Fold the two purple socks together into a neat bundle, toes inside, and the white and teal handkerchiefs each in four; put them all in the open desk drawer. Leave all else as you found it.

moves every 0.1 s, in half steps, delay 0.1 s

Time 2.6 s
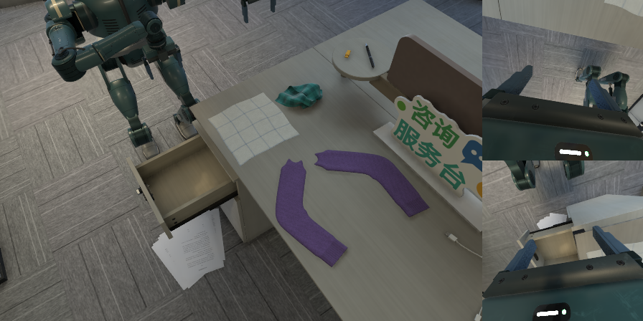C555 R414746524500600499588500547110e349698487 L505727576499600500412500453110e484682647

hold
B501501500
B502505501
B504510502
B506515503
B508519504
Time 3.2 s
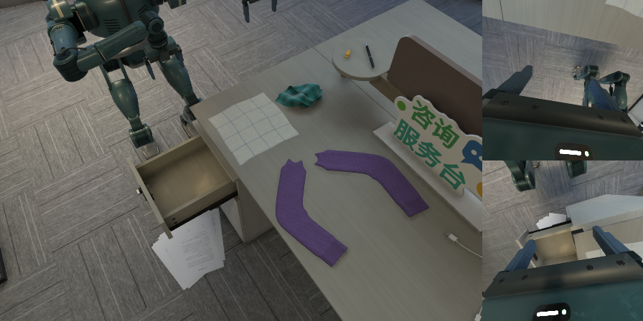C555 R418745525500600499588500548110e354698487 L509727577500600500412500453110e487682648

B510524505
B511528506
B512531507
B514533508
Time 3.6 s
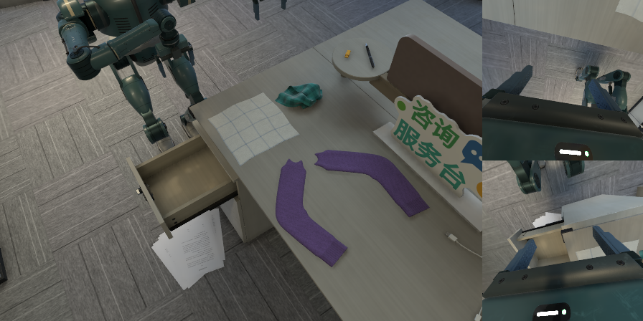C555 R429746527500600499587500549110e368698489 L520727580500600500412500452110e499682652

B515536508
B515537508
B515538508
B516538508
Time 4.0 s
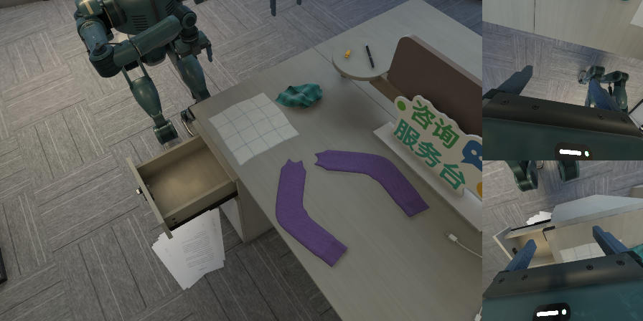C555 R449746531500600499586500551110e387698491 L539727586499600500414500449110e514682657

B516538508
B515537508
B514536508
B513533507
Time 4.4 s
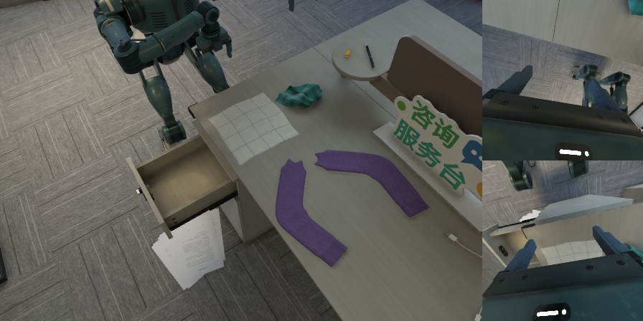C555 R466746534500600499585501553110e406698493 L554727592499600500415500447110e529682662

B512530506
B511526506
B510522505
B508518504
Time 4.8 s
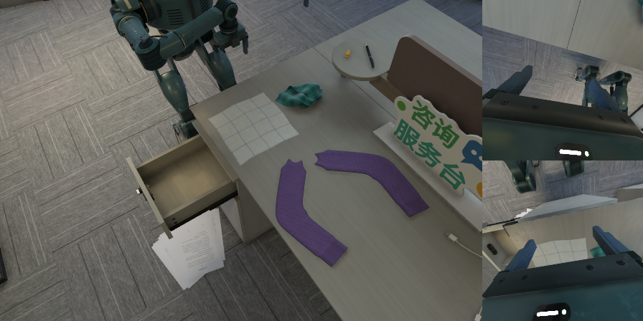C555 R481746537500600499584501555110e420698495 L568727597499600500416500446110e540682666

B505514503
B503509502
hold
hold
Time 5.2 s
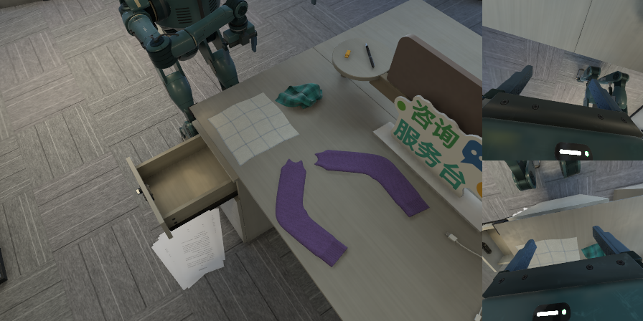C555 R486746539500600499583501555110e426698496 L573727599499600500416500445110e545682668

hold
hold
hold
R494506477500516500460 L496528501500494500460
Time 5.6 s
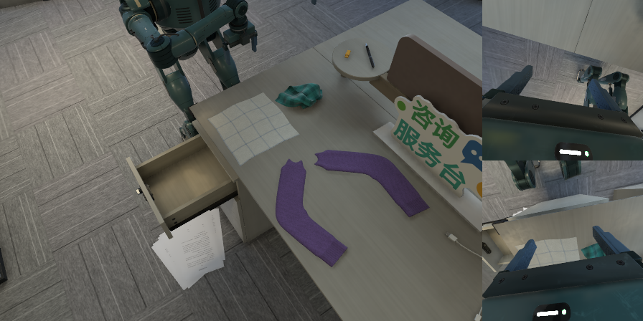C555 R486746538500600499584500555110e425698496 L572727599500600500417500445110e544682668

R486512449500532500460 L490558503500488500460
R480518423500548500460 L484586506500484500460
R476520408500558500460 L481598505500480500460
R473522401500562500460 L474604493500476500460
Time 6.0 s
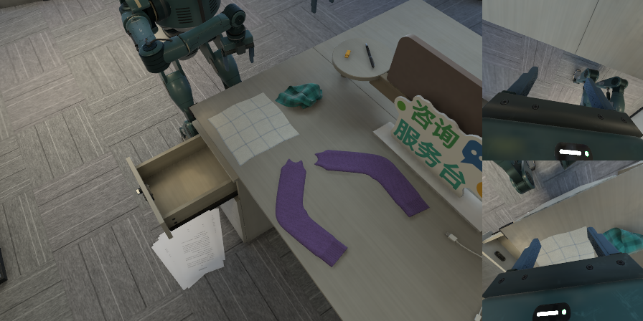C555 R482749522500600500598500521077e416700491 L569746600499600500425500434077e545688670

R474524402500560500460 L468598477499472498460
R478520420500550500462 L468570464500474500462
R483514439500540500500 L473538458500476500500
R486510449500532500500 L477522457500478500500
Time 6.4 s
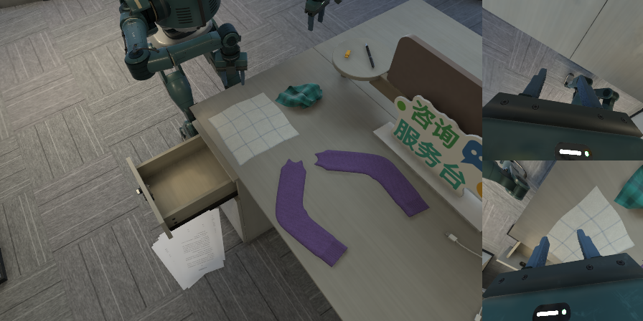C555 R478753507500600500599500489045e406703488 L563758593500600500436500423051e550700667

R488512448500532500500 L475520454500478500500e522656451
R484516433500542500500 L468514436500474500500e518646421
R478518417500552500500 L460504414500470500500e519608394
R474522405500558500500 L455502402500466500500e519562385
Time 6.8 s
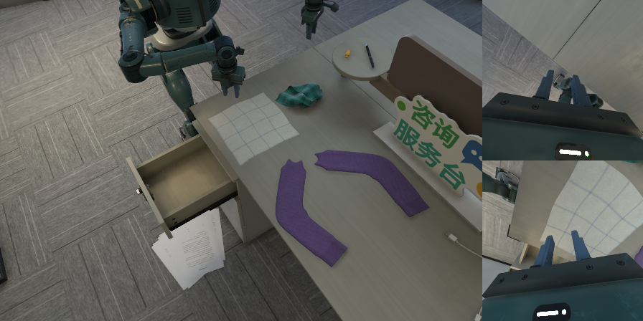C555 R474756491500600500589500455034e400704487 L556761577500600500455500411035e554729651

R474522402500562500500 L454500398500464500500e518526387
R474524402500562500500 L453500396500464500500e515506389
R474522405500560500500 L453502396498464501500e510494396
R478518423498550501500 L453502396497464500500e505482400
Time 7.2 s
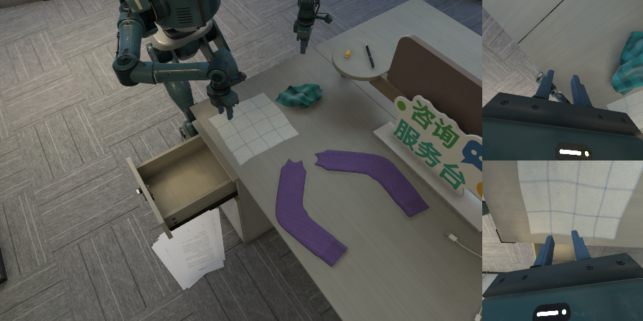C555 R469761473500600501565500424034e395707486 L547761558500600501476501403035e557732628

R484512443498536501500 L454502398499464498500e501474401
R493508469500520500500 L454502398499464498500e495468403
L454502398498462501500e488462404
L454500398498462501500e478472404
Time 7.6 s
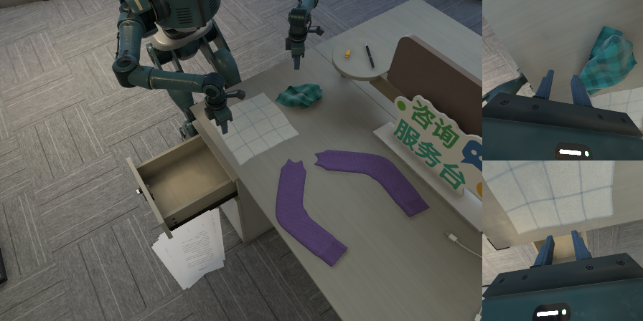C555 R467762465500600501550501414034e395707486 L537762534500600501507501400035e556725606

L454502398498464501500e465488402
L452504397497464500500
R500498500 L453502399497464500500
L453502399498464501500
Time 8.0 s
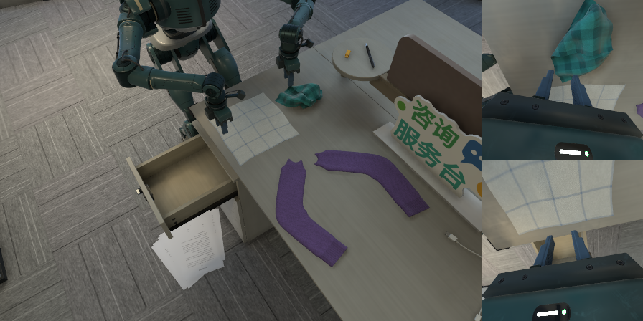C555 R467762465500600500551500414034e395707486 L527762512500600500532500405035e547723585

L457502401498464501500
L464502418499470498500
L473502439499478498500
L485504466498488501500
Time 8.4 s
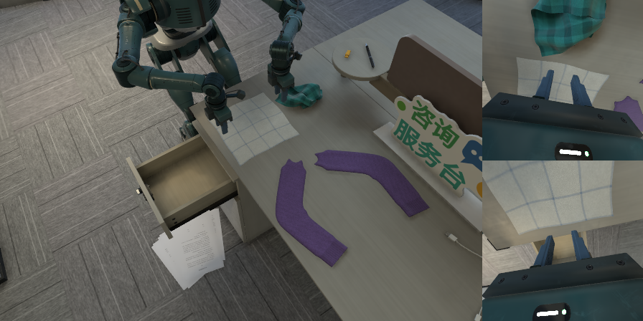C555 R467762465500600500551500414034e395707486 L520762497501600501549500413035e534721569

hold
hold
hold
R503520500 L503520500
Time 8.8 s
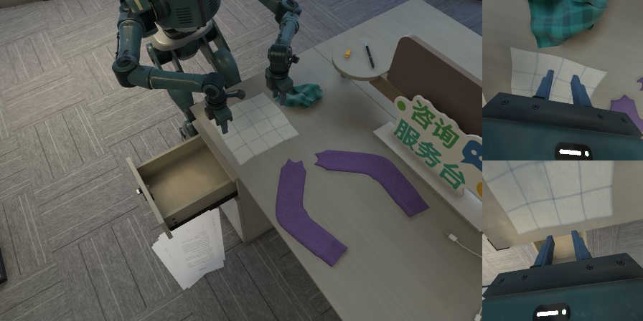C555 R467762465500600500551500414034e395707486 L520763496500600500551500414035e533721568

R505542503 L504542502500502500500
R508564506500502500500 L505564503
R509572508 L505572503e500528510
R505568506 L504566502500502500500
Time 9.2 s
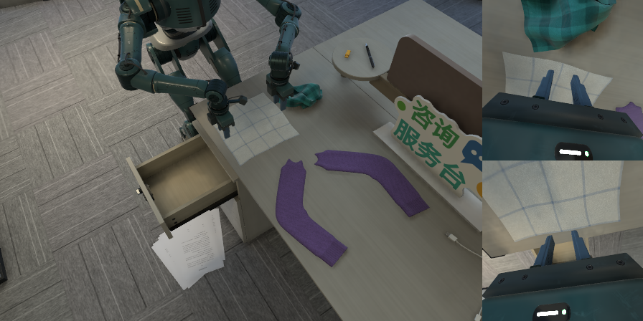C555 R468776466500600501550501413034e397713486 L521776496500600500550500413035e533726570

R504552505 L503552500
R501536502 L500536500
R500522500 L500522500
R500514500 L501518502500500500497
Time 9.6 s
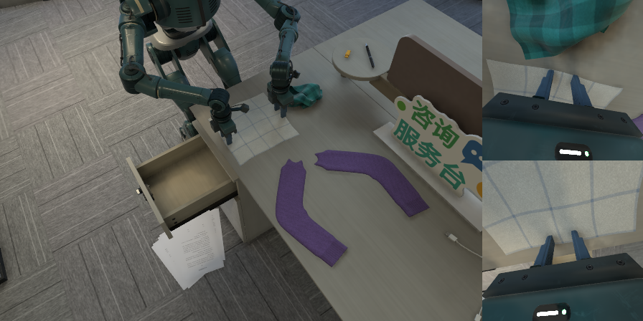C555 R469781467501600500550500413034e397716487 L521781496500600500550500413034e532729570

L501518502500500500490
hold
L502518499500500500509
hold
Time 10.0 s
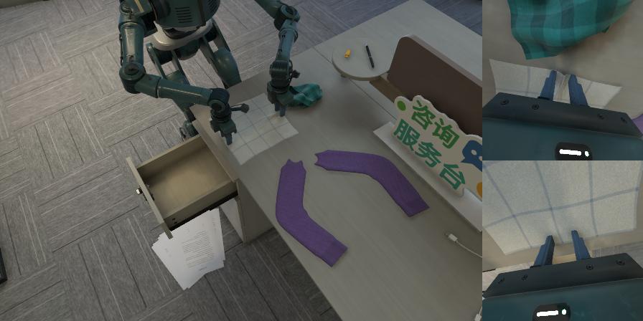C555 R469781467500600500550500413034e398716487 L521781496500600500549500413029e532729570

L501518502
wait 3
L500516503503498500500
hold
L501516502503500500500
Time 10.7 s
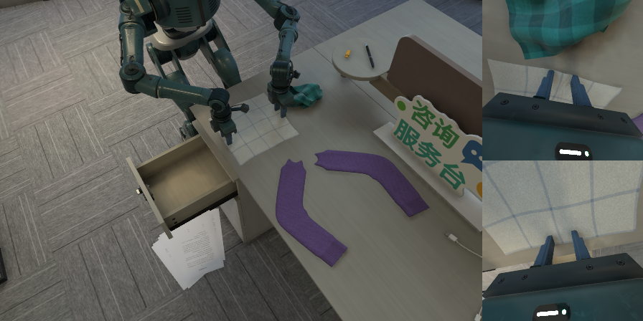C555 R469781467500600500550500413034e398716487 L521781496499600500550501413034e532729570

hold
hold
hold
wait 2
R500514500500500500490 L500516503500500500490
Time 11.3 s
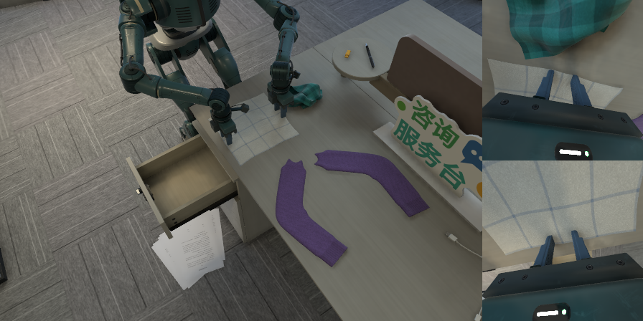C555 R469781467500600500550500413034e398716487 L521781496499600500550501413034e532729570

R501514502500502500490 L498516501500500500490
R500514500501502502490 L501516502503500500490
R499514498501500502490 L503516500503500500490
R499514498500500500490 L503516500500500500490
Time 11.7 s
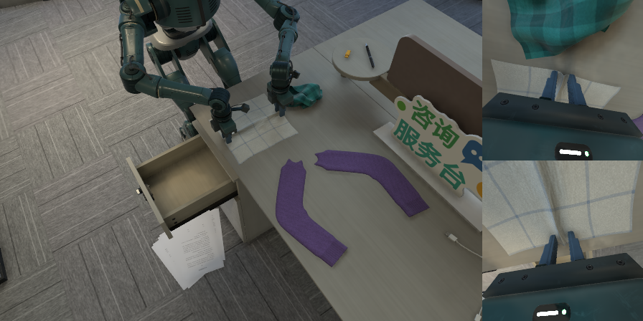C555 R469781467500600500550500413015e398716487 L521781496499600501549501413015e532729570

R498514501500500500493 L501516502500500500493
R497514500501500502494 L501516502502498499494
hold
R497514497501500502495
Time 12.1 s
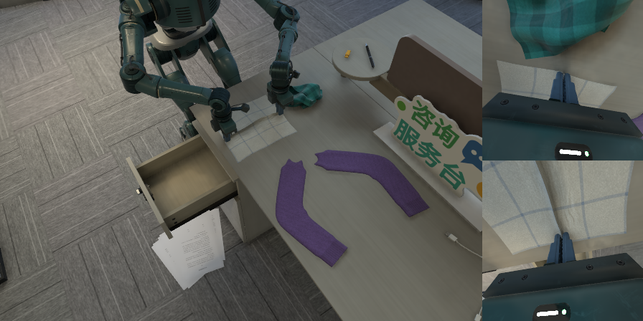C555 R469781467500600499550499413003e398716487 L521781496500600500550500413002e532729570

R499508498 L500510500
R499484498 L502486499
R500452497 L502456499
R502414493 L505416493
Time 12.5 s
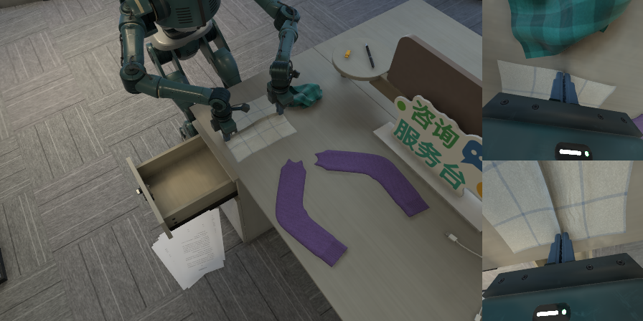C555 R469775466500600500550500413002e398714487 L521775496500600501550501413002e532727570

R504392489 L507392489
R507388486 L509388485e496432483
R509392485 L510392487
R505412488502498499500 L507412489
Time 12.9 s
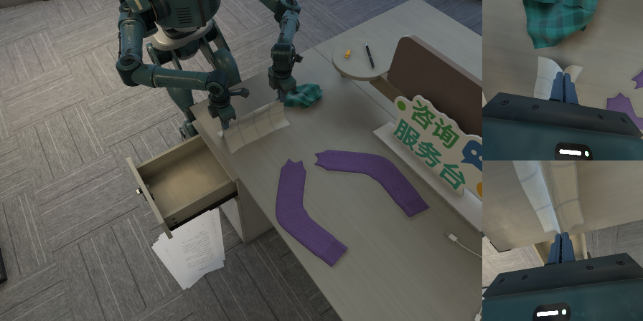C555 R471754464500600500549500413002e400704487 L523754493500600501550501413002e532715566

R504438492 L504438492
R502468496500500500500 L503468495
hold
hold
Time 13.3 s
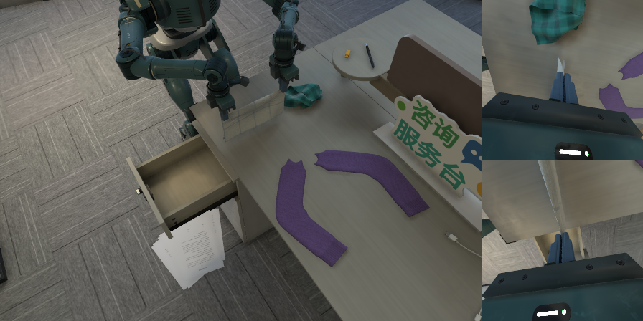C555 R471746463500600500550500413002e401700487 L523746492500600501550501413002e530709564

hold
hold
hold
R499502498
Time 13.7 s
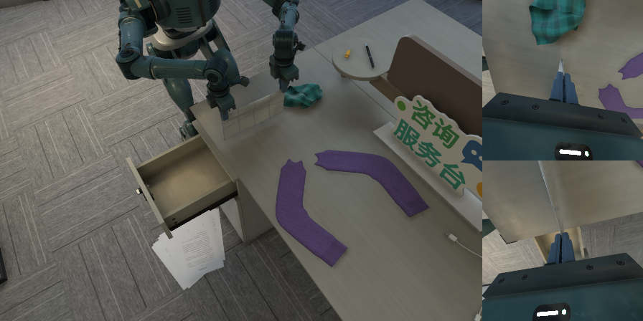C555 R471746463500600500550500413002e401700487 L523746492500600501550501413002e530709564

L500502500
R499502498
hold
hold
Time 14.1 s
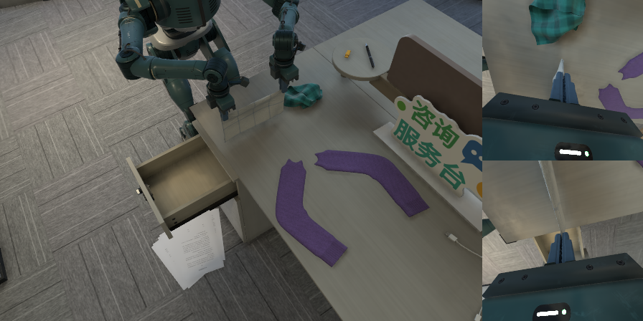C555 R471746462500600500550500413002e401700487 L523746492500600501550501413002e530710564

hold
hold
hold
hold
hold
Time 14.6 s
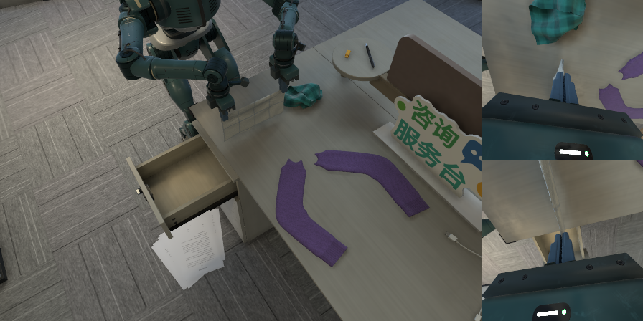C555 R471746462500600500550500413002e401700487 L523746492500600501550501413002e530710564

hold
hold
hold
R488512520496500498500 L491514520496500498500
R476526540492500496500 L478528542491500495500
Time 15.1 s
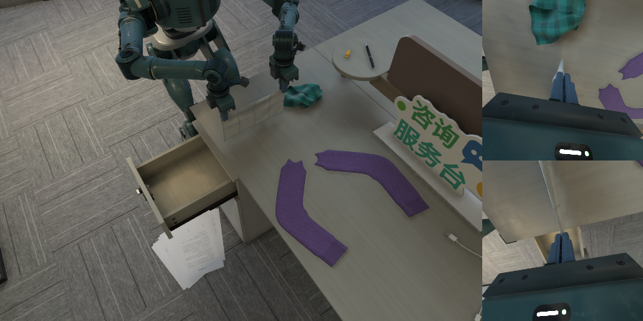C555 R469748465501600498550498413002e399701487 L522748495501600499550498413002e532711566

R468540555488500495500 L467540558486500493500
R464548561485500491500e432516496 L464548563485500491500
R464556561481500490500e430514500 L466556562481500490500
R468558555478500489500e440520503 L467560558478500489500e538544559
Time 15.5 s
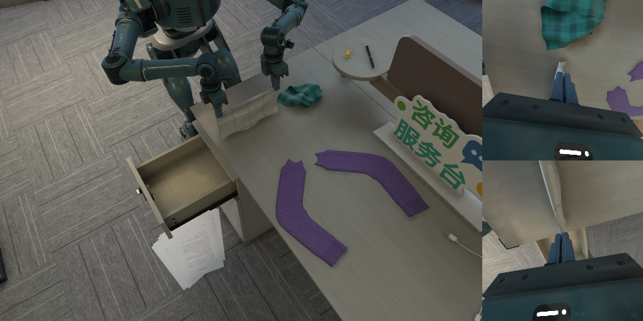C555 R462758478508599486549484415002e385704486 L515758507508599486549484414002e542723578

R471560550478502489500e451526504 L469562554479500487500e530542555
R473558549480502491500 L471558550479500487500e522540552
R473556546484500493500 L474556547480502488500e515540547
R476548540489500496500 L476548543481502490500e513530541
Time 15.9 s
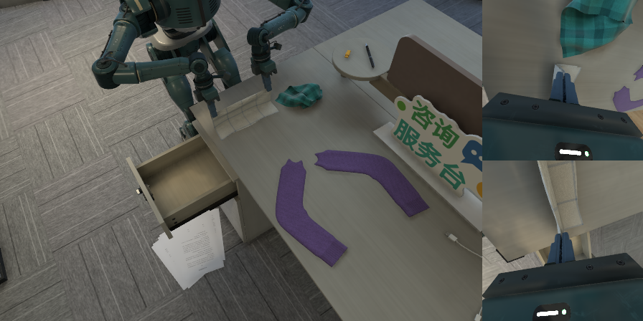C555 R456770488515595473547470417002e376709487 L509770518517594471546466418002e547731589

R478544536493500501500 L478542539482500491500e508530535
R481540534 L481538534485500491500e503528529
R483532530498500504500 L484532531488500492500
R486526524 L486524524491500495500e497528521
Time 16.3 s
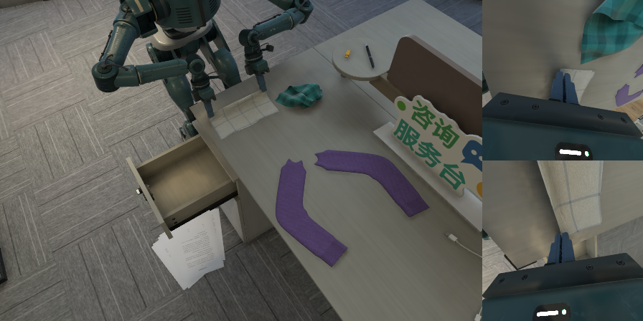C555 R453777494513595471548468418002e375713487 L505777524522590462544456422002e548737595

R491516515500500503500 L491514515493500498500
hold
L500500500
hold
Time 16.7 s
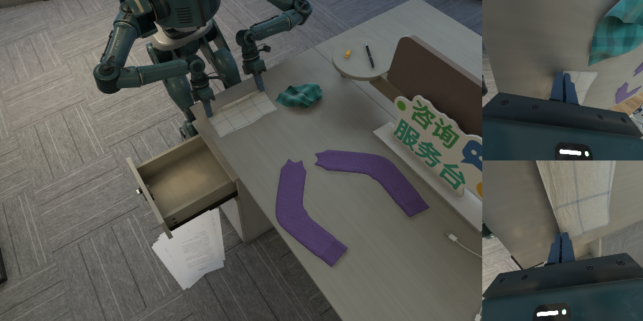C555 R452779496512595471548469418002e376714487 L504779526523588459544453423002e548740597

hold
hold
hold
R500498500
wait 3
R499500498500500500540 L502500499502500499534
R499500498500500500540
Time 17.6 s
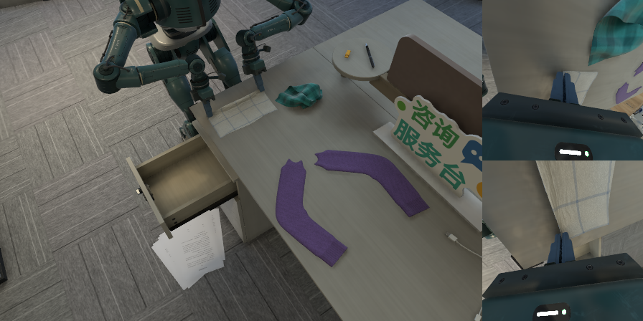C555 R452779496512595471548469418002e376714487 L504779526523588459544453423002e548740597

R500500500500500500540 L500500500
R501500502500500500540
R500500500500500500540
L497506503501500502500
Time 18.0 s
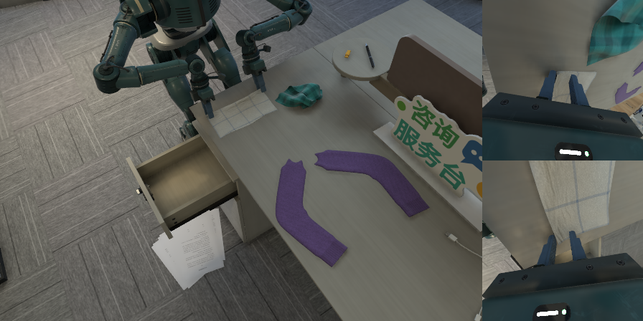C555 R452779496512595471548469418040e376714487 L505778525524588459544452424035e548739597

hold
L497508505
hold
R500502503
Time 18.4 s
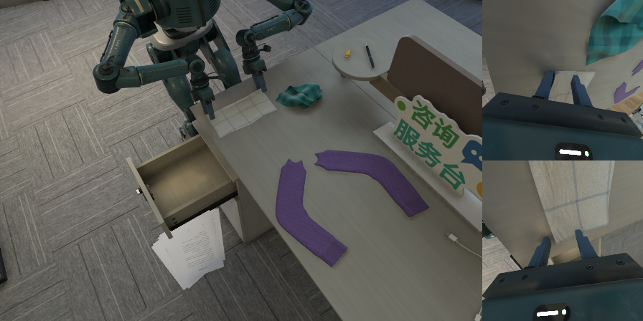C555 R452778495513595470548468418061e375713487 L505778525524588458544452424035e548739597

hold
hold
R501492504 L498494504
R504466505503504500500 L501472504504502502500
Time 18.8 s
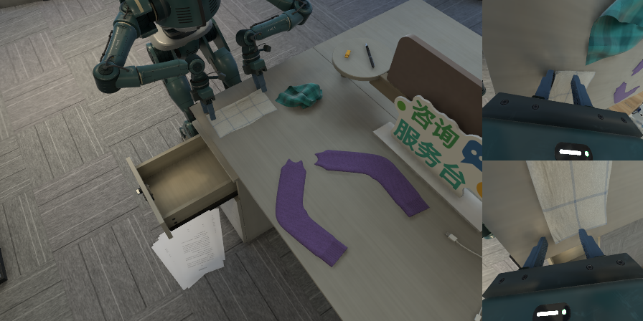C555 R452778496512595471548469418062e376713487 L505778525523588459544453423036e548739597

R514450501504520499500 L520448496508510501500
R530458501509544495500 L545442489518520503500
R544476503513560494500 L568444485525528505500
R547486503513564494500 L580450483529534507500
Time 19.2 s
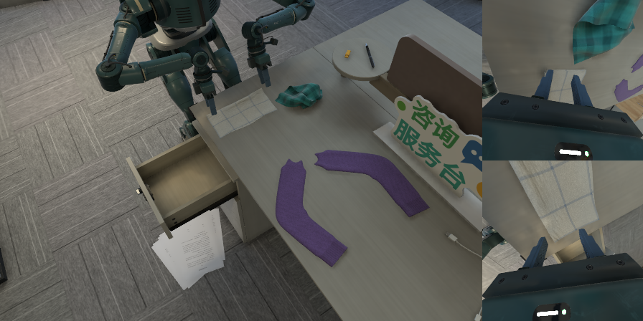C555 R458770496507596474523473407062e383711486 L513766524517593467534463414036e551731598

R547490503513564494500 L584454482529536507500
R548490502513566494500 L586456481529536507500
R549490503513566494500 L584456482531536506500
R549490503515564493500 L583454484531536506500
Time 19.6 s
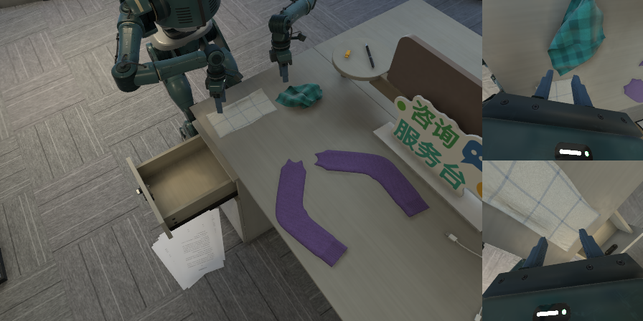C555 R468767496500598482476482405062e396713486 L531757520505599485512485402036e553722596

R548490505515564493500 L572460487528532506500
R549490503513564494500e548498507 L556472490519524505500e491460471
R549490503513564494500 L535484495511514501500e496470485
R549488503513564494500 L516492497504506499500e498486494
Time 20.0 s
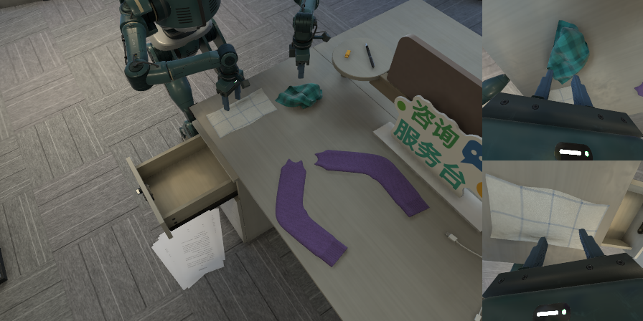C555 R478765497498600493434493425062e405713488 L543750518499600500494500400036e552714590

R542490504512556495500 Le500494500
R533494502510542497500
R520498499506526498500
hold
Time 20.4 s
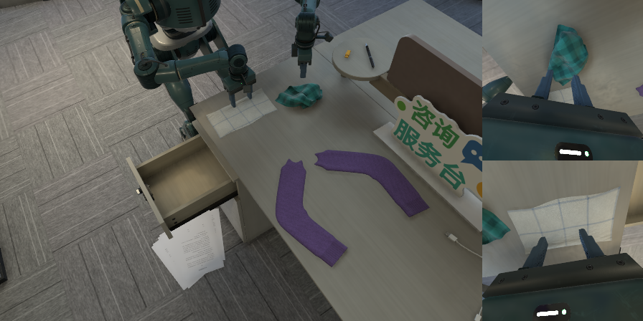C555 R485764497499600500414500450062e411714490 L543750518500600500493500400036e552713590

R501500502
hold
R500500500
R500516500
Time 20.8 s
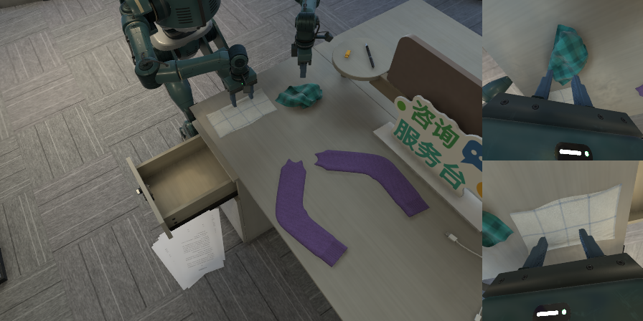C555 R485764498500600500413500450062e411714490 L543750518500600500493500400036e552713590

R497544500
R496568501
R496576501
R498568501
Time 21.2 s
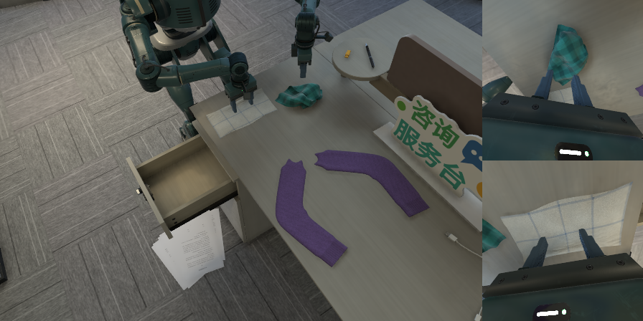C555 R485778498499600500413500450062e411720490 L543750518500600500493500400036e552713590

R500548500
R500526500
R500510500499498498500
hold
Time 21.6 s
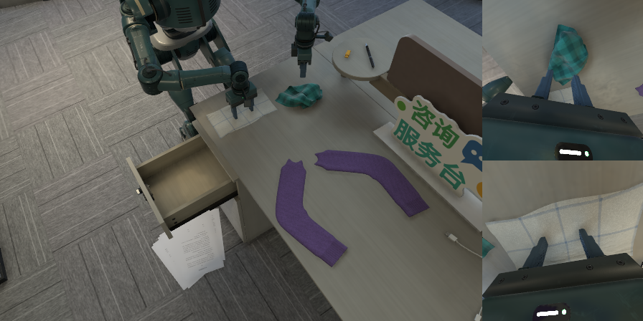C555 R485781498500600500414500450062e411722491 L543750518500600500493500400036e552713590

hold
hold
R498510501501500502500
hold
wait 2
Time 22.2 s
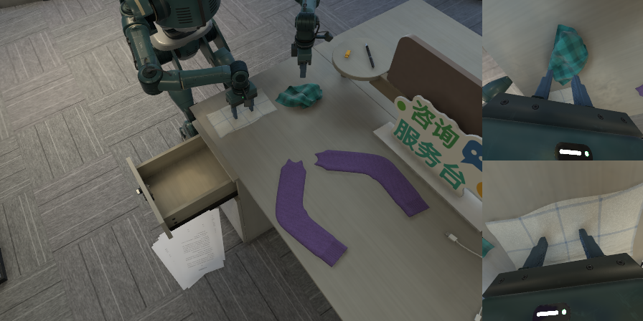C555 R485781498500600500414500450062e411722491 L543750518500600500493500400036e552713590

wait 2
R500512500500500500490
R500512497500500500490
R499512498501500502490
R498512501501498502490
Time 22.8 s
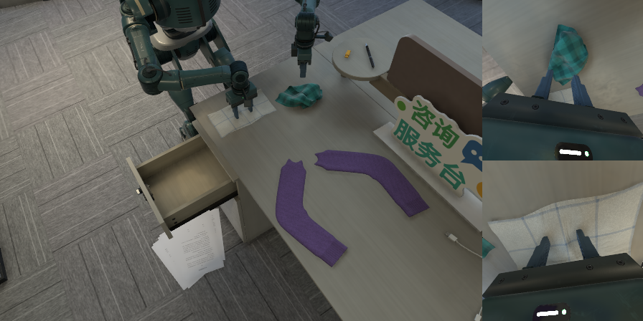C555 R485781498500600499414500450050e411722491 L543750518500600500493500400036e552713590

R498512501500498500490
R498512501500500500490
R497512500501500502490
R497512503501500502490
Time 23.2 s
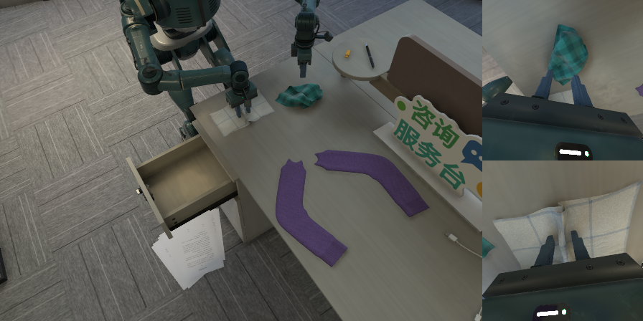C555 R485781497500600499414500449027e411722491 L543750518500600500493500400036e552713590

R498512501501500502490
R497512500501500502490
R497512500501500502490
R497508503500500500493
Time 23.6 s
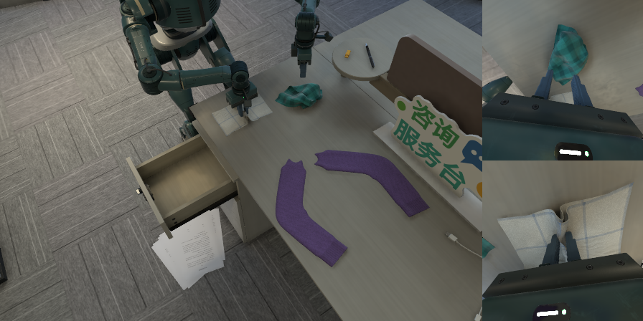C555 R485781497500600499414499449012e411722491 L543750518500600500493500400036e552713590

R498496504500500500494
R500480503
R500468500502500499495
R500468500
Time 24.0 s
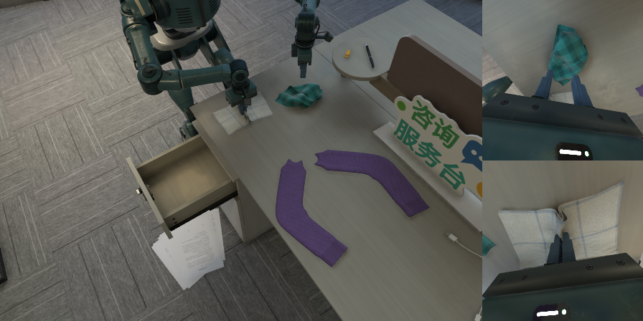C555 R485778498500600500414500449002e410721490 L543750518500600500493500400036e552713590

hold
R500494500
hold
hold
R500472500
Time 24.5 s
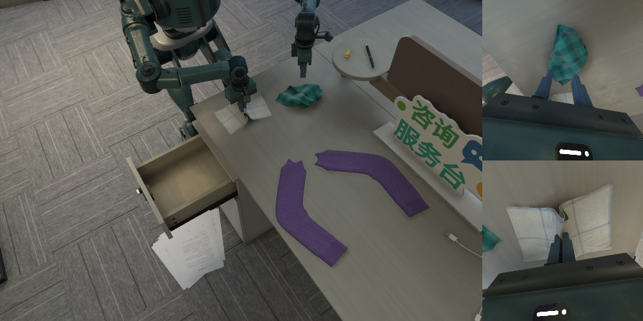C555 R485776498500600500414500449002e410720490 L543750518500600500493500400036e552713590

R500442500
R500414500
R497400500501498502500
R488394489500488500500
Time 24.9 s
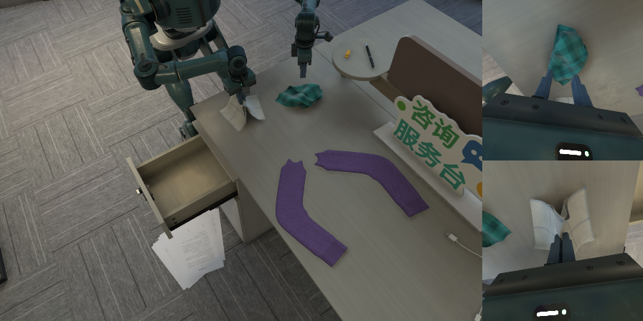C555 R485759498500600500414500449002e411712489 L543750518500600500493500400036e552713590

R477404475500476500500
R457436455498456501500
R443470438498440501500
R437492430497434500500
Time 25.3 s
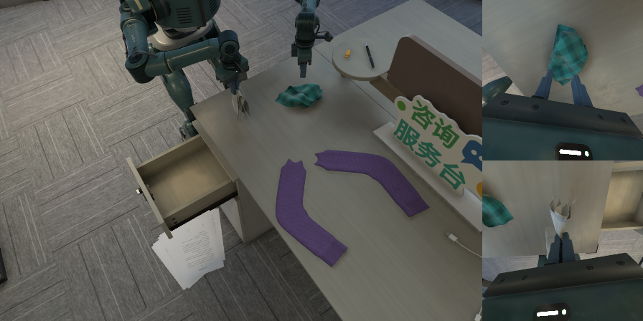C555 R477745489500600499432499427002e403705487 L543750518500600500493500400036e552713590

R436498429497432500500
R436500429496430501500
R435502427496432501500
R433502428497432500500
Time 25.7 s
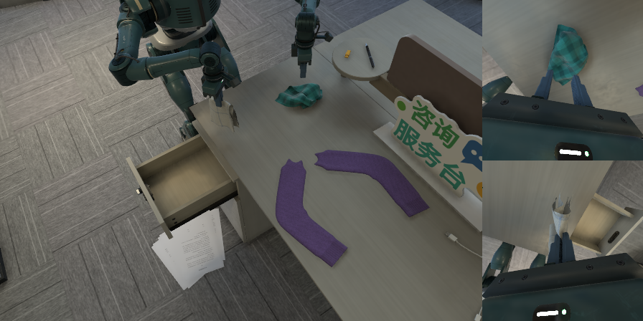C555 R463745474500600497475497403002e390705486 L543750518500600500493500400036e552713590

R434500430497430500500
R436502429496430501500
R435508427496432501500
R430522428496438501500
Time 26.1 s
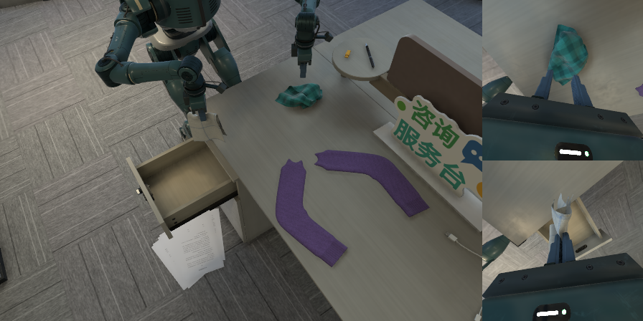C555 R449745459502600495524495403002e380706486 L543750518500600500493500400036e552713590

R427538431494448499500
R431558438496464498500
R435572447496478498500
R442582455496488498500
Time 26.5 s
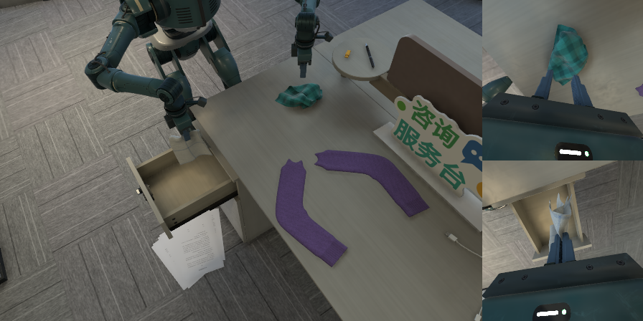C555 R435757445504600494550493414002e370710488 L543750518500600500493500400036e552713590

R446586459494496499500
R445590462495500497500
R445590462495500497500
R447590461495500497500
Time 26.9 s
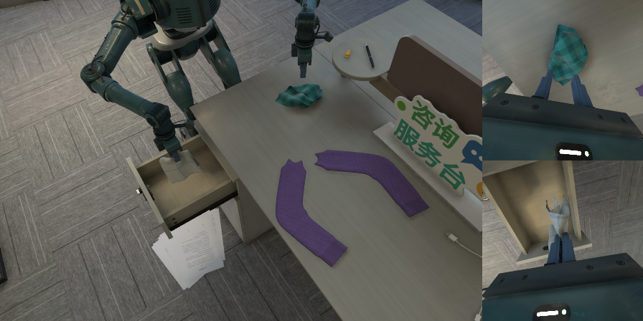C555 R423775437506599491551489415002e363717491 L543750518500600500493500400036e552713590

R455590462496500498500
R473588460496500498500
R493588460495500497500
R509584461495500497500
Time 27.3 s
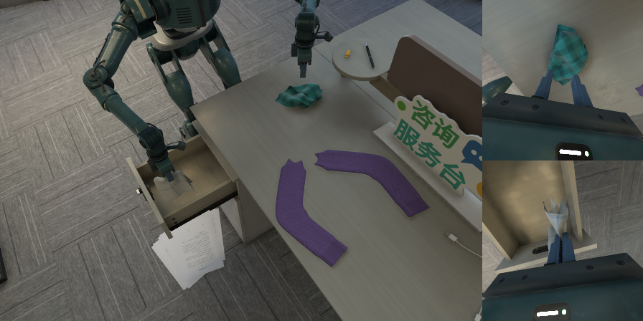C555 R417794428508599488551486415002e365724491 L543750518500600500493500400036e552713590

R518580465496500498500
R515576477496500498500
R506572495493500498500
R490564516488500495500
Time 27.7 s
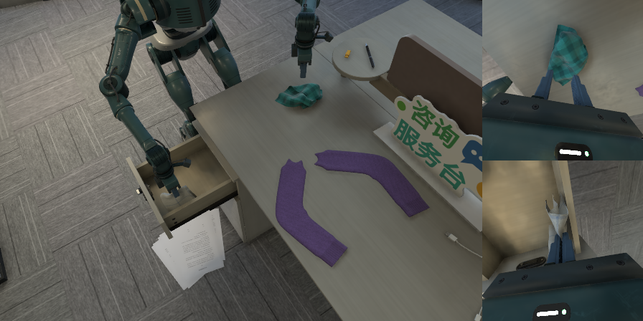C555 R419812424510598484551481416002e375732491 L543750518500600500493500400036e552713590

R480556532482500491500e437508518
R472550541480502488500e422502525
R473548546480500488500
R473550546481500490500
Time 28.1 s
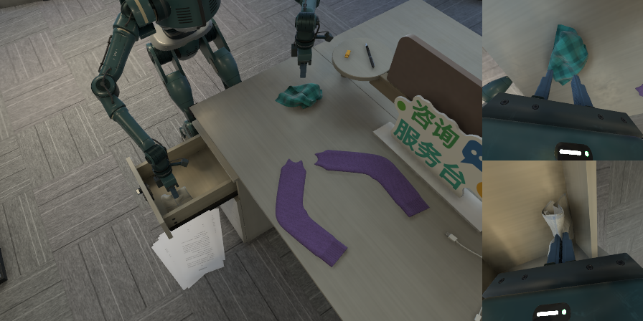C555 R414822432516594472549467419002e361734496 L543750518500600500493500400036e552713590

R473550543484500490500
R476546540485500491500
R478542536486500493500
R480536532489500493500
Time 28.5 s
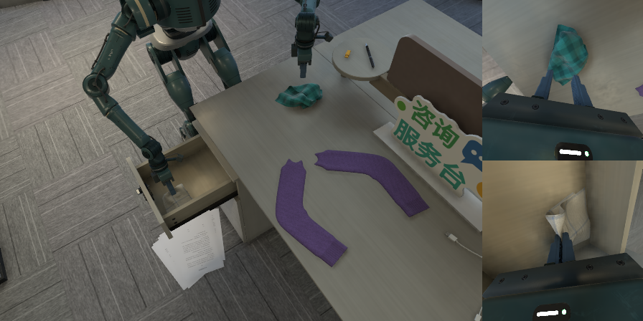C555 R409832441523590462546456423002e353736501 L543750518500600500493500400036e552713590

R485528526492500494500
R491516515
hold
hold
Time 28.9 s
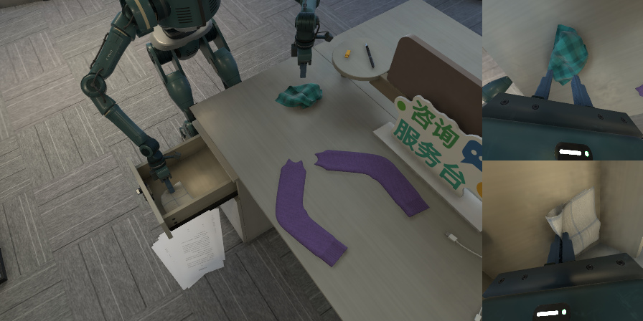C555 R407835444525588459545452425002e350738503 L543750518500600500493500400036e552713590

hold
R499500498500500500523
hold
R500500500
hold
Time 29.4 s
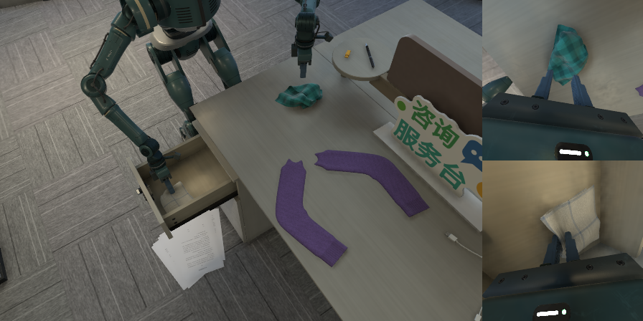C555 R407835444525588459545452425021e350738503 L543750518500600500493500400036e552713590

hold
hold
R498496501
R492478509
R488458517
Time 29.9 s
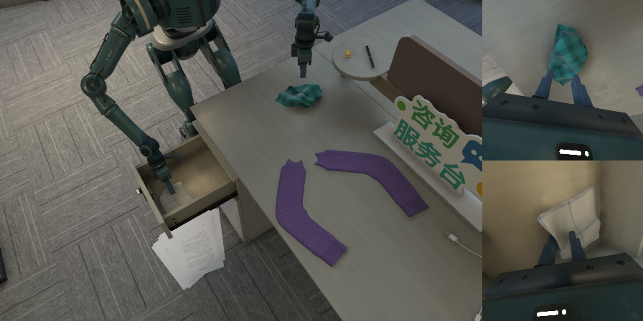C555 R407835445525588459545452425025e348737503 L543750518500600500493500400036e552713590

R487436521503500503500
R490422519508500506500
R496408511516500510500
R501400504523500512500
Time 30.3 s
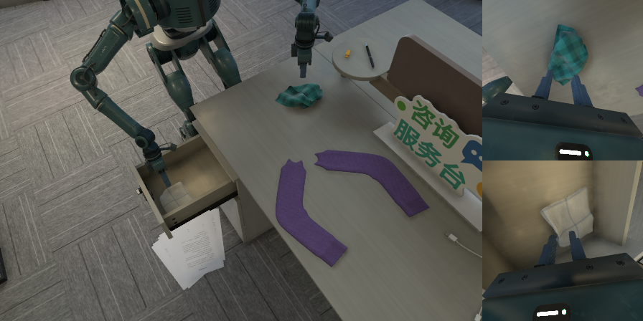C555 R404821449522590462546456423025e341727505 L543750518500600500493500400036e552713590

R503396503526500512500
R503396503527498514500
R503394503526498515500
R501394502526500515500
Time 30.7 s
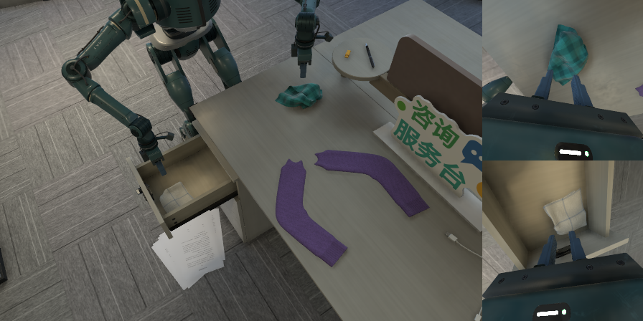C555 R404799449513597478550475417025e341720503 L543750518500600500493500400036e552713590

R501396502526500515500
R503402500524500514500
R503422500519500510500
R500444500514500507500
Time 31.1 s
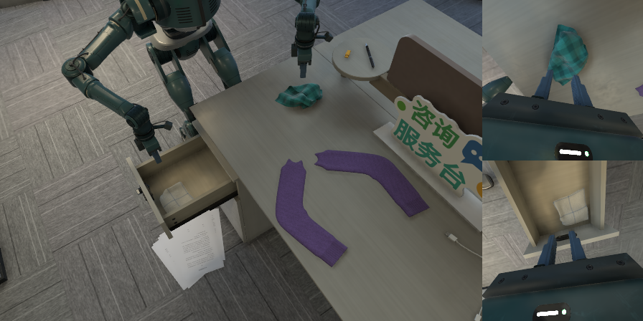C555 R405777449502600495552494415025e346717499 L543750518500600500493500400036e552713590

R498472501508500504500
R500490500
hold
hold
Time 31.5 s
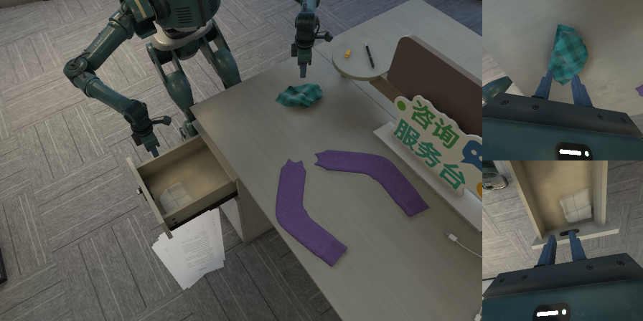C555 R404772449500600500552500414025e347716498 L543750518500600500493500400036e552713590

hold
hold
R500502500
hold
R500502500
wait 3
R520484509500500500510 L509492521500502500500
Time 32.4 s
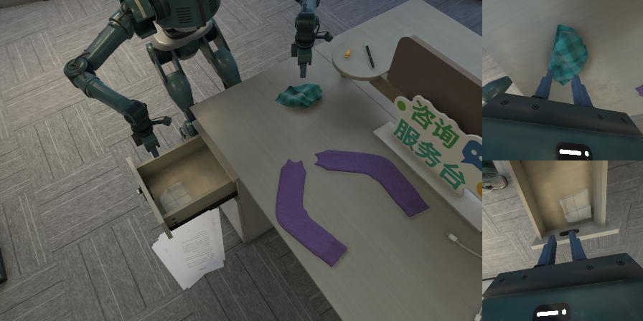C555 R404773449500600500552500414025e348716498 L543750518500600500493500400036e552713590

R542468520e518488488 L520482546e524482545
R565450529 L530472571500504500500e533474571
R576440536 L536466584500506500500e533472584
R584438539e525492487 L538466590501506502500e528472591
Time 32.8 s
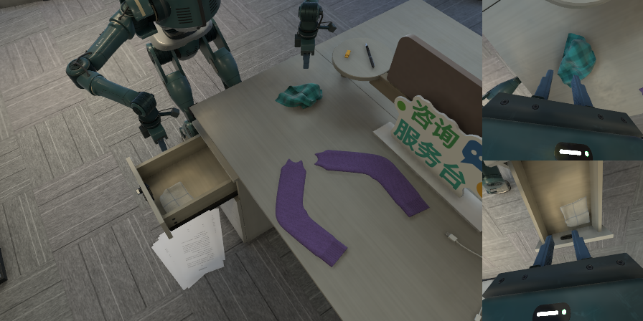C555 R419762456500600500552499414035e353714494 L550744533500600500490500401036e558709603

R588442541 L538464593501506502500e521476589
R592456543501498502500 L537466592501506502500
R597466545501494502500 L536466584500506500500
R598482549501494502500 L529474570
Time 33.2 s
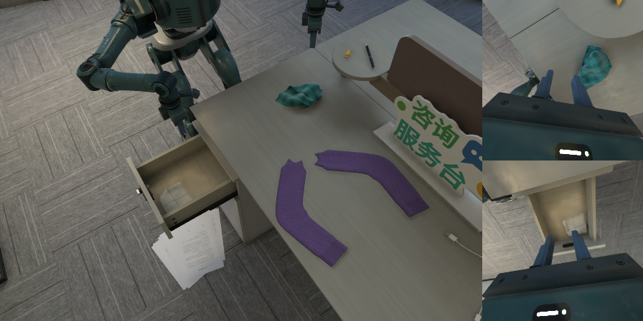C555 R438753465499600500554500416035e367712489 L557737552500600499486499401036e561705622

R597494552500492500500 L519480549500502500500
R597506552500492500500 L512490524
R597512552500490500500 L504498507
R597516552502490499500
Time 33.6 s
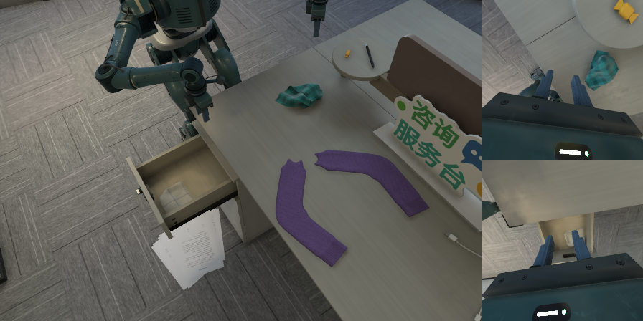C555 R456754475499600500558500419035e384713486 L559735557500600499485499401036e561705628

R596516553502490499500
R596516553500490500500
R599516553500490500500
R599516553499490498500
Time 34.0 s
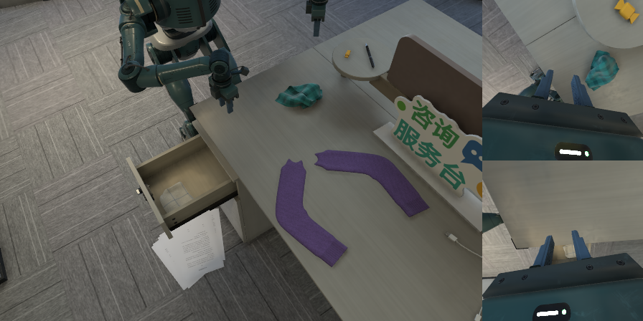C555 R476757486499600500564501423035e403714488 L559735557500600500485500401036e561705628

R596516553499492498500
R596514553500492500500
R596516553502490499500
R596516553502490499500
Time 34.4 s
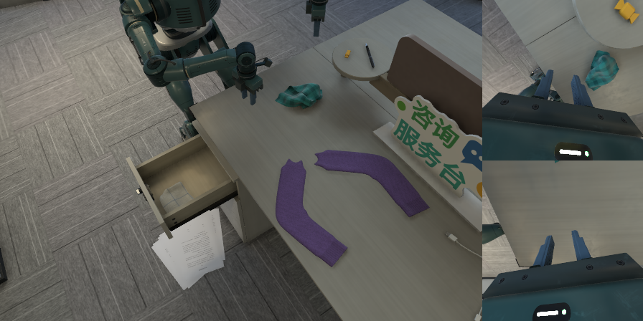C555 R497760497499600500569501427035e423714495 L559735557500600500485500401036e561705628

R596516553499490498500
R596514553499490498500
R592514551500490500500
R573512541502492499500
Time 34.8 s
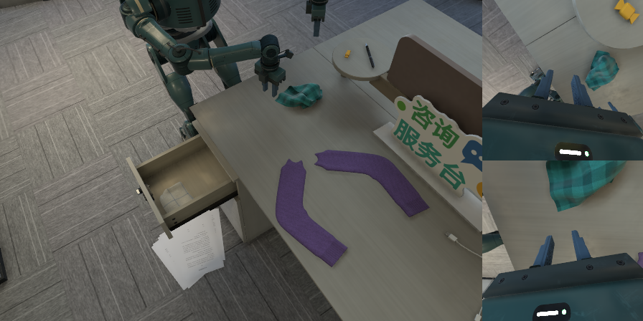C555 R517763508499600500574501433035e443713509 L559735557500600500485500401036e561705628

R550510529
R526506512499498498500
hold
hold
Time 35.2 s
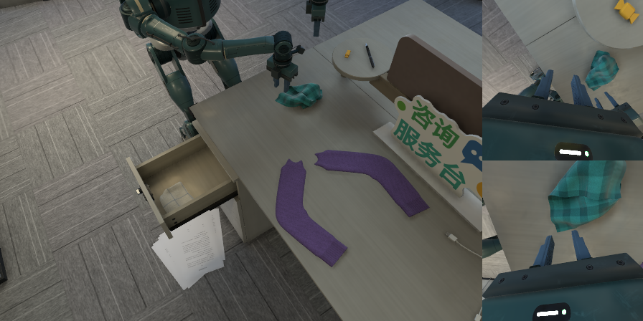C555 R524765513499600500575500434035e449713516 L559735557500600500485500401036e561705628

hold
hold
hold
R502528499
R502556499
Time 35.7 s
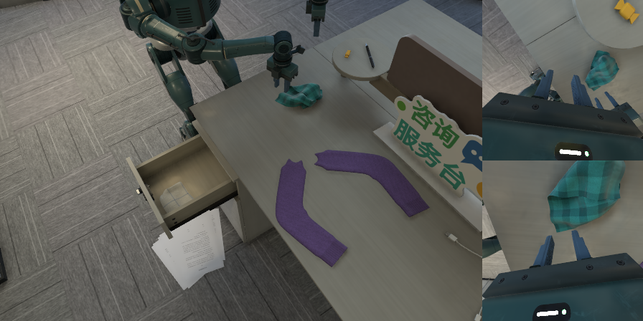C555 R524766512500600499575500434035e449714516 L559735557500600499485499401036e561705628

R502572499502500499500
R500570497
R500556497
R500534500
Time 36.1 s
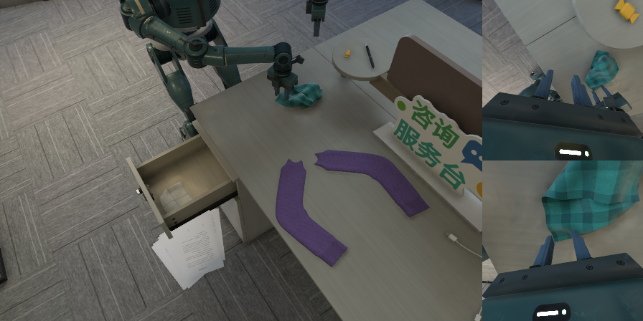C555 R524780512500600500575500434035e449721518 L559735557500600500485500401036e561705628

R500516500
hold
hold
R500512503501500502490
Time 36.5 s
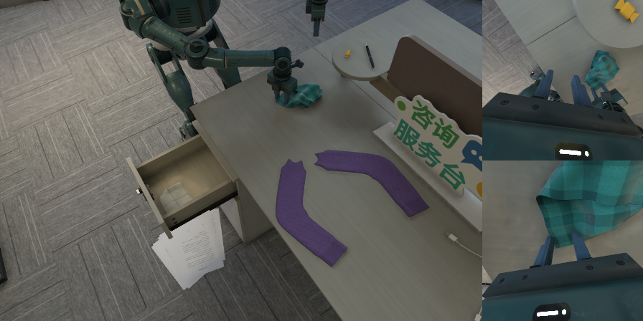C555 R524781512501600499575499434035e449721518 L559735557500600499485499401036e561705628

R500512503501500502490 L502500499
R498512501501500502490
R498512501503500500490
R498512501503500500490
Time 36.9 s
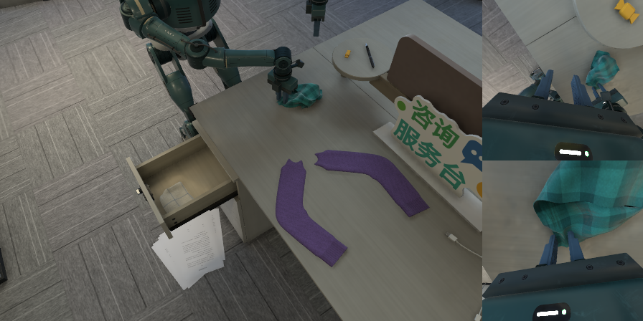C555 R524781512501600500575499434012e450721518 L559735557500600499485499401036e561705628

R498512501501500502492
R497512503501500502494
hold
hold
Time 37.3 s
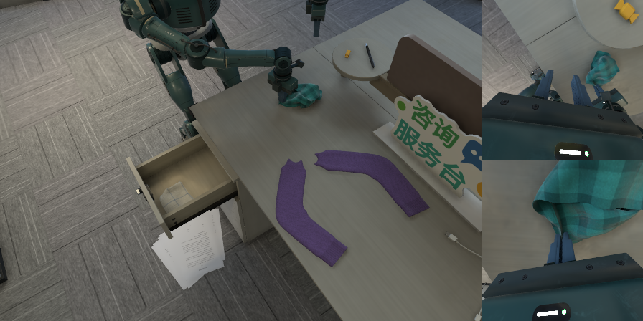C555 R524781512501600499576499434002e449721518 L559735557500600499485499401036e561705628

R496510501 L500502497
R483496496 L494504487
R466480487501502502500 L487506472
R447472474501512502500 L480510457
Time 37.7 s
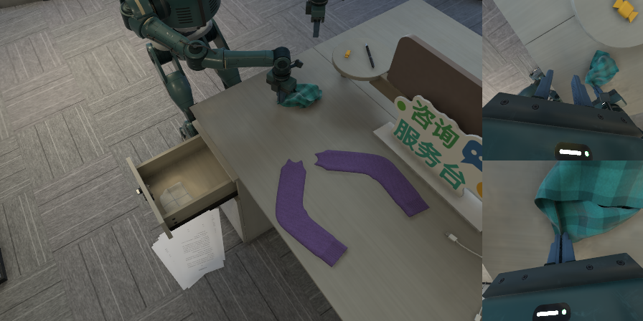C555 R520779510500600500575500433002e446721513 L557736553500600500485500401036e561705625

R433474469501522502500 L475516448
R426486467500530500500 L471528436500498500500
R425494466500534500500 L466538427500496500500
R425500466501536502500 L463546421500496500500e487510428
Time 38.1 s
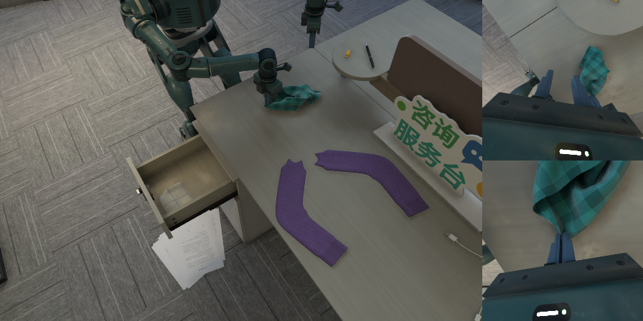C555 R506776504500600500561500421002e431721500 L552741541500600500486500401036e560707613

R425500466501538502500e427516462 L462550420500496500500e483510426
R426500467500538500500e428514466 L462552420500494500500e477514425
R429500468500536500500 L463550424500494500500
R441500473501528502500 L472538438499496498500
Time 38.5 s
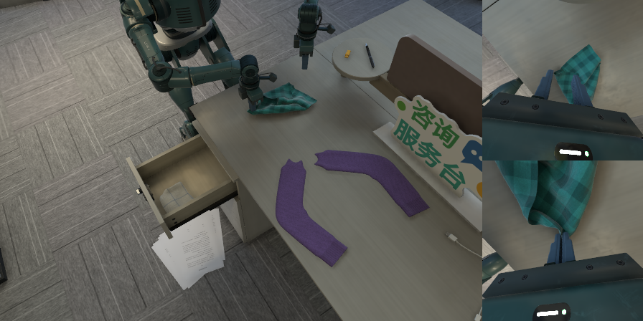C555 R491776497501600500537500407002e416723493 L544751524500600501490501400036e555710597

R455502480501520502500 L480526457
R477500491498512501500 L489514478
R492500496 L496504493
R500500500501500502500
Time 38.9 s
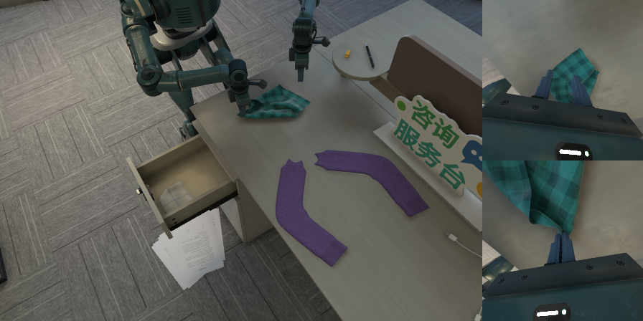C555 R485776494500600500528500404002e410723491 L541755518500600500491500400036e553711591

hold
hold
L482514500500492500500
L460530499500484500500
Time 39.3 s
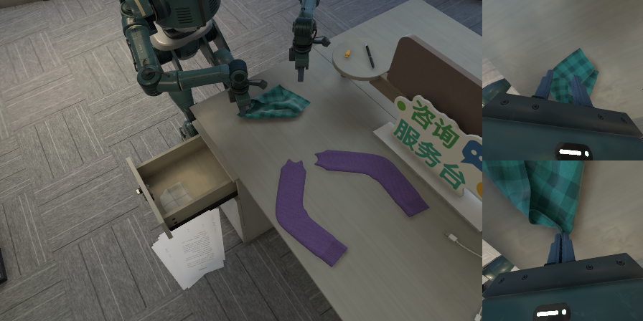C555 R485776494500600501528501404002e410724491 L539757518500600500495500400036e553711591

L441548497500476500500
L431558498500474500500
L436564498498476501500
L453564500500482500500e491528492
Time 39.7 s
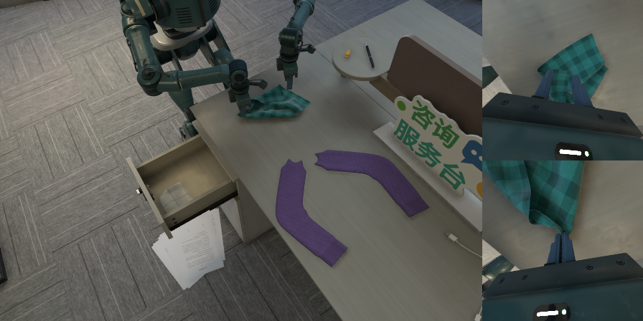C555 R485776494500600501528501404002e410724491 L527767518500600500510500401036e550718589

L472562500500490500500e492522494
L486556499500494500500
L494546499
L500536500
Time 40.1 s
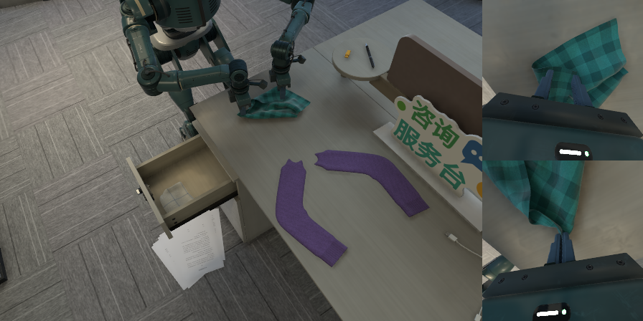C555 R485776494500600501528501404002e410723491 L523779518500600500516500401036e549723588

L500520500
L500508500
hold
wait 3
L500506500501500502500
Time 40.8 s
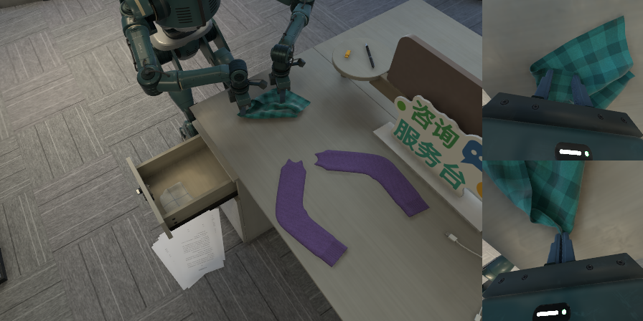C555 R485776494500600501528501404002e410723491 L523781517500600500516500401036e549724588

hold
hold
hold
L498506501500502500490
L498506501500502500490
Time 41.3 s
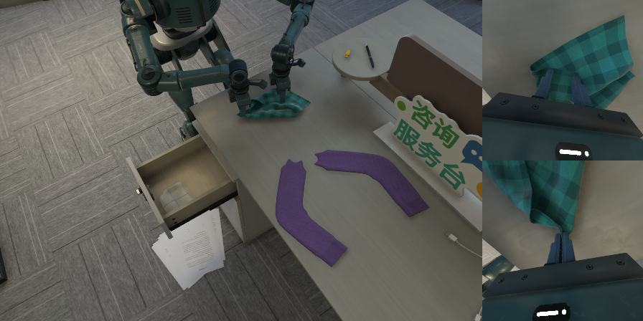C555 R485776494500600501528501404002e410723491 L523781517500600501516501401035e549724588

L500506500500500500490
L501506502502500499490
L501506502502500499490
L501506502501500502492
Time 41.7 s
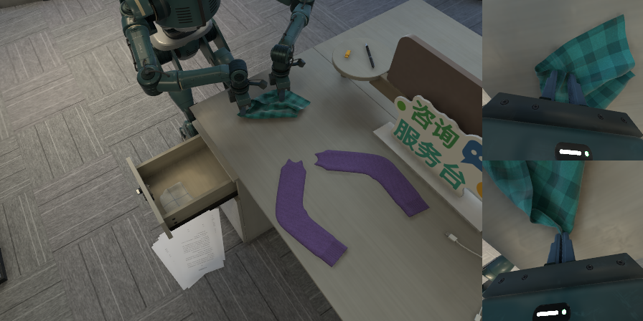C555 R485776494500600501528501404002e410723491 L523781517500600501516501401016e548724587

L501506502501500502492
hold
L501506502500500500495
L501504502
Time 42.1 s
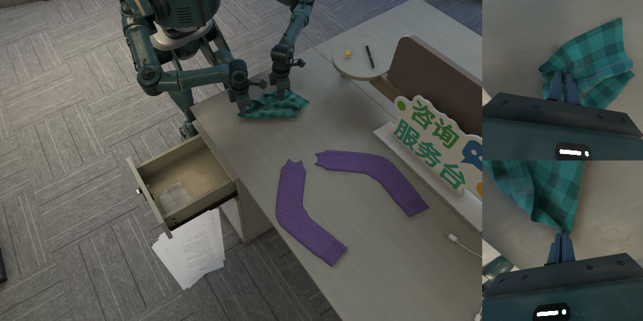C555 R485776494500600501528501404002e410723491 L523781517500600501516501401002e549724587

L500490503
L500476503
L500466500
L500470500
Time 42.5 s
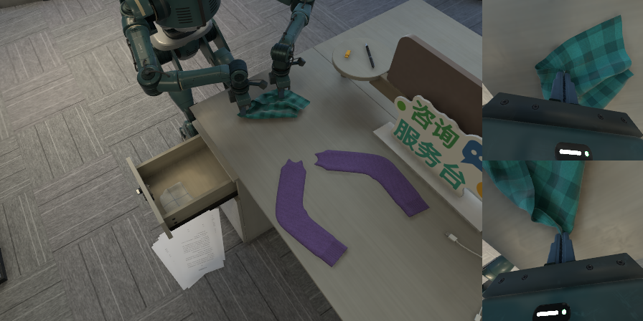C555 R485776494500600501528501404002e410723491 L523778518500600501516501401002e549722588

L500482500
hold
hold
L500500500
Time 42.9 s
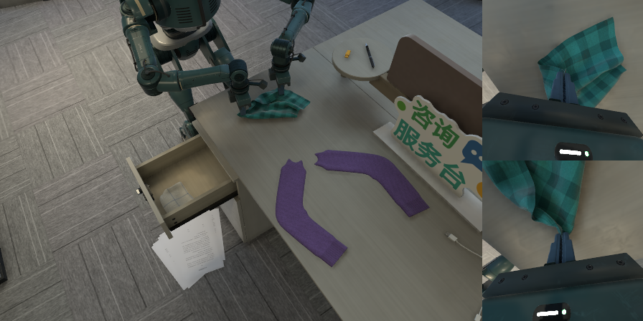C555 R485776494500600501528501404002e410723491 L523774517500600501516501401002e549721587

R500496497 L500496497
R499480483499498498500 L502482483497496500500
R499460464496494498500 L506462466494492499500
R498442444495490497500 L508442450490486498500
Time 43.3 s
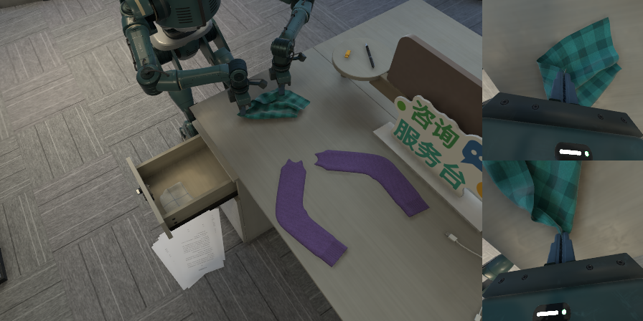C555 R485772491501600499530499405002e410721490 L523771514500600499519499402002e548720585

R498428432493490495500 L509428438487484497500
R496422426493490495500 L511422434487482497500e477456459
R497420427493488495500 L512422433489482499500e474454462
R499420426493488495500 L512422433486482499500
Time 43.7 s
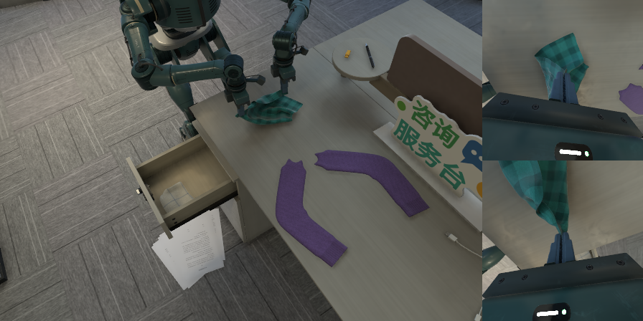C555 R484754474505600494538493408002e409712489 L526753499502599490532490406002e543711577

R499420426492488496500 L511422431486482499500
R500420428492488496500 L512422433486482499500
R500422428493488495500 L511424434487482497500
R498424429493488495500 L512424436487482497500
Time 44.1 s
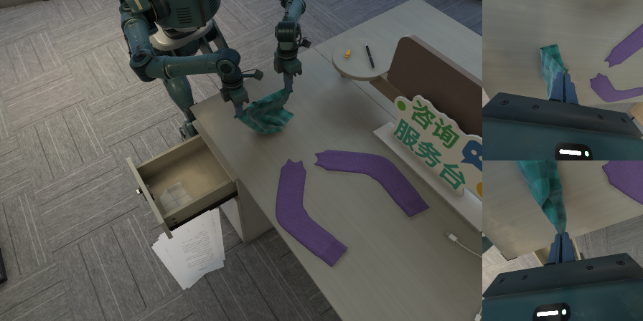C555 R484739460508599491545488411002e411702490 L528739487504598482543482411002e535702569

R498428432493488495500 L510426437487484497500
R498440444495492497500 L510440450489488499500
R499458462496494498500 L506460464493490498500
R499480480 L505480481496494498500
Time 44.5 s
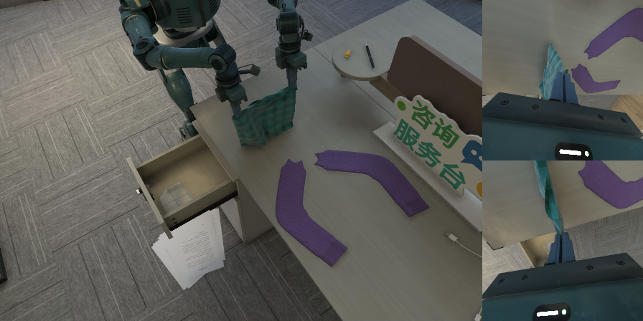C555 R484726448511599488550484415002e417694493 L530725475507597476551476418002e523694561

R499494493
R500500500497500500500 L503500500
hold
R500502500
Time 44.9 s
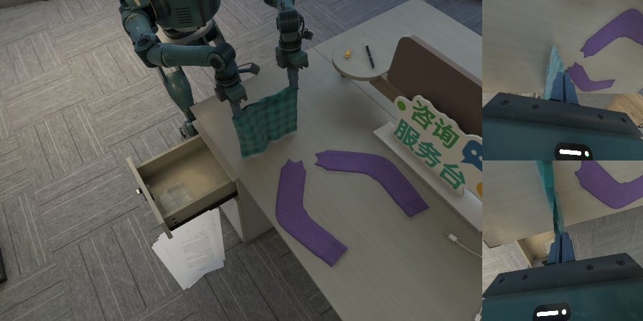C555 R484725447511598486551483416002e417694493 L530725475508597475551475418002e521693560

hold
hold
hold
hold
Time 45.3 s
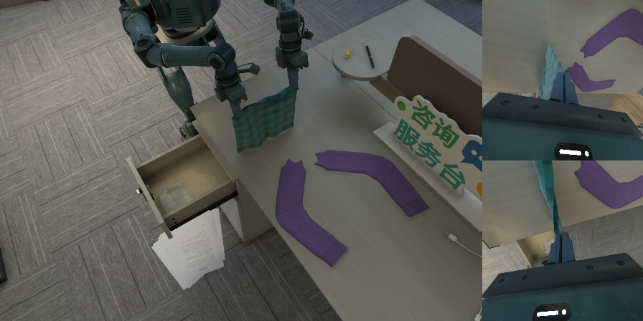C555 R484725447511598486551483415002e417694493 L530725475508597475551475418002e521693560

hold
hold
hold
hold
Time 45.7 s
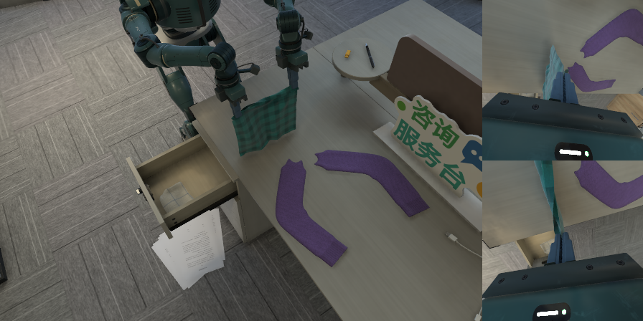C555 R484726447511598486550483415002e417694493 L530725475508597476551475418002e521693560

hold
R487518519508500506500 L488520520513500503500
R476538540515500511500 L475542542525500508500
R466558556517500514500 L466560556532500510500e516526507
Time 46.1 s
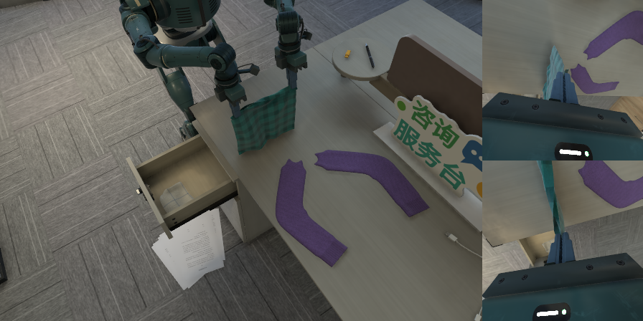C555 R482729452507599492551489415002e415696492 L528729479505599484552483416002e522695560

R460564564516500513500 L461566566529500510500
R458566566512500508500 L459570570521500506500
R460566564507500505500 L461570566512500505500
R463566565 L461568563
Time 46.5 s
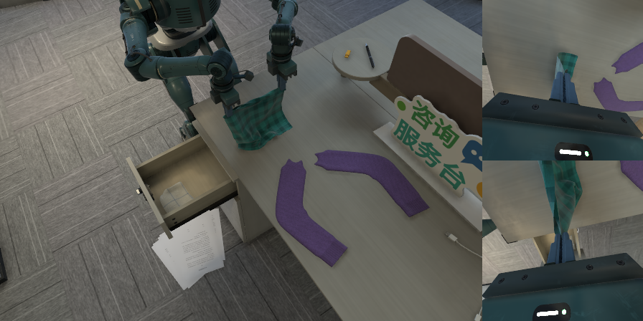C555 R473743465500600500551499414002e404706487 L520743493501600499552499415002e532704566

R463566562 L463568562
R464566561 L463566562e540546539
R463566559 L463566562e535540539
R466564556 L465564558e527534532
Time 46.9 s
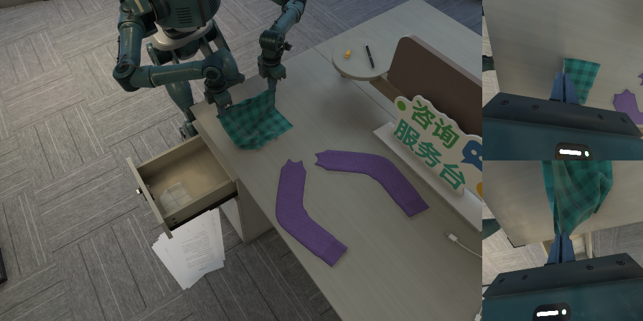C555 R464759480500600500552500414002e392714486 L511759507500600499552499415002e541714574

R468560552 L468560552e521538532
R473554546 L471554547e515532524
R475550542 L475550542
R479546538 L479546538
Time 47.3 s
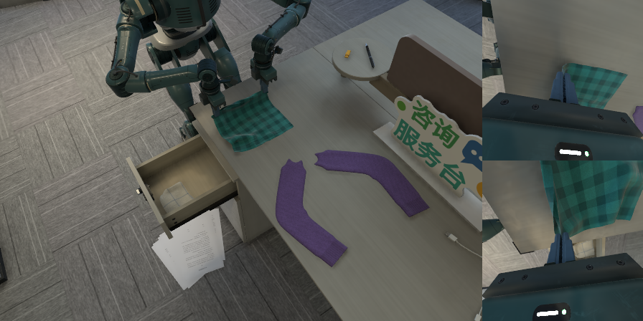C555 R459769489500600501552500414002e384720487 L505769516500600500552499415002e544721580

R480540532498500501500 L481540534
R483536530 L483536530
R486530524 L483530524
R491518515 L491520515
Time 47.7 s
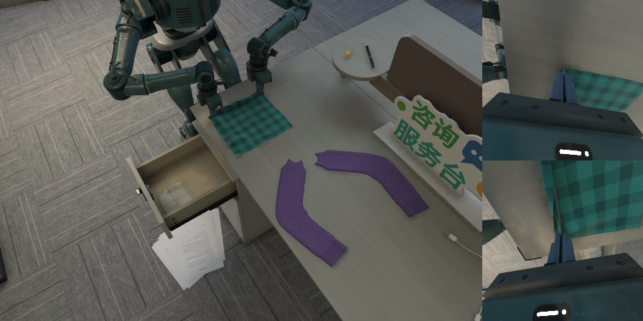C555 R455777495500600500552500414002e381724488 L502777522500600500552500415002e545726583

hold
L500500500501502502500
hold
L500500500500500500500
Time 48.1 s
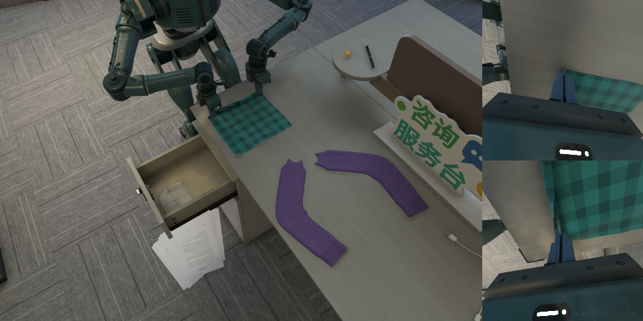C555 R455778496500600500552500414002e381724488 L501778523500600500551500414002e545727584

L500500500
hold
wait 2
R500500500500500500536 L500500500500500500536
hold
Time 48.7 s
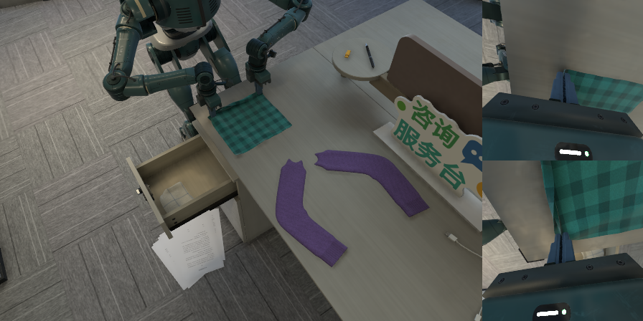C555 R455778496500600500552500414007e381724488 L501778523500600500552500414005e545727584

hold
hold
hold
hold
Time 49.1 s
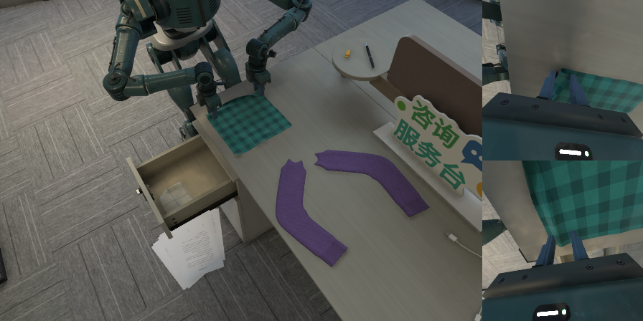C555 R455778496500600500552500414038e381724488 L501778523500600500552500414038e545727584

hold
hold
R500488497 L502486499
R503464495 L502464496
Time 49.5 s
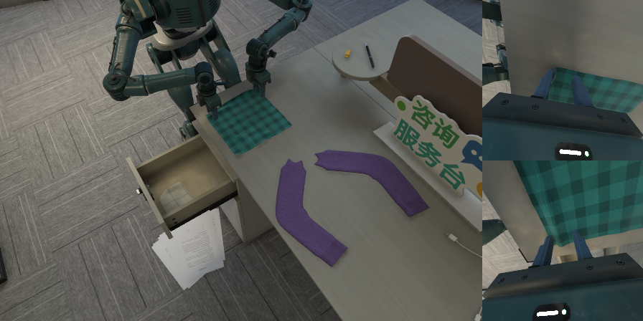C555 R455777495500600500552500414038e381724488 L501777523500600500552500414038e546726584

R512448477 L512448477
R526448450 L530448452
R538458427 L544456430502500499500
R542466419 L547464422
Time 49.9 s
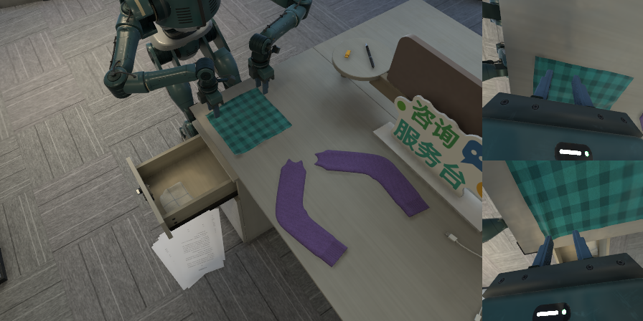C555 R460767486500600500552500414038e386719487 L507767514500600500552500414038e543721579

R538474427502500499500 L542472429
R529480445 L534480446
R519488466 L522488467
hold
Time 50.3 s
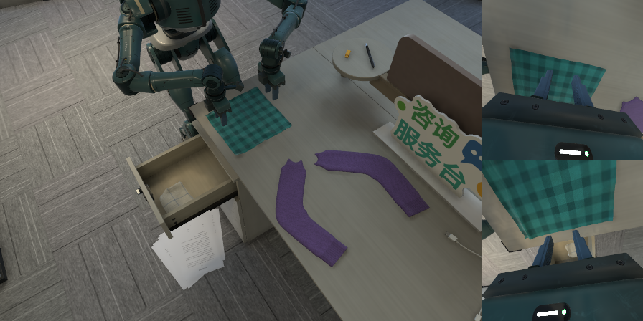C555 R467762474500600501552501414038e393716486 L514762503500600501552501414038e538717573

hold
R500500500
hold
R498510501500500500496 L500510503500500500496e504500505
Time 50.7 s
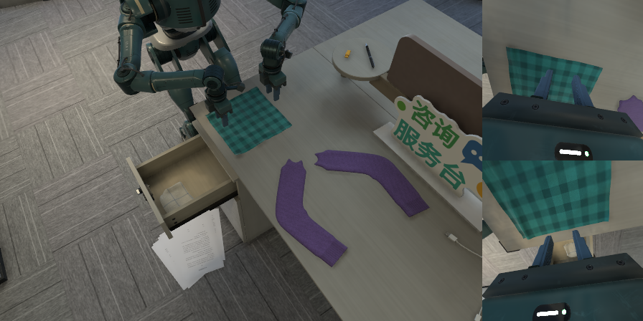C555 R467762473500600500552500414038e394716486 L514762502500600500552500414038e538717572

R495530504 L497528505e504506505
R492552506500498500500 L495548509
R491568508 L492566512500498500500
R492568506498498501500 L492570512
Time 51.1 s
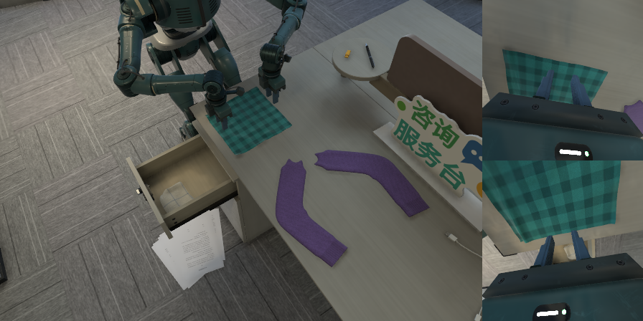C555 R465772475500600501552500415034e392721487 L513771504500600500552500415034e539721574

R497558505 L496558508
R500542503 L498540504
R498528501 L498526501
R500516500 L500516500
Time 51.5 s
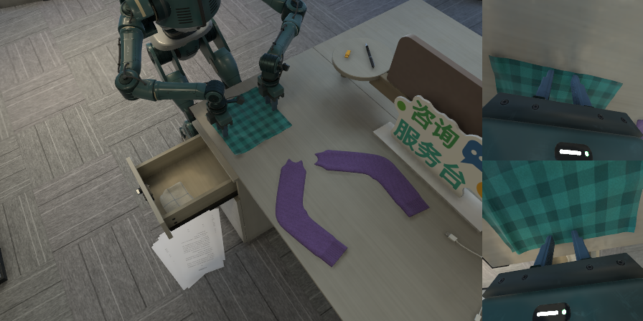C555 R465781475500600500553500415034e391725488 L512781505500600500552500415034e539725575

hold
hold
L500510500
L500512500503500500500
hold
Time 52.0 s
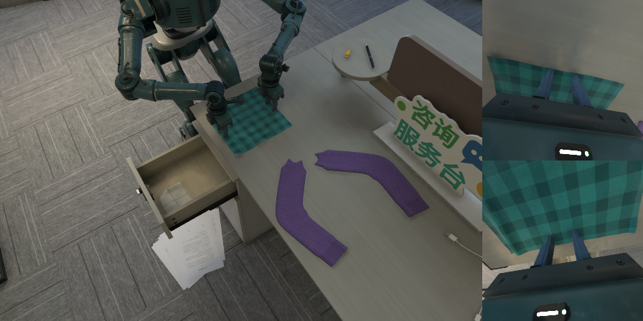C555 R465781475500600500553500415034e391725488 L512781505500600500552500415034e539726575

hold
L500512500500500500500
hold
hold
L500514500
hold
hold
R498510501
R498512501
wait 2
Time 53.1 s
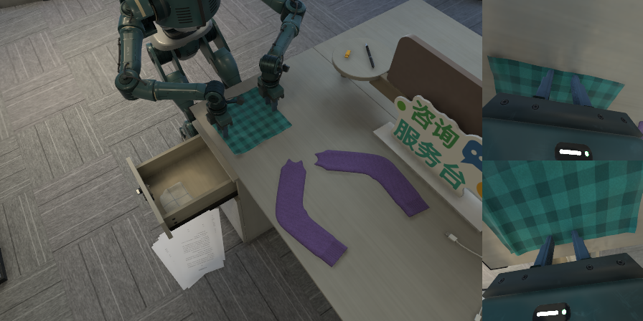C555 R465781475500600499553499415034e391725488 L512781505500600501552501415034e539726575

R500512500503500500500
hold
hold
R500514500501500502490 L499514498500500500490
R501514502501500502490 L499514498500500500490
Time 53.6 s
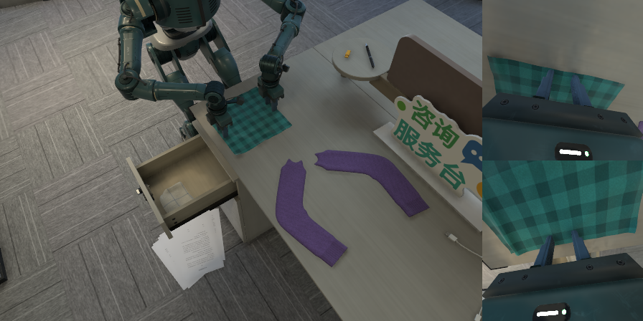C555 R465781475500600500553500415034e391725488 L512781505500600501552501415034e538726575

R500514503501500502490 L500514500500500500490
R497514503503500500490 L503514500500498500490
R498514501503500500490 L500514500500498500490
R498514501501500502493 L500514500502500499490
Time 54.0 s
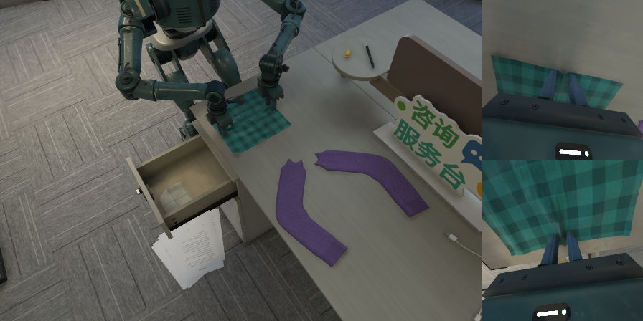C555 R465781475501600500553500415012e391725488 L512781505500600500553500415015e539726575

R498514501501500502494 L503514500502500499493
R497514500 L503514500500500500493
R497514500503500500495
R498510501 L502510499502500499495
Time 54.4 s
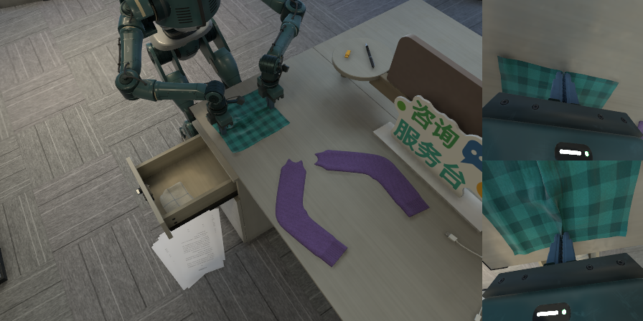C555 R465781475500600500553500415002e391725488 L512781505500600500553500415003e539726575

R500492500 L502492499
R500468497 L505468496
R508436488 L510438487e501464492
R515418480 L515420480e496450483
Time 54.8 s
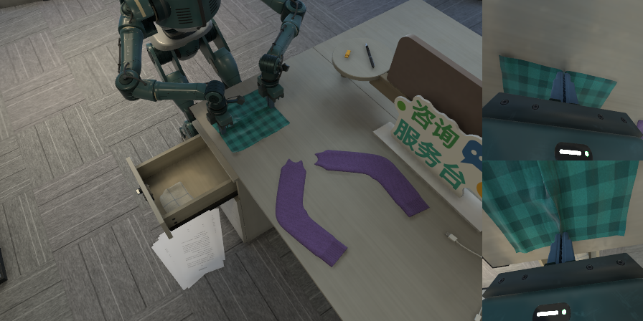C555 R466775474500600501553500415002e392722487 L513774504500600501553501415002e539722574

R521414472 L520414471
R523416468 L523416468
R523418468 L524418467
R521422469 L523422468
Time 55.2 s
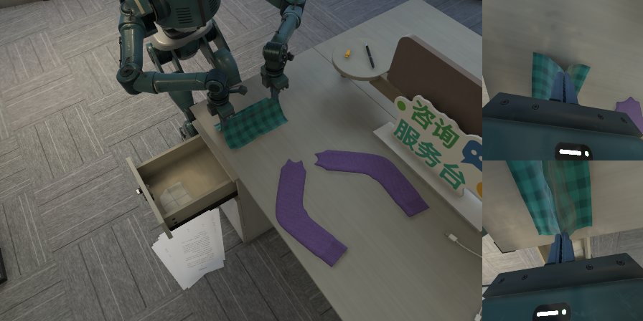C555 R470757468500600501553501415002e399713487 L518757497500600501553501415002e535712569

R517438476 L517440476
R512460483 L511460485499500498500
R506482492 L506480492
R502494496
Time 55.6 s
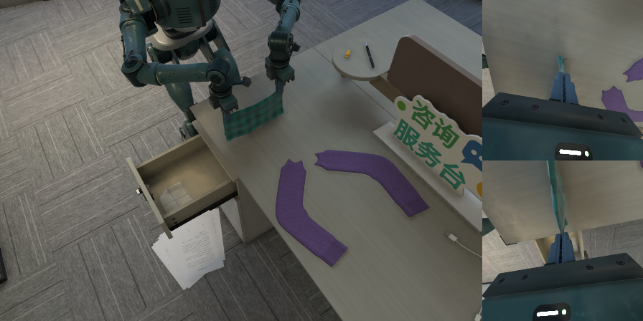C555 R473747464500600500553500415002e404707487 L521747494501600500553500415002e532706566

hold
hold
hold
hold
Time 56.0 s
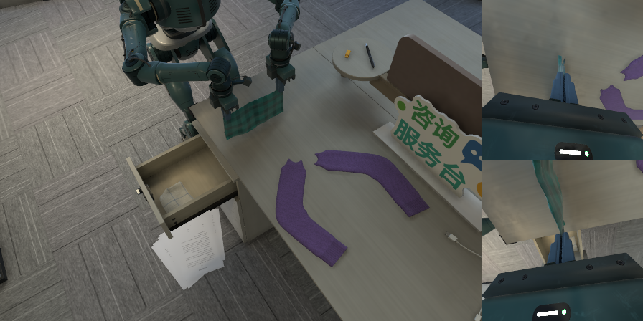C555 R473747464500600500553500415002e404707487 L521747494501600500552500415002e532706566

hold
L501502502
hold
hold
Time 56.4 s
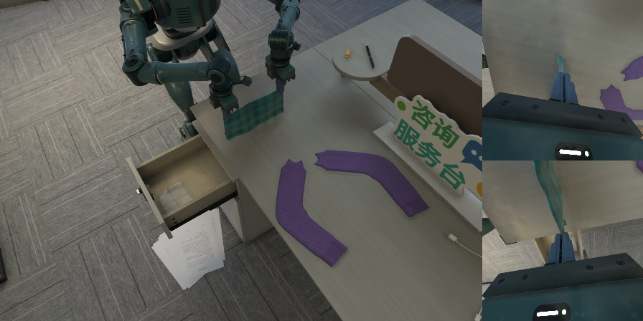C555 R473747464500600500553500415002e404707487 L521747494501600500553500415002e532706566

hold
hold
hold
R498502504 L498502501
R490512519496500498500 L488512517496500498500
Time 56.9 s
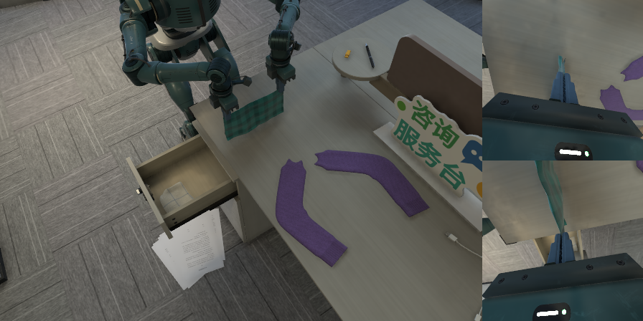C555 R473747464500600500553500415002e404707487 L521747494501600500553500415002e533707566

R478524536492500496500 L477524538492500496500
R467536551489500493500 L468538552488500495500e552526550
R463546556485500491500 L465546558485500491500e548530551
R463554556483500488500 L465554558484500490500
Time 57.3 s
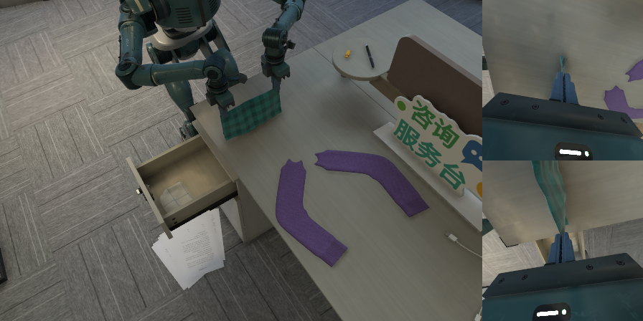C555 R468753472504600494553493415002e391713486 L516753502505600493552492415002e542712576

R468556552479500487500 L466558554480500488500
R470556548479500487500 L470558551479500487500
R471556547480500488500 L470556548479502487500
R473552543482500491500 L472550544480502488500
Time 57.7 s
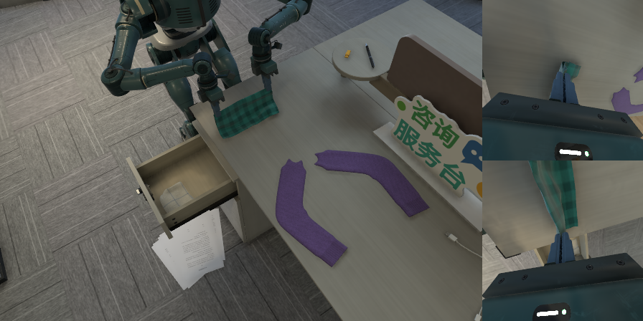C555 R461765483513597479551475418002e378719487 L509765513514597479551475418002e548720585

R476546540484500493500 L473546540481500490500
R480542535488500495500 L478542536484500490500e500556526
R480538532490500498500 L480538532485500491500e489582527
R483532527493500498500 L483530530486500493500e485582528
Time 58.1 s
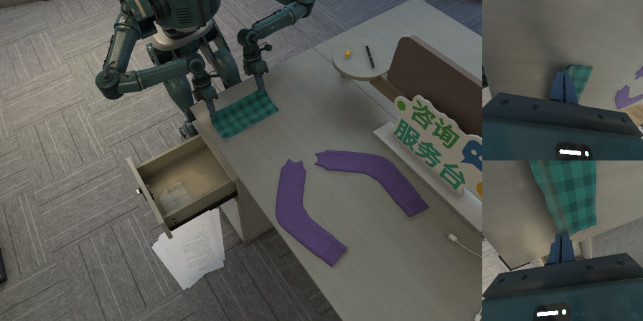C555 R456774492518593469550464421002e373724489 L504774522521592466548460422002e548732590

R485526523493500498500 L486524524489500493500e486562524
R490514513 L493514514493500495500e490534513
Le495512504
R500500500
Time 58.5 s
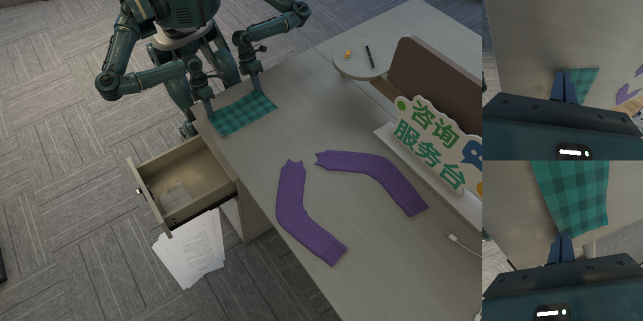C555 R453778496520592466549461422002e372726490 L501778526525588460546453425002e546740594

hold
hold
hold
R502500499500500500540 L500500500500500500534
R500500500500500500540
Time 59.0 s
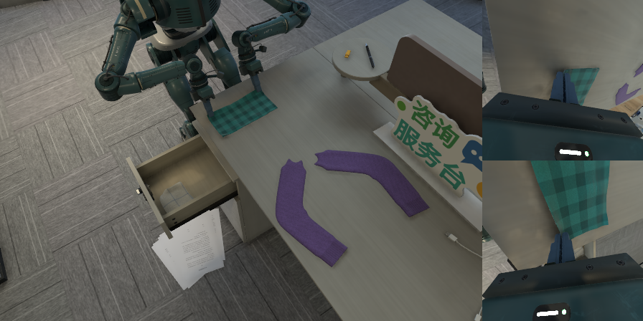C555 R453778496519592466549461422003e372726490 L501778526525588460546453425004e546740594

R500500500500500500540
R500500500500500500540
R500500500500500500540
R500500500500500500532
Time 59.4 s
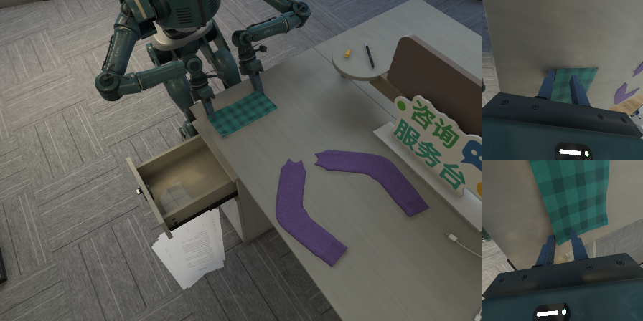C555 R454778496519592466549461422039e372726490 L502778525525588460546452425035e546740594

hold
hold
hold
hold
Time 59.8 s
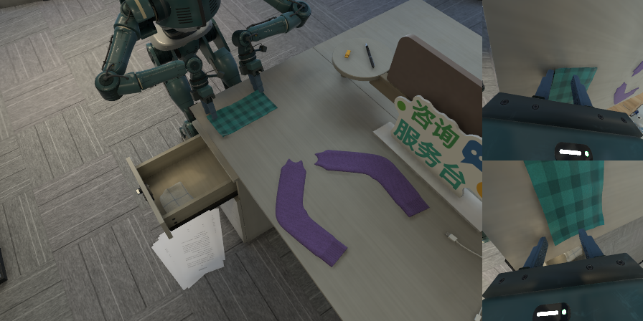C555 R454777495520592465548460422060e372725489 L502778525525588459546452425035e546740594

R496496508 L498494504
R499472508504504502500 L501474504
R513454503507520499500 L513448503507502502500
R530460501513544497500 L534434506514502507500
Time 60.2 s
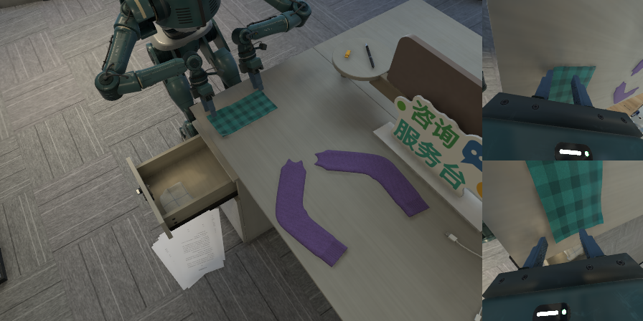C555 R455772496518593467544462419062e374724489 L502772526524589461546454424036e547738593

R541476502517558496500 L552430509520504512500
R544484506517564496500 L564434512527506514500
R544488506517564496500 L568436514528506515500e524448517
R544490506519564495500 L570436512528506515500e524434514
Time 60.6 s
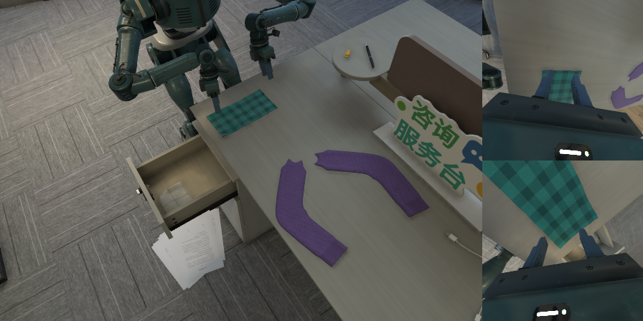C555 R465768496505596474497474403062e389725488 L517757529512597479547476415036e552728596

R544492506519564495500e557486500 L568436514528506515500e524420517
R545492504516564494500e552476501 L565438513527506514500e523412515
R545488504516564494500e550470500 L557446513523506512500e512420511
R546490506519564495500e548482505 L543460508518504509500e507440505
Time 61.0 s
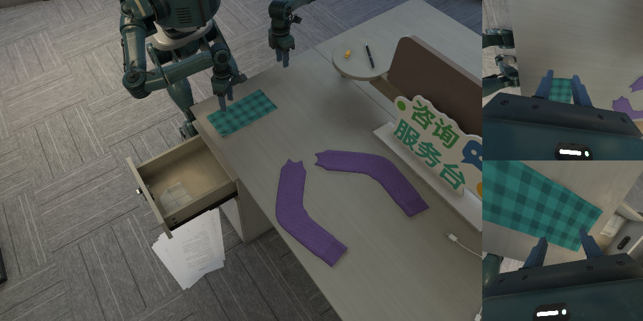C555 R473766497500599484457486411062e401722488 L528745531503600495544494411036e556711599

R546488506519564495500 L525476505511502507500e503464503
R546490506517564496500 L510490502
R539492504515556496500
R531496503510542497500
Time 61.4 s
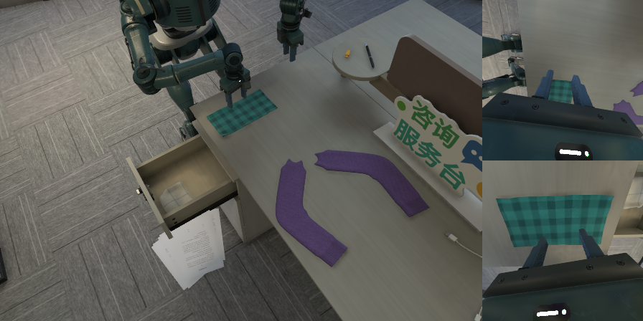C555 R482764498499600497422497438062e410721490 L532742532500600500544500410036e556707600

R518496503506526498500 L500502500
hold
R502500499502502499500
hold
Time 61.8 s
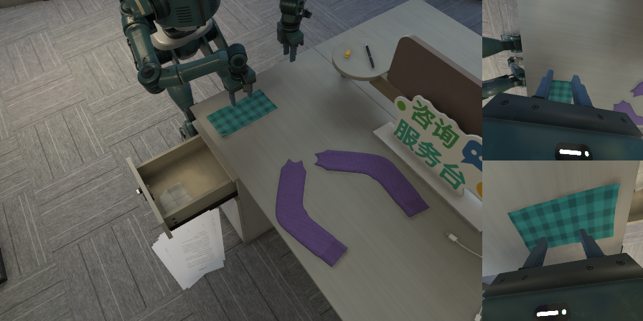C555 R485764499500600500415500447062e412721491 L532742532500600500544500410036e556707600

hold
R500528497
R502558493
R502578493
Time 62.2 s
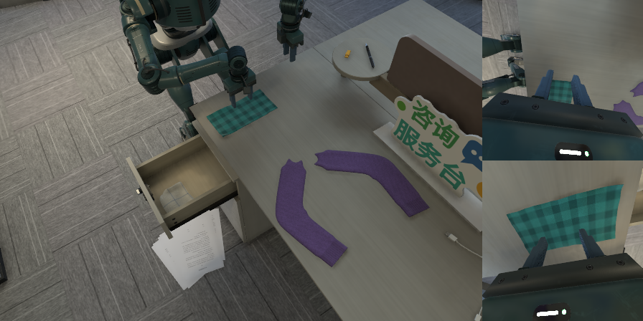C555 R485769498500600501415500447062e411724491 L532742532500600500544500410036e556707600

R503574495
R503558497
R502536499
R500518500
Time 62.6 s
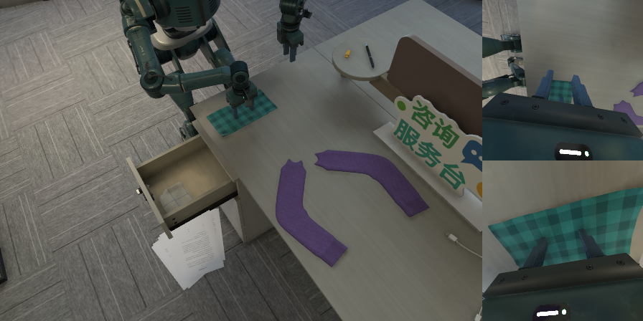C555 R486781497500600501415500447062e411729493 L532742532500600500544500410036e556707600

R498510501500498500500
hold
hold
R500510500500500500500
hold
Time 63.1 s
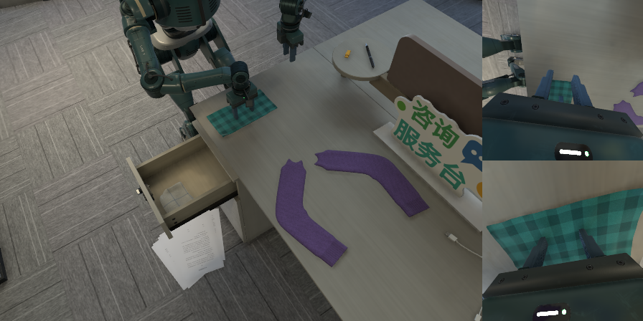C555 R486781497500600500416500446062e411729493 L531742532500600500544500410036e556707600

hold
R499510498501500502490
R499510498501500502490
R499510498501500502490
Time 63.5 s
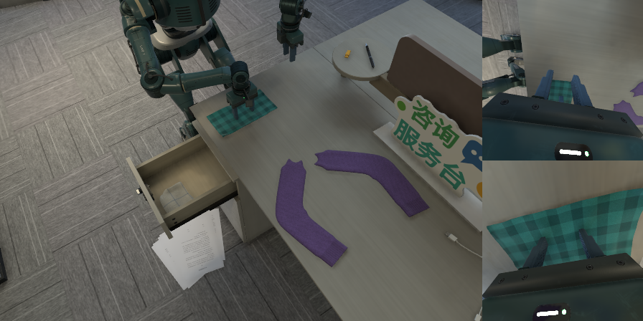C555 R486781497500600500416500446052e411729493 L532742532500600500544500410036e556707600

R498510501500500500490
R498510501500500500490
R497510500501500502490
R497510500501500502490
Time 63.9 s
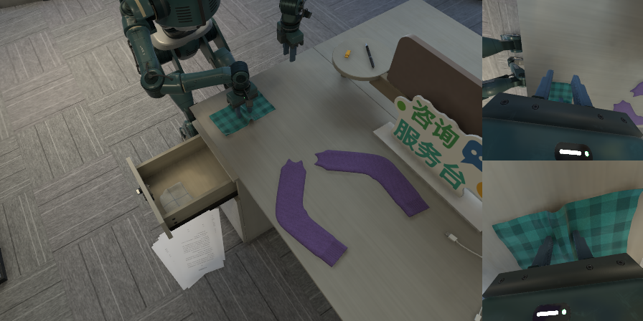C555 R486781497500600499416500446035e411729493 L532742532500600500544500410036e556707600

R498510501501500502490
R498510501501500502490
R498510501501500502490
R498510501500500500490
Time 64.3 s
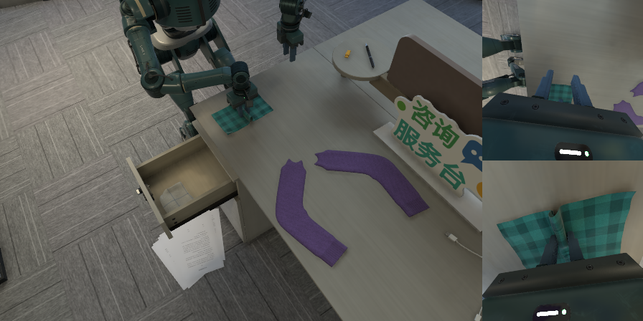C555 R486781497500600500416500446016e411729493 L532742532500600500544500410036e556707600

R497508503500500500493
R497494503501500502495
R497480503
R500468500
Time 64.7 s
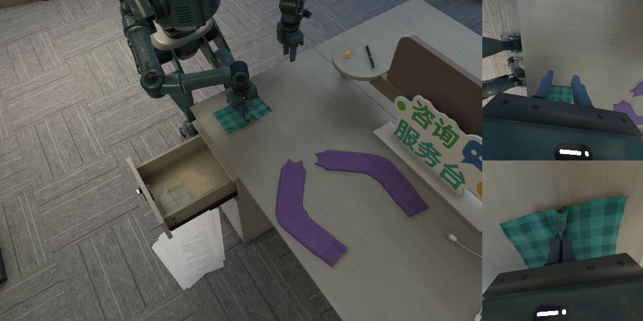C555 R485780497499600500416499446003e411728493 L532742532500600500544500410036e556707600

R500470500
R500482500
hold
hold
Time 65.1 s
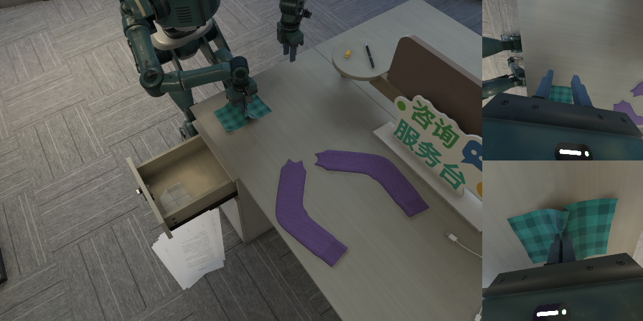C555 R485775497499600500416499446003e411726492 L532742532500600500544500410036e556707600

hold
R500472500
R500440500
R500408500
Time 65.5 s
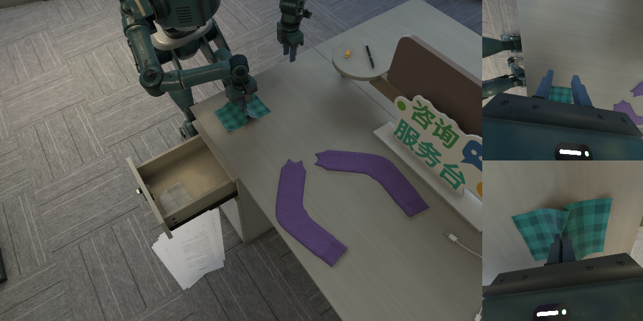C555 R485769497499600500416499446003e412724491 L532742532500600500544500410036e556707600

R497396497502504499500e503430487
R486396483500518497500e484416484
R469410466499534498500e464416485 Le502498499
R452444449502552499500e447440486 Le502498499
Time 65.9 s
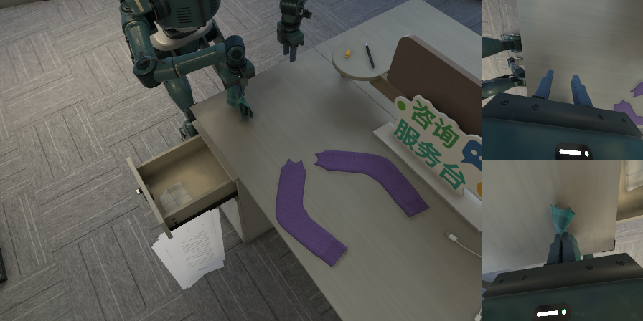C555 R482749494501600500410500457003e409708489 L532742532500600500544500410036e556707600

R442480436502564499500e437474487
R437498430500568497500
R436498431499570498500
R436500431499570498500
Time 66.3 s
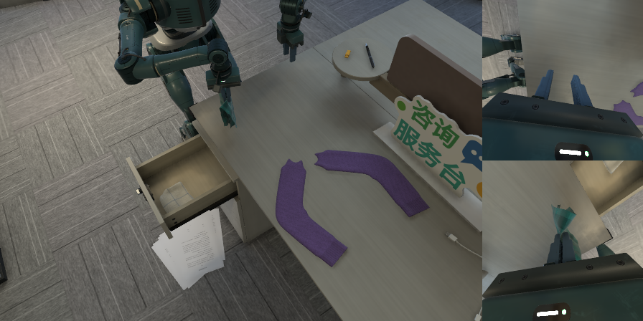C555 R470746480502600499400502504003e395705486 L532742532500600500544500410036e556707600

R437502430499570498500
R437502430499570498500
R437502430499570498500
R437508430499570498500
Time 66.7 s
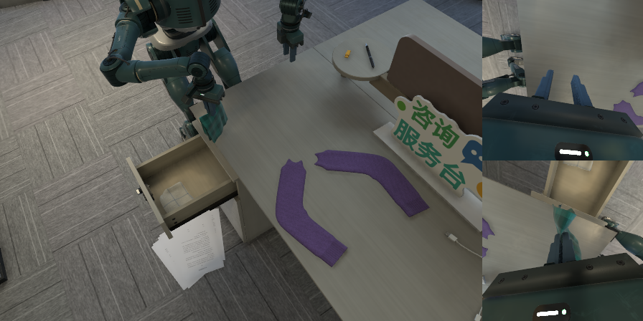C555 R455746463503600497419505558003e384705486 L532742532500600500544500410036e556707600

R438522432500568497500
R448552440497558497500
R459580451495544497500
R475602466495524497500
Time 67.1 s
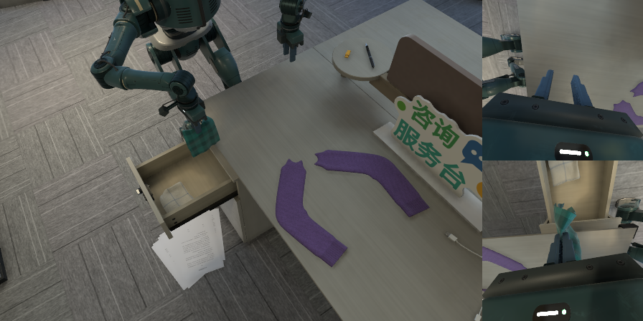C555 R445756452504600494445507583003e376710487 L532742532500600500544500410036e556707600

R489610480495510497500
R497614490495502497500
R498614491495500497500
R501610486495500497500
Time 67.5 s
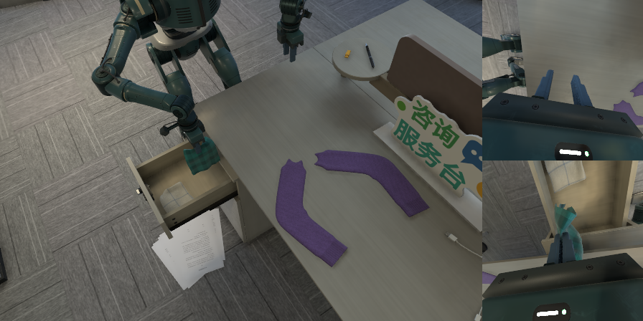C555 R444780449506599490449511585003e374719488 L532742532500600500544500410036e556707600

R508604478495500497500
R515596472495500497500
R519588466495500497500
R519582469496500498500
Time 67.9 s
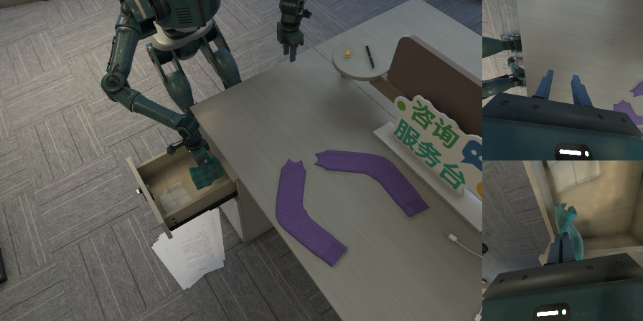C555 R447803443508599487449516585003e380728489 L532742532500600500544500410036e556707600

R513578479496500498500
R501570502492500496500
R487562521486500493500
R475556536481500490500
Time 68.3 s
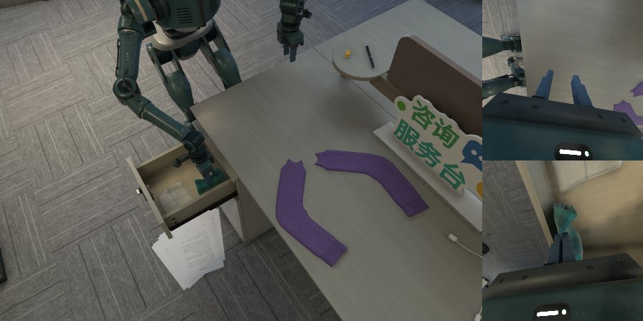C555 R447816443511598482449521584003e382735491 L532742532500600500544500410036e556707600

R472552544477500488500
R470550545477500488500
R472550544480502488500
R475548542483500488500
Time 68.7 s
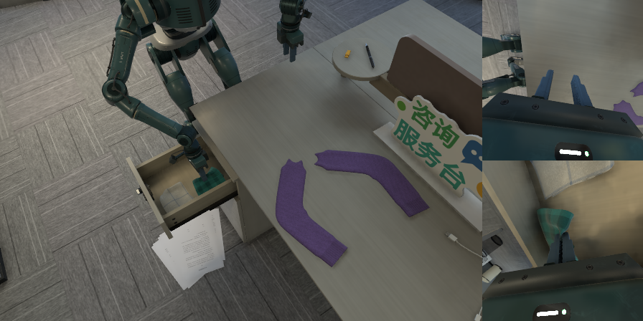C555 R440828454521592466453540579003e369740495 L532742532500600500544500410036e556707600

R476544540485500491500
R480536532489500493500
R485530526491500495500
R490516513
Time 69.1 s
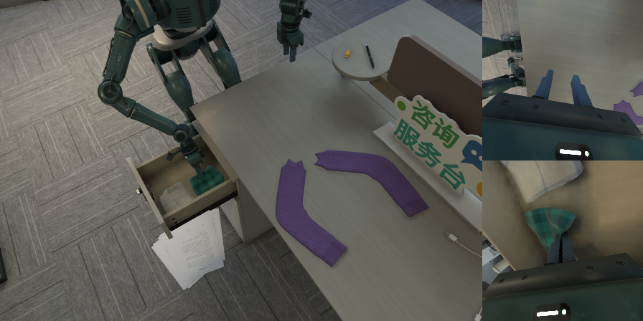C555 R437835460525588459454548575003e363745500 L532742532500600500544500410036e556707600

R497506505
hold
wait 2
R500500500500500500523
hold
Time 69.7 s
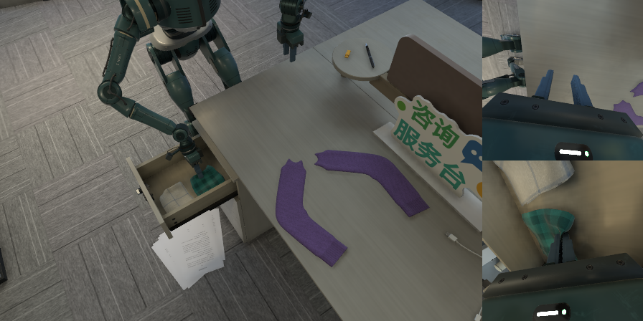C555 R436835461525588459455548575004e363745500 L532742532500600500544500410036e556707600

hold
hold
hold
hold
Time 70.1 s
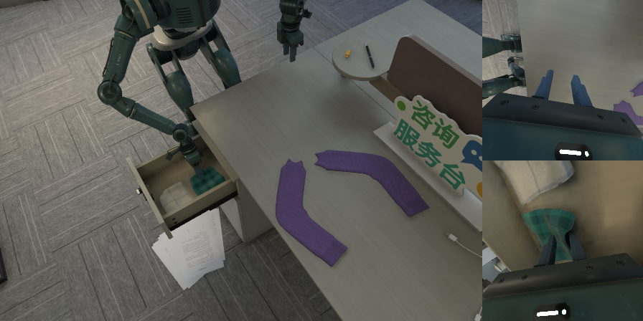C555 R436835461525588459455548575026e363745500 L532742532500600500544500410036e556707600

R495488504
R490468513
R488446520501500502500
R487430521505500503500
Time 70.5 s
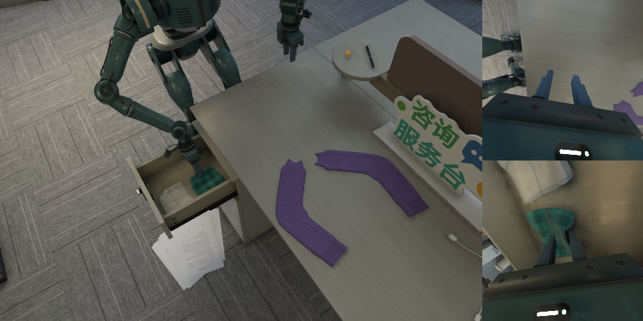C555 R434827464524588459454547575026e359742500 L532742532500600500544500410036e556707600

R489414512514500507500
R491404502520500512500
R494398499524500514500
R494396499527500514500e503446479
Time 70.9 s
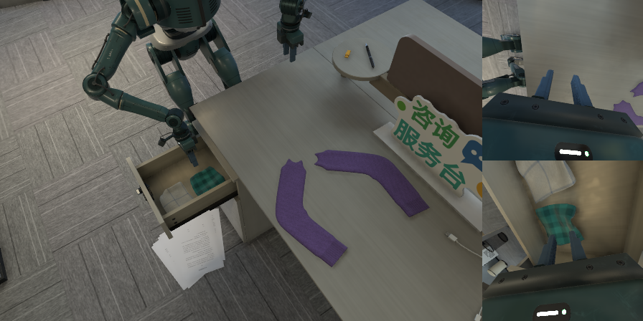C555 R432810465518594470452535580026e354732498 L532742532500600500544500410036e556707600

R495394497527498514500
R495394497526498515500
R495396497526500515500
R495396497524500514500
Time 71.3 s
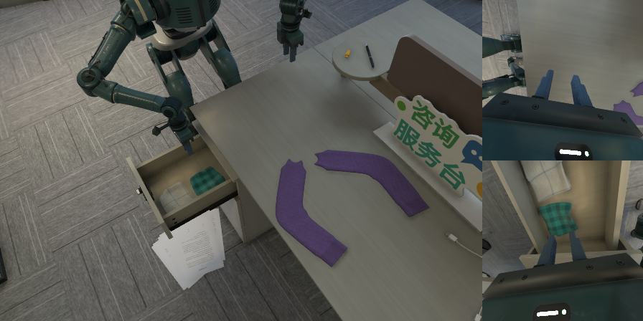C555 R431788464507599488449514585026e357723494 L532742532500600500544500410036e556707600

R496410498523500512500
R497432500518500509500
R499460498511500507500
R499482498
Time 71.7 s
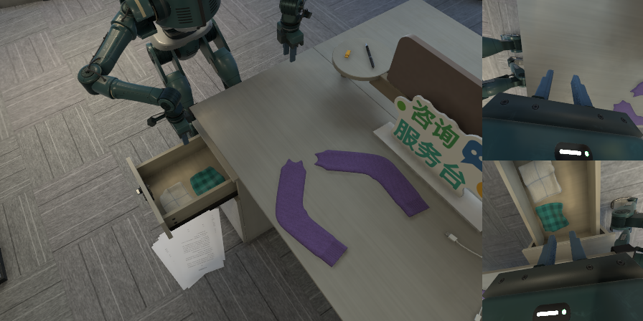C555 R430773463500600500448500586026e361718492 L532742532500600500544500410036e556707600

hold
hold
hold
R503490500500484500510 L513496503502496499500e501488504
R504478502500466500500 L524494504502494499500e504474515
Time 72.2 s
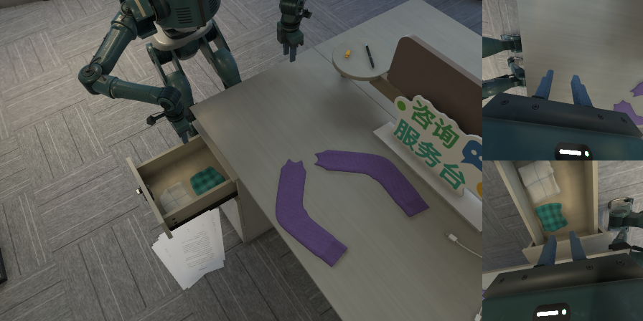C555 R430772463500600500448500585026e361718491 L532742532500600500544500410036e557706600

R508466504499450498500 L527494504500494500500
R507460505499440498500 L522496505500496500500
R507456505500434500500 L513496503
R508456506500434500500 L506498501500498500500
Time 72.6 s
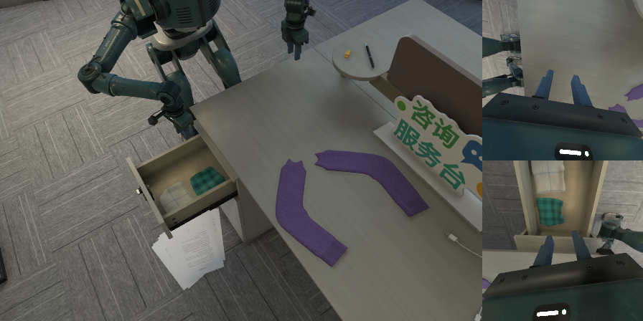C555 R431764464500600500416500554036e362715491 L537741533500600500547500412036e557703602

R511456507500434500500
R513460510500434500500
R519466513500434500500e513482494
R524472519500434500500
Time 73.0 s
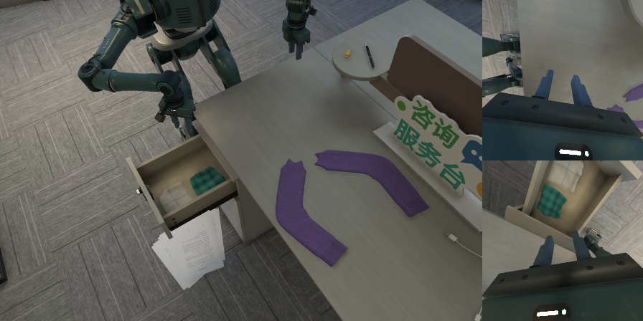C555 R434755466500600500400500509036e364712490 L537741533500600500548500412036e557703602

R532476526500434500500
R538482531502434499500
R541484534502434499500
R541486534499434498500
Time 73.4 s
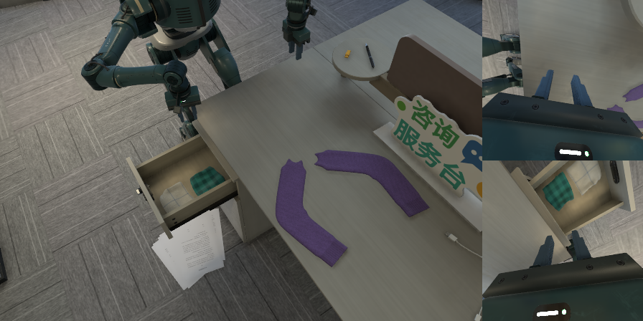C555 R442751472500600501408500462036e370711488 L537741533500600501548500412036e557703602

R541488534499434498500
R541488534500434500500
R542486535500434500500
R542486535500434500500
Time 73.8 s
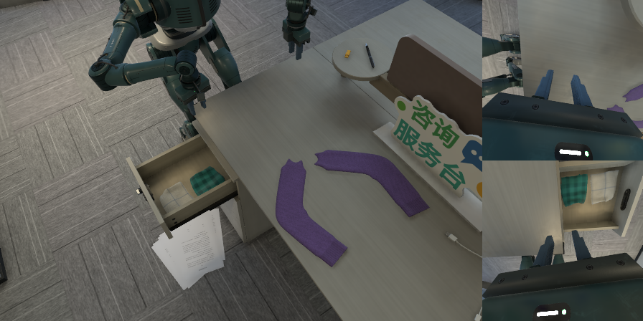C555 R449749479500600500432500427036e378710486 L537741533500600501548500412036e557703602

R542488535500434500500e537486495
R542488535500434500500e534472498 Le500498500
R542486535502434499500e537474498
R539486535502434499500e538482499
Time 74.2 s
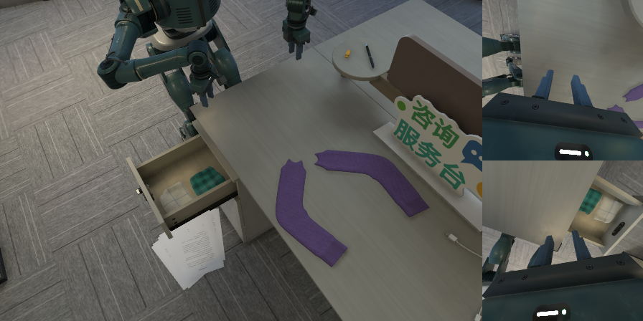C555 R458746486500600500474500404036e386706486 L537741533500600501548500412036e557703602

R541488534499434498500
R542488535499434498500
R542486535500434500500e544484503
R538488533500438500500e538472505
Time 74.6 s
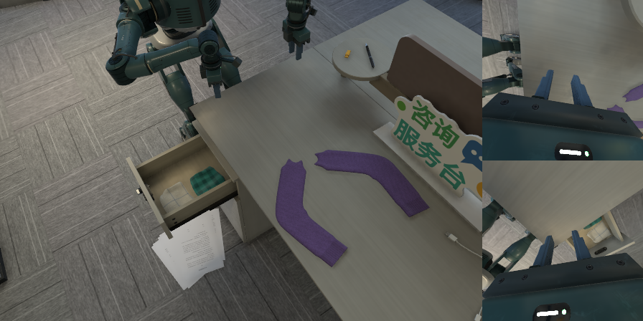C555 R468743494500600500528500404036e395703486 L537741533500600500548500412036e557703603

R532490526502450499500e531476506
R521494519502466499500
R510494510500482500500
hold
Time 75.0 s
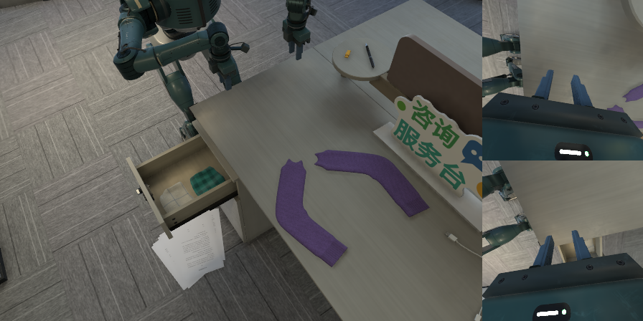C555 R472741499500600500552500414036e400700487 L537741533500600500548500412036e557703602

hold
hold
hold
B499498501
B499496502
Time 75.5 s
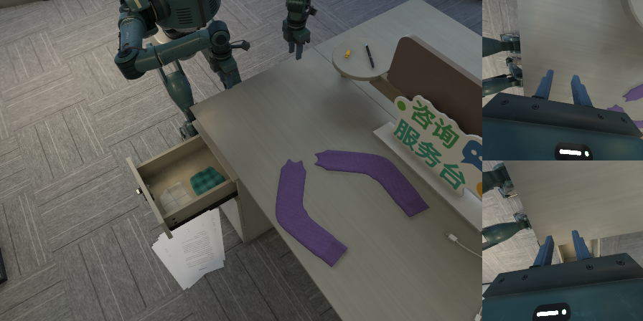C555 R472741499500600500553500415036e400700487 L537741533500600500548500412036e557703603

B498494503
B498493504
B497491505
B496489506
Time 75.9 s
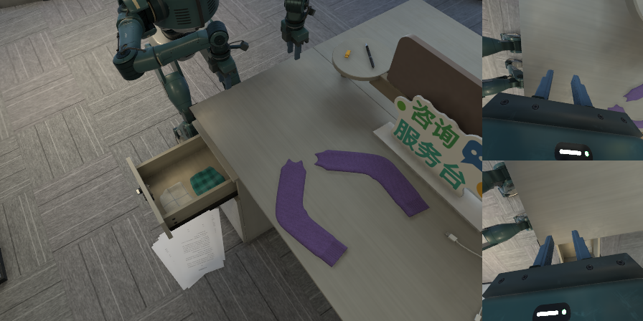C555 R471741498500600500554500416036e398700486 L535741533500600500549500413036e554703603

B496487506
B495486507
B495484509
B494482510
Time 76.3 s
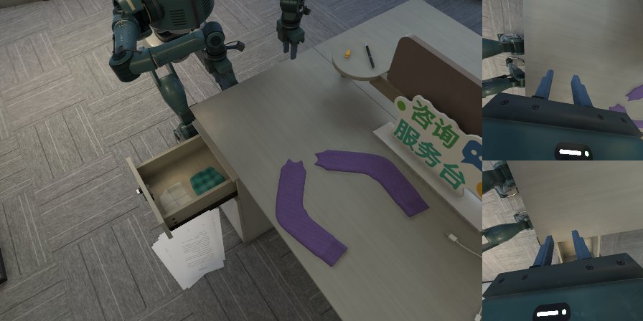C555 R467741498500600500556500417036e395700484 L530741534500600500551500414036e548703604

B494480511
B493479511
B493477512
B492476513
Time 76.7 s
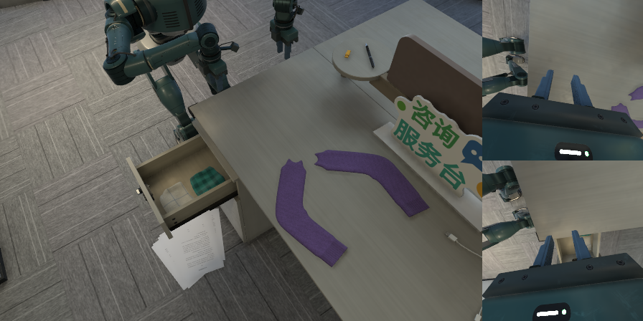C555 R462741497500600500558500418036e390700480 L525741534500600500553500415036e539703606

B492474514
B491473515
B491471515
B491470516
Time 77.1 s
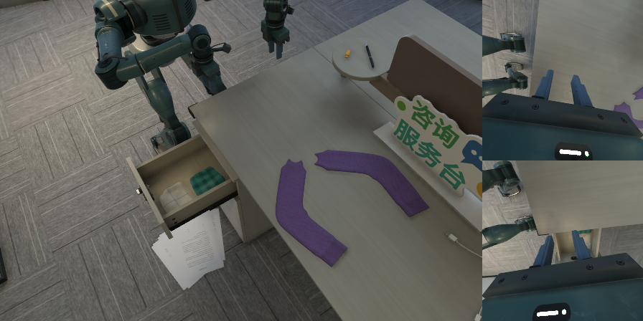C555 R455741495500600500562500421036e384700475 L515741535500600500557500418036e527703607

B490468517
B490467518
R500500500 B489466518
B489465518
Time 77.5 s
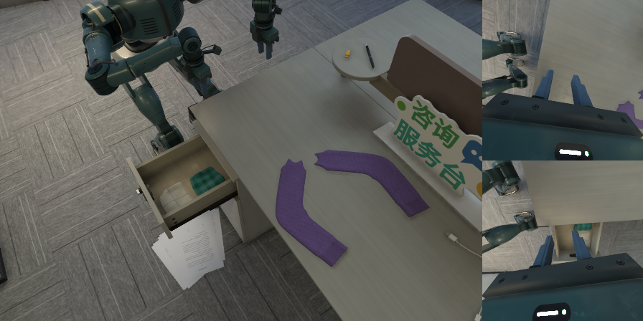C555 R448741492500600500565500424036e377700469 L506741536500600500561500421036e513703608

B489464519
B489463520
B488462520
B488461521
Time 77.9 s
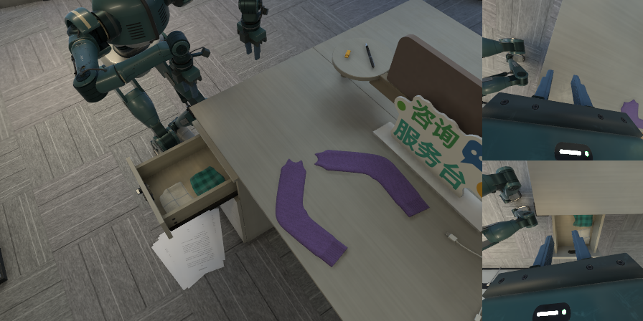C555 R439741489500600500569500428036e369700461 L495741535500600500565500424036e498703608

B488461521
B487460521
B487459522
B487459522
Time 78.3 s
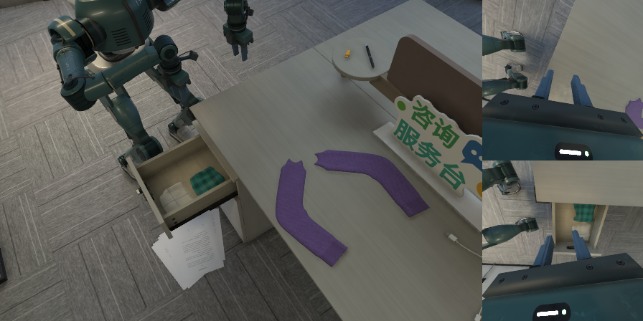C555 R429741484500600500574500432036e361700453 L482741534500600500570500428036e480703607

B487459522
B487458522
B487457523
B487457523
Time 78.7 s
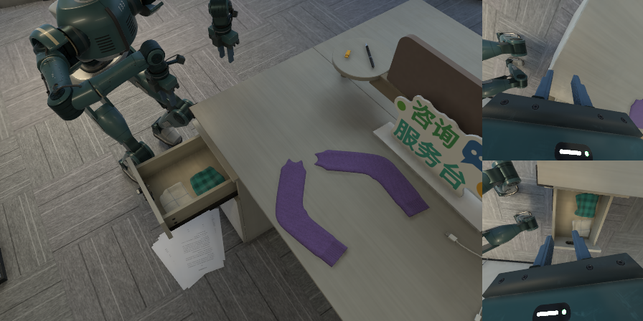C555 R419741479500600500578500437036e354700443 L469741533500600500574500433036e462703605

B487458523
B487458523
B487458522
B487458522
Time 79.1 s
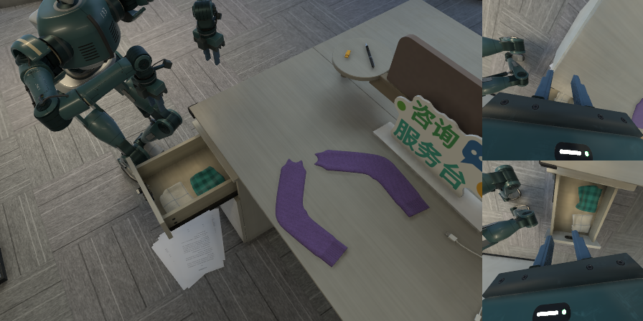C555 R409741473500600500582500443036e347700433 L454741530500600500579500439036e444703602

B487458522
B487458523
B487458522
B487459522
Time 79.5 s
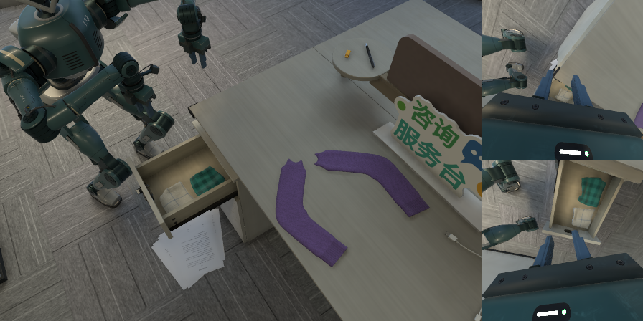C555 R400741466500600500586500449036e341700422 L441741526500600501583500444036e427703597

B488460521
B488461521
B488461521
B488462521
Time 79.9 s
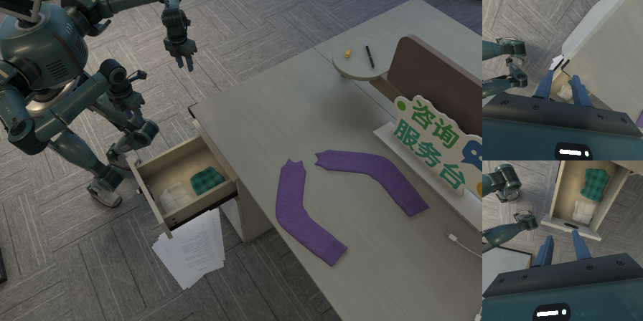C555 R393741460500600500589500454036e336700412 L431741522500600501586500449036e410703592

B488462520
B489463519
B489465519
B489466518
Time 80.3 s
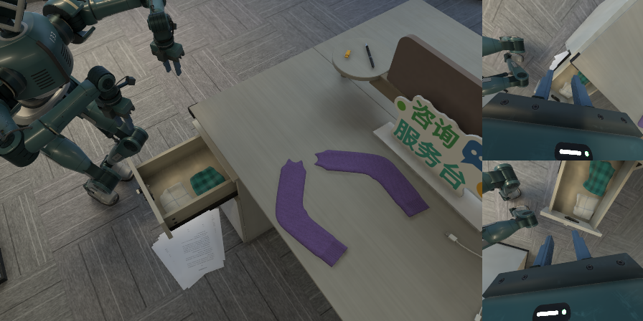C555 R385741453500600500592500460036e331700402 L418741517500600501589500455036e396703586

B489467518
B490468517
B491470516
B491471515
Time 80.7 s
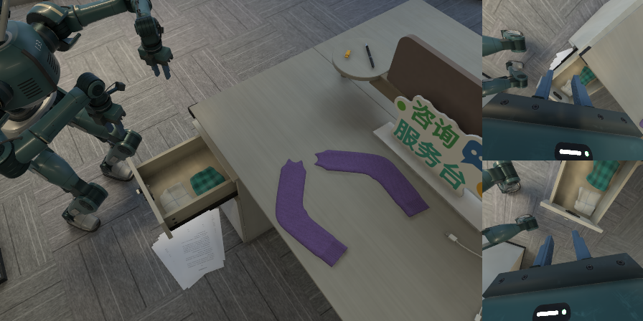C555 R379741447500600500593500464036e328700394 L410741513500600501591500459036e383703581

B491472515
B492473514
B492475513
B493477512
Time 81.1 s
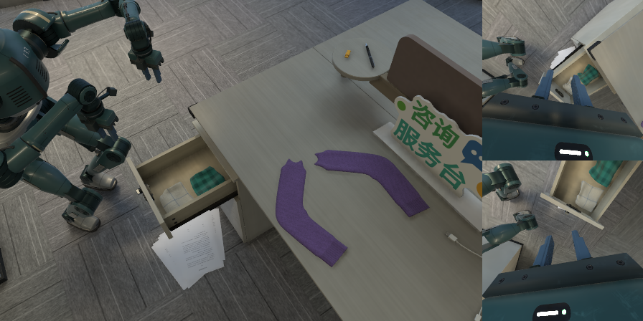C555 R374741441500600500595500468036e326700386 L402741508500600501593500463036e373703575

B493479512
B493480511
B494482510
B495483509
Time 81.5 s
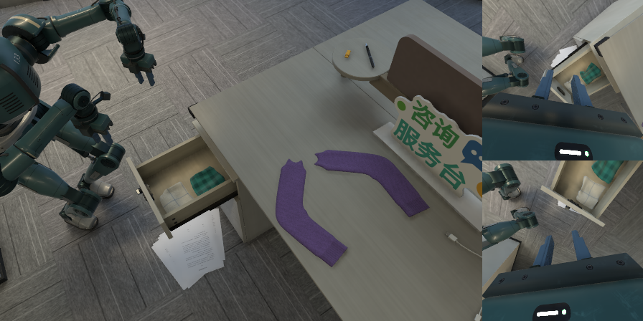C555 R370741437500600500596500471036e324700381 L396741505500600501594500466036e365703571

B495485508
B496487507
B496489506
B497490505
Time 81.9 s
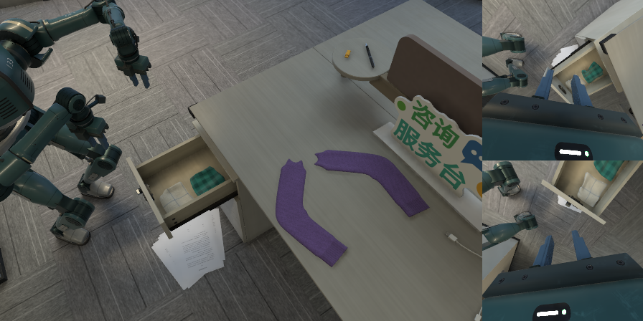C555 R369741435500600500596500473036e323700377 L393741503500600501595500468036e360703568

B497492504
B498494503
L500500500 B499496502
hold
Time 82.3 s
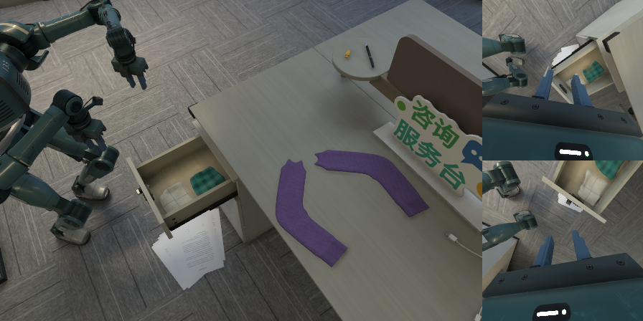C555 R367741433500600500597500474036e323700375 L391741502500600501595500469036e358703567

hold
B501498501
B503495502
B505493503
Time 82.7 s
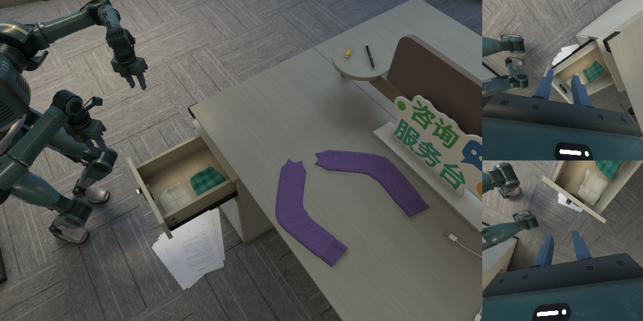C555 R368741433500600500597500475036e323700374 L391741502500600500595500469036e358703566

B506491503
B507489504
B509486505
B511484506
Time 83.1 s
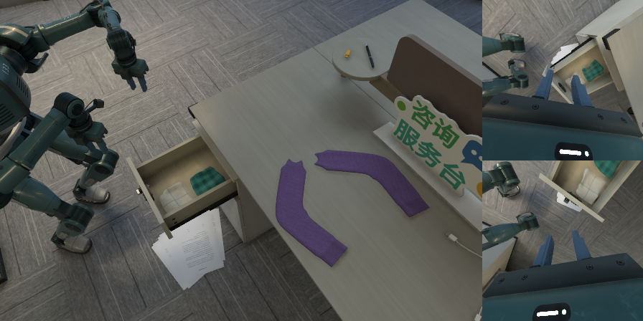C555 R370741429500600500597500476036e326700370 L392741498500600501595500470036e359703562

B513482506
B514480507
B515477507
B516475508
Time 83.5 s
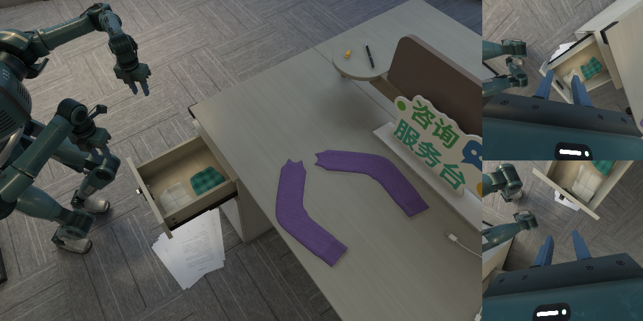C555 R375741421500600500597500478036e332700361 L396741491500600500596500472036e361703554

B518474509
B519473510
B520471510
B521469511
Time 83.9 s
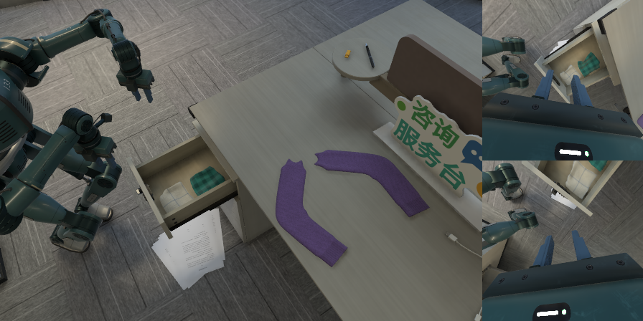C555 R382741411500600500598500480036e341700350 L401741481500600500597500475036e364703544

B522467512
B524466512
B525465512
B525463512
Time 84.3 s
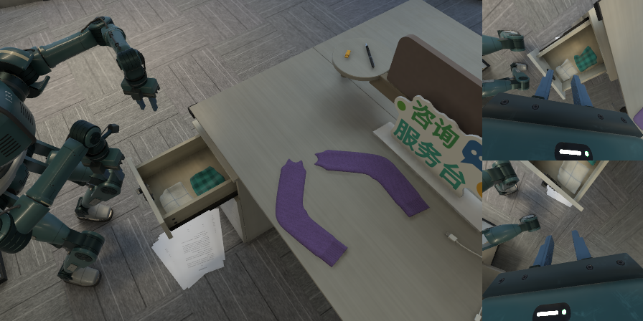C555 R391741399500600500599500484036e352700337 L407741470500600501598500478036e368703531

B525462513
B526462513
B527461514
B528460514
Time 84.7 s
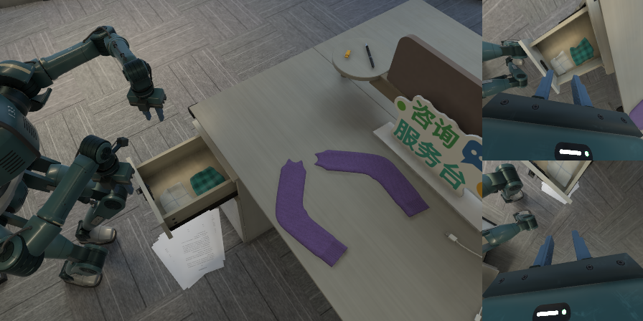C555 R400741388500600500599500487036e364700322 L414741459500600501598500482036e373703517

B528459514
B528459514
B528459514
B529459515
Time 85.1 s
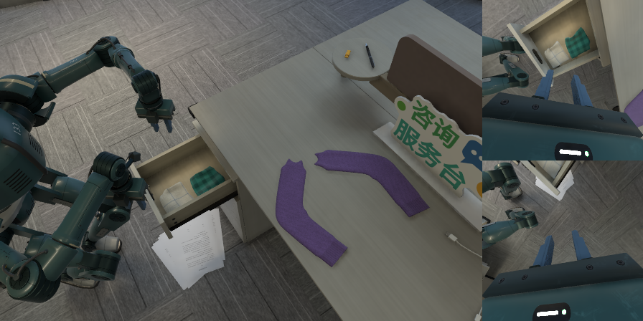C555 R413741373500600500600500492036e379700307 L424741444500600501599500486036e379703502

B529459515
B529459514
B528459514
B528459514
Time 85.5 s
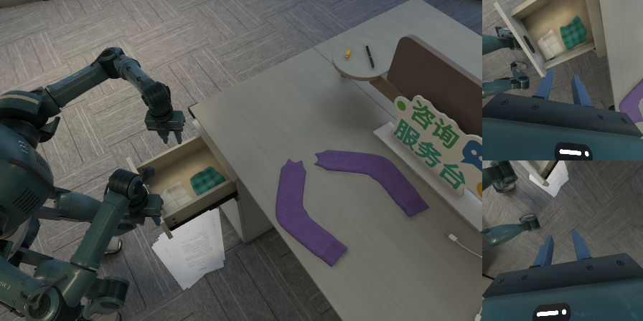C555 R425741359500600500600500496036e394700293 L433741432500600501600500491036e386703488

B527460514
B527461514
B527461513
B526462513
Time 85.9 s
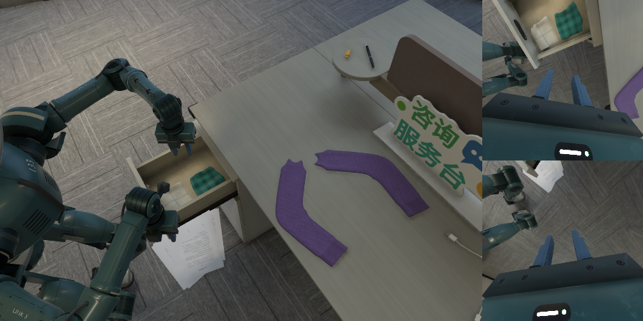C555 R437741347500600500600500500036e409700279 L442741420500600500600500495036e394703474

B525463513
B524465513
R500500500 B524466512
B523467511
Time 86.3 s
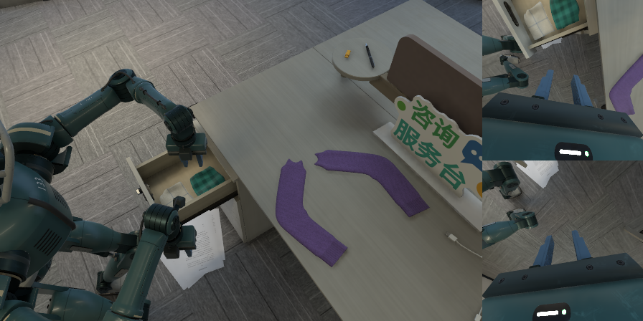C555 R448741338500600500600500504036e423700268 L450741411500600501600500498036e401703462

B522468511
B520470510
B519472510
B518473509
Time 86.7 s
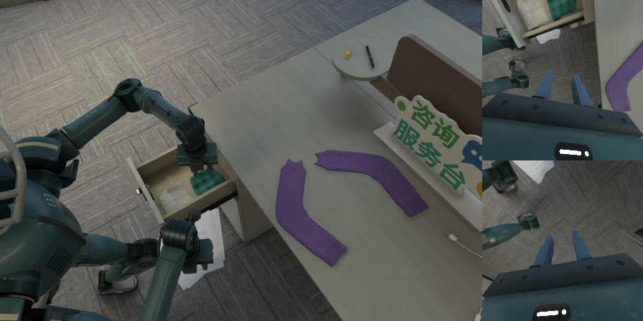C555 R458741329500600500600500507036e436700259 L458741402500600501600500501036e407703451

B517475509
B515477508
B514480507
B513482506
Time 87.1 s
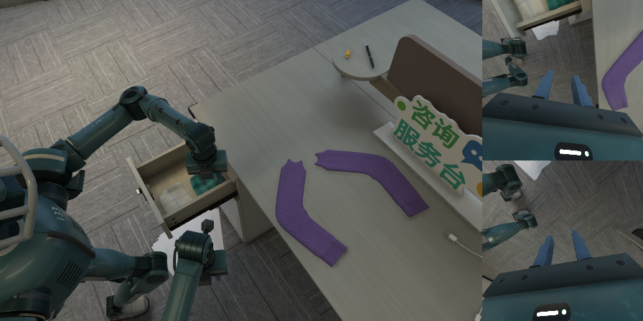C555 R466741322500600500600500509036e445700252 L465741395500600501600500504036e412703444

B511484506
B510485505
B508488504
B507490503
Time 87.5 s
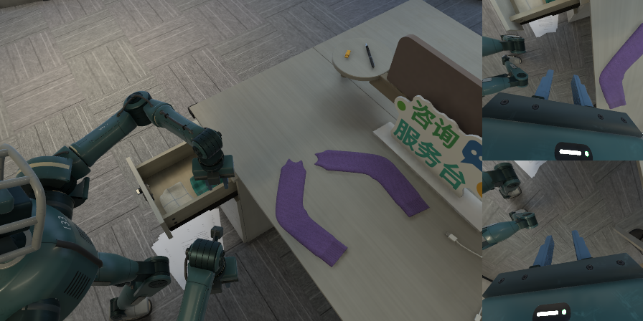C555 R472741318500600500599500511036e451700247 L470741390500600501600500505036e415703439

B505493503
B503495502
B501497501
B502498501
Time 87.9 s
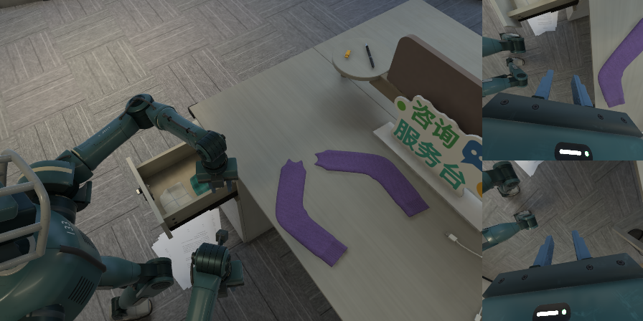C555 R474741316500600500599500511036e454700246 L471741389500600501600500506036e416703437

B507496506
B515492513
B523488520
B530484526
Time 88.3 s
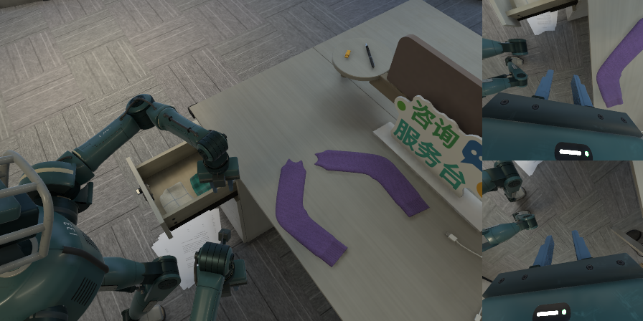C555 R478741318500600500599500514036e462700247 L473741390500600500600500508036e418703437

B537480533
B543477539
B549474543
B554472547
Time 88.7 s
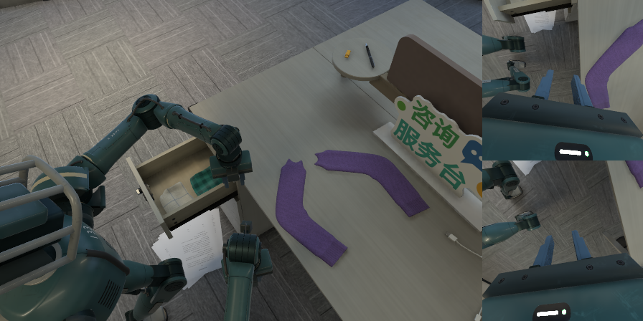C555 R499741325500600500597500525036e488700252 L485741396500600500598500520036e424703436

B558470551
B561469554
B564468555
B565468556
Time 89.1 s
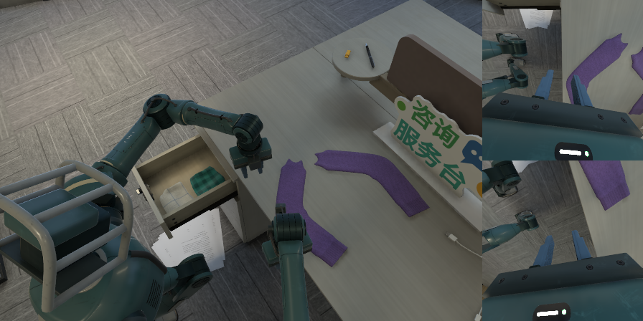C555 R521741336500600500592500538036e525700265 L498741405500600500594500533036e433703437

B564468556
B563468556
B561469554
B559470551
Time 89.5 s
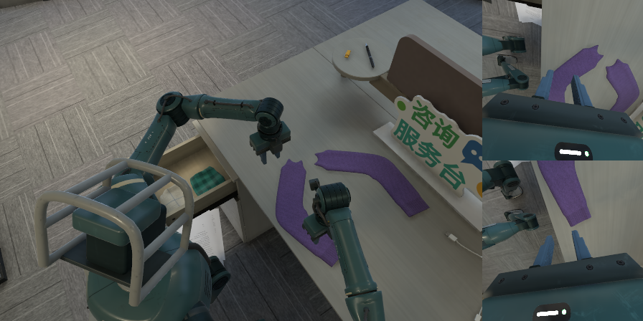C555 R545741354500600500585500553036e561700284 L511741418500600500588500548036e442703439

B555472548
B550474544
B544477539
B537480533
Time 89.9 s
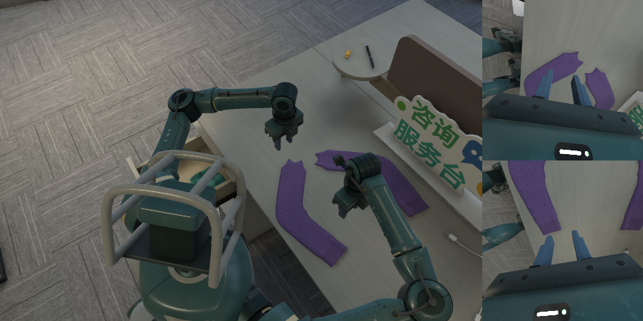C555 R564741372500600500577500564036e587700304 L521741431499600500580500560036e450703441

B530483527
B523487521
B516491515
B509496508
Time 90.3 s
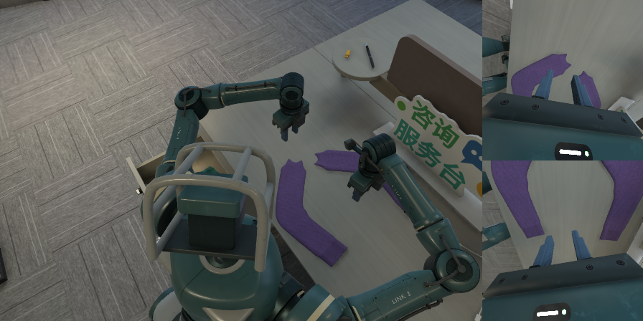C555 R572741382500600500572500570036e600700315 L525741438499600500576500566036e453703443

hold
hold
hold
hold
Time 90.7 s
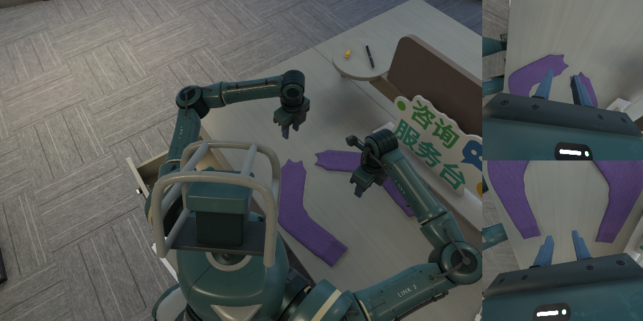C555 R573741384500600500571500570036e600700315 L525741439499600500575500566036e453703443

hold
R525514502500498500500 L516514497500498500500
R554530502500496500500 L535528495500494500500
R581546503500494500500 L556544493500490500500
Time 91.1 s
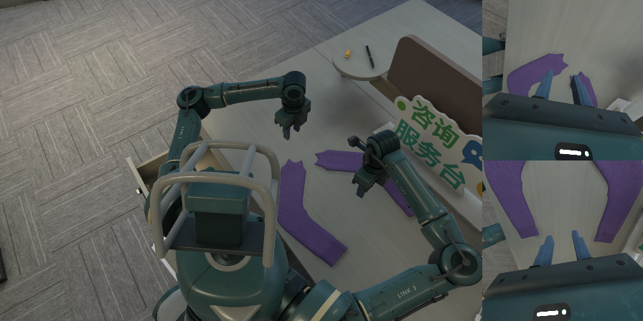C555 R578744384500600499570500571036e601702314 L529744438499600500574500567036e456704443

R593550506500492500500 L566552489500488500500
R602554507500492500500 L572558490500488500500
R603556506502492499500 L574558489502488499500
R603556506502492499500 L572556490500488497500
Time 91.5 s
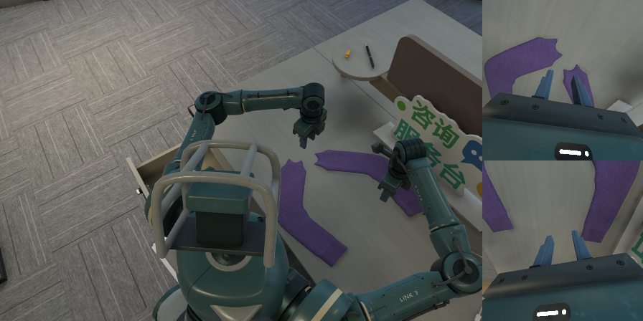C555 R599755385500600499566501575036e602707311 L544755436499600500567501574036e470709440

R598552505502492499500 L566552489500488497500
R578544506502492499500 L553542492502490499500
R555530504 L536528494502494499500
R528514503 L519512498
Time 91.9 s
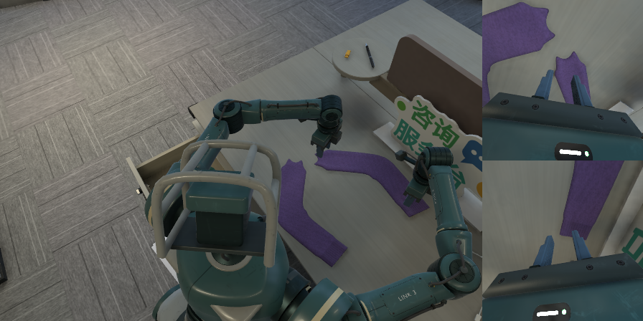C555 R616764386500600500562500578036e602711313 L555764434500600500562500578036e480713435

hold
R498500501500498500500
hold
R500500500500500500500
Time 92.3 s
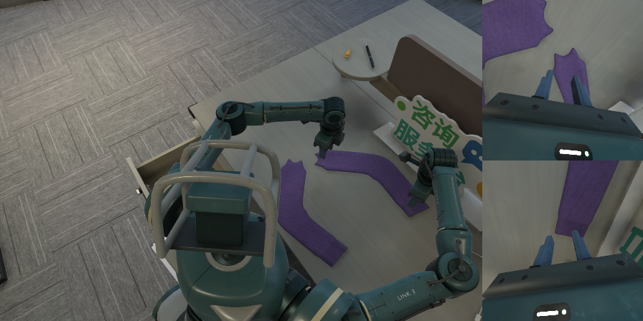C555 R617765386500600500561500579036e602711313 L556765434500600500562499578036e481714435

hold
hold
hold
R498498501 L498498501
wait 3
R503526500 L502528499498498501500
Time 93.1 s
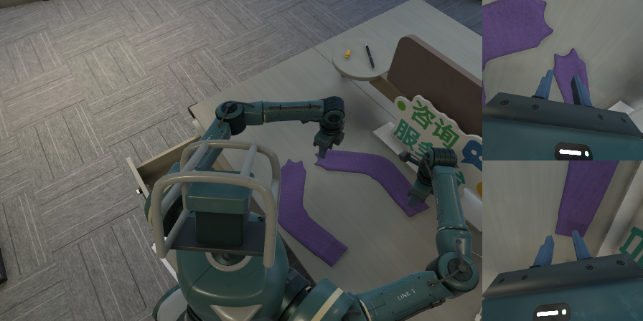C555 R617765387500600500562500579036e602711313 L556765435500600500562500578036e480713435

R504554499 L502554499e505520496
R506572498 L502572499e502526496
R504568499 L503566497
R503552500 L502552499
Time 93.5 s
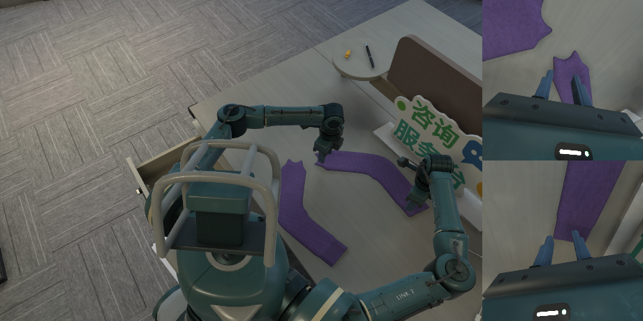C555 R617775386500600500561500579036e601717314 L556776434500600500561501579036e481719434

R503534500 L500532500
R500514500 L500516500
hold
hold
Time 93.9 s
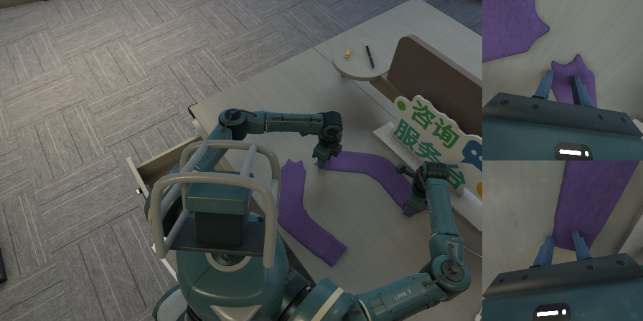C555 R618781386500600501561499579036e601718314 L556781434500600500561500579036e481720434

R500508500
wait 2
R497510500498500501490 L500508497498500501490
R498510501498500501490 L502508499498500501490
R500510500500500500490 L500508500498500501490
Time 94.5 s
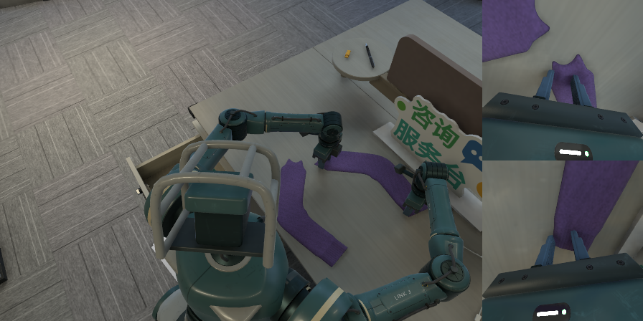C555 R618781387500600500561499579026e600718314 L556781434500600500561500579026e482721434

R500510497500500500490 L497508500498500501490
R499510498498500501490 L499508498498500501490
R499510498498500501492 L499508498498500501492
R499510498498500501493 L499508498498500501493
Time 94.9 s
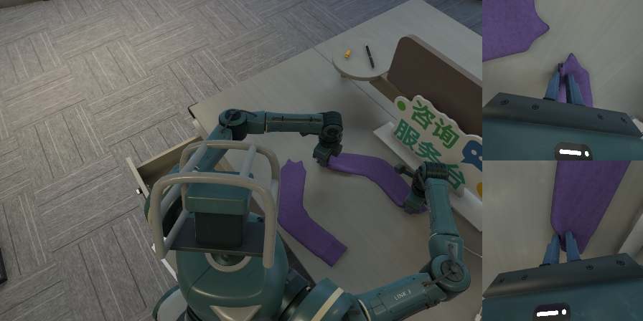C555 R618781387501600501561499579007e601718314 L556781434500600500561500579007e482721434

hold
L499508498498500501495
R499504498 L499504498
R497482497 L499482498
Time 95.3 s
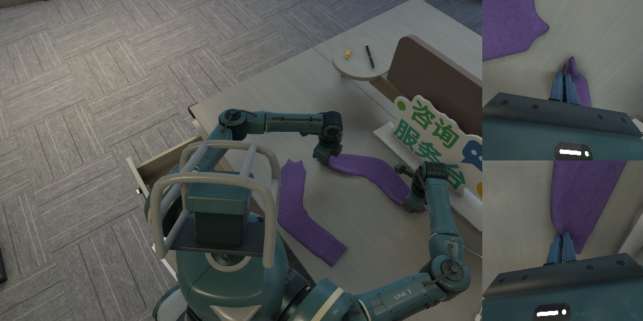C555 R618781387501600500561499579004e601718314 L556780434500600499561500579003e481721434

R492454496 L496454498
R470432489497506500500 L482434494500504500500
R444432476495510497500 L464434491500510500500
R420450465492514496500 L449450488498514501500e452474524
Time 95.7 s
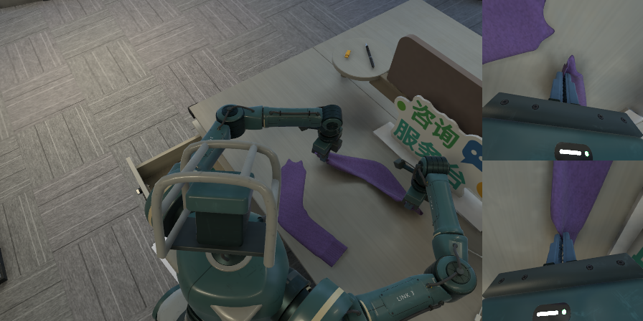C555 R611770384501600499564500577004e602713311 L553769433500600500564500577003e478716436

R406464458490516498500 L440464484497516503500e451480522
R399472456489518496500 L436472483497518503500e447486520
R396472456489518496500 L434474482497518503500
R396472456489518496500 L435474484497516503500
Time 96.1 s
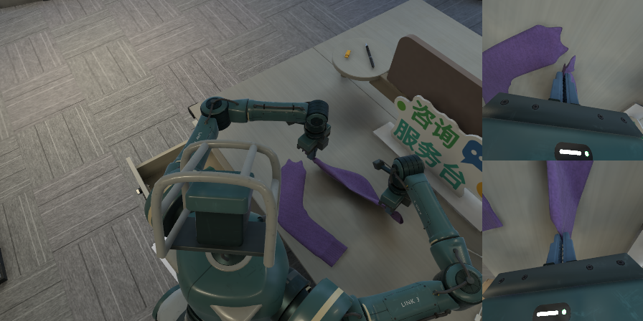C555 R591763375504600492573503568004e604710306 L539763429499600498573502568003e466713441

R396472456489518496500 L436474483497518503500
R395472457489518496500e496468517 L436474483497518503500e471496506
R395472457489518496500e492452522 L435474484497518503500e447488508
R393472456489518496500e489454530 L435474484496518501500
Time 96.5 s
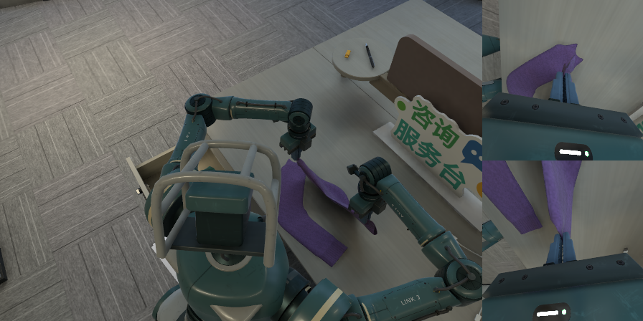C555 R569757366506599484582504558004e603704309 L526757426497600497581504558003e455711443

R393472456489518496500e484452537 L434472482496518501500
R393472456489518496500e480454542 L435472481497518503500
R393472456490518498500e472464551 L435474484497518503500
R392472457490518498500e469470557 L435474484497518503500
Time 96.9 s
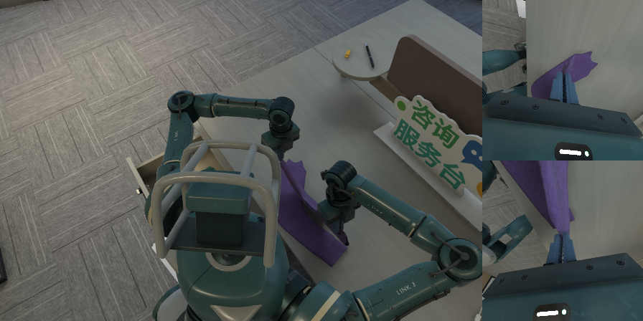C555 R548751356507597477588505546004e599695318 L512751422496600495588506547003e442708444

R393470459490518498500e463472562 L435474484497516503500
R395470457489518496500e457470564 L436474483497516503500
R400472458489518496500e452468561 L440474484498516501500
R417478465492514499500e457474548 L450480487498514501500
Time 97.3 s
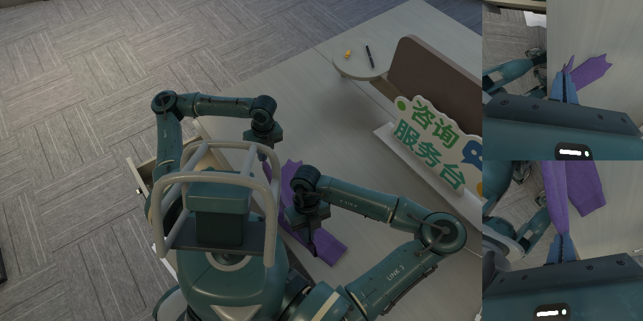C555 R526745347507595469594504534004e590688331 L499745419495600494593507536003e431706442

R440484474494510499500 L464486491498510501500
R469492487 L483492496498506501500
hold
R498500501498500501500 L500500500
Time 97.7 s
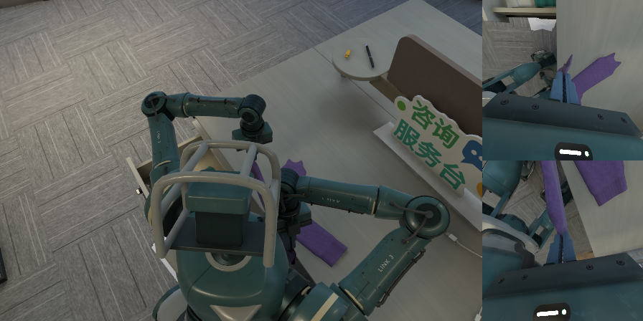C555 R518743343506594467595504530004e585686335 L494743417494600494595508532003e427706441

hold
hold
hold
hold
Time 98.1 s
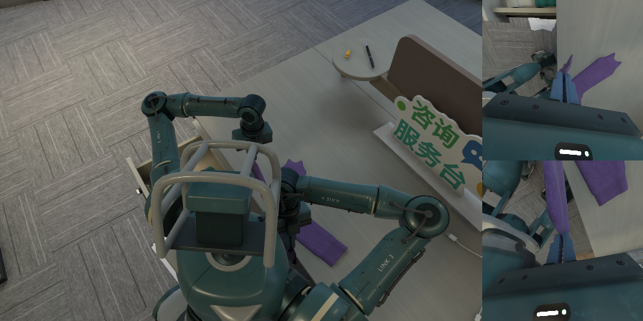C555 R518743344506594466595505530004e585686335 L494743417494600494594508532003e427706441

hold
hold
hold
hold
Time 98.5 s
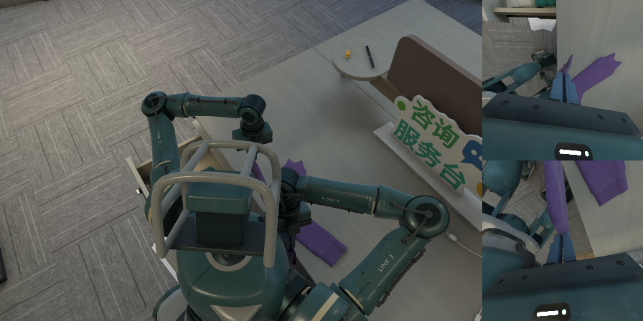C555 R518743344506594466595505530004e585686335 L494744417494600494594508532003e427706441

hold
R519520508501502504500 L519520508503502497500
R540542514501502507500 L540542514508502494500
R559560518505504512500 L558560520507502496500
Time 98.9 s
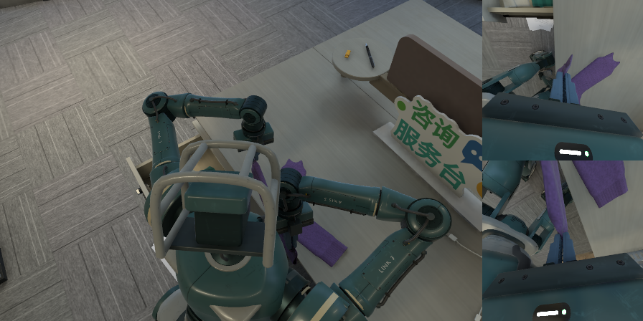C555 R522747345503594466595507529004e589690333 L498748419496600496595505531003e429707442

R567566522510504515500 L566566523506502501500
R573568523517504517500 L572568524501500507500
R573564523521502519500 L570564522497500513500
R569560521521502519500 L566558521496500517500
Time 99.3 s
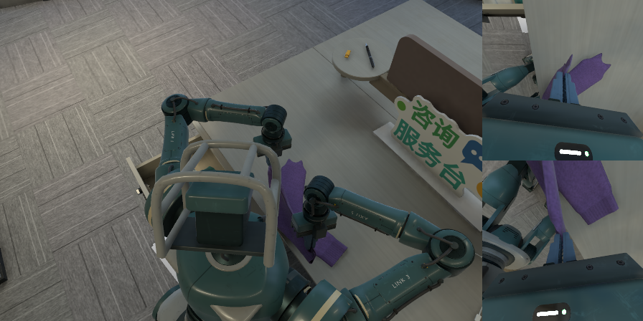C555 R538762350488597478594518528004e600702316 L514763424489599496594512531003e444713443

R563558520520502518500 L562556522496500517500
R557554518517502514500 L555552519496500514500
R551548518515502511500 L550546516497502513500
R543542514511500507500e507516461 L540538514496502511500
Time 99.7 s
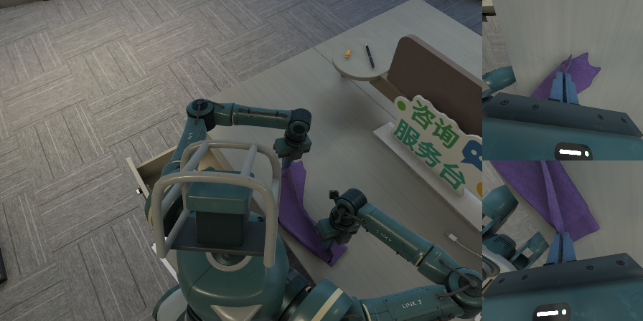C555 R550773354477597489592525530004e605711300 L525774428478597493593523530003e461718441

R533534509508500506500e503512472 L530532509498500510500
R518518506 L517518504
L507506502
hold
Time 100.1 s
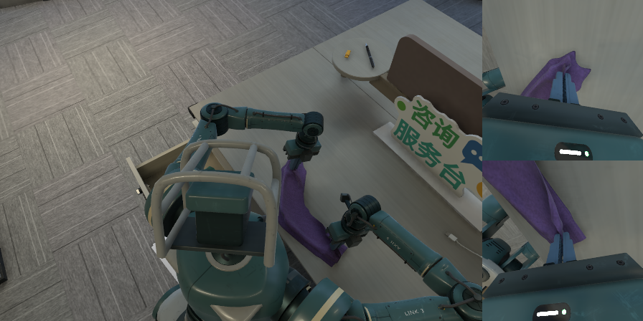C555 R553777355475597492592526530004e605713296 L528777429476597492592526530003e467719440

hold
hold
R500500500500500500536 L500500500500500500540
L500500500500500500540
L500500500500500500540
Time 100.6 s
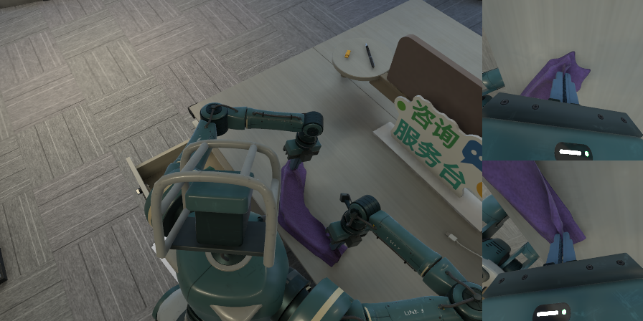C555 R553777355475597492592526531004e605713297 L528777429476597492592526530010e467719440

L500500500500500500537
hold
hold
hold
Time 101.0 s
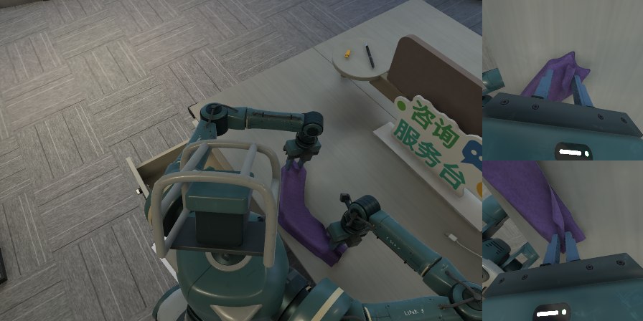C555 R553777355475597492592526530025e605713297 L528777429476597492592526530051e467719440

hold
hold
hold
R500498500 L500498500
R502478499 L500478500500502500500
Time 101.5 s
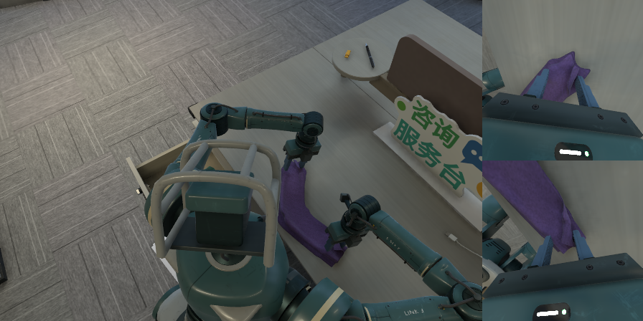C555 R553777355475597492592526530040e605713297 L528777429476597492592526530052e467719440

R507452496502500499500 L500454500499506498500
R532440489502500493500 L500450503497524497500
R565442478502500490500 L501464504493544495500
R588448469503500487500 L502478506492558494500e493482504
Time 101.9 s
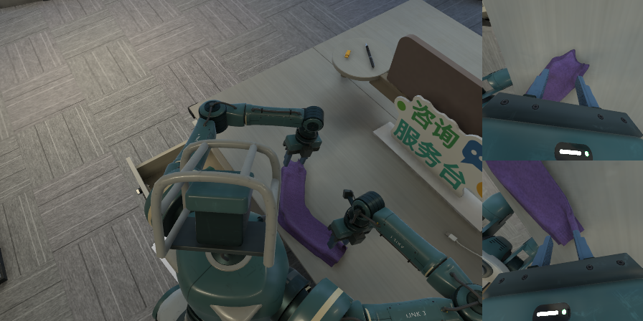C555 R557767354478597493592523531040e606707290 L528769429477597494595524518052e466716440

R597456464504500486500 L502488506492564491500
R600460464506500485500 L501494507492566491500
R603462464504500483500 L502496506492566491500
R603462464504500483500 L504496505492564491500
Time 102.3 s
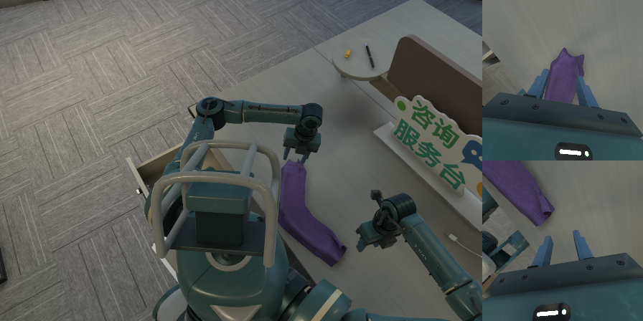C555 R578758346488599497594512531040e605704275 L529766431481598498594518472052e464714441

R598462465504500483500 L503496503492564491500
R582468471503500487500 L501494504492564491500
R557478479502500490500e491490474 L501494504492566491500
R532488489 L502496506492566491500e483492504
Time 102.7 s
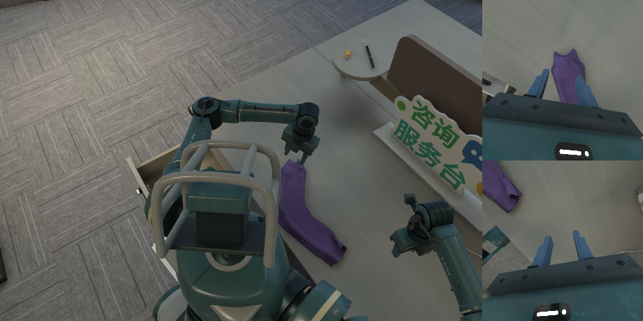C555 R597751340498600500595502531040e603702265 L529765431488599500572509432052e461714442

L504494505492564491500
L503494503492564491500
L503496503492564491500
R500500500 L503496503494564492500
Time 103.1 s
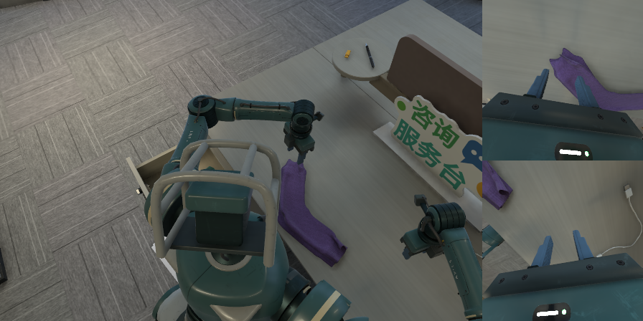C555 R599750339500600500595500531040e603701264 L530764433495600498528499404052e458713442

L503494503494562492500
L501496502494552492500
L501498502495538494500
L500498500497522497500
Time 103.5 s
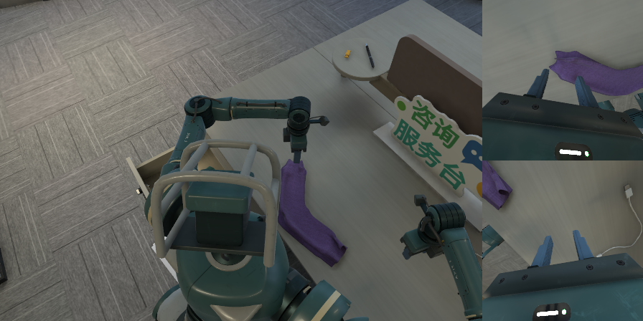C555 R600750339500600500595500532040e603701264 L530763433499600495493495400052e456714443

hold
L500500500
hold
hold
hold
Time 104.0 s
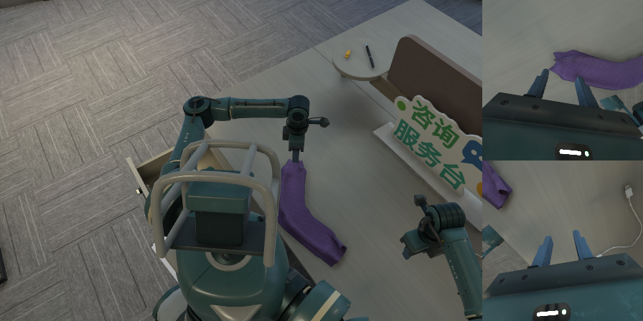C555 R600750339500600500595500531040e603701264 L530763433500600494487494401052e456714443

L500528500
L500558500
L497576500500498500500e500528497
L499572498500498500500e500524497
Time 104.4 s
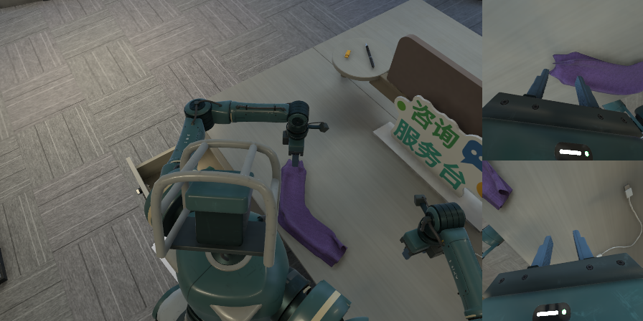C555 R600750339500600500595500531040e603701264 L530773433499600494487494401052e456718442

L500554500
L500534500
L500516500
hold
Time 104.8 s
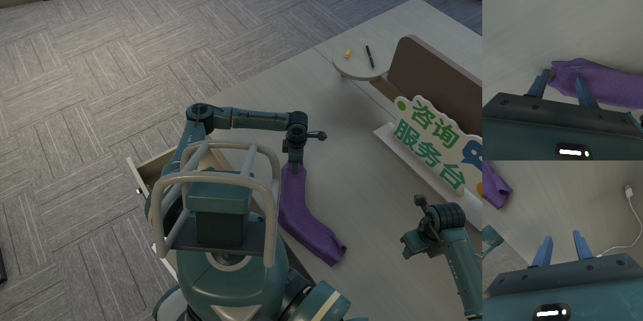C555 R599749339500600500595500531040e603702265 L530780433500600494488494401052e456721442

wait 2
L497508500500500500490
L496508501498500501490
L497508500498500501490
L500508500501500502490
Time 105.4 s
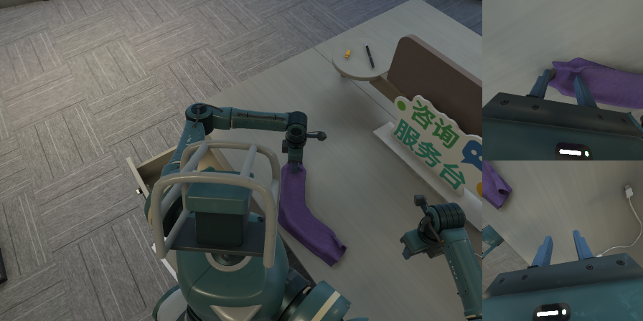C555 R599750339500600500595500531040e603702264 L530780433500600493488493401042e455721442

L498508501501500502490
L498508504501500502490
L498508504501500502490
L500508503503500500490
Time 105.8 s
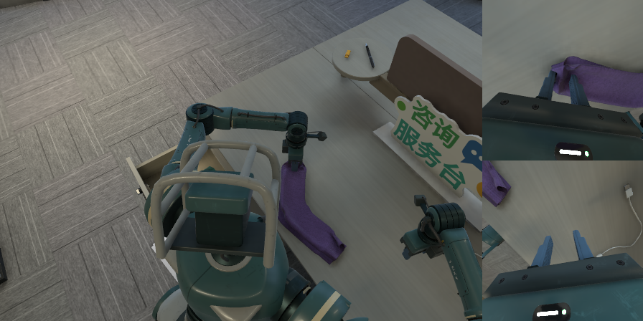C555 R599750339500600500595500531040e603702265 L530780432499600493488493401023e456721442

L498508504503500500490
L495510504500500500493
L497510503500498500493
L499506498503498500500
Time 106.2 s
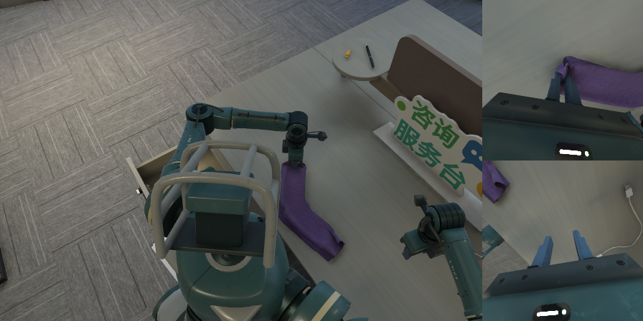C555 R599750339500600500595500531040e603702265 L530780433500600493488493401006e455721442

L500488484508500501500
L500464466510498500500
L501438445510490500500
L503424428507482499500
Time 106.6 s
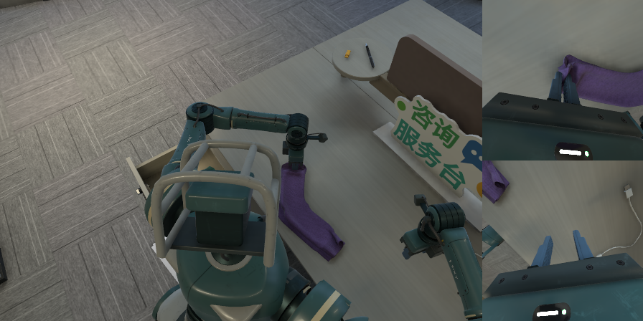C555 R600750339500600500595500531040e603702265 L530775428500600499490499401006e457718442

L504434414513476500500
L503450407523472502500e564466489
L503476407531472503490
L503498409534474503500e595470471
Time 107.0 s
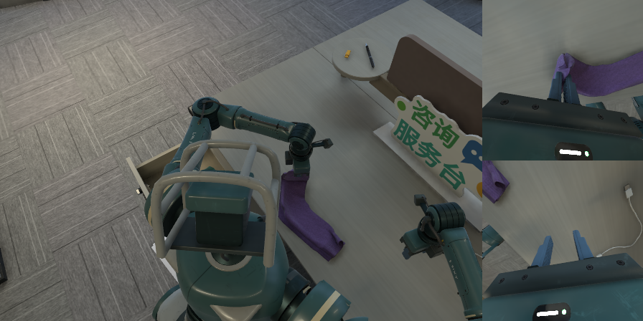C555 R600750339500600500595500531040e603702265 L531763407498599515509515402006e469712440

Re500498500 L502520421528478503500e593466462
L502532433524482504500e585466458
L501540445518486503500e572482459
L500548453514490501500e561496460
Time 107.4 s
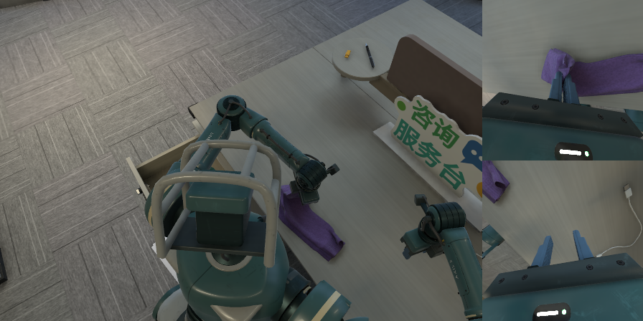C555 R599749339500600500595500531040e603701265 L531767394493595531520532407005e487706431

L502542467508492501500e543494470
L501532479e526500481
L500520490e511502491
L499510496e503502497
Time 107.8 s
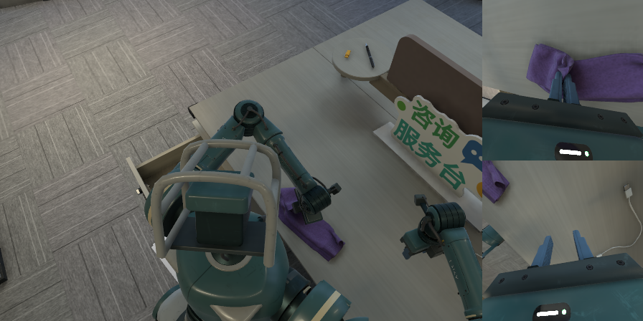C555 R600749339500600500595500531040e603701264 L531775388491593536524537410005e494706427

Le500502500
hold
hold
L500500500500500500521
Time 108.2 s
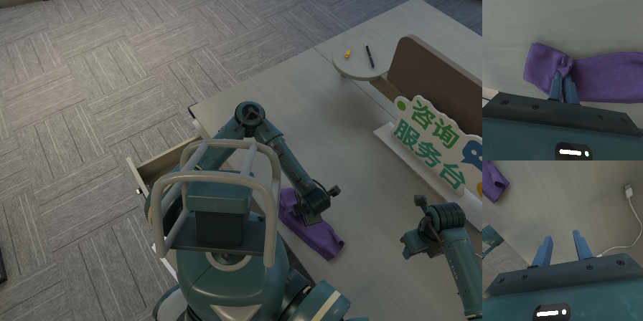C555 R600750339500600500595500531040e603701264 L531776387491593536524537410005e494706427

hold
hold
hold
hold
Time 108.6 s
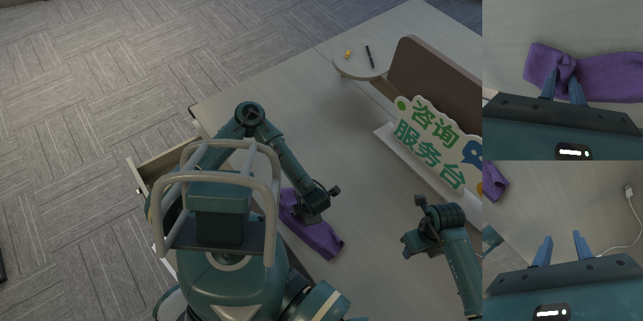C555 R600750339500600500595500531040e603701264 L531776387491593536524537410026e494706427

L502502496493500498500
L503504495483500496500
L502506493478500495500
L502506493478500495500
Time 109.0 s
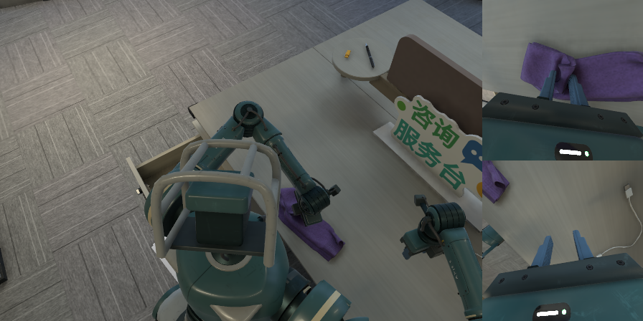C555 R600750339500600500595500531040e603701264 L532776387493596529525530408026e490708430

L502506490478500495500
L503504487476500493500
L506504472475500492500
L511500454476500493500
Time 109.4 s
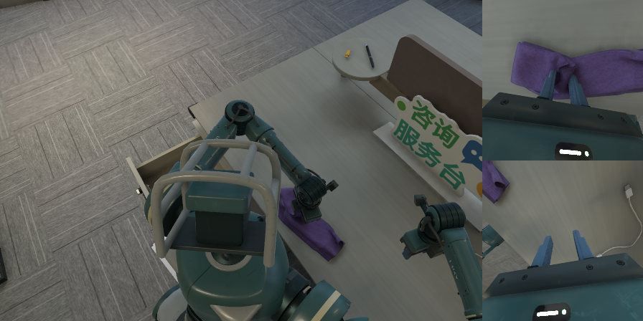C555 R600750339500600500595500531040e603701264 L532777384497599512526513404026e484712433

L515476446481500495500
L518450443487496497500
L533444439497480500500
L548454432503464503500e575472446
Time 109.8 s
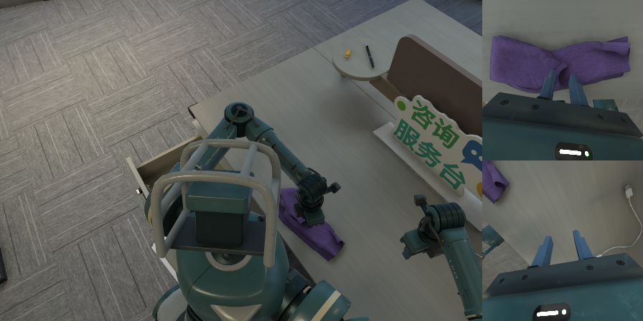C555 R599750339500600500595500531040e603701265 L537770371500600501531501405026e490711429

L558466429505452503500
L558474432504450502500
L548482445504458502500
L533490462503470500500
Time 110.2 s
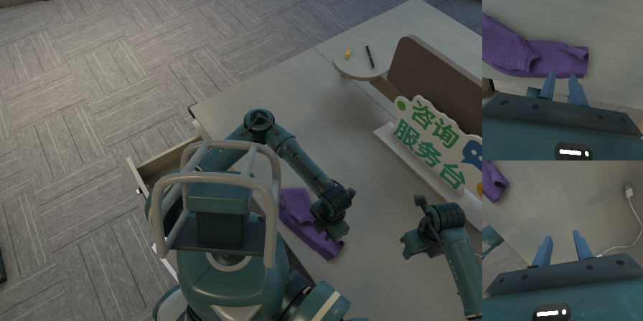C555 R600750339500600500595500531040e603702265 L548764359497600503558504419026e505707415

L518494480
L505498493500496500500
L500500500500500500500
hold
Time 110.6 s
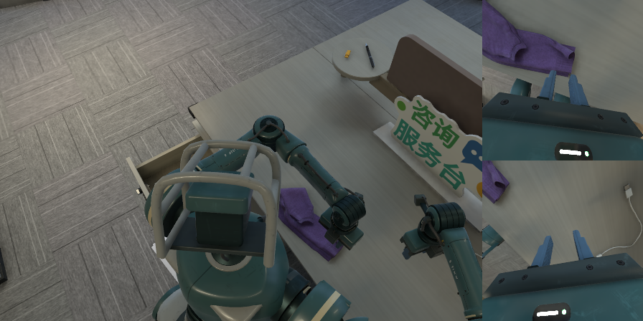C555 R600750339500600500595500532040e603702265 L551763355496600504566506425026e508706412

L500504500500500500526
L501528502500498500500
L501556504500496500500
L501572504500496500500
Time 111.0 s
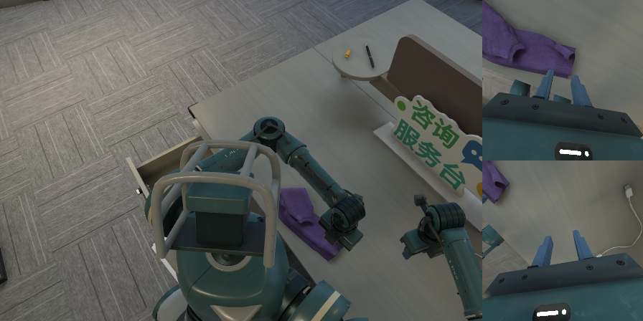C555 R600750339500600500595500531040e603702265 L551771355496600504567506426048e508710413

L501572504
L501556502500498500500e500522497
L500536500
L500516500
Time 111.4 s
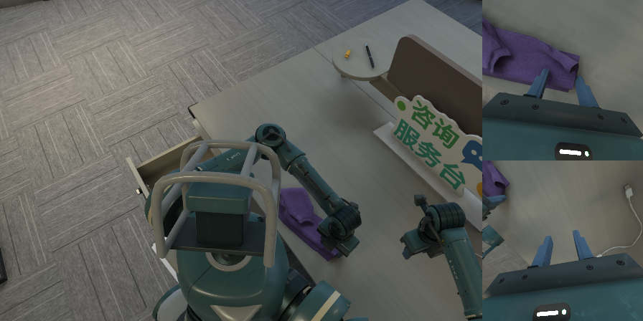C555 R599749339500600500595500531040e603702265 L551780356496600504568506427052e508715412

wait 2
L497508500500500500460
L497508500500500500460
L497508500500500500460
L500508500499500498490
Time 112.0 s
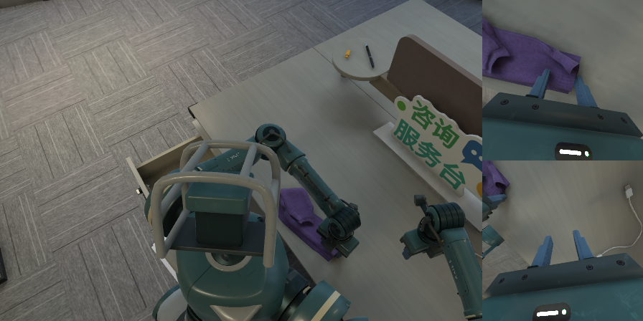C555 R599750339500600500595500531040e603702265 L551780356496600505568506427038e508715412

L502508499499500498490
L499508498500500500490
L499508498497500500490
L500508500497500500490
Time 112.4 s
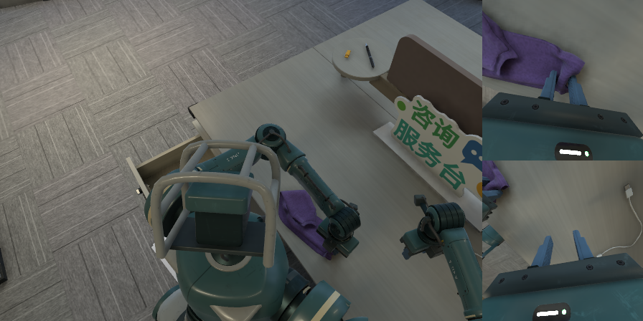C555 R599750339500600500595500531040e603702265 L551780356496600505568506427019e508715412

L500508500499500498490
L499510498500502500493
L499510498500502500495
L500506503497500500500
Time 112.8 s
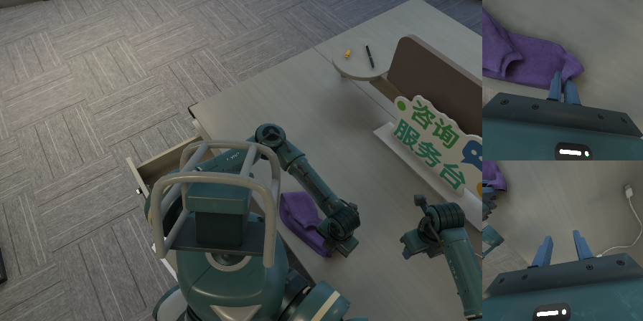C555 R599750339500600500595500531040e603702264 L551780355496600505568506427006e508715412

L493490514495500497500
L483468527492502494500
L475442542493510495490
L469428554495518497500
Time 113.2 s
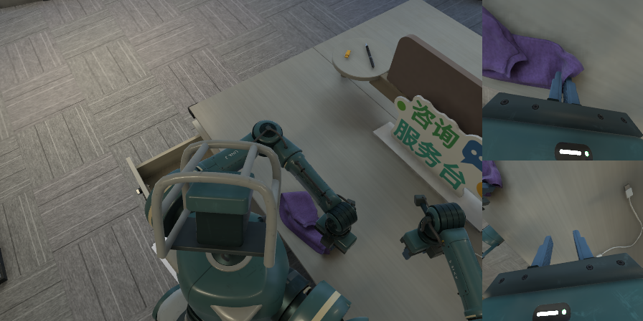C555 R600750339500600500595500531040e603702265 L548774361500600500566500425005e502712419

L464430563495524497500
L459438570491528495500
L455456574482530491500
L454474577474532488500
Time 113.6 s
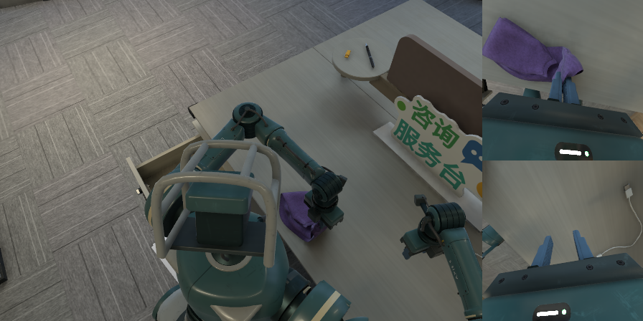C555 R600750339500600500595500531040e603702264 L541762373503600495553494415005e485708433

L458498571473530486500
L461514566475526489500e387532539
L465528558478522492500e404530525
L471536553482518494500
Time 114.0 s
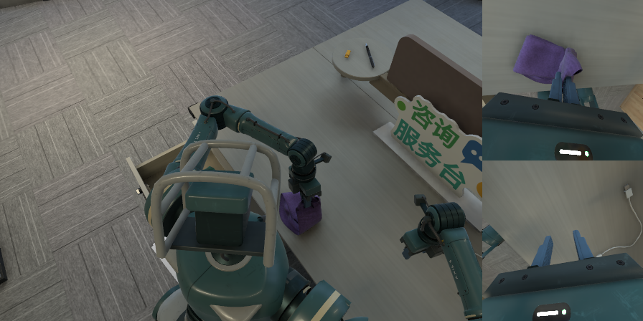C555 R600749339500600500595500531040e603701264 L532762387509596474534473410005e461714442

L476542543486514496500
L480540535489510496500
L483538524
L490532516497504500500
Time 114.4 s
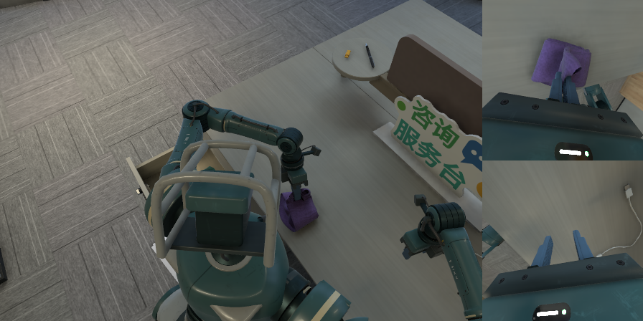C555 R600750339500600500595500531040e603702265 L527770396510593464525463411005e451720442

L495518509500502500500
hold
L500500500
hold
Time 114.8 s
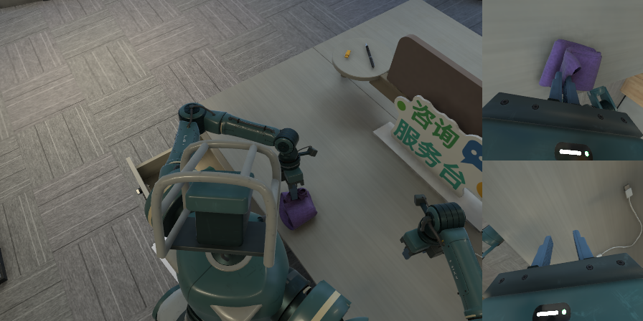C555 R600750339500600500595500531040e603702265 L526773398510593464524462410005e450721442

hold
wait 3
L500500500500500500521
hold
hold
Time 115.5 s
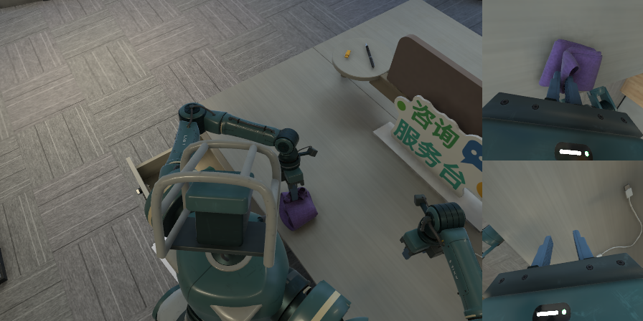C555 R600750339500600500595500531040e603702265 L526773397510593464524463410020e450721442

hold
L500502500503500500500
L498504504510500502500
L498506507519500505500
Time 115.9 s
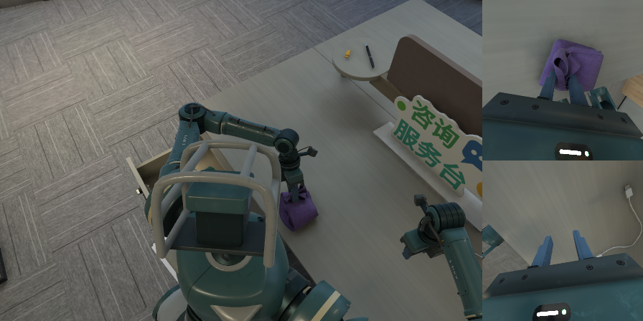C555 R600750339500600500595500531040e603702265 L526774398509594467524465409026e451721442

L499508508524500507500
L498508510526500507500
L497508515526500507500
L493506524526500507500
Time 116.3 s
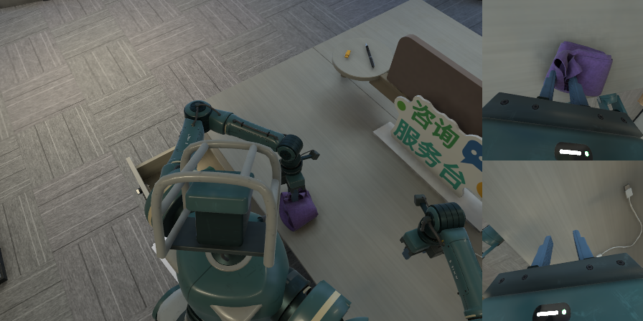C555 R600750339500600500595500531040e603702265 L525776401504599487525486404026e456718442

L489496546526500507500
L485478557521500506500
L491442533506500501500e485464504
L500420497490500498500e488458505
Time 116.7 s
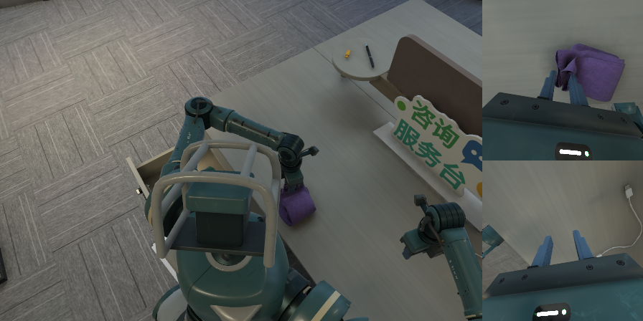C555 R600750339500600500595500531040e603702265 L523770409501600497526497403026e455713443

L507430471483500496500e498472501
L509456464482500497500
L507480474
hold
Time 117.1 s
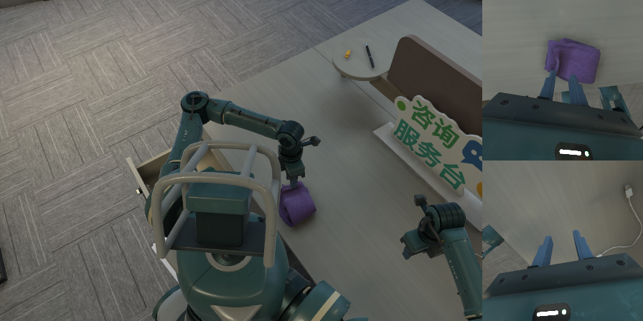C555 R600750339500600500595500531040e603702265 L524760403503599487525486404026e455709443

hold
hold
hold
L500520503499498498540
L502544506499496498500
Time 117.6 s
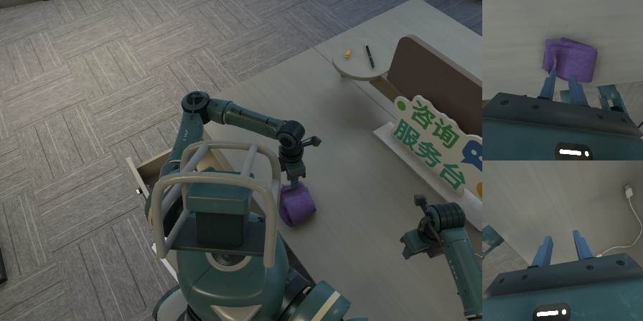C555 R600750339500600500595500531040e603702265 L525761403504599486526486404029e455710443

L504566507500494500500
L504574507500492500500
L502566506500494500500
L501552504
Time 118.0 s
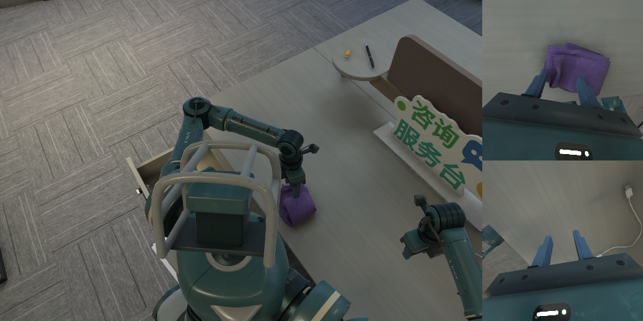C555 R600750339500600500595500531040e603702265 L525776405504599486530486406066e454717443

L501536502
L500524500
hold
hold
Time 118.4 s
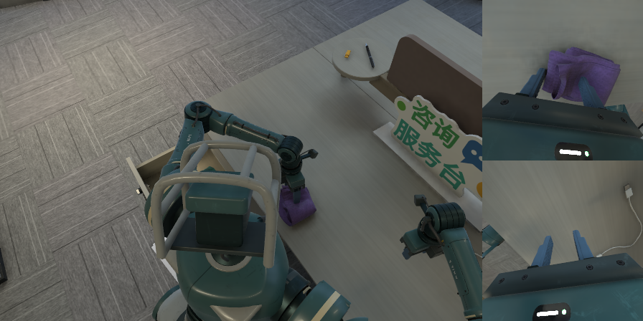C555 R599750339500600500595500531040e603702265 L525779404505599486530485406066e454719442

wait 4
L500508500501500502460
L500508497501500502460
L499508493500500500460
L501508494500498500460
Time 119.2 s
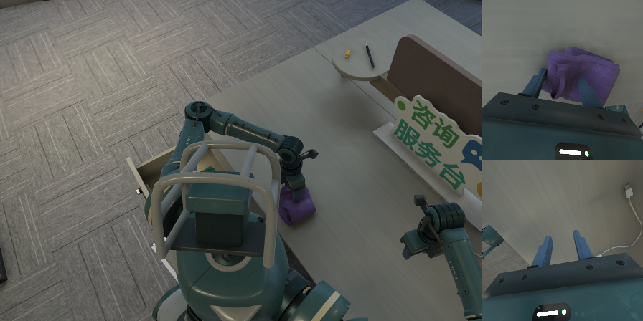C555 R600750339500600500595500531040e603702265 L526779403505599486530485406049e455719442

L500508497501498502460
L499510498504500502490
L497510497504500502490
L497512497503500503490
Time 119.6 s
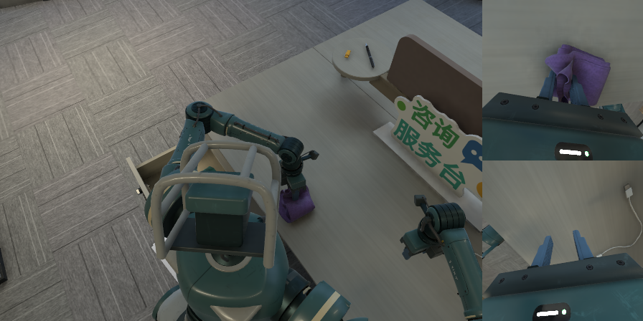C555 R599750339500600500595500531040e603702265 L526779403505599486531485406029e455719442

L501512494501500502490
L499512496501500502491
L499512496501500502491
L501512494503500503491
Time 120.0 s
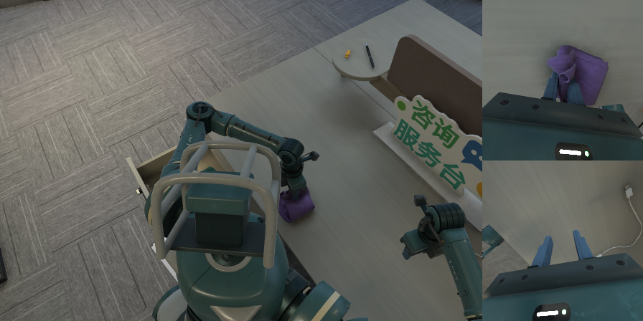C555 R599750339500600500595500531040e603702265 L527779401506599486531485406012e456720442

L500512497503500503494
L499512496501500502494
L499512496501500502495
L499500493508500504495
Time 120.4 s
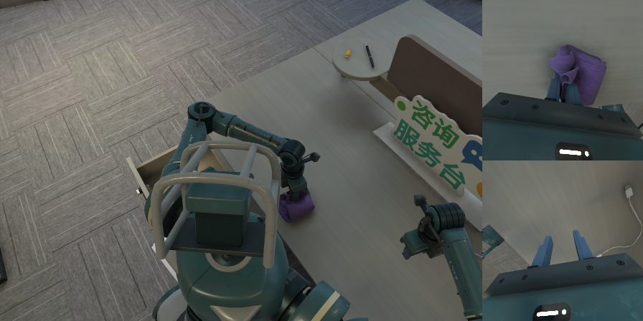C555 R599750339500600500595500531040e603702265 L527779401505599487531486406010e457720442

L502488490516500507495
L504482489519502508500
L505480491517502504500e535476495
L502486496510500502500e519480498
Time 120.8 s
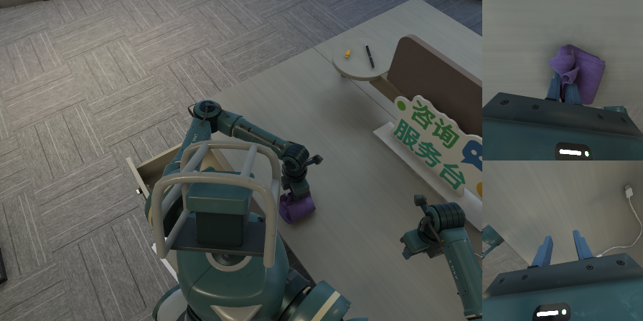C555 R600750339500600500595500531040e603702265 L527776399501600498531498405010e464716441

hold
hold
hold
hold
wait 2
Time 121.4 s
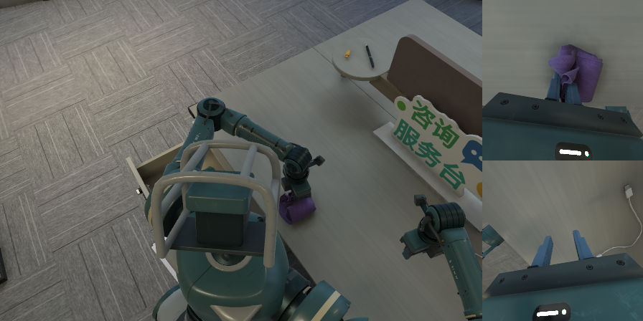C555 R600750339500600500595500531040e603702265 L527775399500600499531499405010e465715441

hold
L500472497
L500442497
L499412498
L495402507500494500500
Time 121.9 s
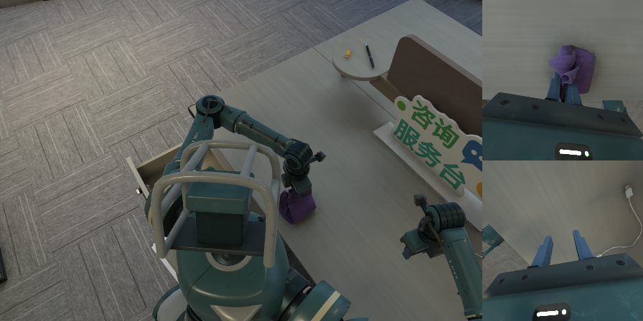C555 R600750339500600500595500531040e603702265 L527764398500600500531499405010e465710441

L478414533500476500500
L460440564500458500500
L446466586500448500500e409482513
L443486594500442503500e405488508
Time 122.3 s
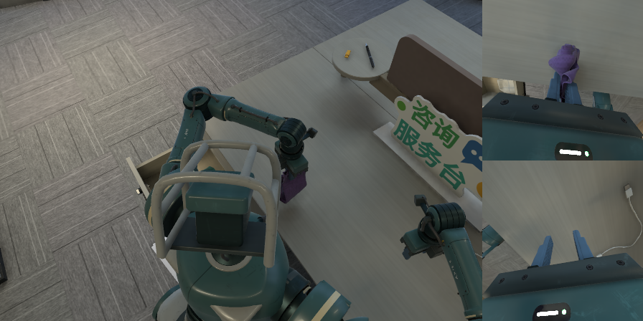C555 R600750339500600500595500531040e603702265 L520750410501600500554499416010e453704443

L441494595500440503500
L440496597501440502500
L440494597502440499500
L440496597500440500500
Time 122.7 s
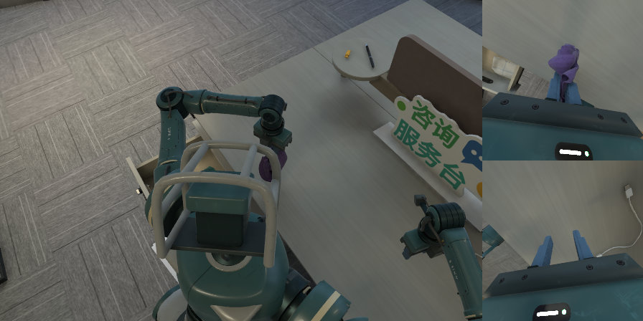C555 R600750339500600500595500531040e603702265 L506749432501600500587499452010e434704443

L437496593500440500500
L432496590502442499500
L424498584500446497500
L419500577502450496500
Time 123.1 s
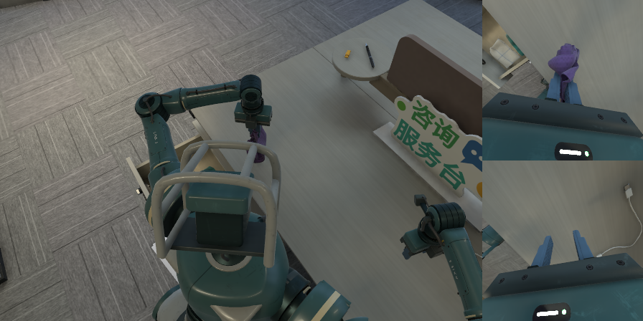C555 R600750339500600500595500531040e603702265 L491748451502600500599498490010e418706439

L412500570502454496500
L408500561502458493500
L404502553502464490500
L399504547502468490500
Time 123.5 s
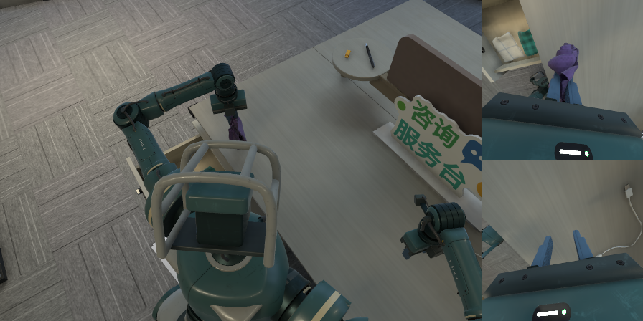C555 R600750339500600500595500531040e603702265 L474748462507600502598493516010e402707430

L395504540502472490500
L395504533504474489500
L395504530504476489500
L394506528504478489500
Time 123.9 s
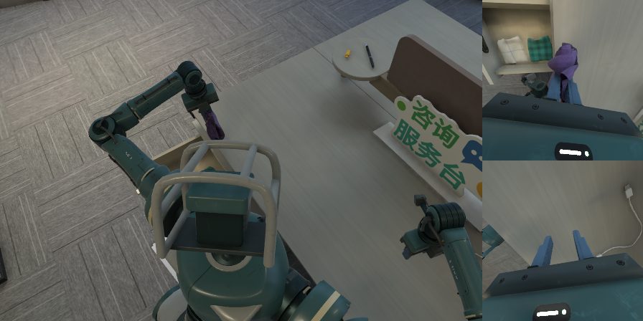C555 R600750339500600500595500531040e603702265 L449750470515599507592484536010e388707417

Re501500502 L394506528504478489500e453510440
L398506527504478489500
L420504522502482490500
L442504514501488494500
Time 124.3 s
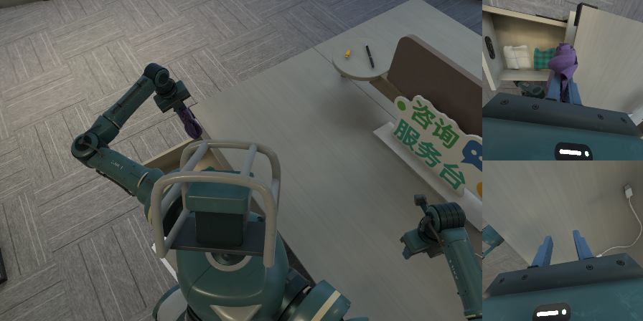C555 R600750339500600500595500531040e603702265 L429751475521597511585476547010e379709406

L471502509500492497500
L490500503502496499500
hold
hold
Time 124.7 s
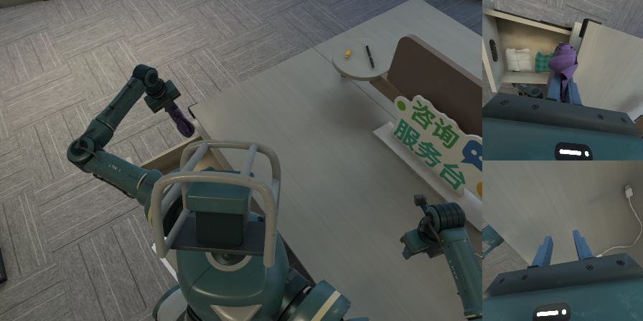C555 R600750339500600500595500531040e603702265 L427751476522597512584475548010e378709404

hold
hold
hold
hold
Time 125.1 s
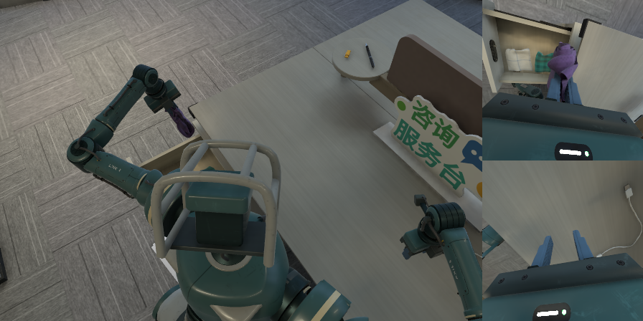C555 R600750339500600500595500531040e603702265 L427751476522597512584475548010e378709404

hold
hold
hold
hold
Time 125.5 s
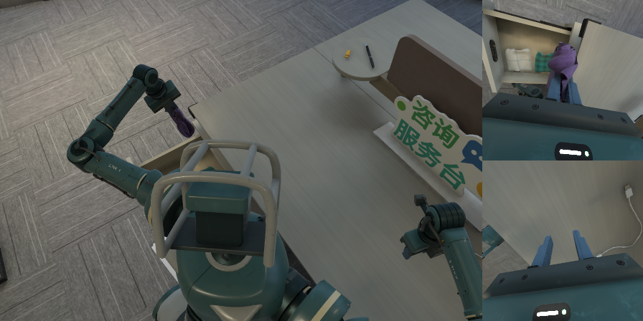C555 R600750339500600500595500531040e603702265 L427751476522597512584475548010e378709404

hold
hold
hold
hold
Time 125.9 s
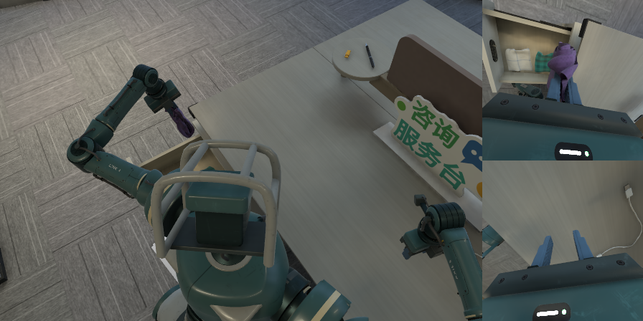C555 R600750339500600500595500531040e603702265 L427751476522597512584475548010e378709404

hold
hold
hold
hold
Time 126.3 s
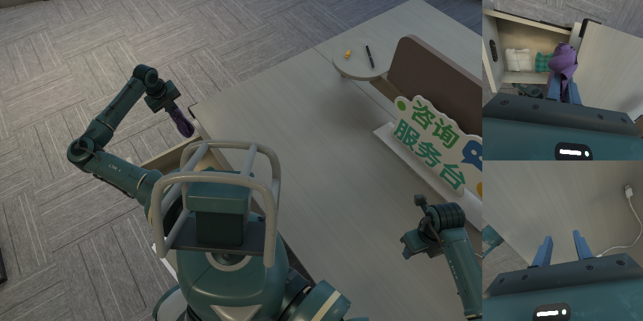C555 R600750339500600500595500531040e603702265 L427751476522597512584475548010e378709404

hold
hold
hold
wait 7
L501528502500498497500
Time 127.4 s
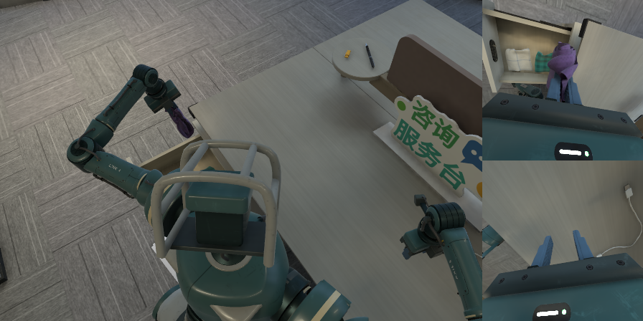C555 R600750339500600500595500531040e603702265 L427751476522597512584475548010e378709404

L501560502503498495500
L503588500504500492500
L504598502505500491500
L503606503507498489500e498508494
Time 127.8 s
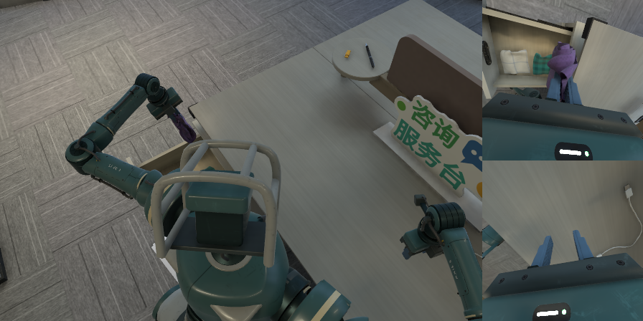C555 R600750339500600500595500531040e603702265 L428764476525596514583471548010e377709402

Re500496500 L501606502507500489500e500510503
L503606500505500491500e505510506
L505604503505500491500
L509600505506500492500
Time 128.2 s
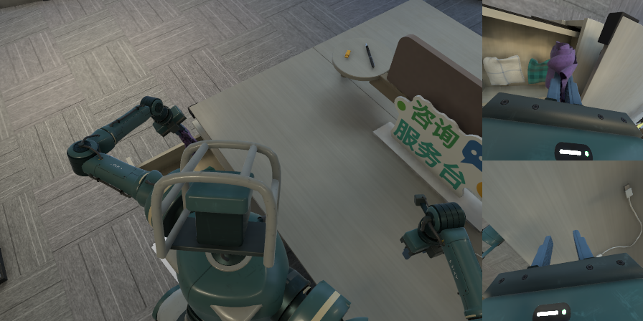C555 R600749339500600500595500532040e603701264 L428790476533593518580463546010e378711405

L516592510
L524580514503498497500
L528572518
L526568515
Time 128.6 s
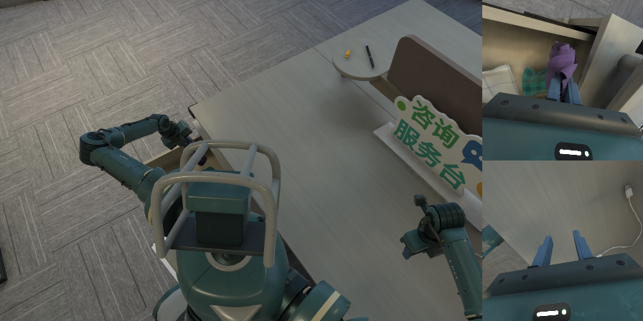C555 R600750339500600500595500531040e603701264 L433808479535592520579460546010e386711416

L516568510
L493562495
L473552483e517510514
L461544478e505512503
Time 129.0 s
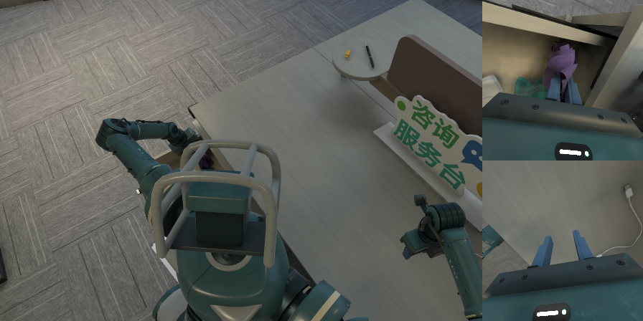C555 R600750339500600500595500531040e603702264 L433820479534592520579460546010e394712424

L460540476499500498500e504510502
L465534480
L472528482
L477524485
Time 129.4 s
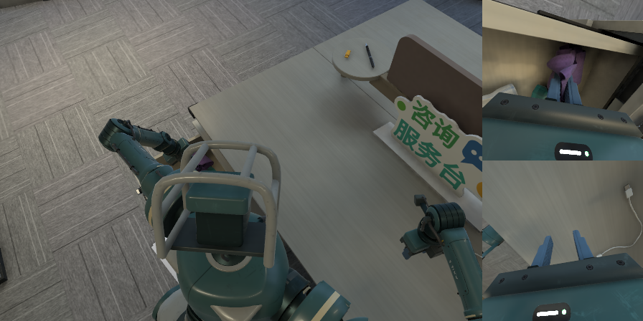C555 R600750339500600500595500531040e603702265 L425828475535592520579460546010e395715425

L483520488
L485516491
L486514493
L489510493
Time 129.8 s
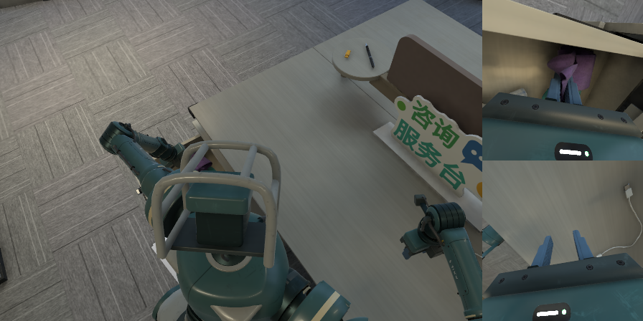C555 R600750339500600500595500531040e603702265 L422832472535592520579460546010e394718423

hold
hold
hold
hold
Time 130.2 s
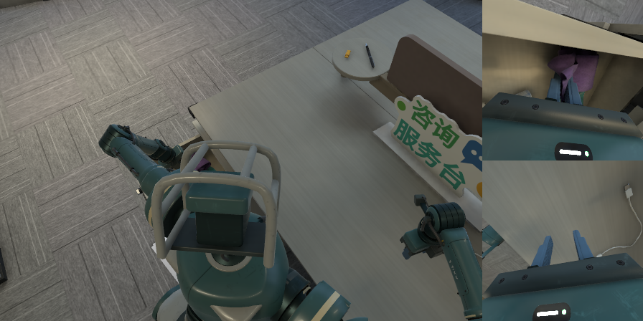C555 R600750339500600500595500531040e603702265 L421833472535592520579460546010e393718423

hold
hold
L500500500502500499530
hold
hold
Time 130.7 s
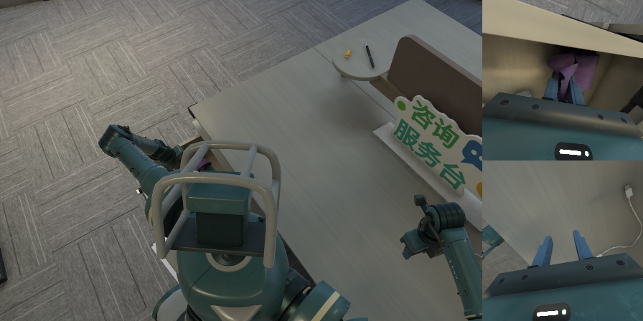C555 R600750339500600500595500531040e603702265 L421833472535592520579460545026e393718422

hold
hold
hold
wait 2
Le495504494
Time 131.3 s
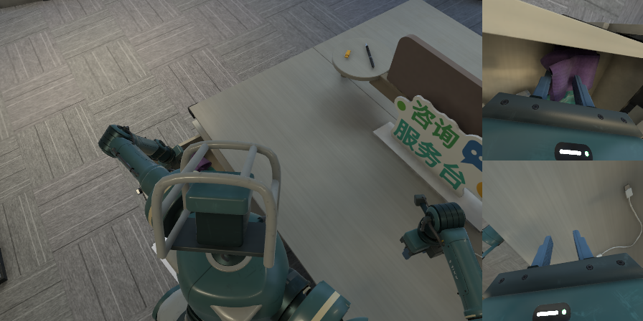C555 R600750339500600500595500531040e603702265 L421833472535591520579459546040e393718422

hold
hold
Le494504492
hold
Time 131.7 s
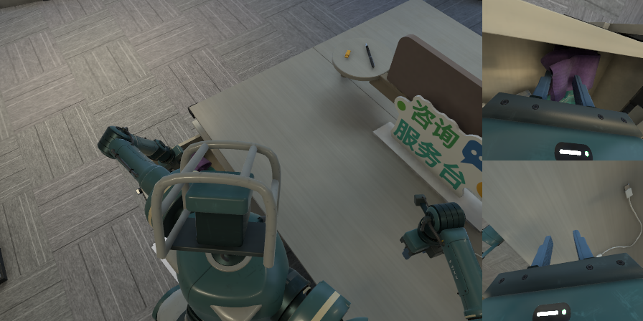C555 R600750339500600500595500531040e603702265 L421833472535591520579459545040e392719421

Le491506489
hold
Le492510491
hold
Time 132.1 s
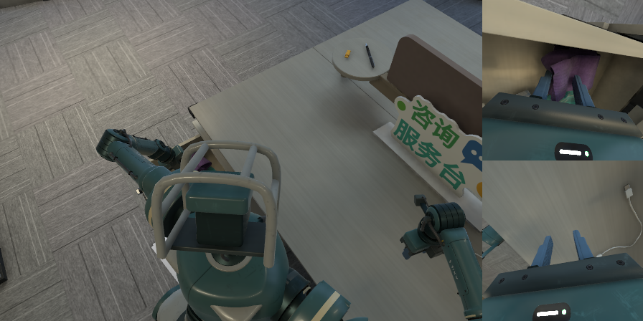C555 R600750339500600500595500531040e603702265 L421833472535591520579459545040e391721419

Le490510488
Le490514488
Le488512482
Le489514483
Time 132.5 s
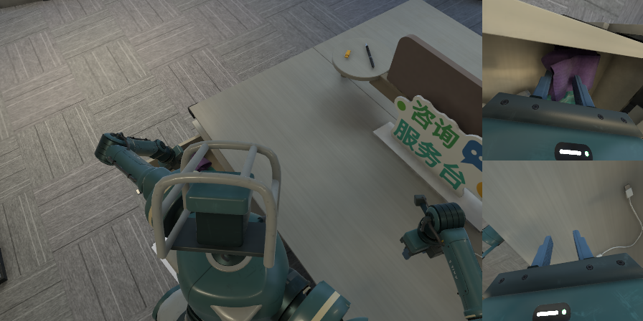C555 R600750339500600500595500531040e603702265 L421833472535591520579459545040e389723417

Le489518483
Le489520480
Le488524476
Le487528472
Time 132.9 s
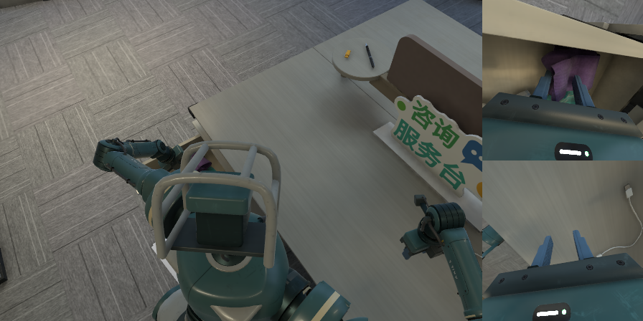C555 R600749339500600500595500531040e603702265 L421833472535591520579459545040e386727412

Le489532470
Le490534469
Le492540465
Le495542465
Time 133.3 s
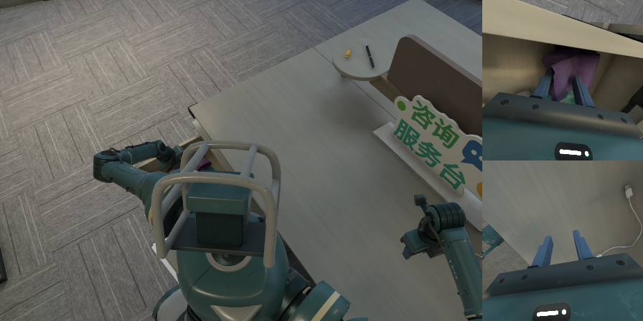C555 R600750339500600500595500531040e603702265 L421833472535591520579459545040e384734406

Le500546466
L502502499e503546466
Le508552465
Le513554466
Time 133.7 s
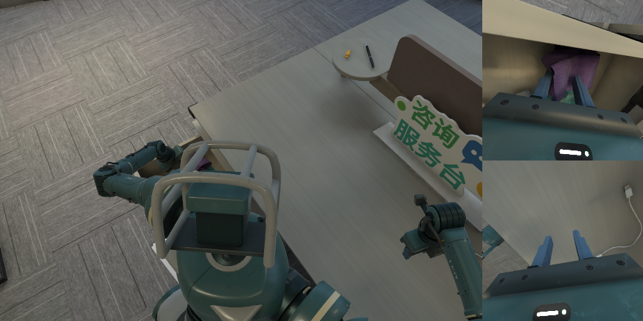C555 R600750339500600500595500531040e603702265 L421833472535591520579459545040e385744398

Le519556466
L500498500e521552469
L493480495e505524475
L485454491500498500500e482490478
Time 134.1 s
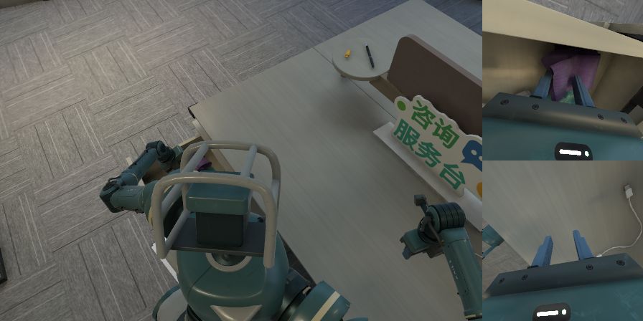C555 R600750339500600500595500531040e603702265 L421832472535591521579459545040e388753392

L479434487497498503500
L479420487495500504500
L487406490493500511500
L496396493490500516500
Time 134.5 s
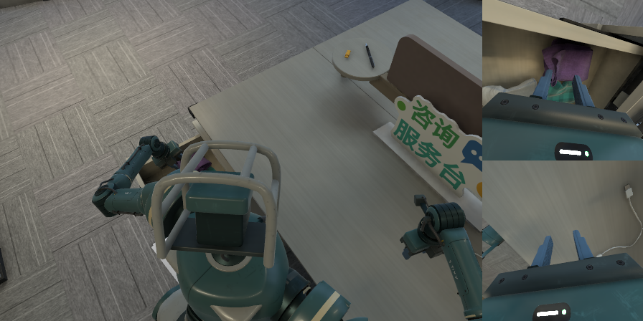C555 R600750339500600500595500531040e603702265 L416817469533593519580462547040e381745388

L505392493488500520500e484454518
L505390493488500520500e494470521
L505388493488500520500e502480527
L503388495487500521500e508484535
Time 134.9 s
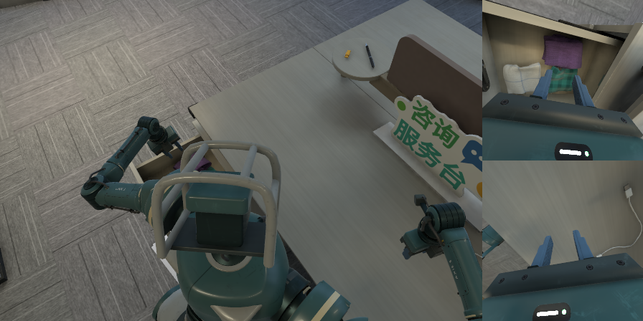C555 R600750339500600500595500531040e603702265 L417794467519597511584478549040e379737392

L505388496487500521500
L505392496488500520500
L503412495490500516500
L503436495492500512500
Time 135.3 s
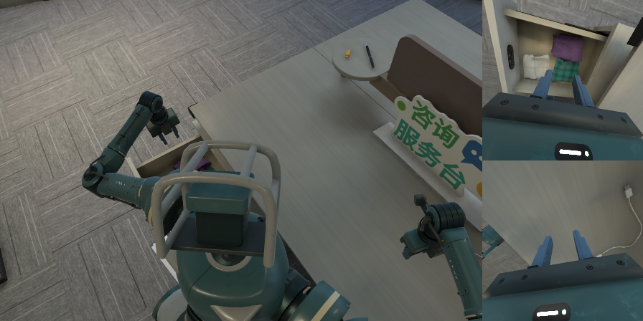C555 R600750339500600500595500531040e603702265 L418771466504600503586495550040e380731401

L502466499
hold
L500500500
hold
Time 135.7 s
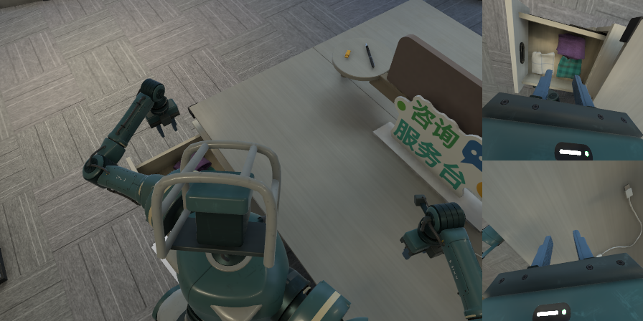C555 R600750339500600500595500531040e603702265 L418765466500600500586500550040e381729403

hold
hold
hold
hold
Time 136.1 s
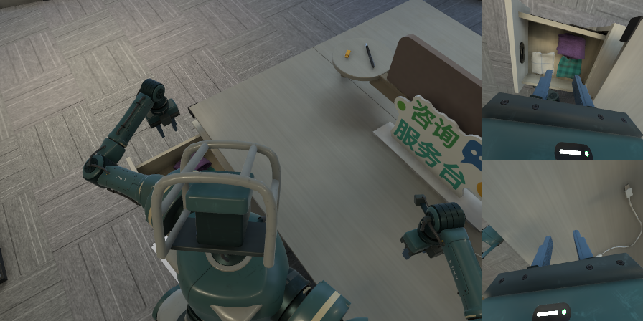C555 R600750339500600500595500531040e603702265 L418765466500600500586500550040e381730403

hold
hold
hold
hold
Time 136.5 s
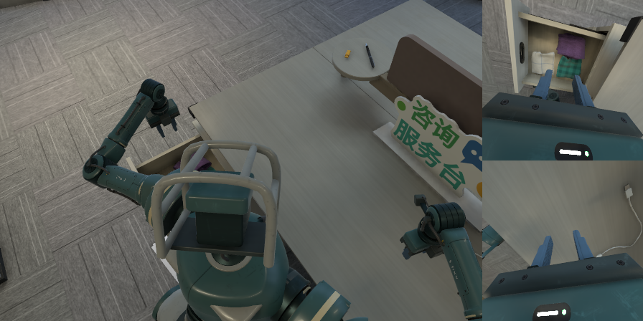C555 R600750339500600500595500531040e603702265 L418765466500600500586500550040e381730403

done
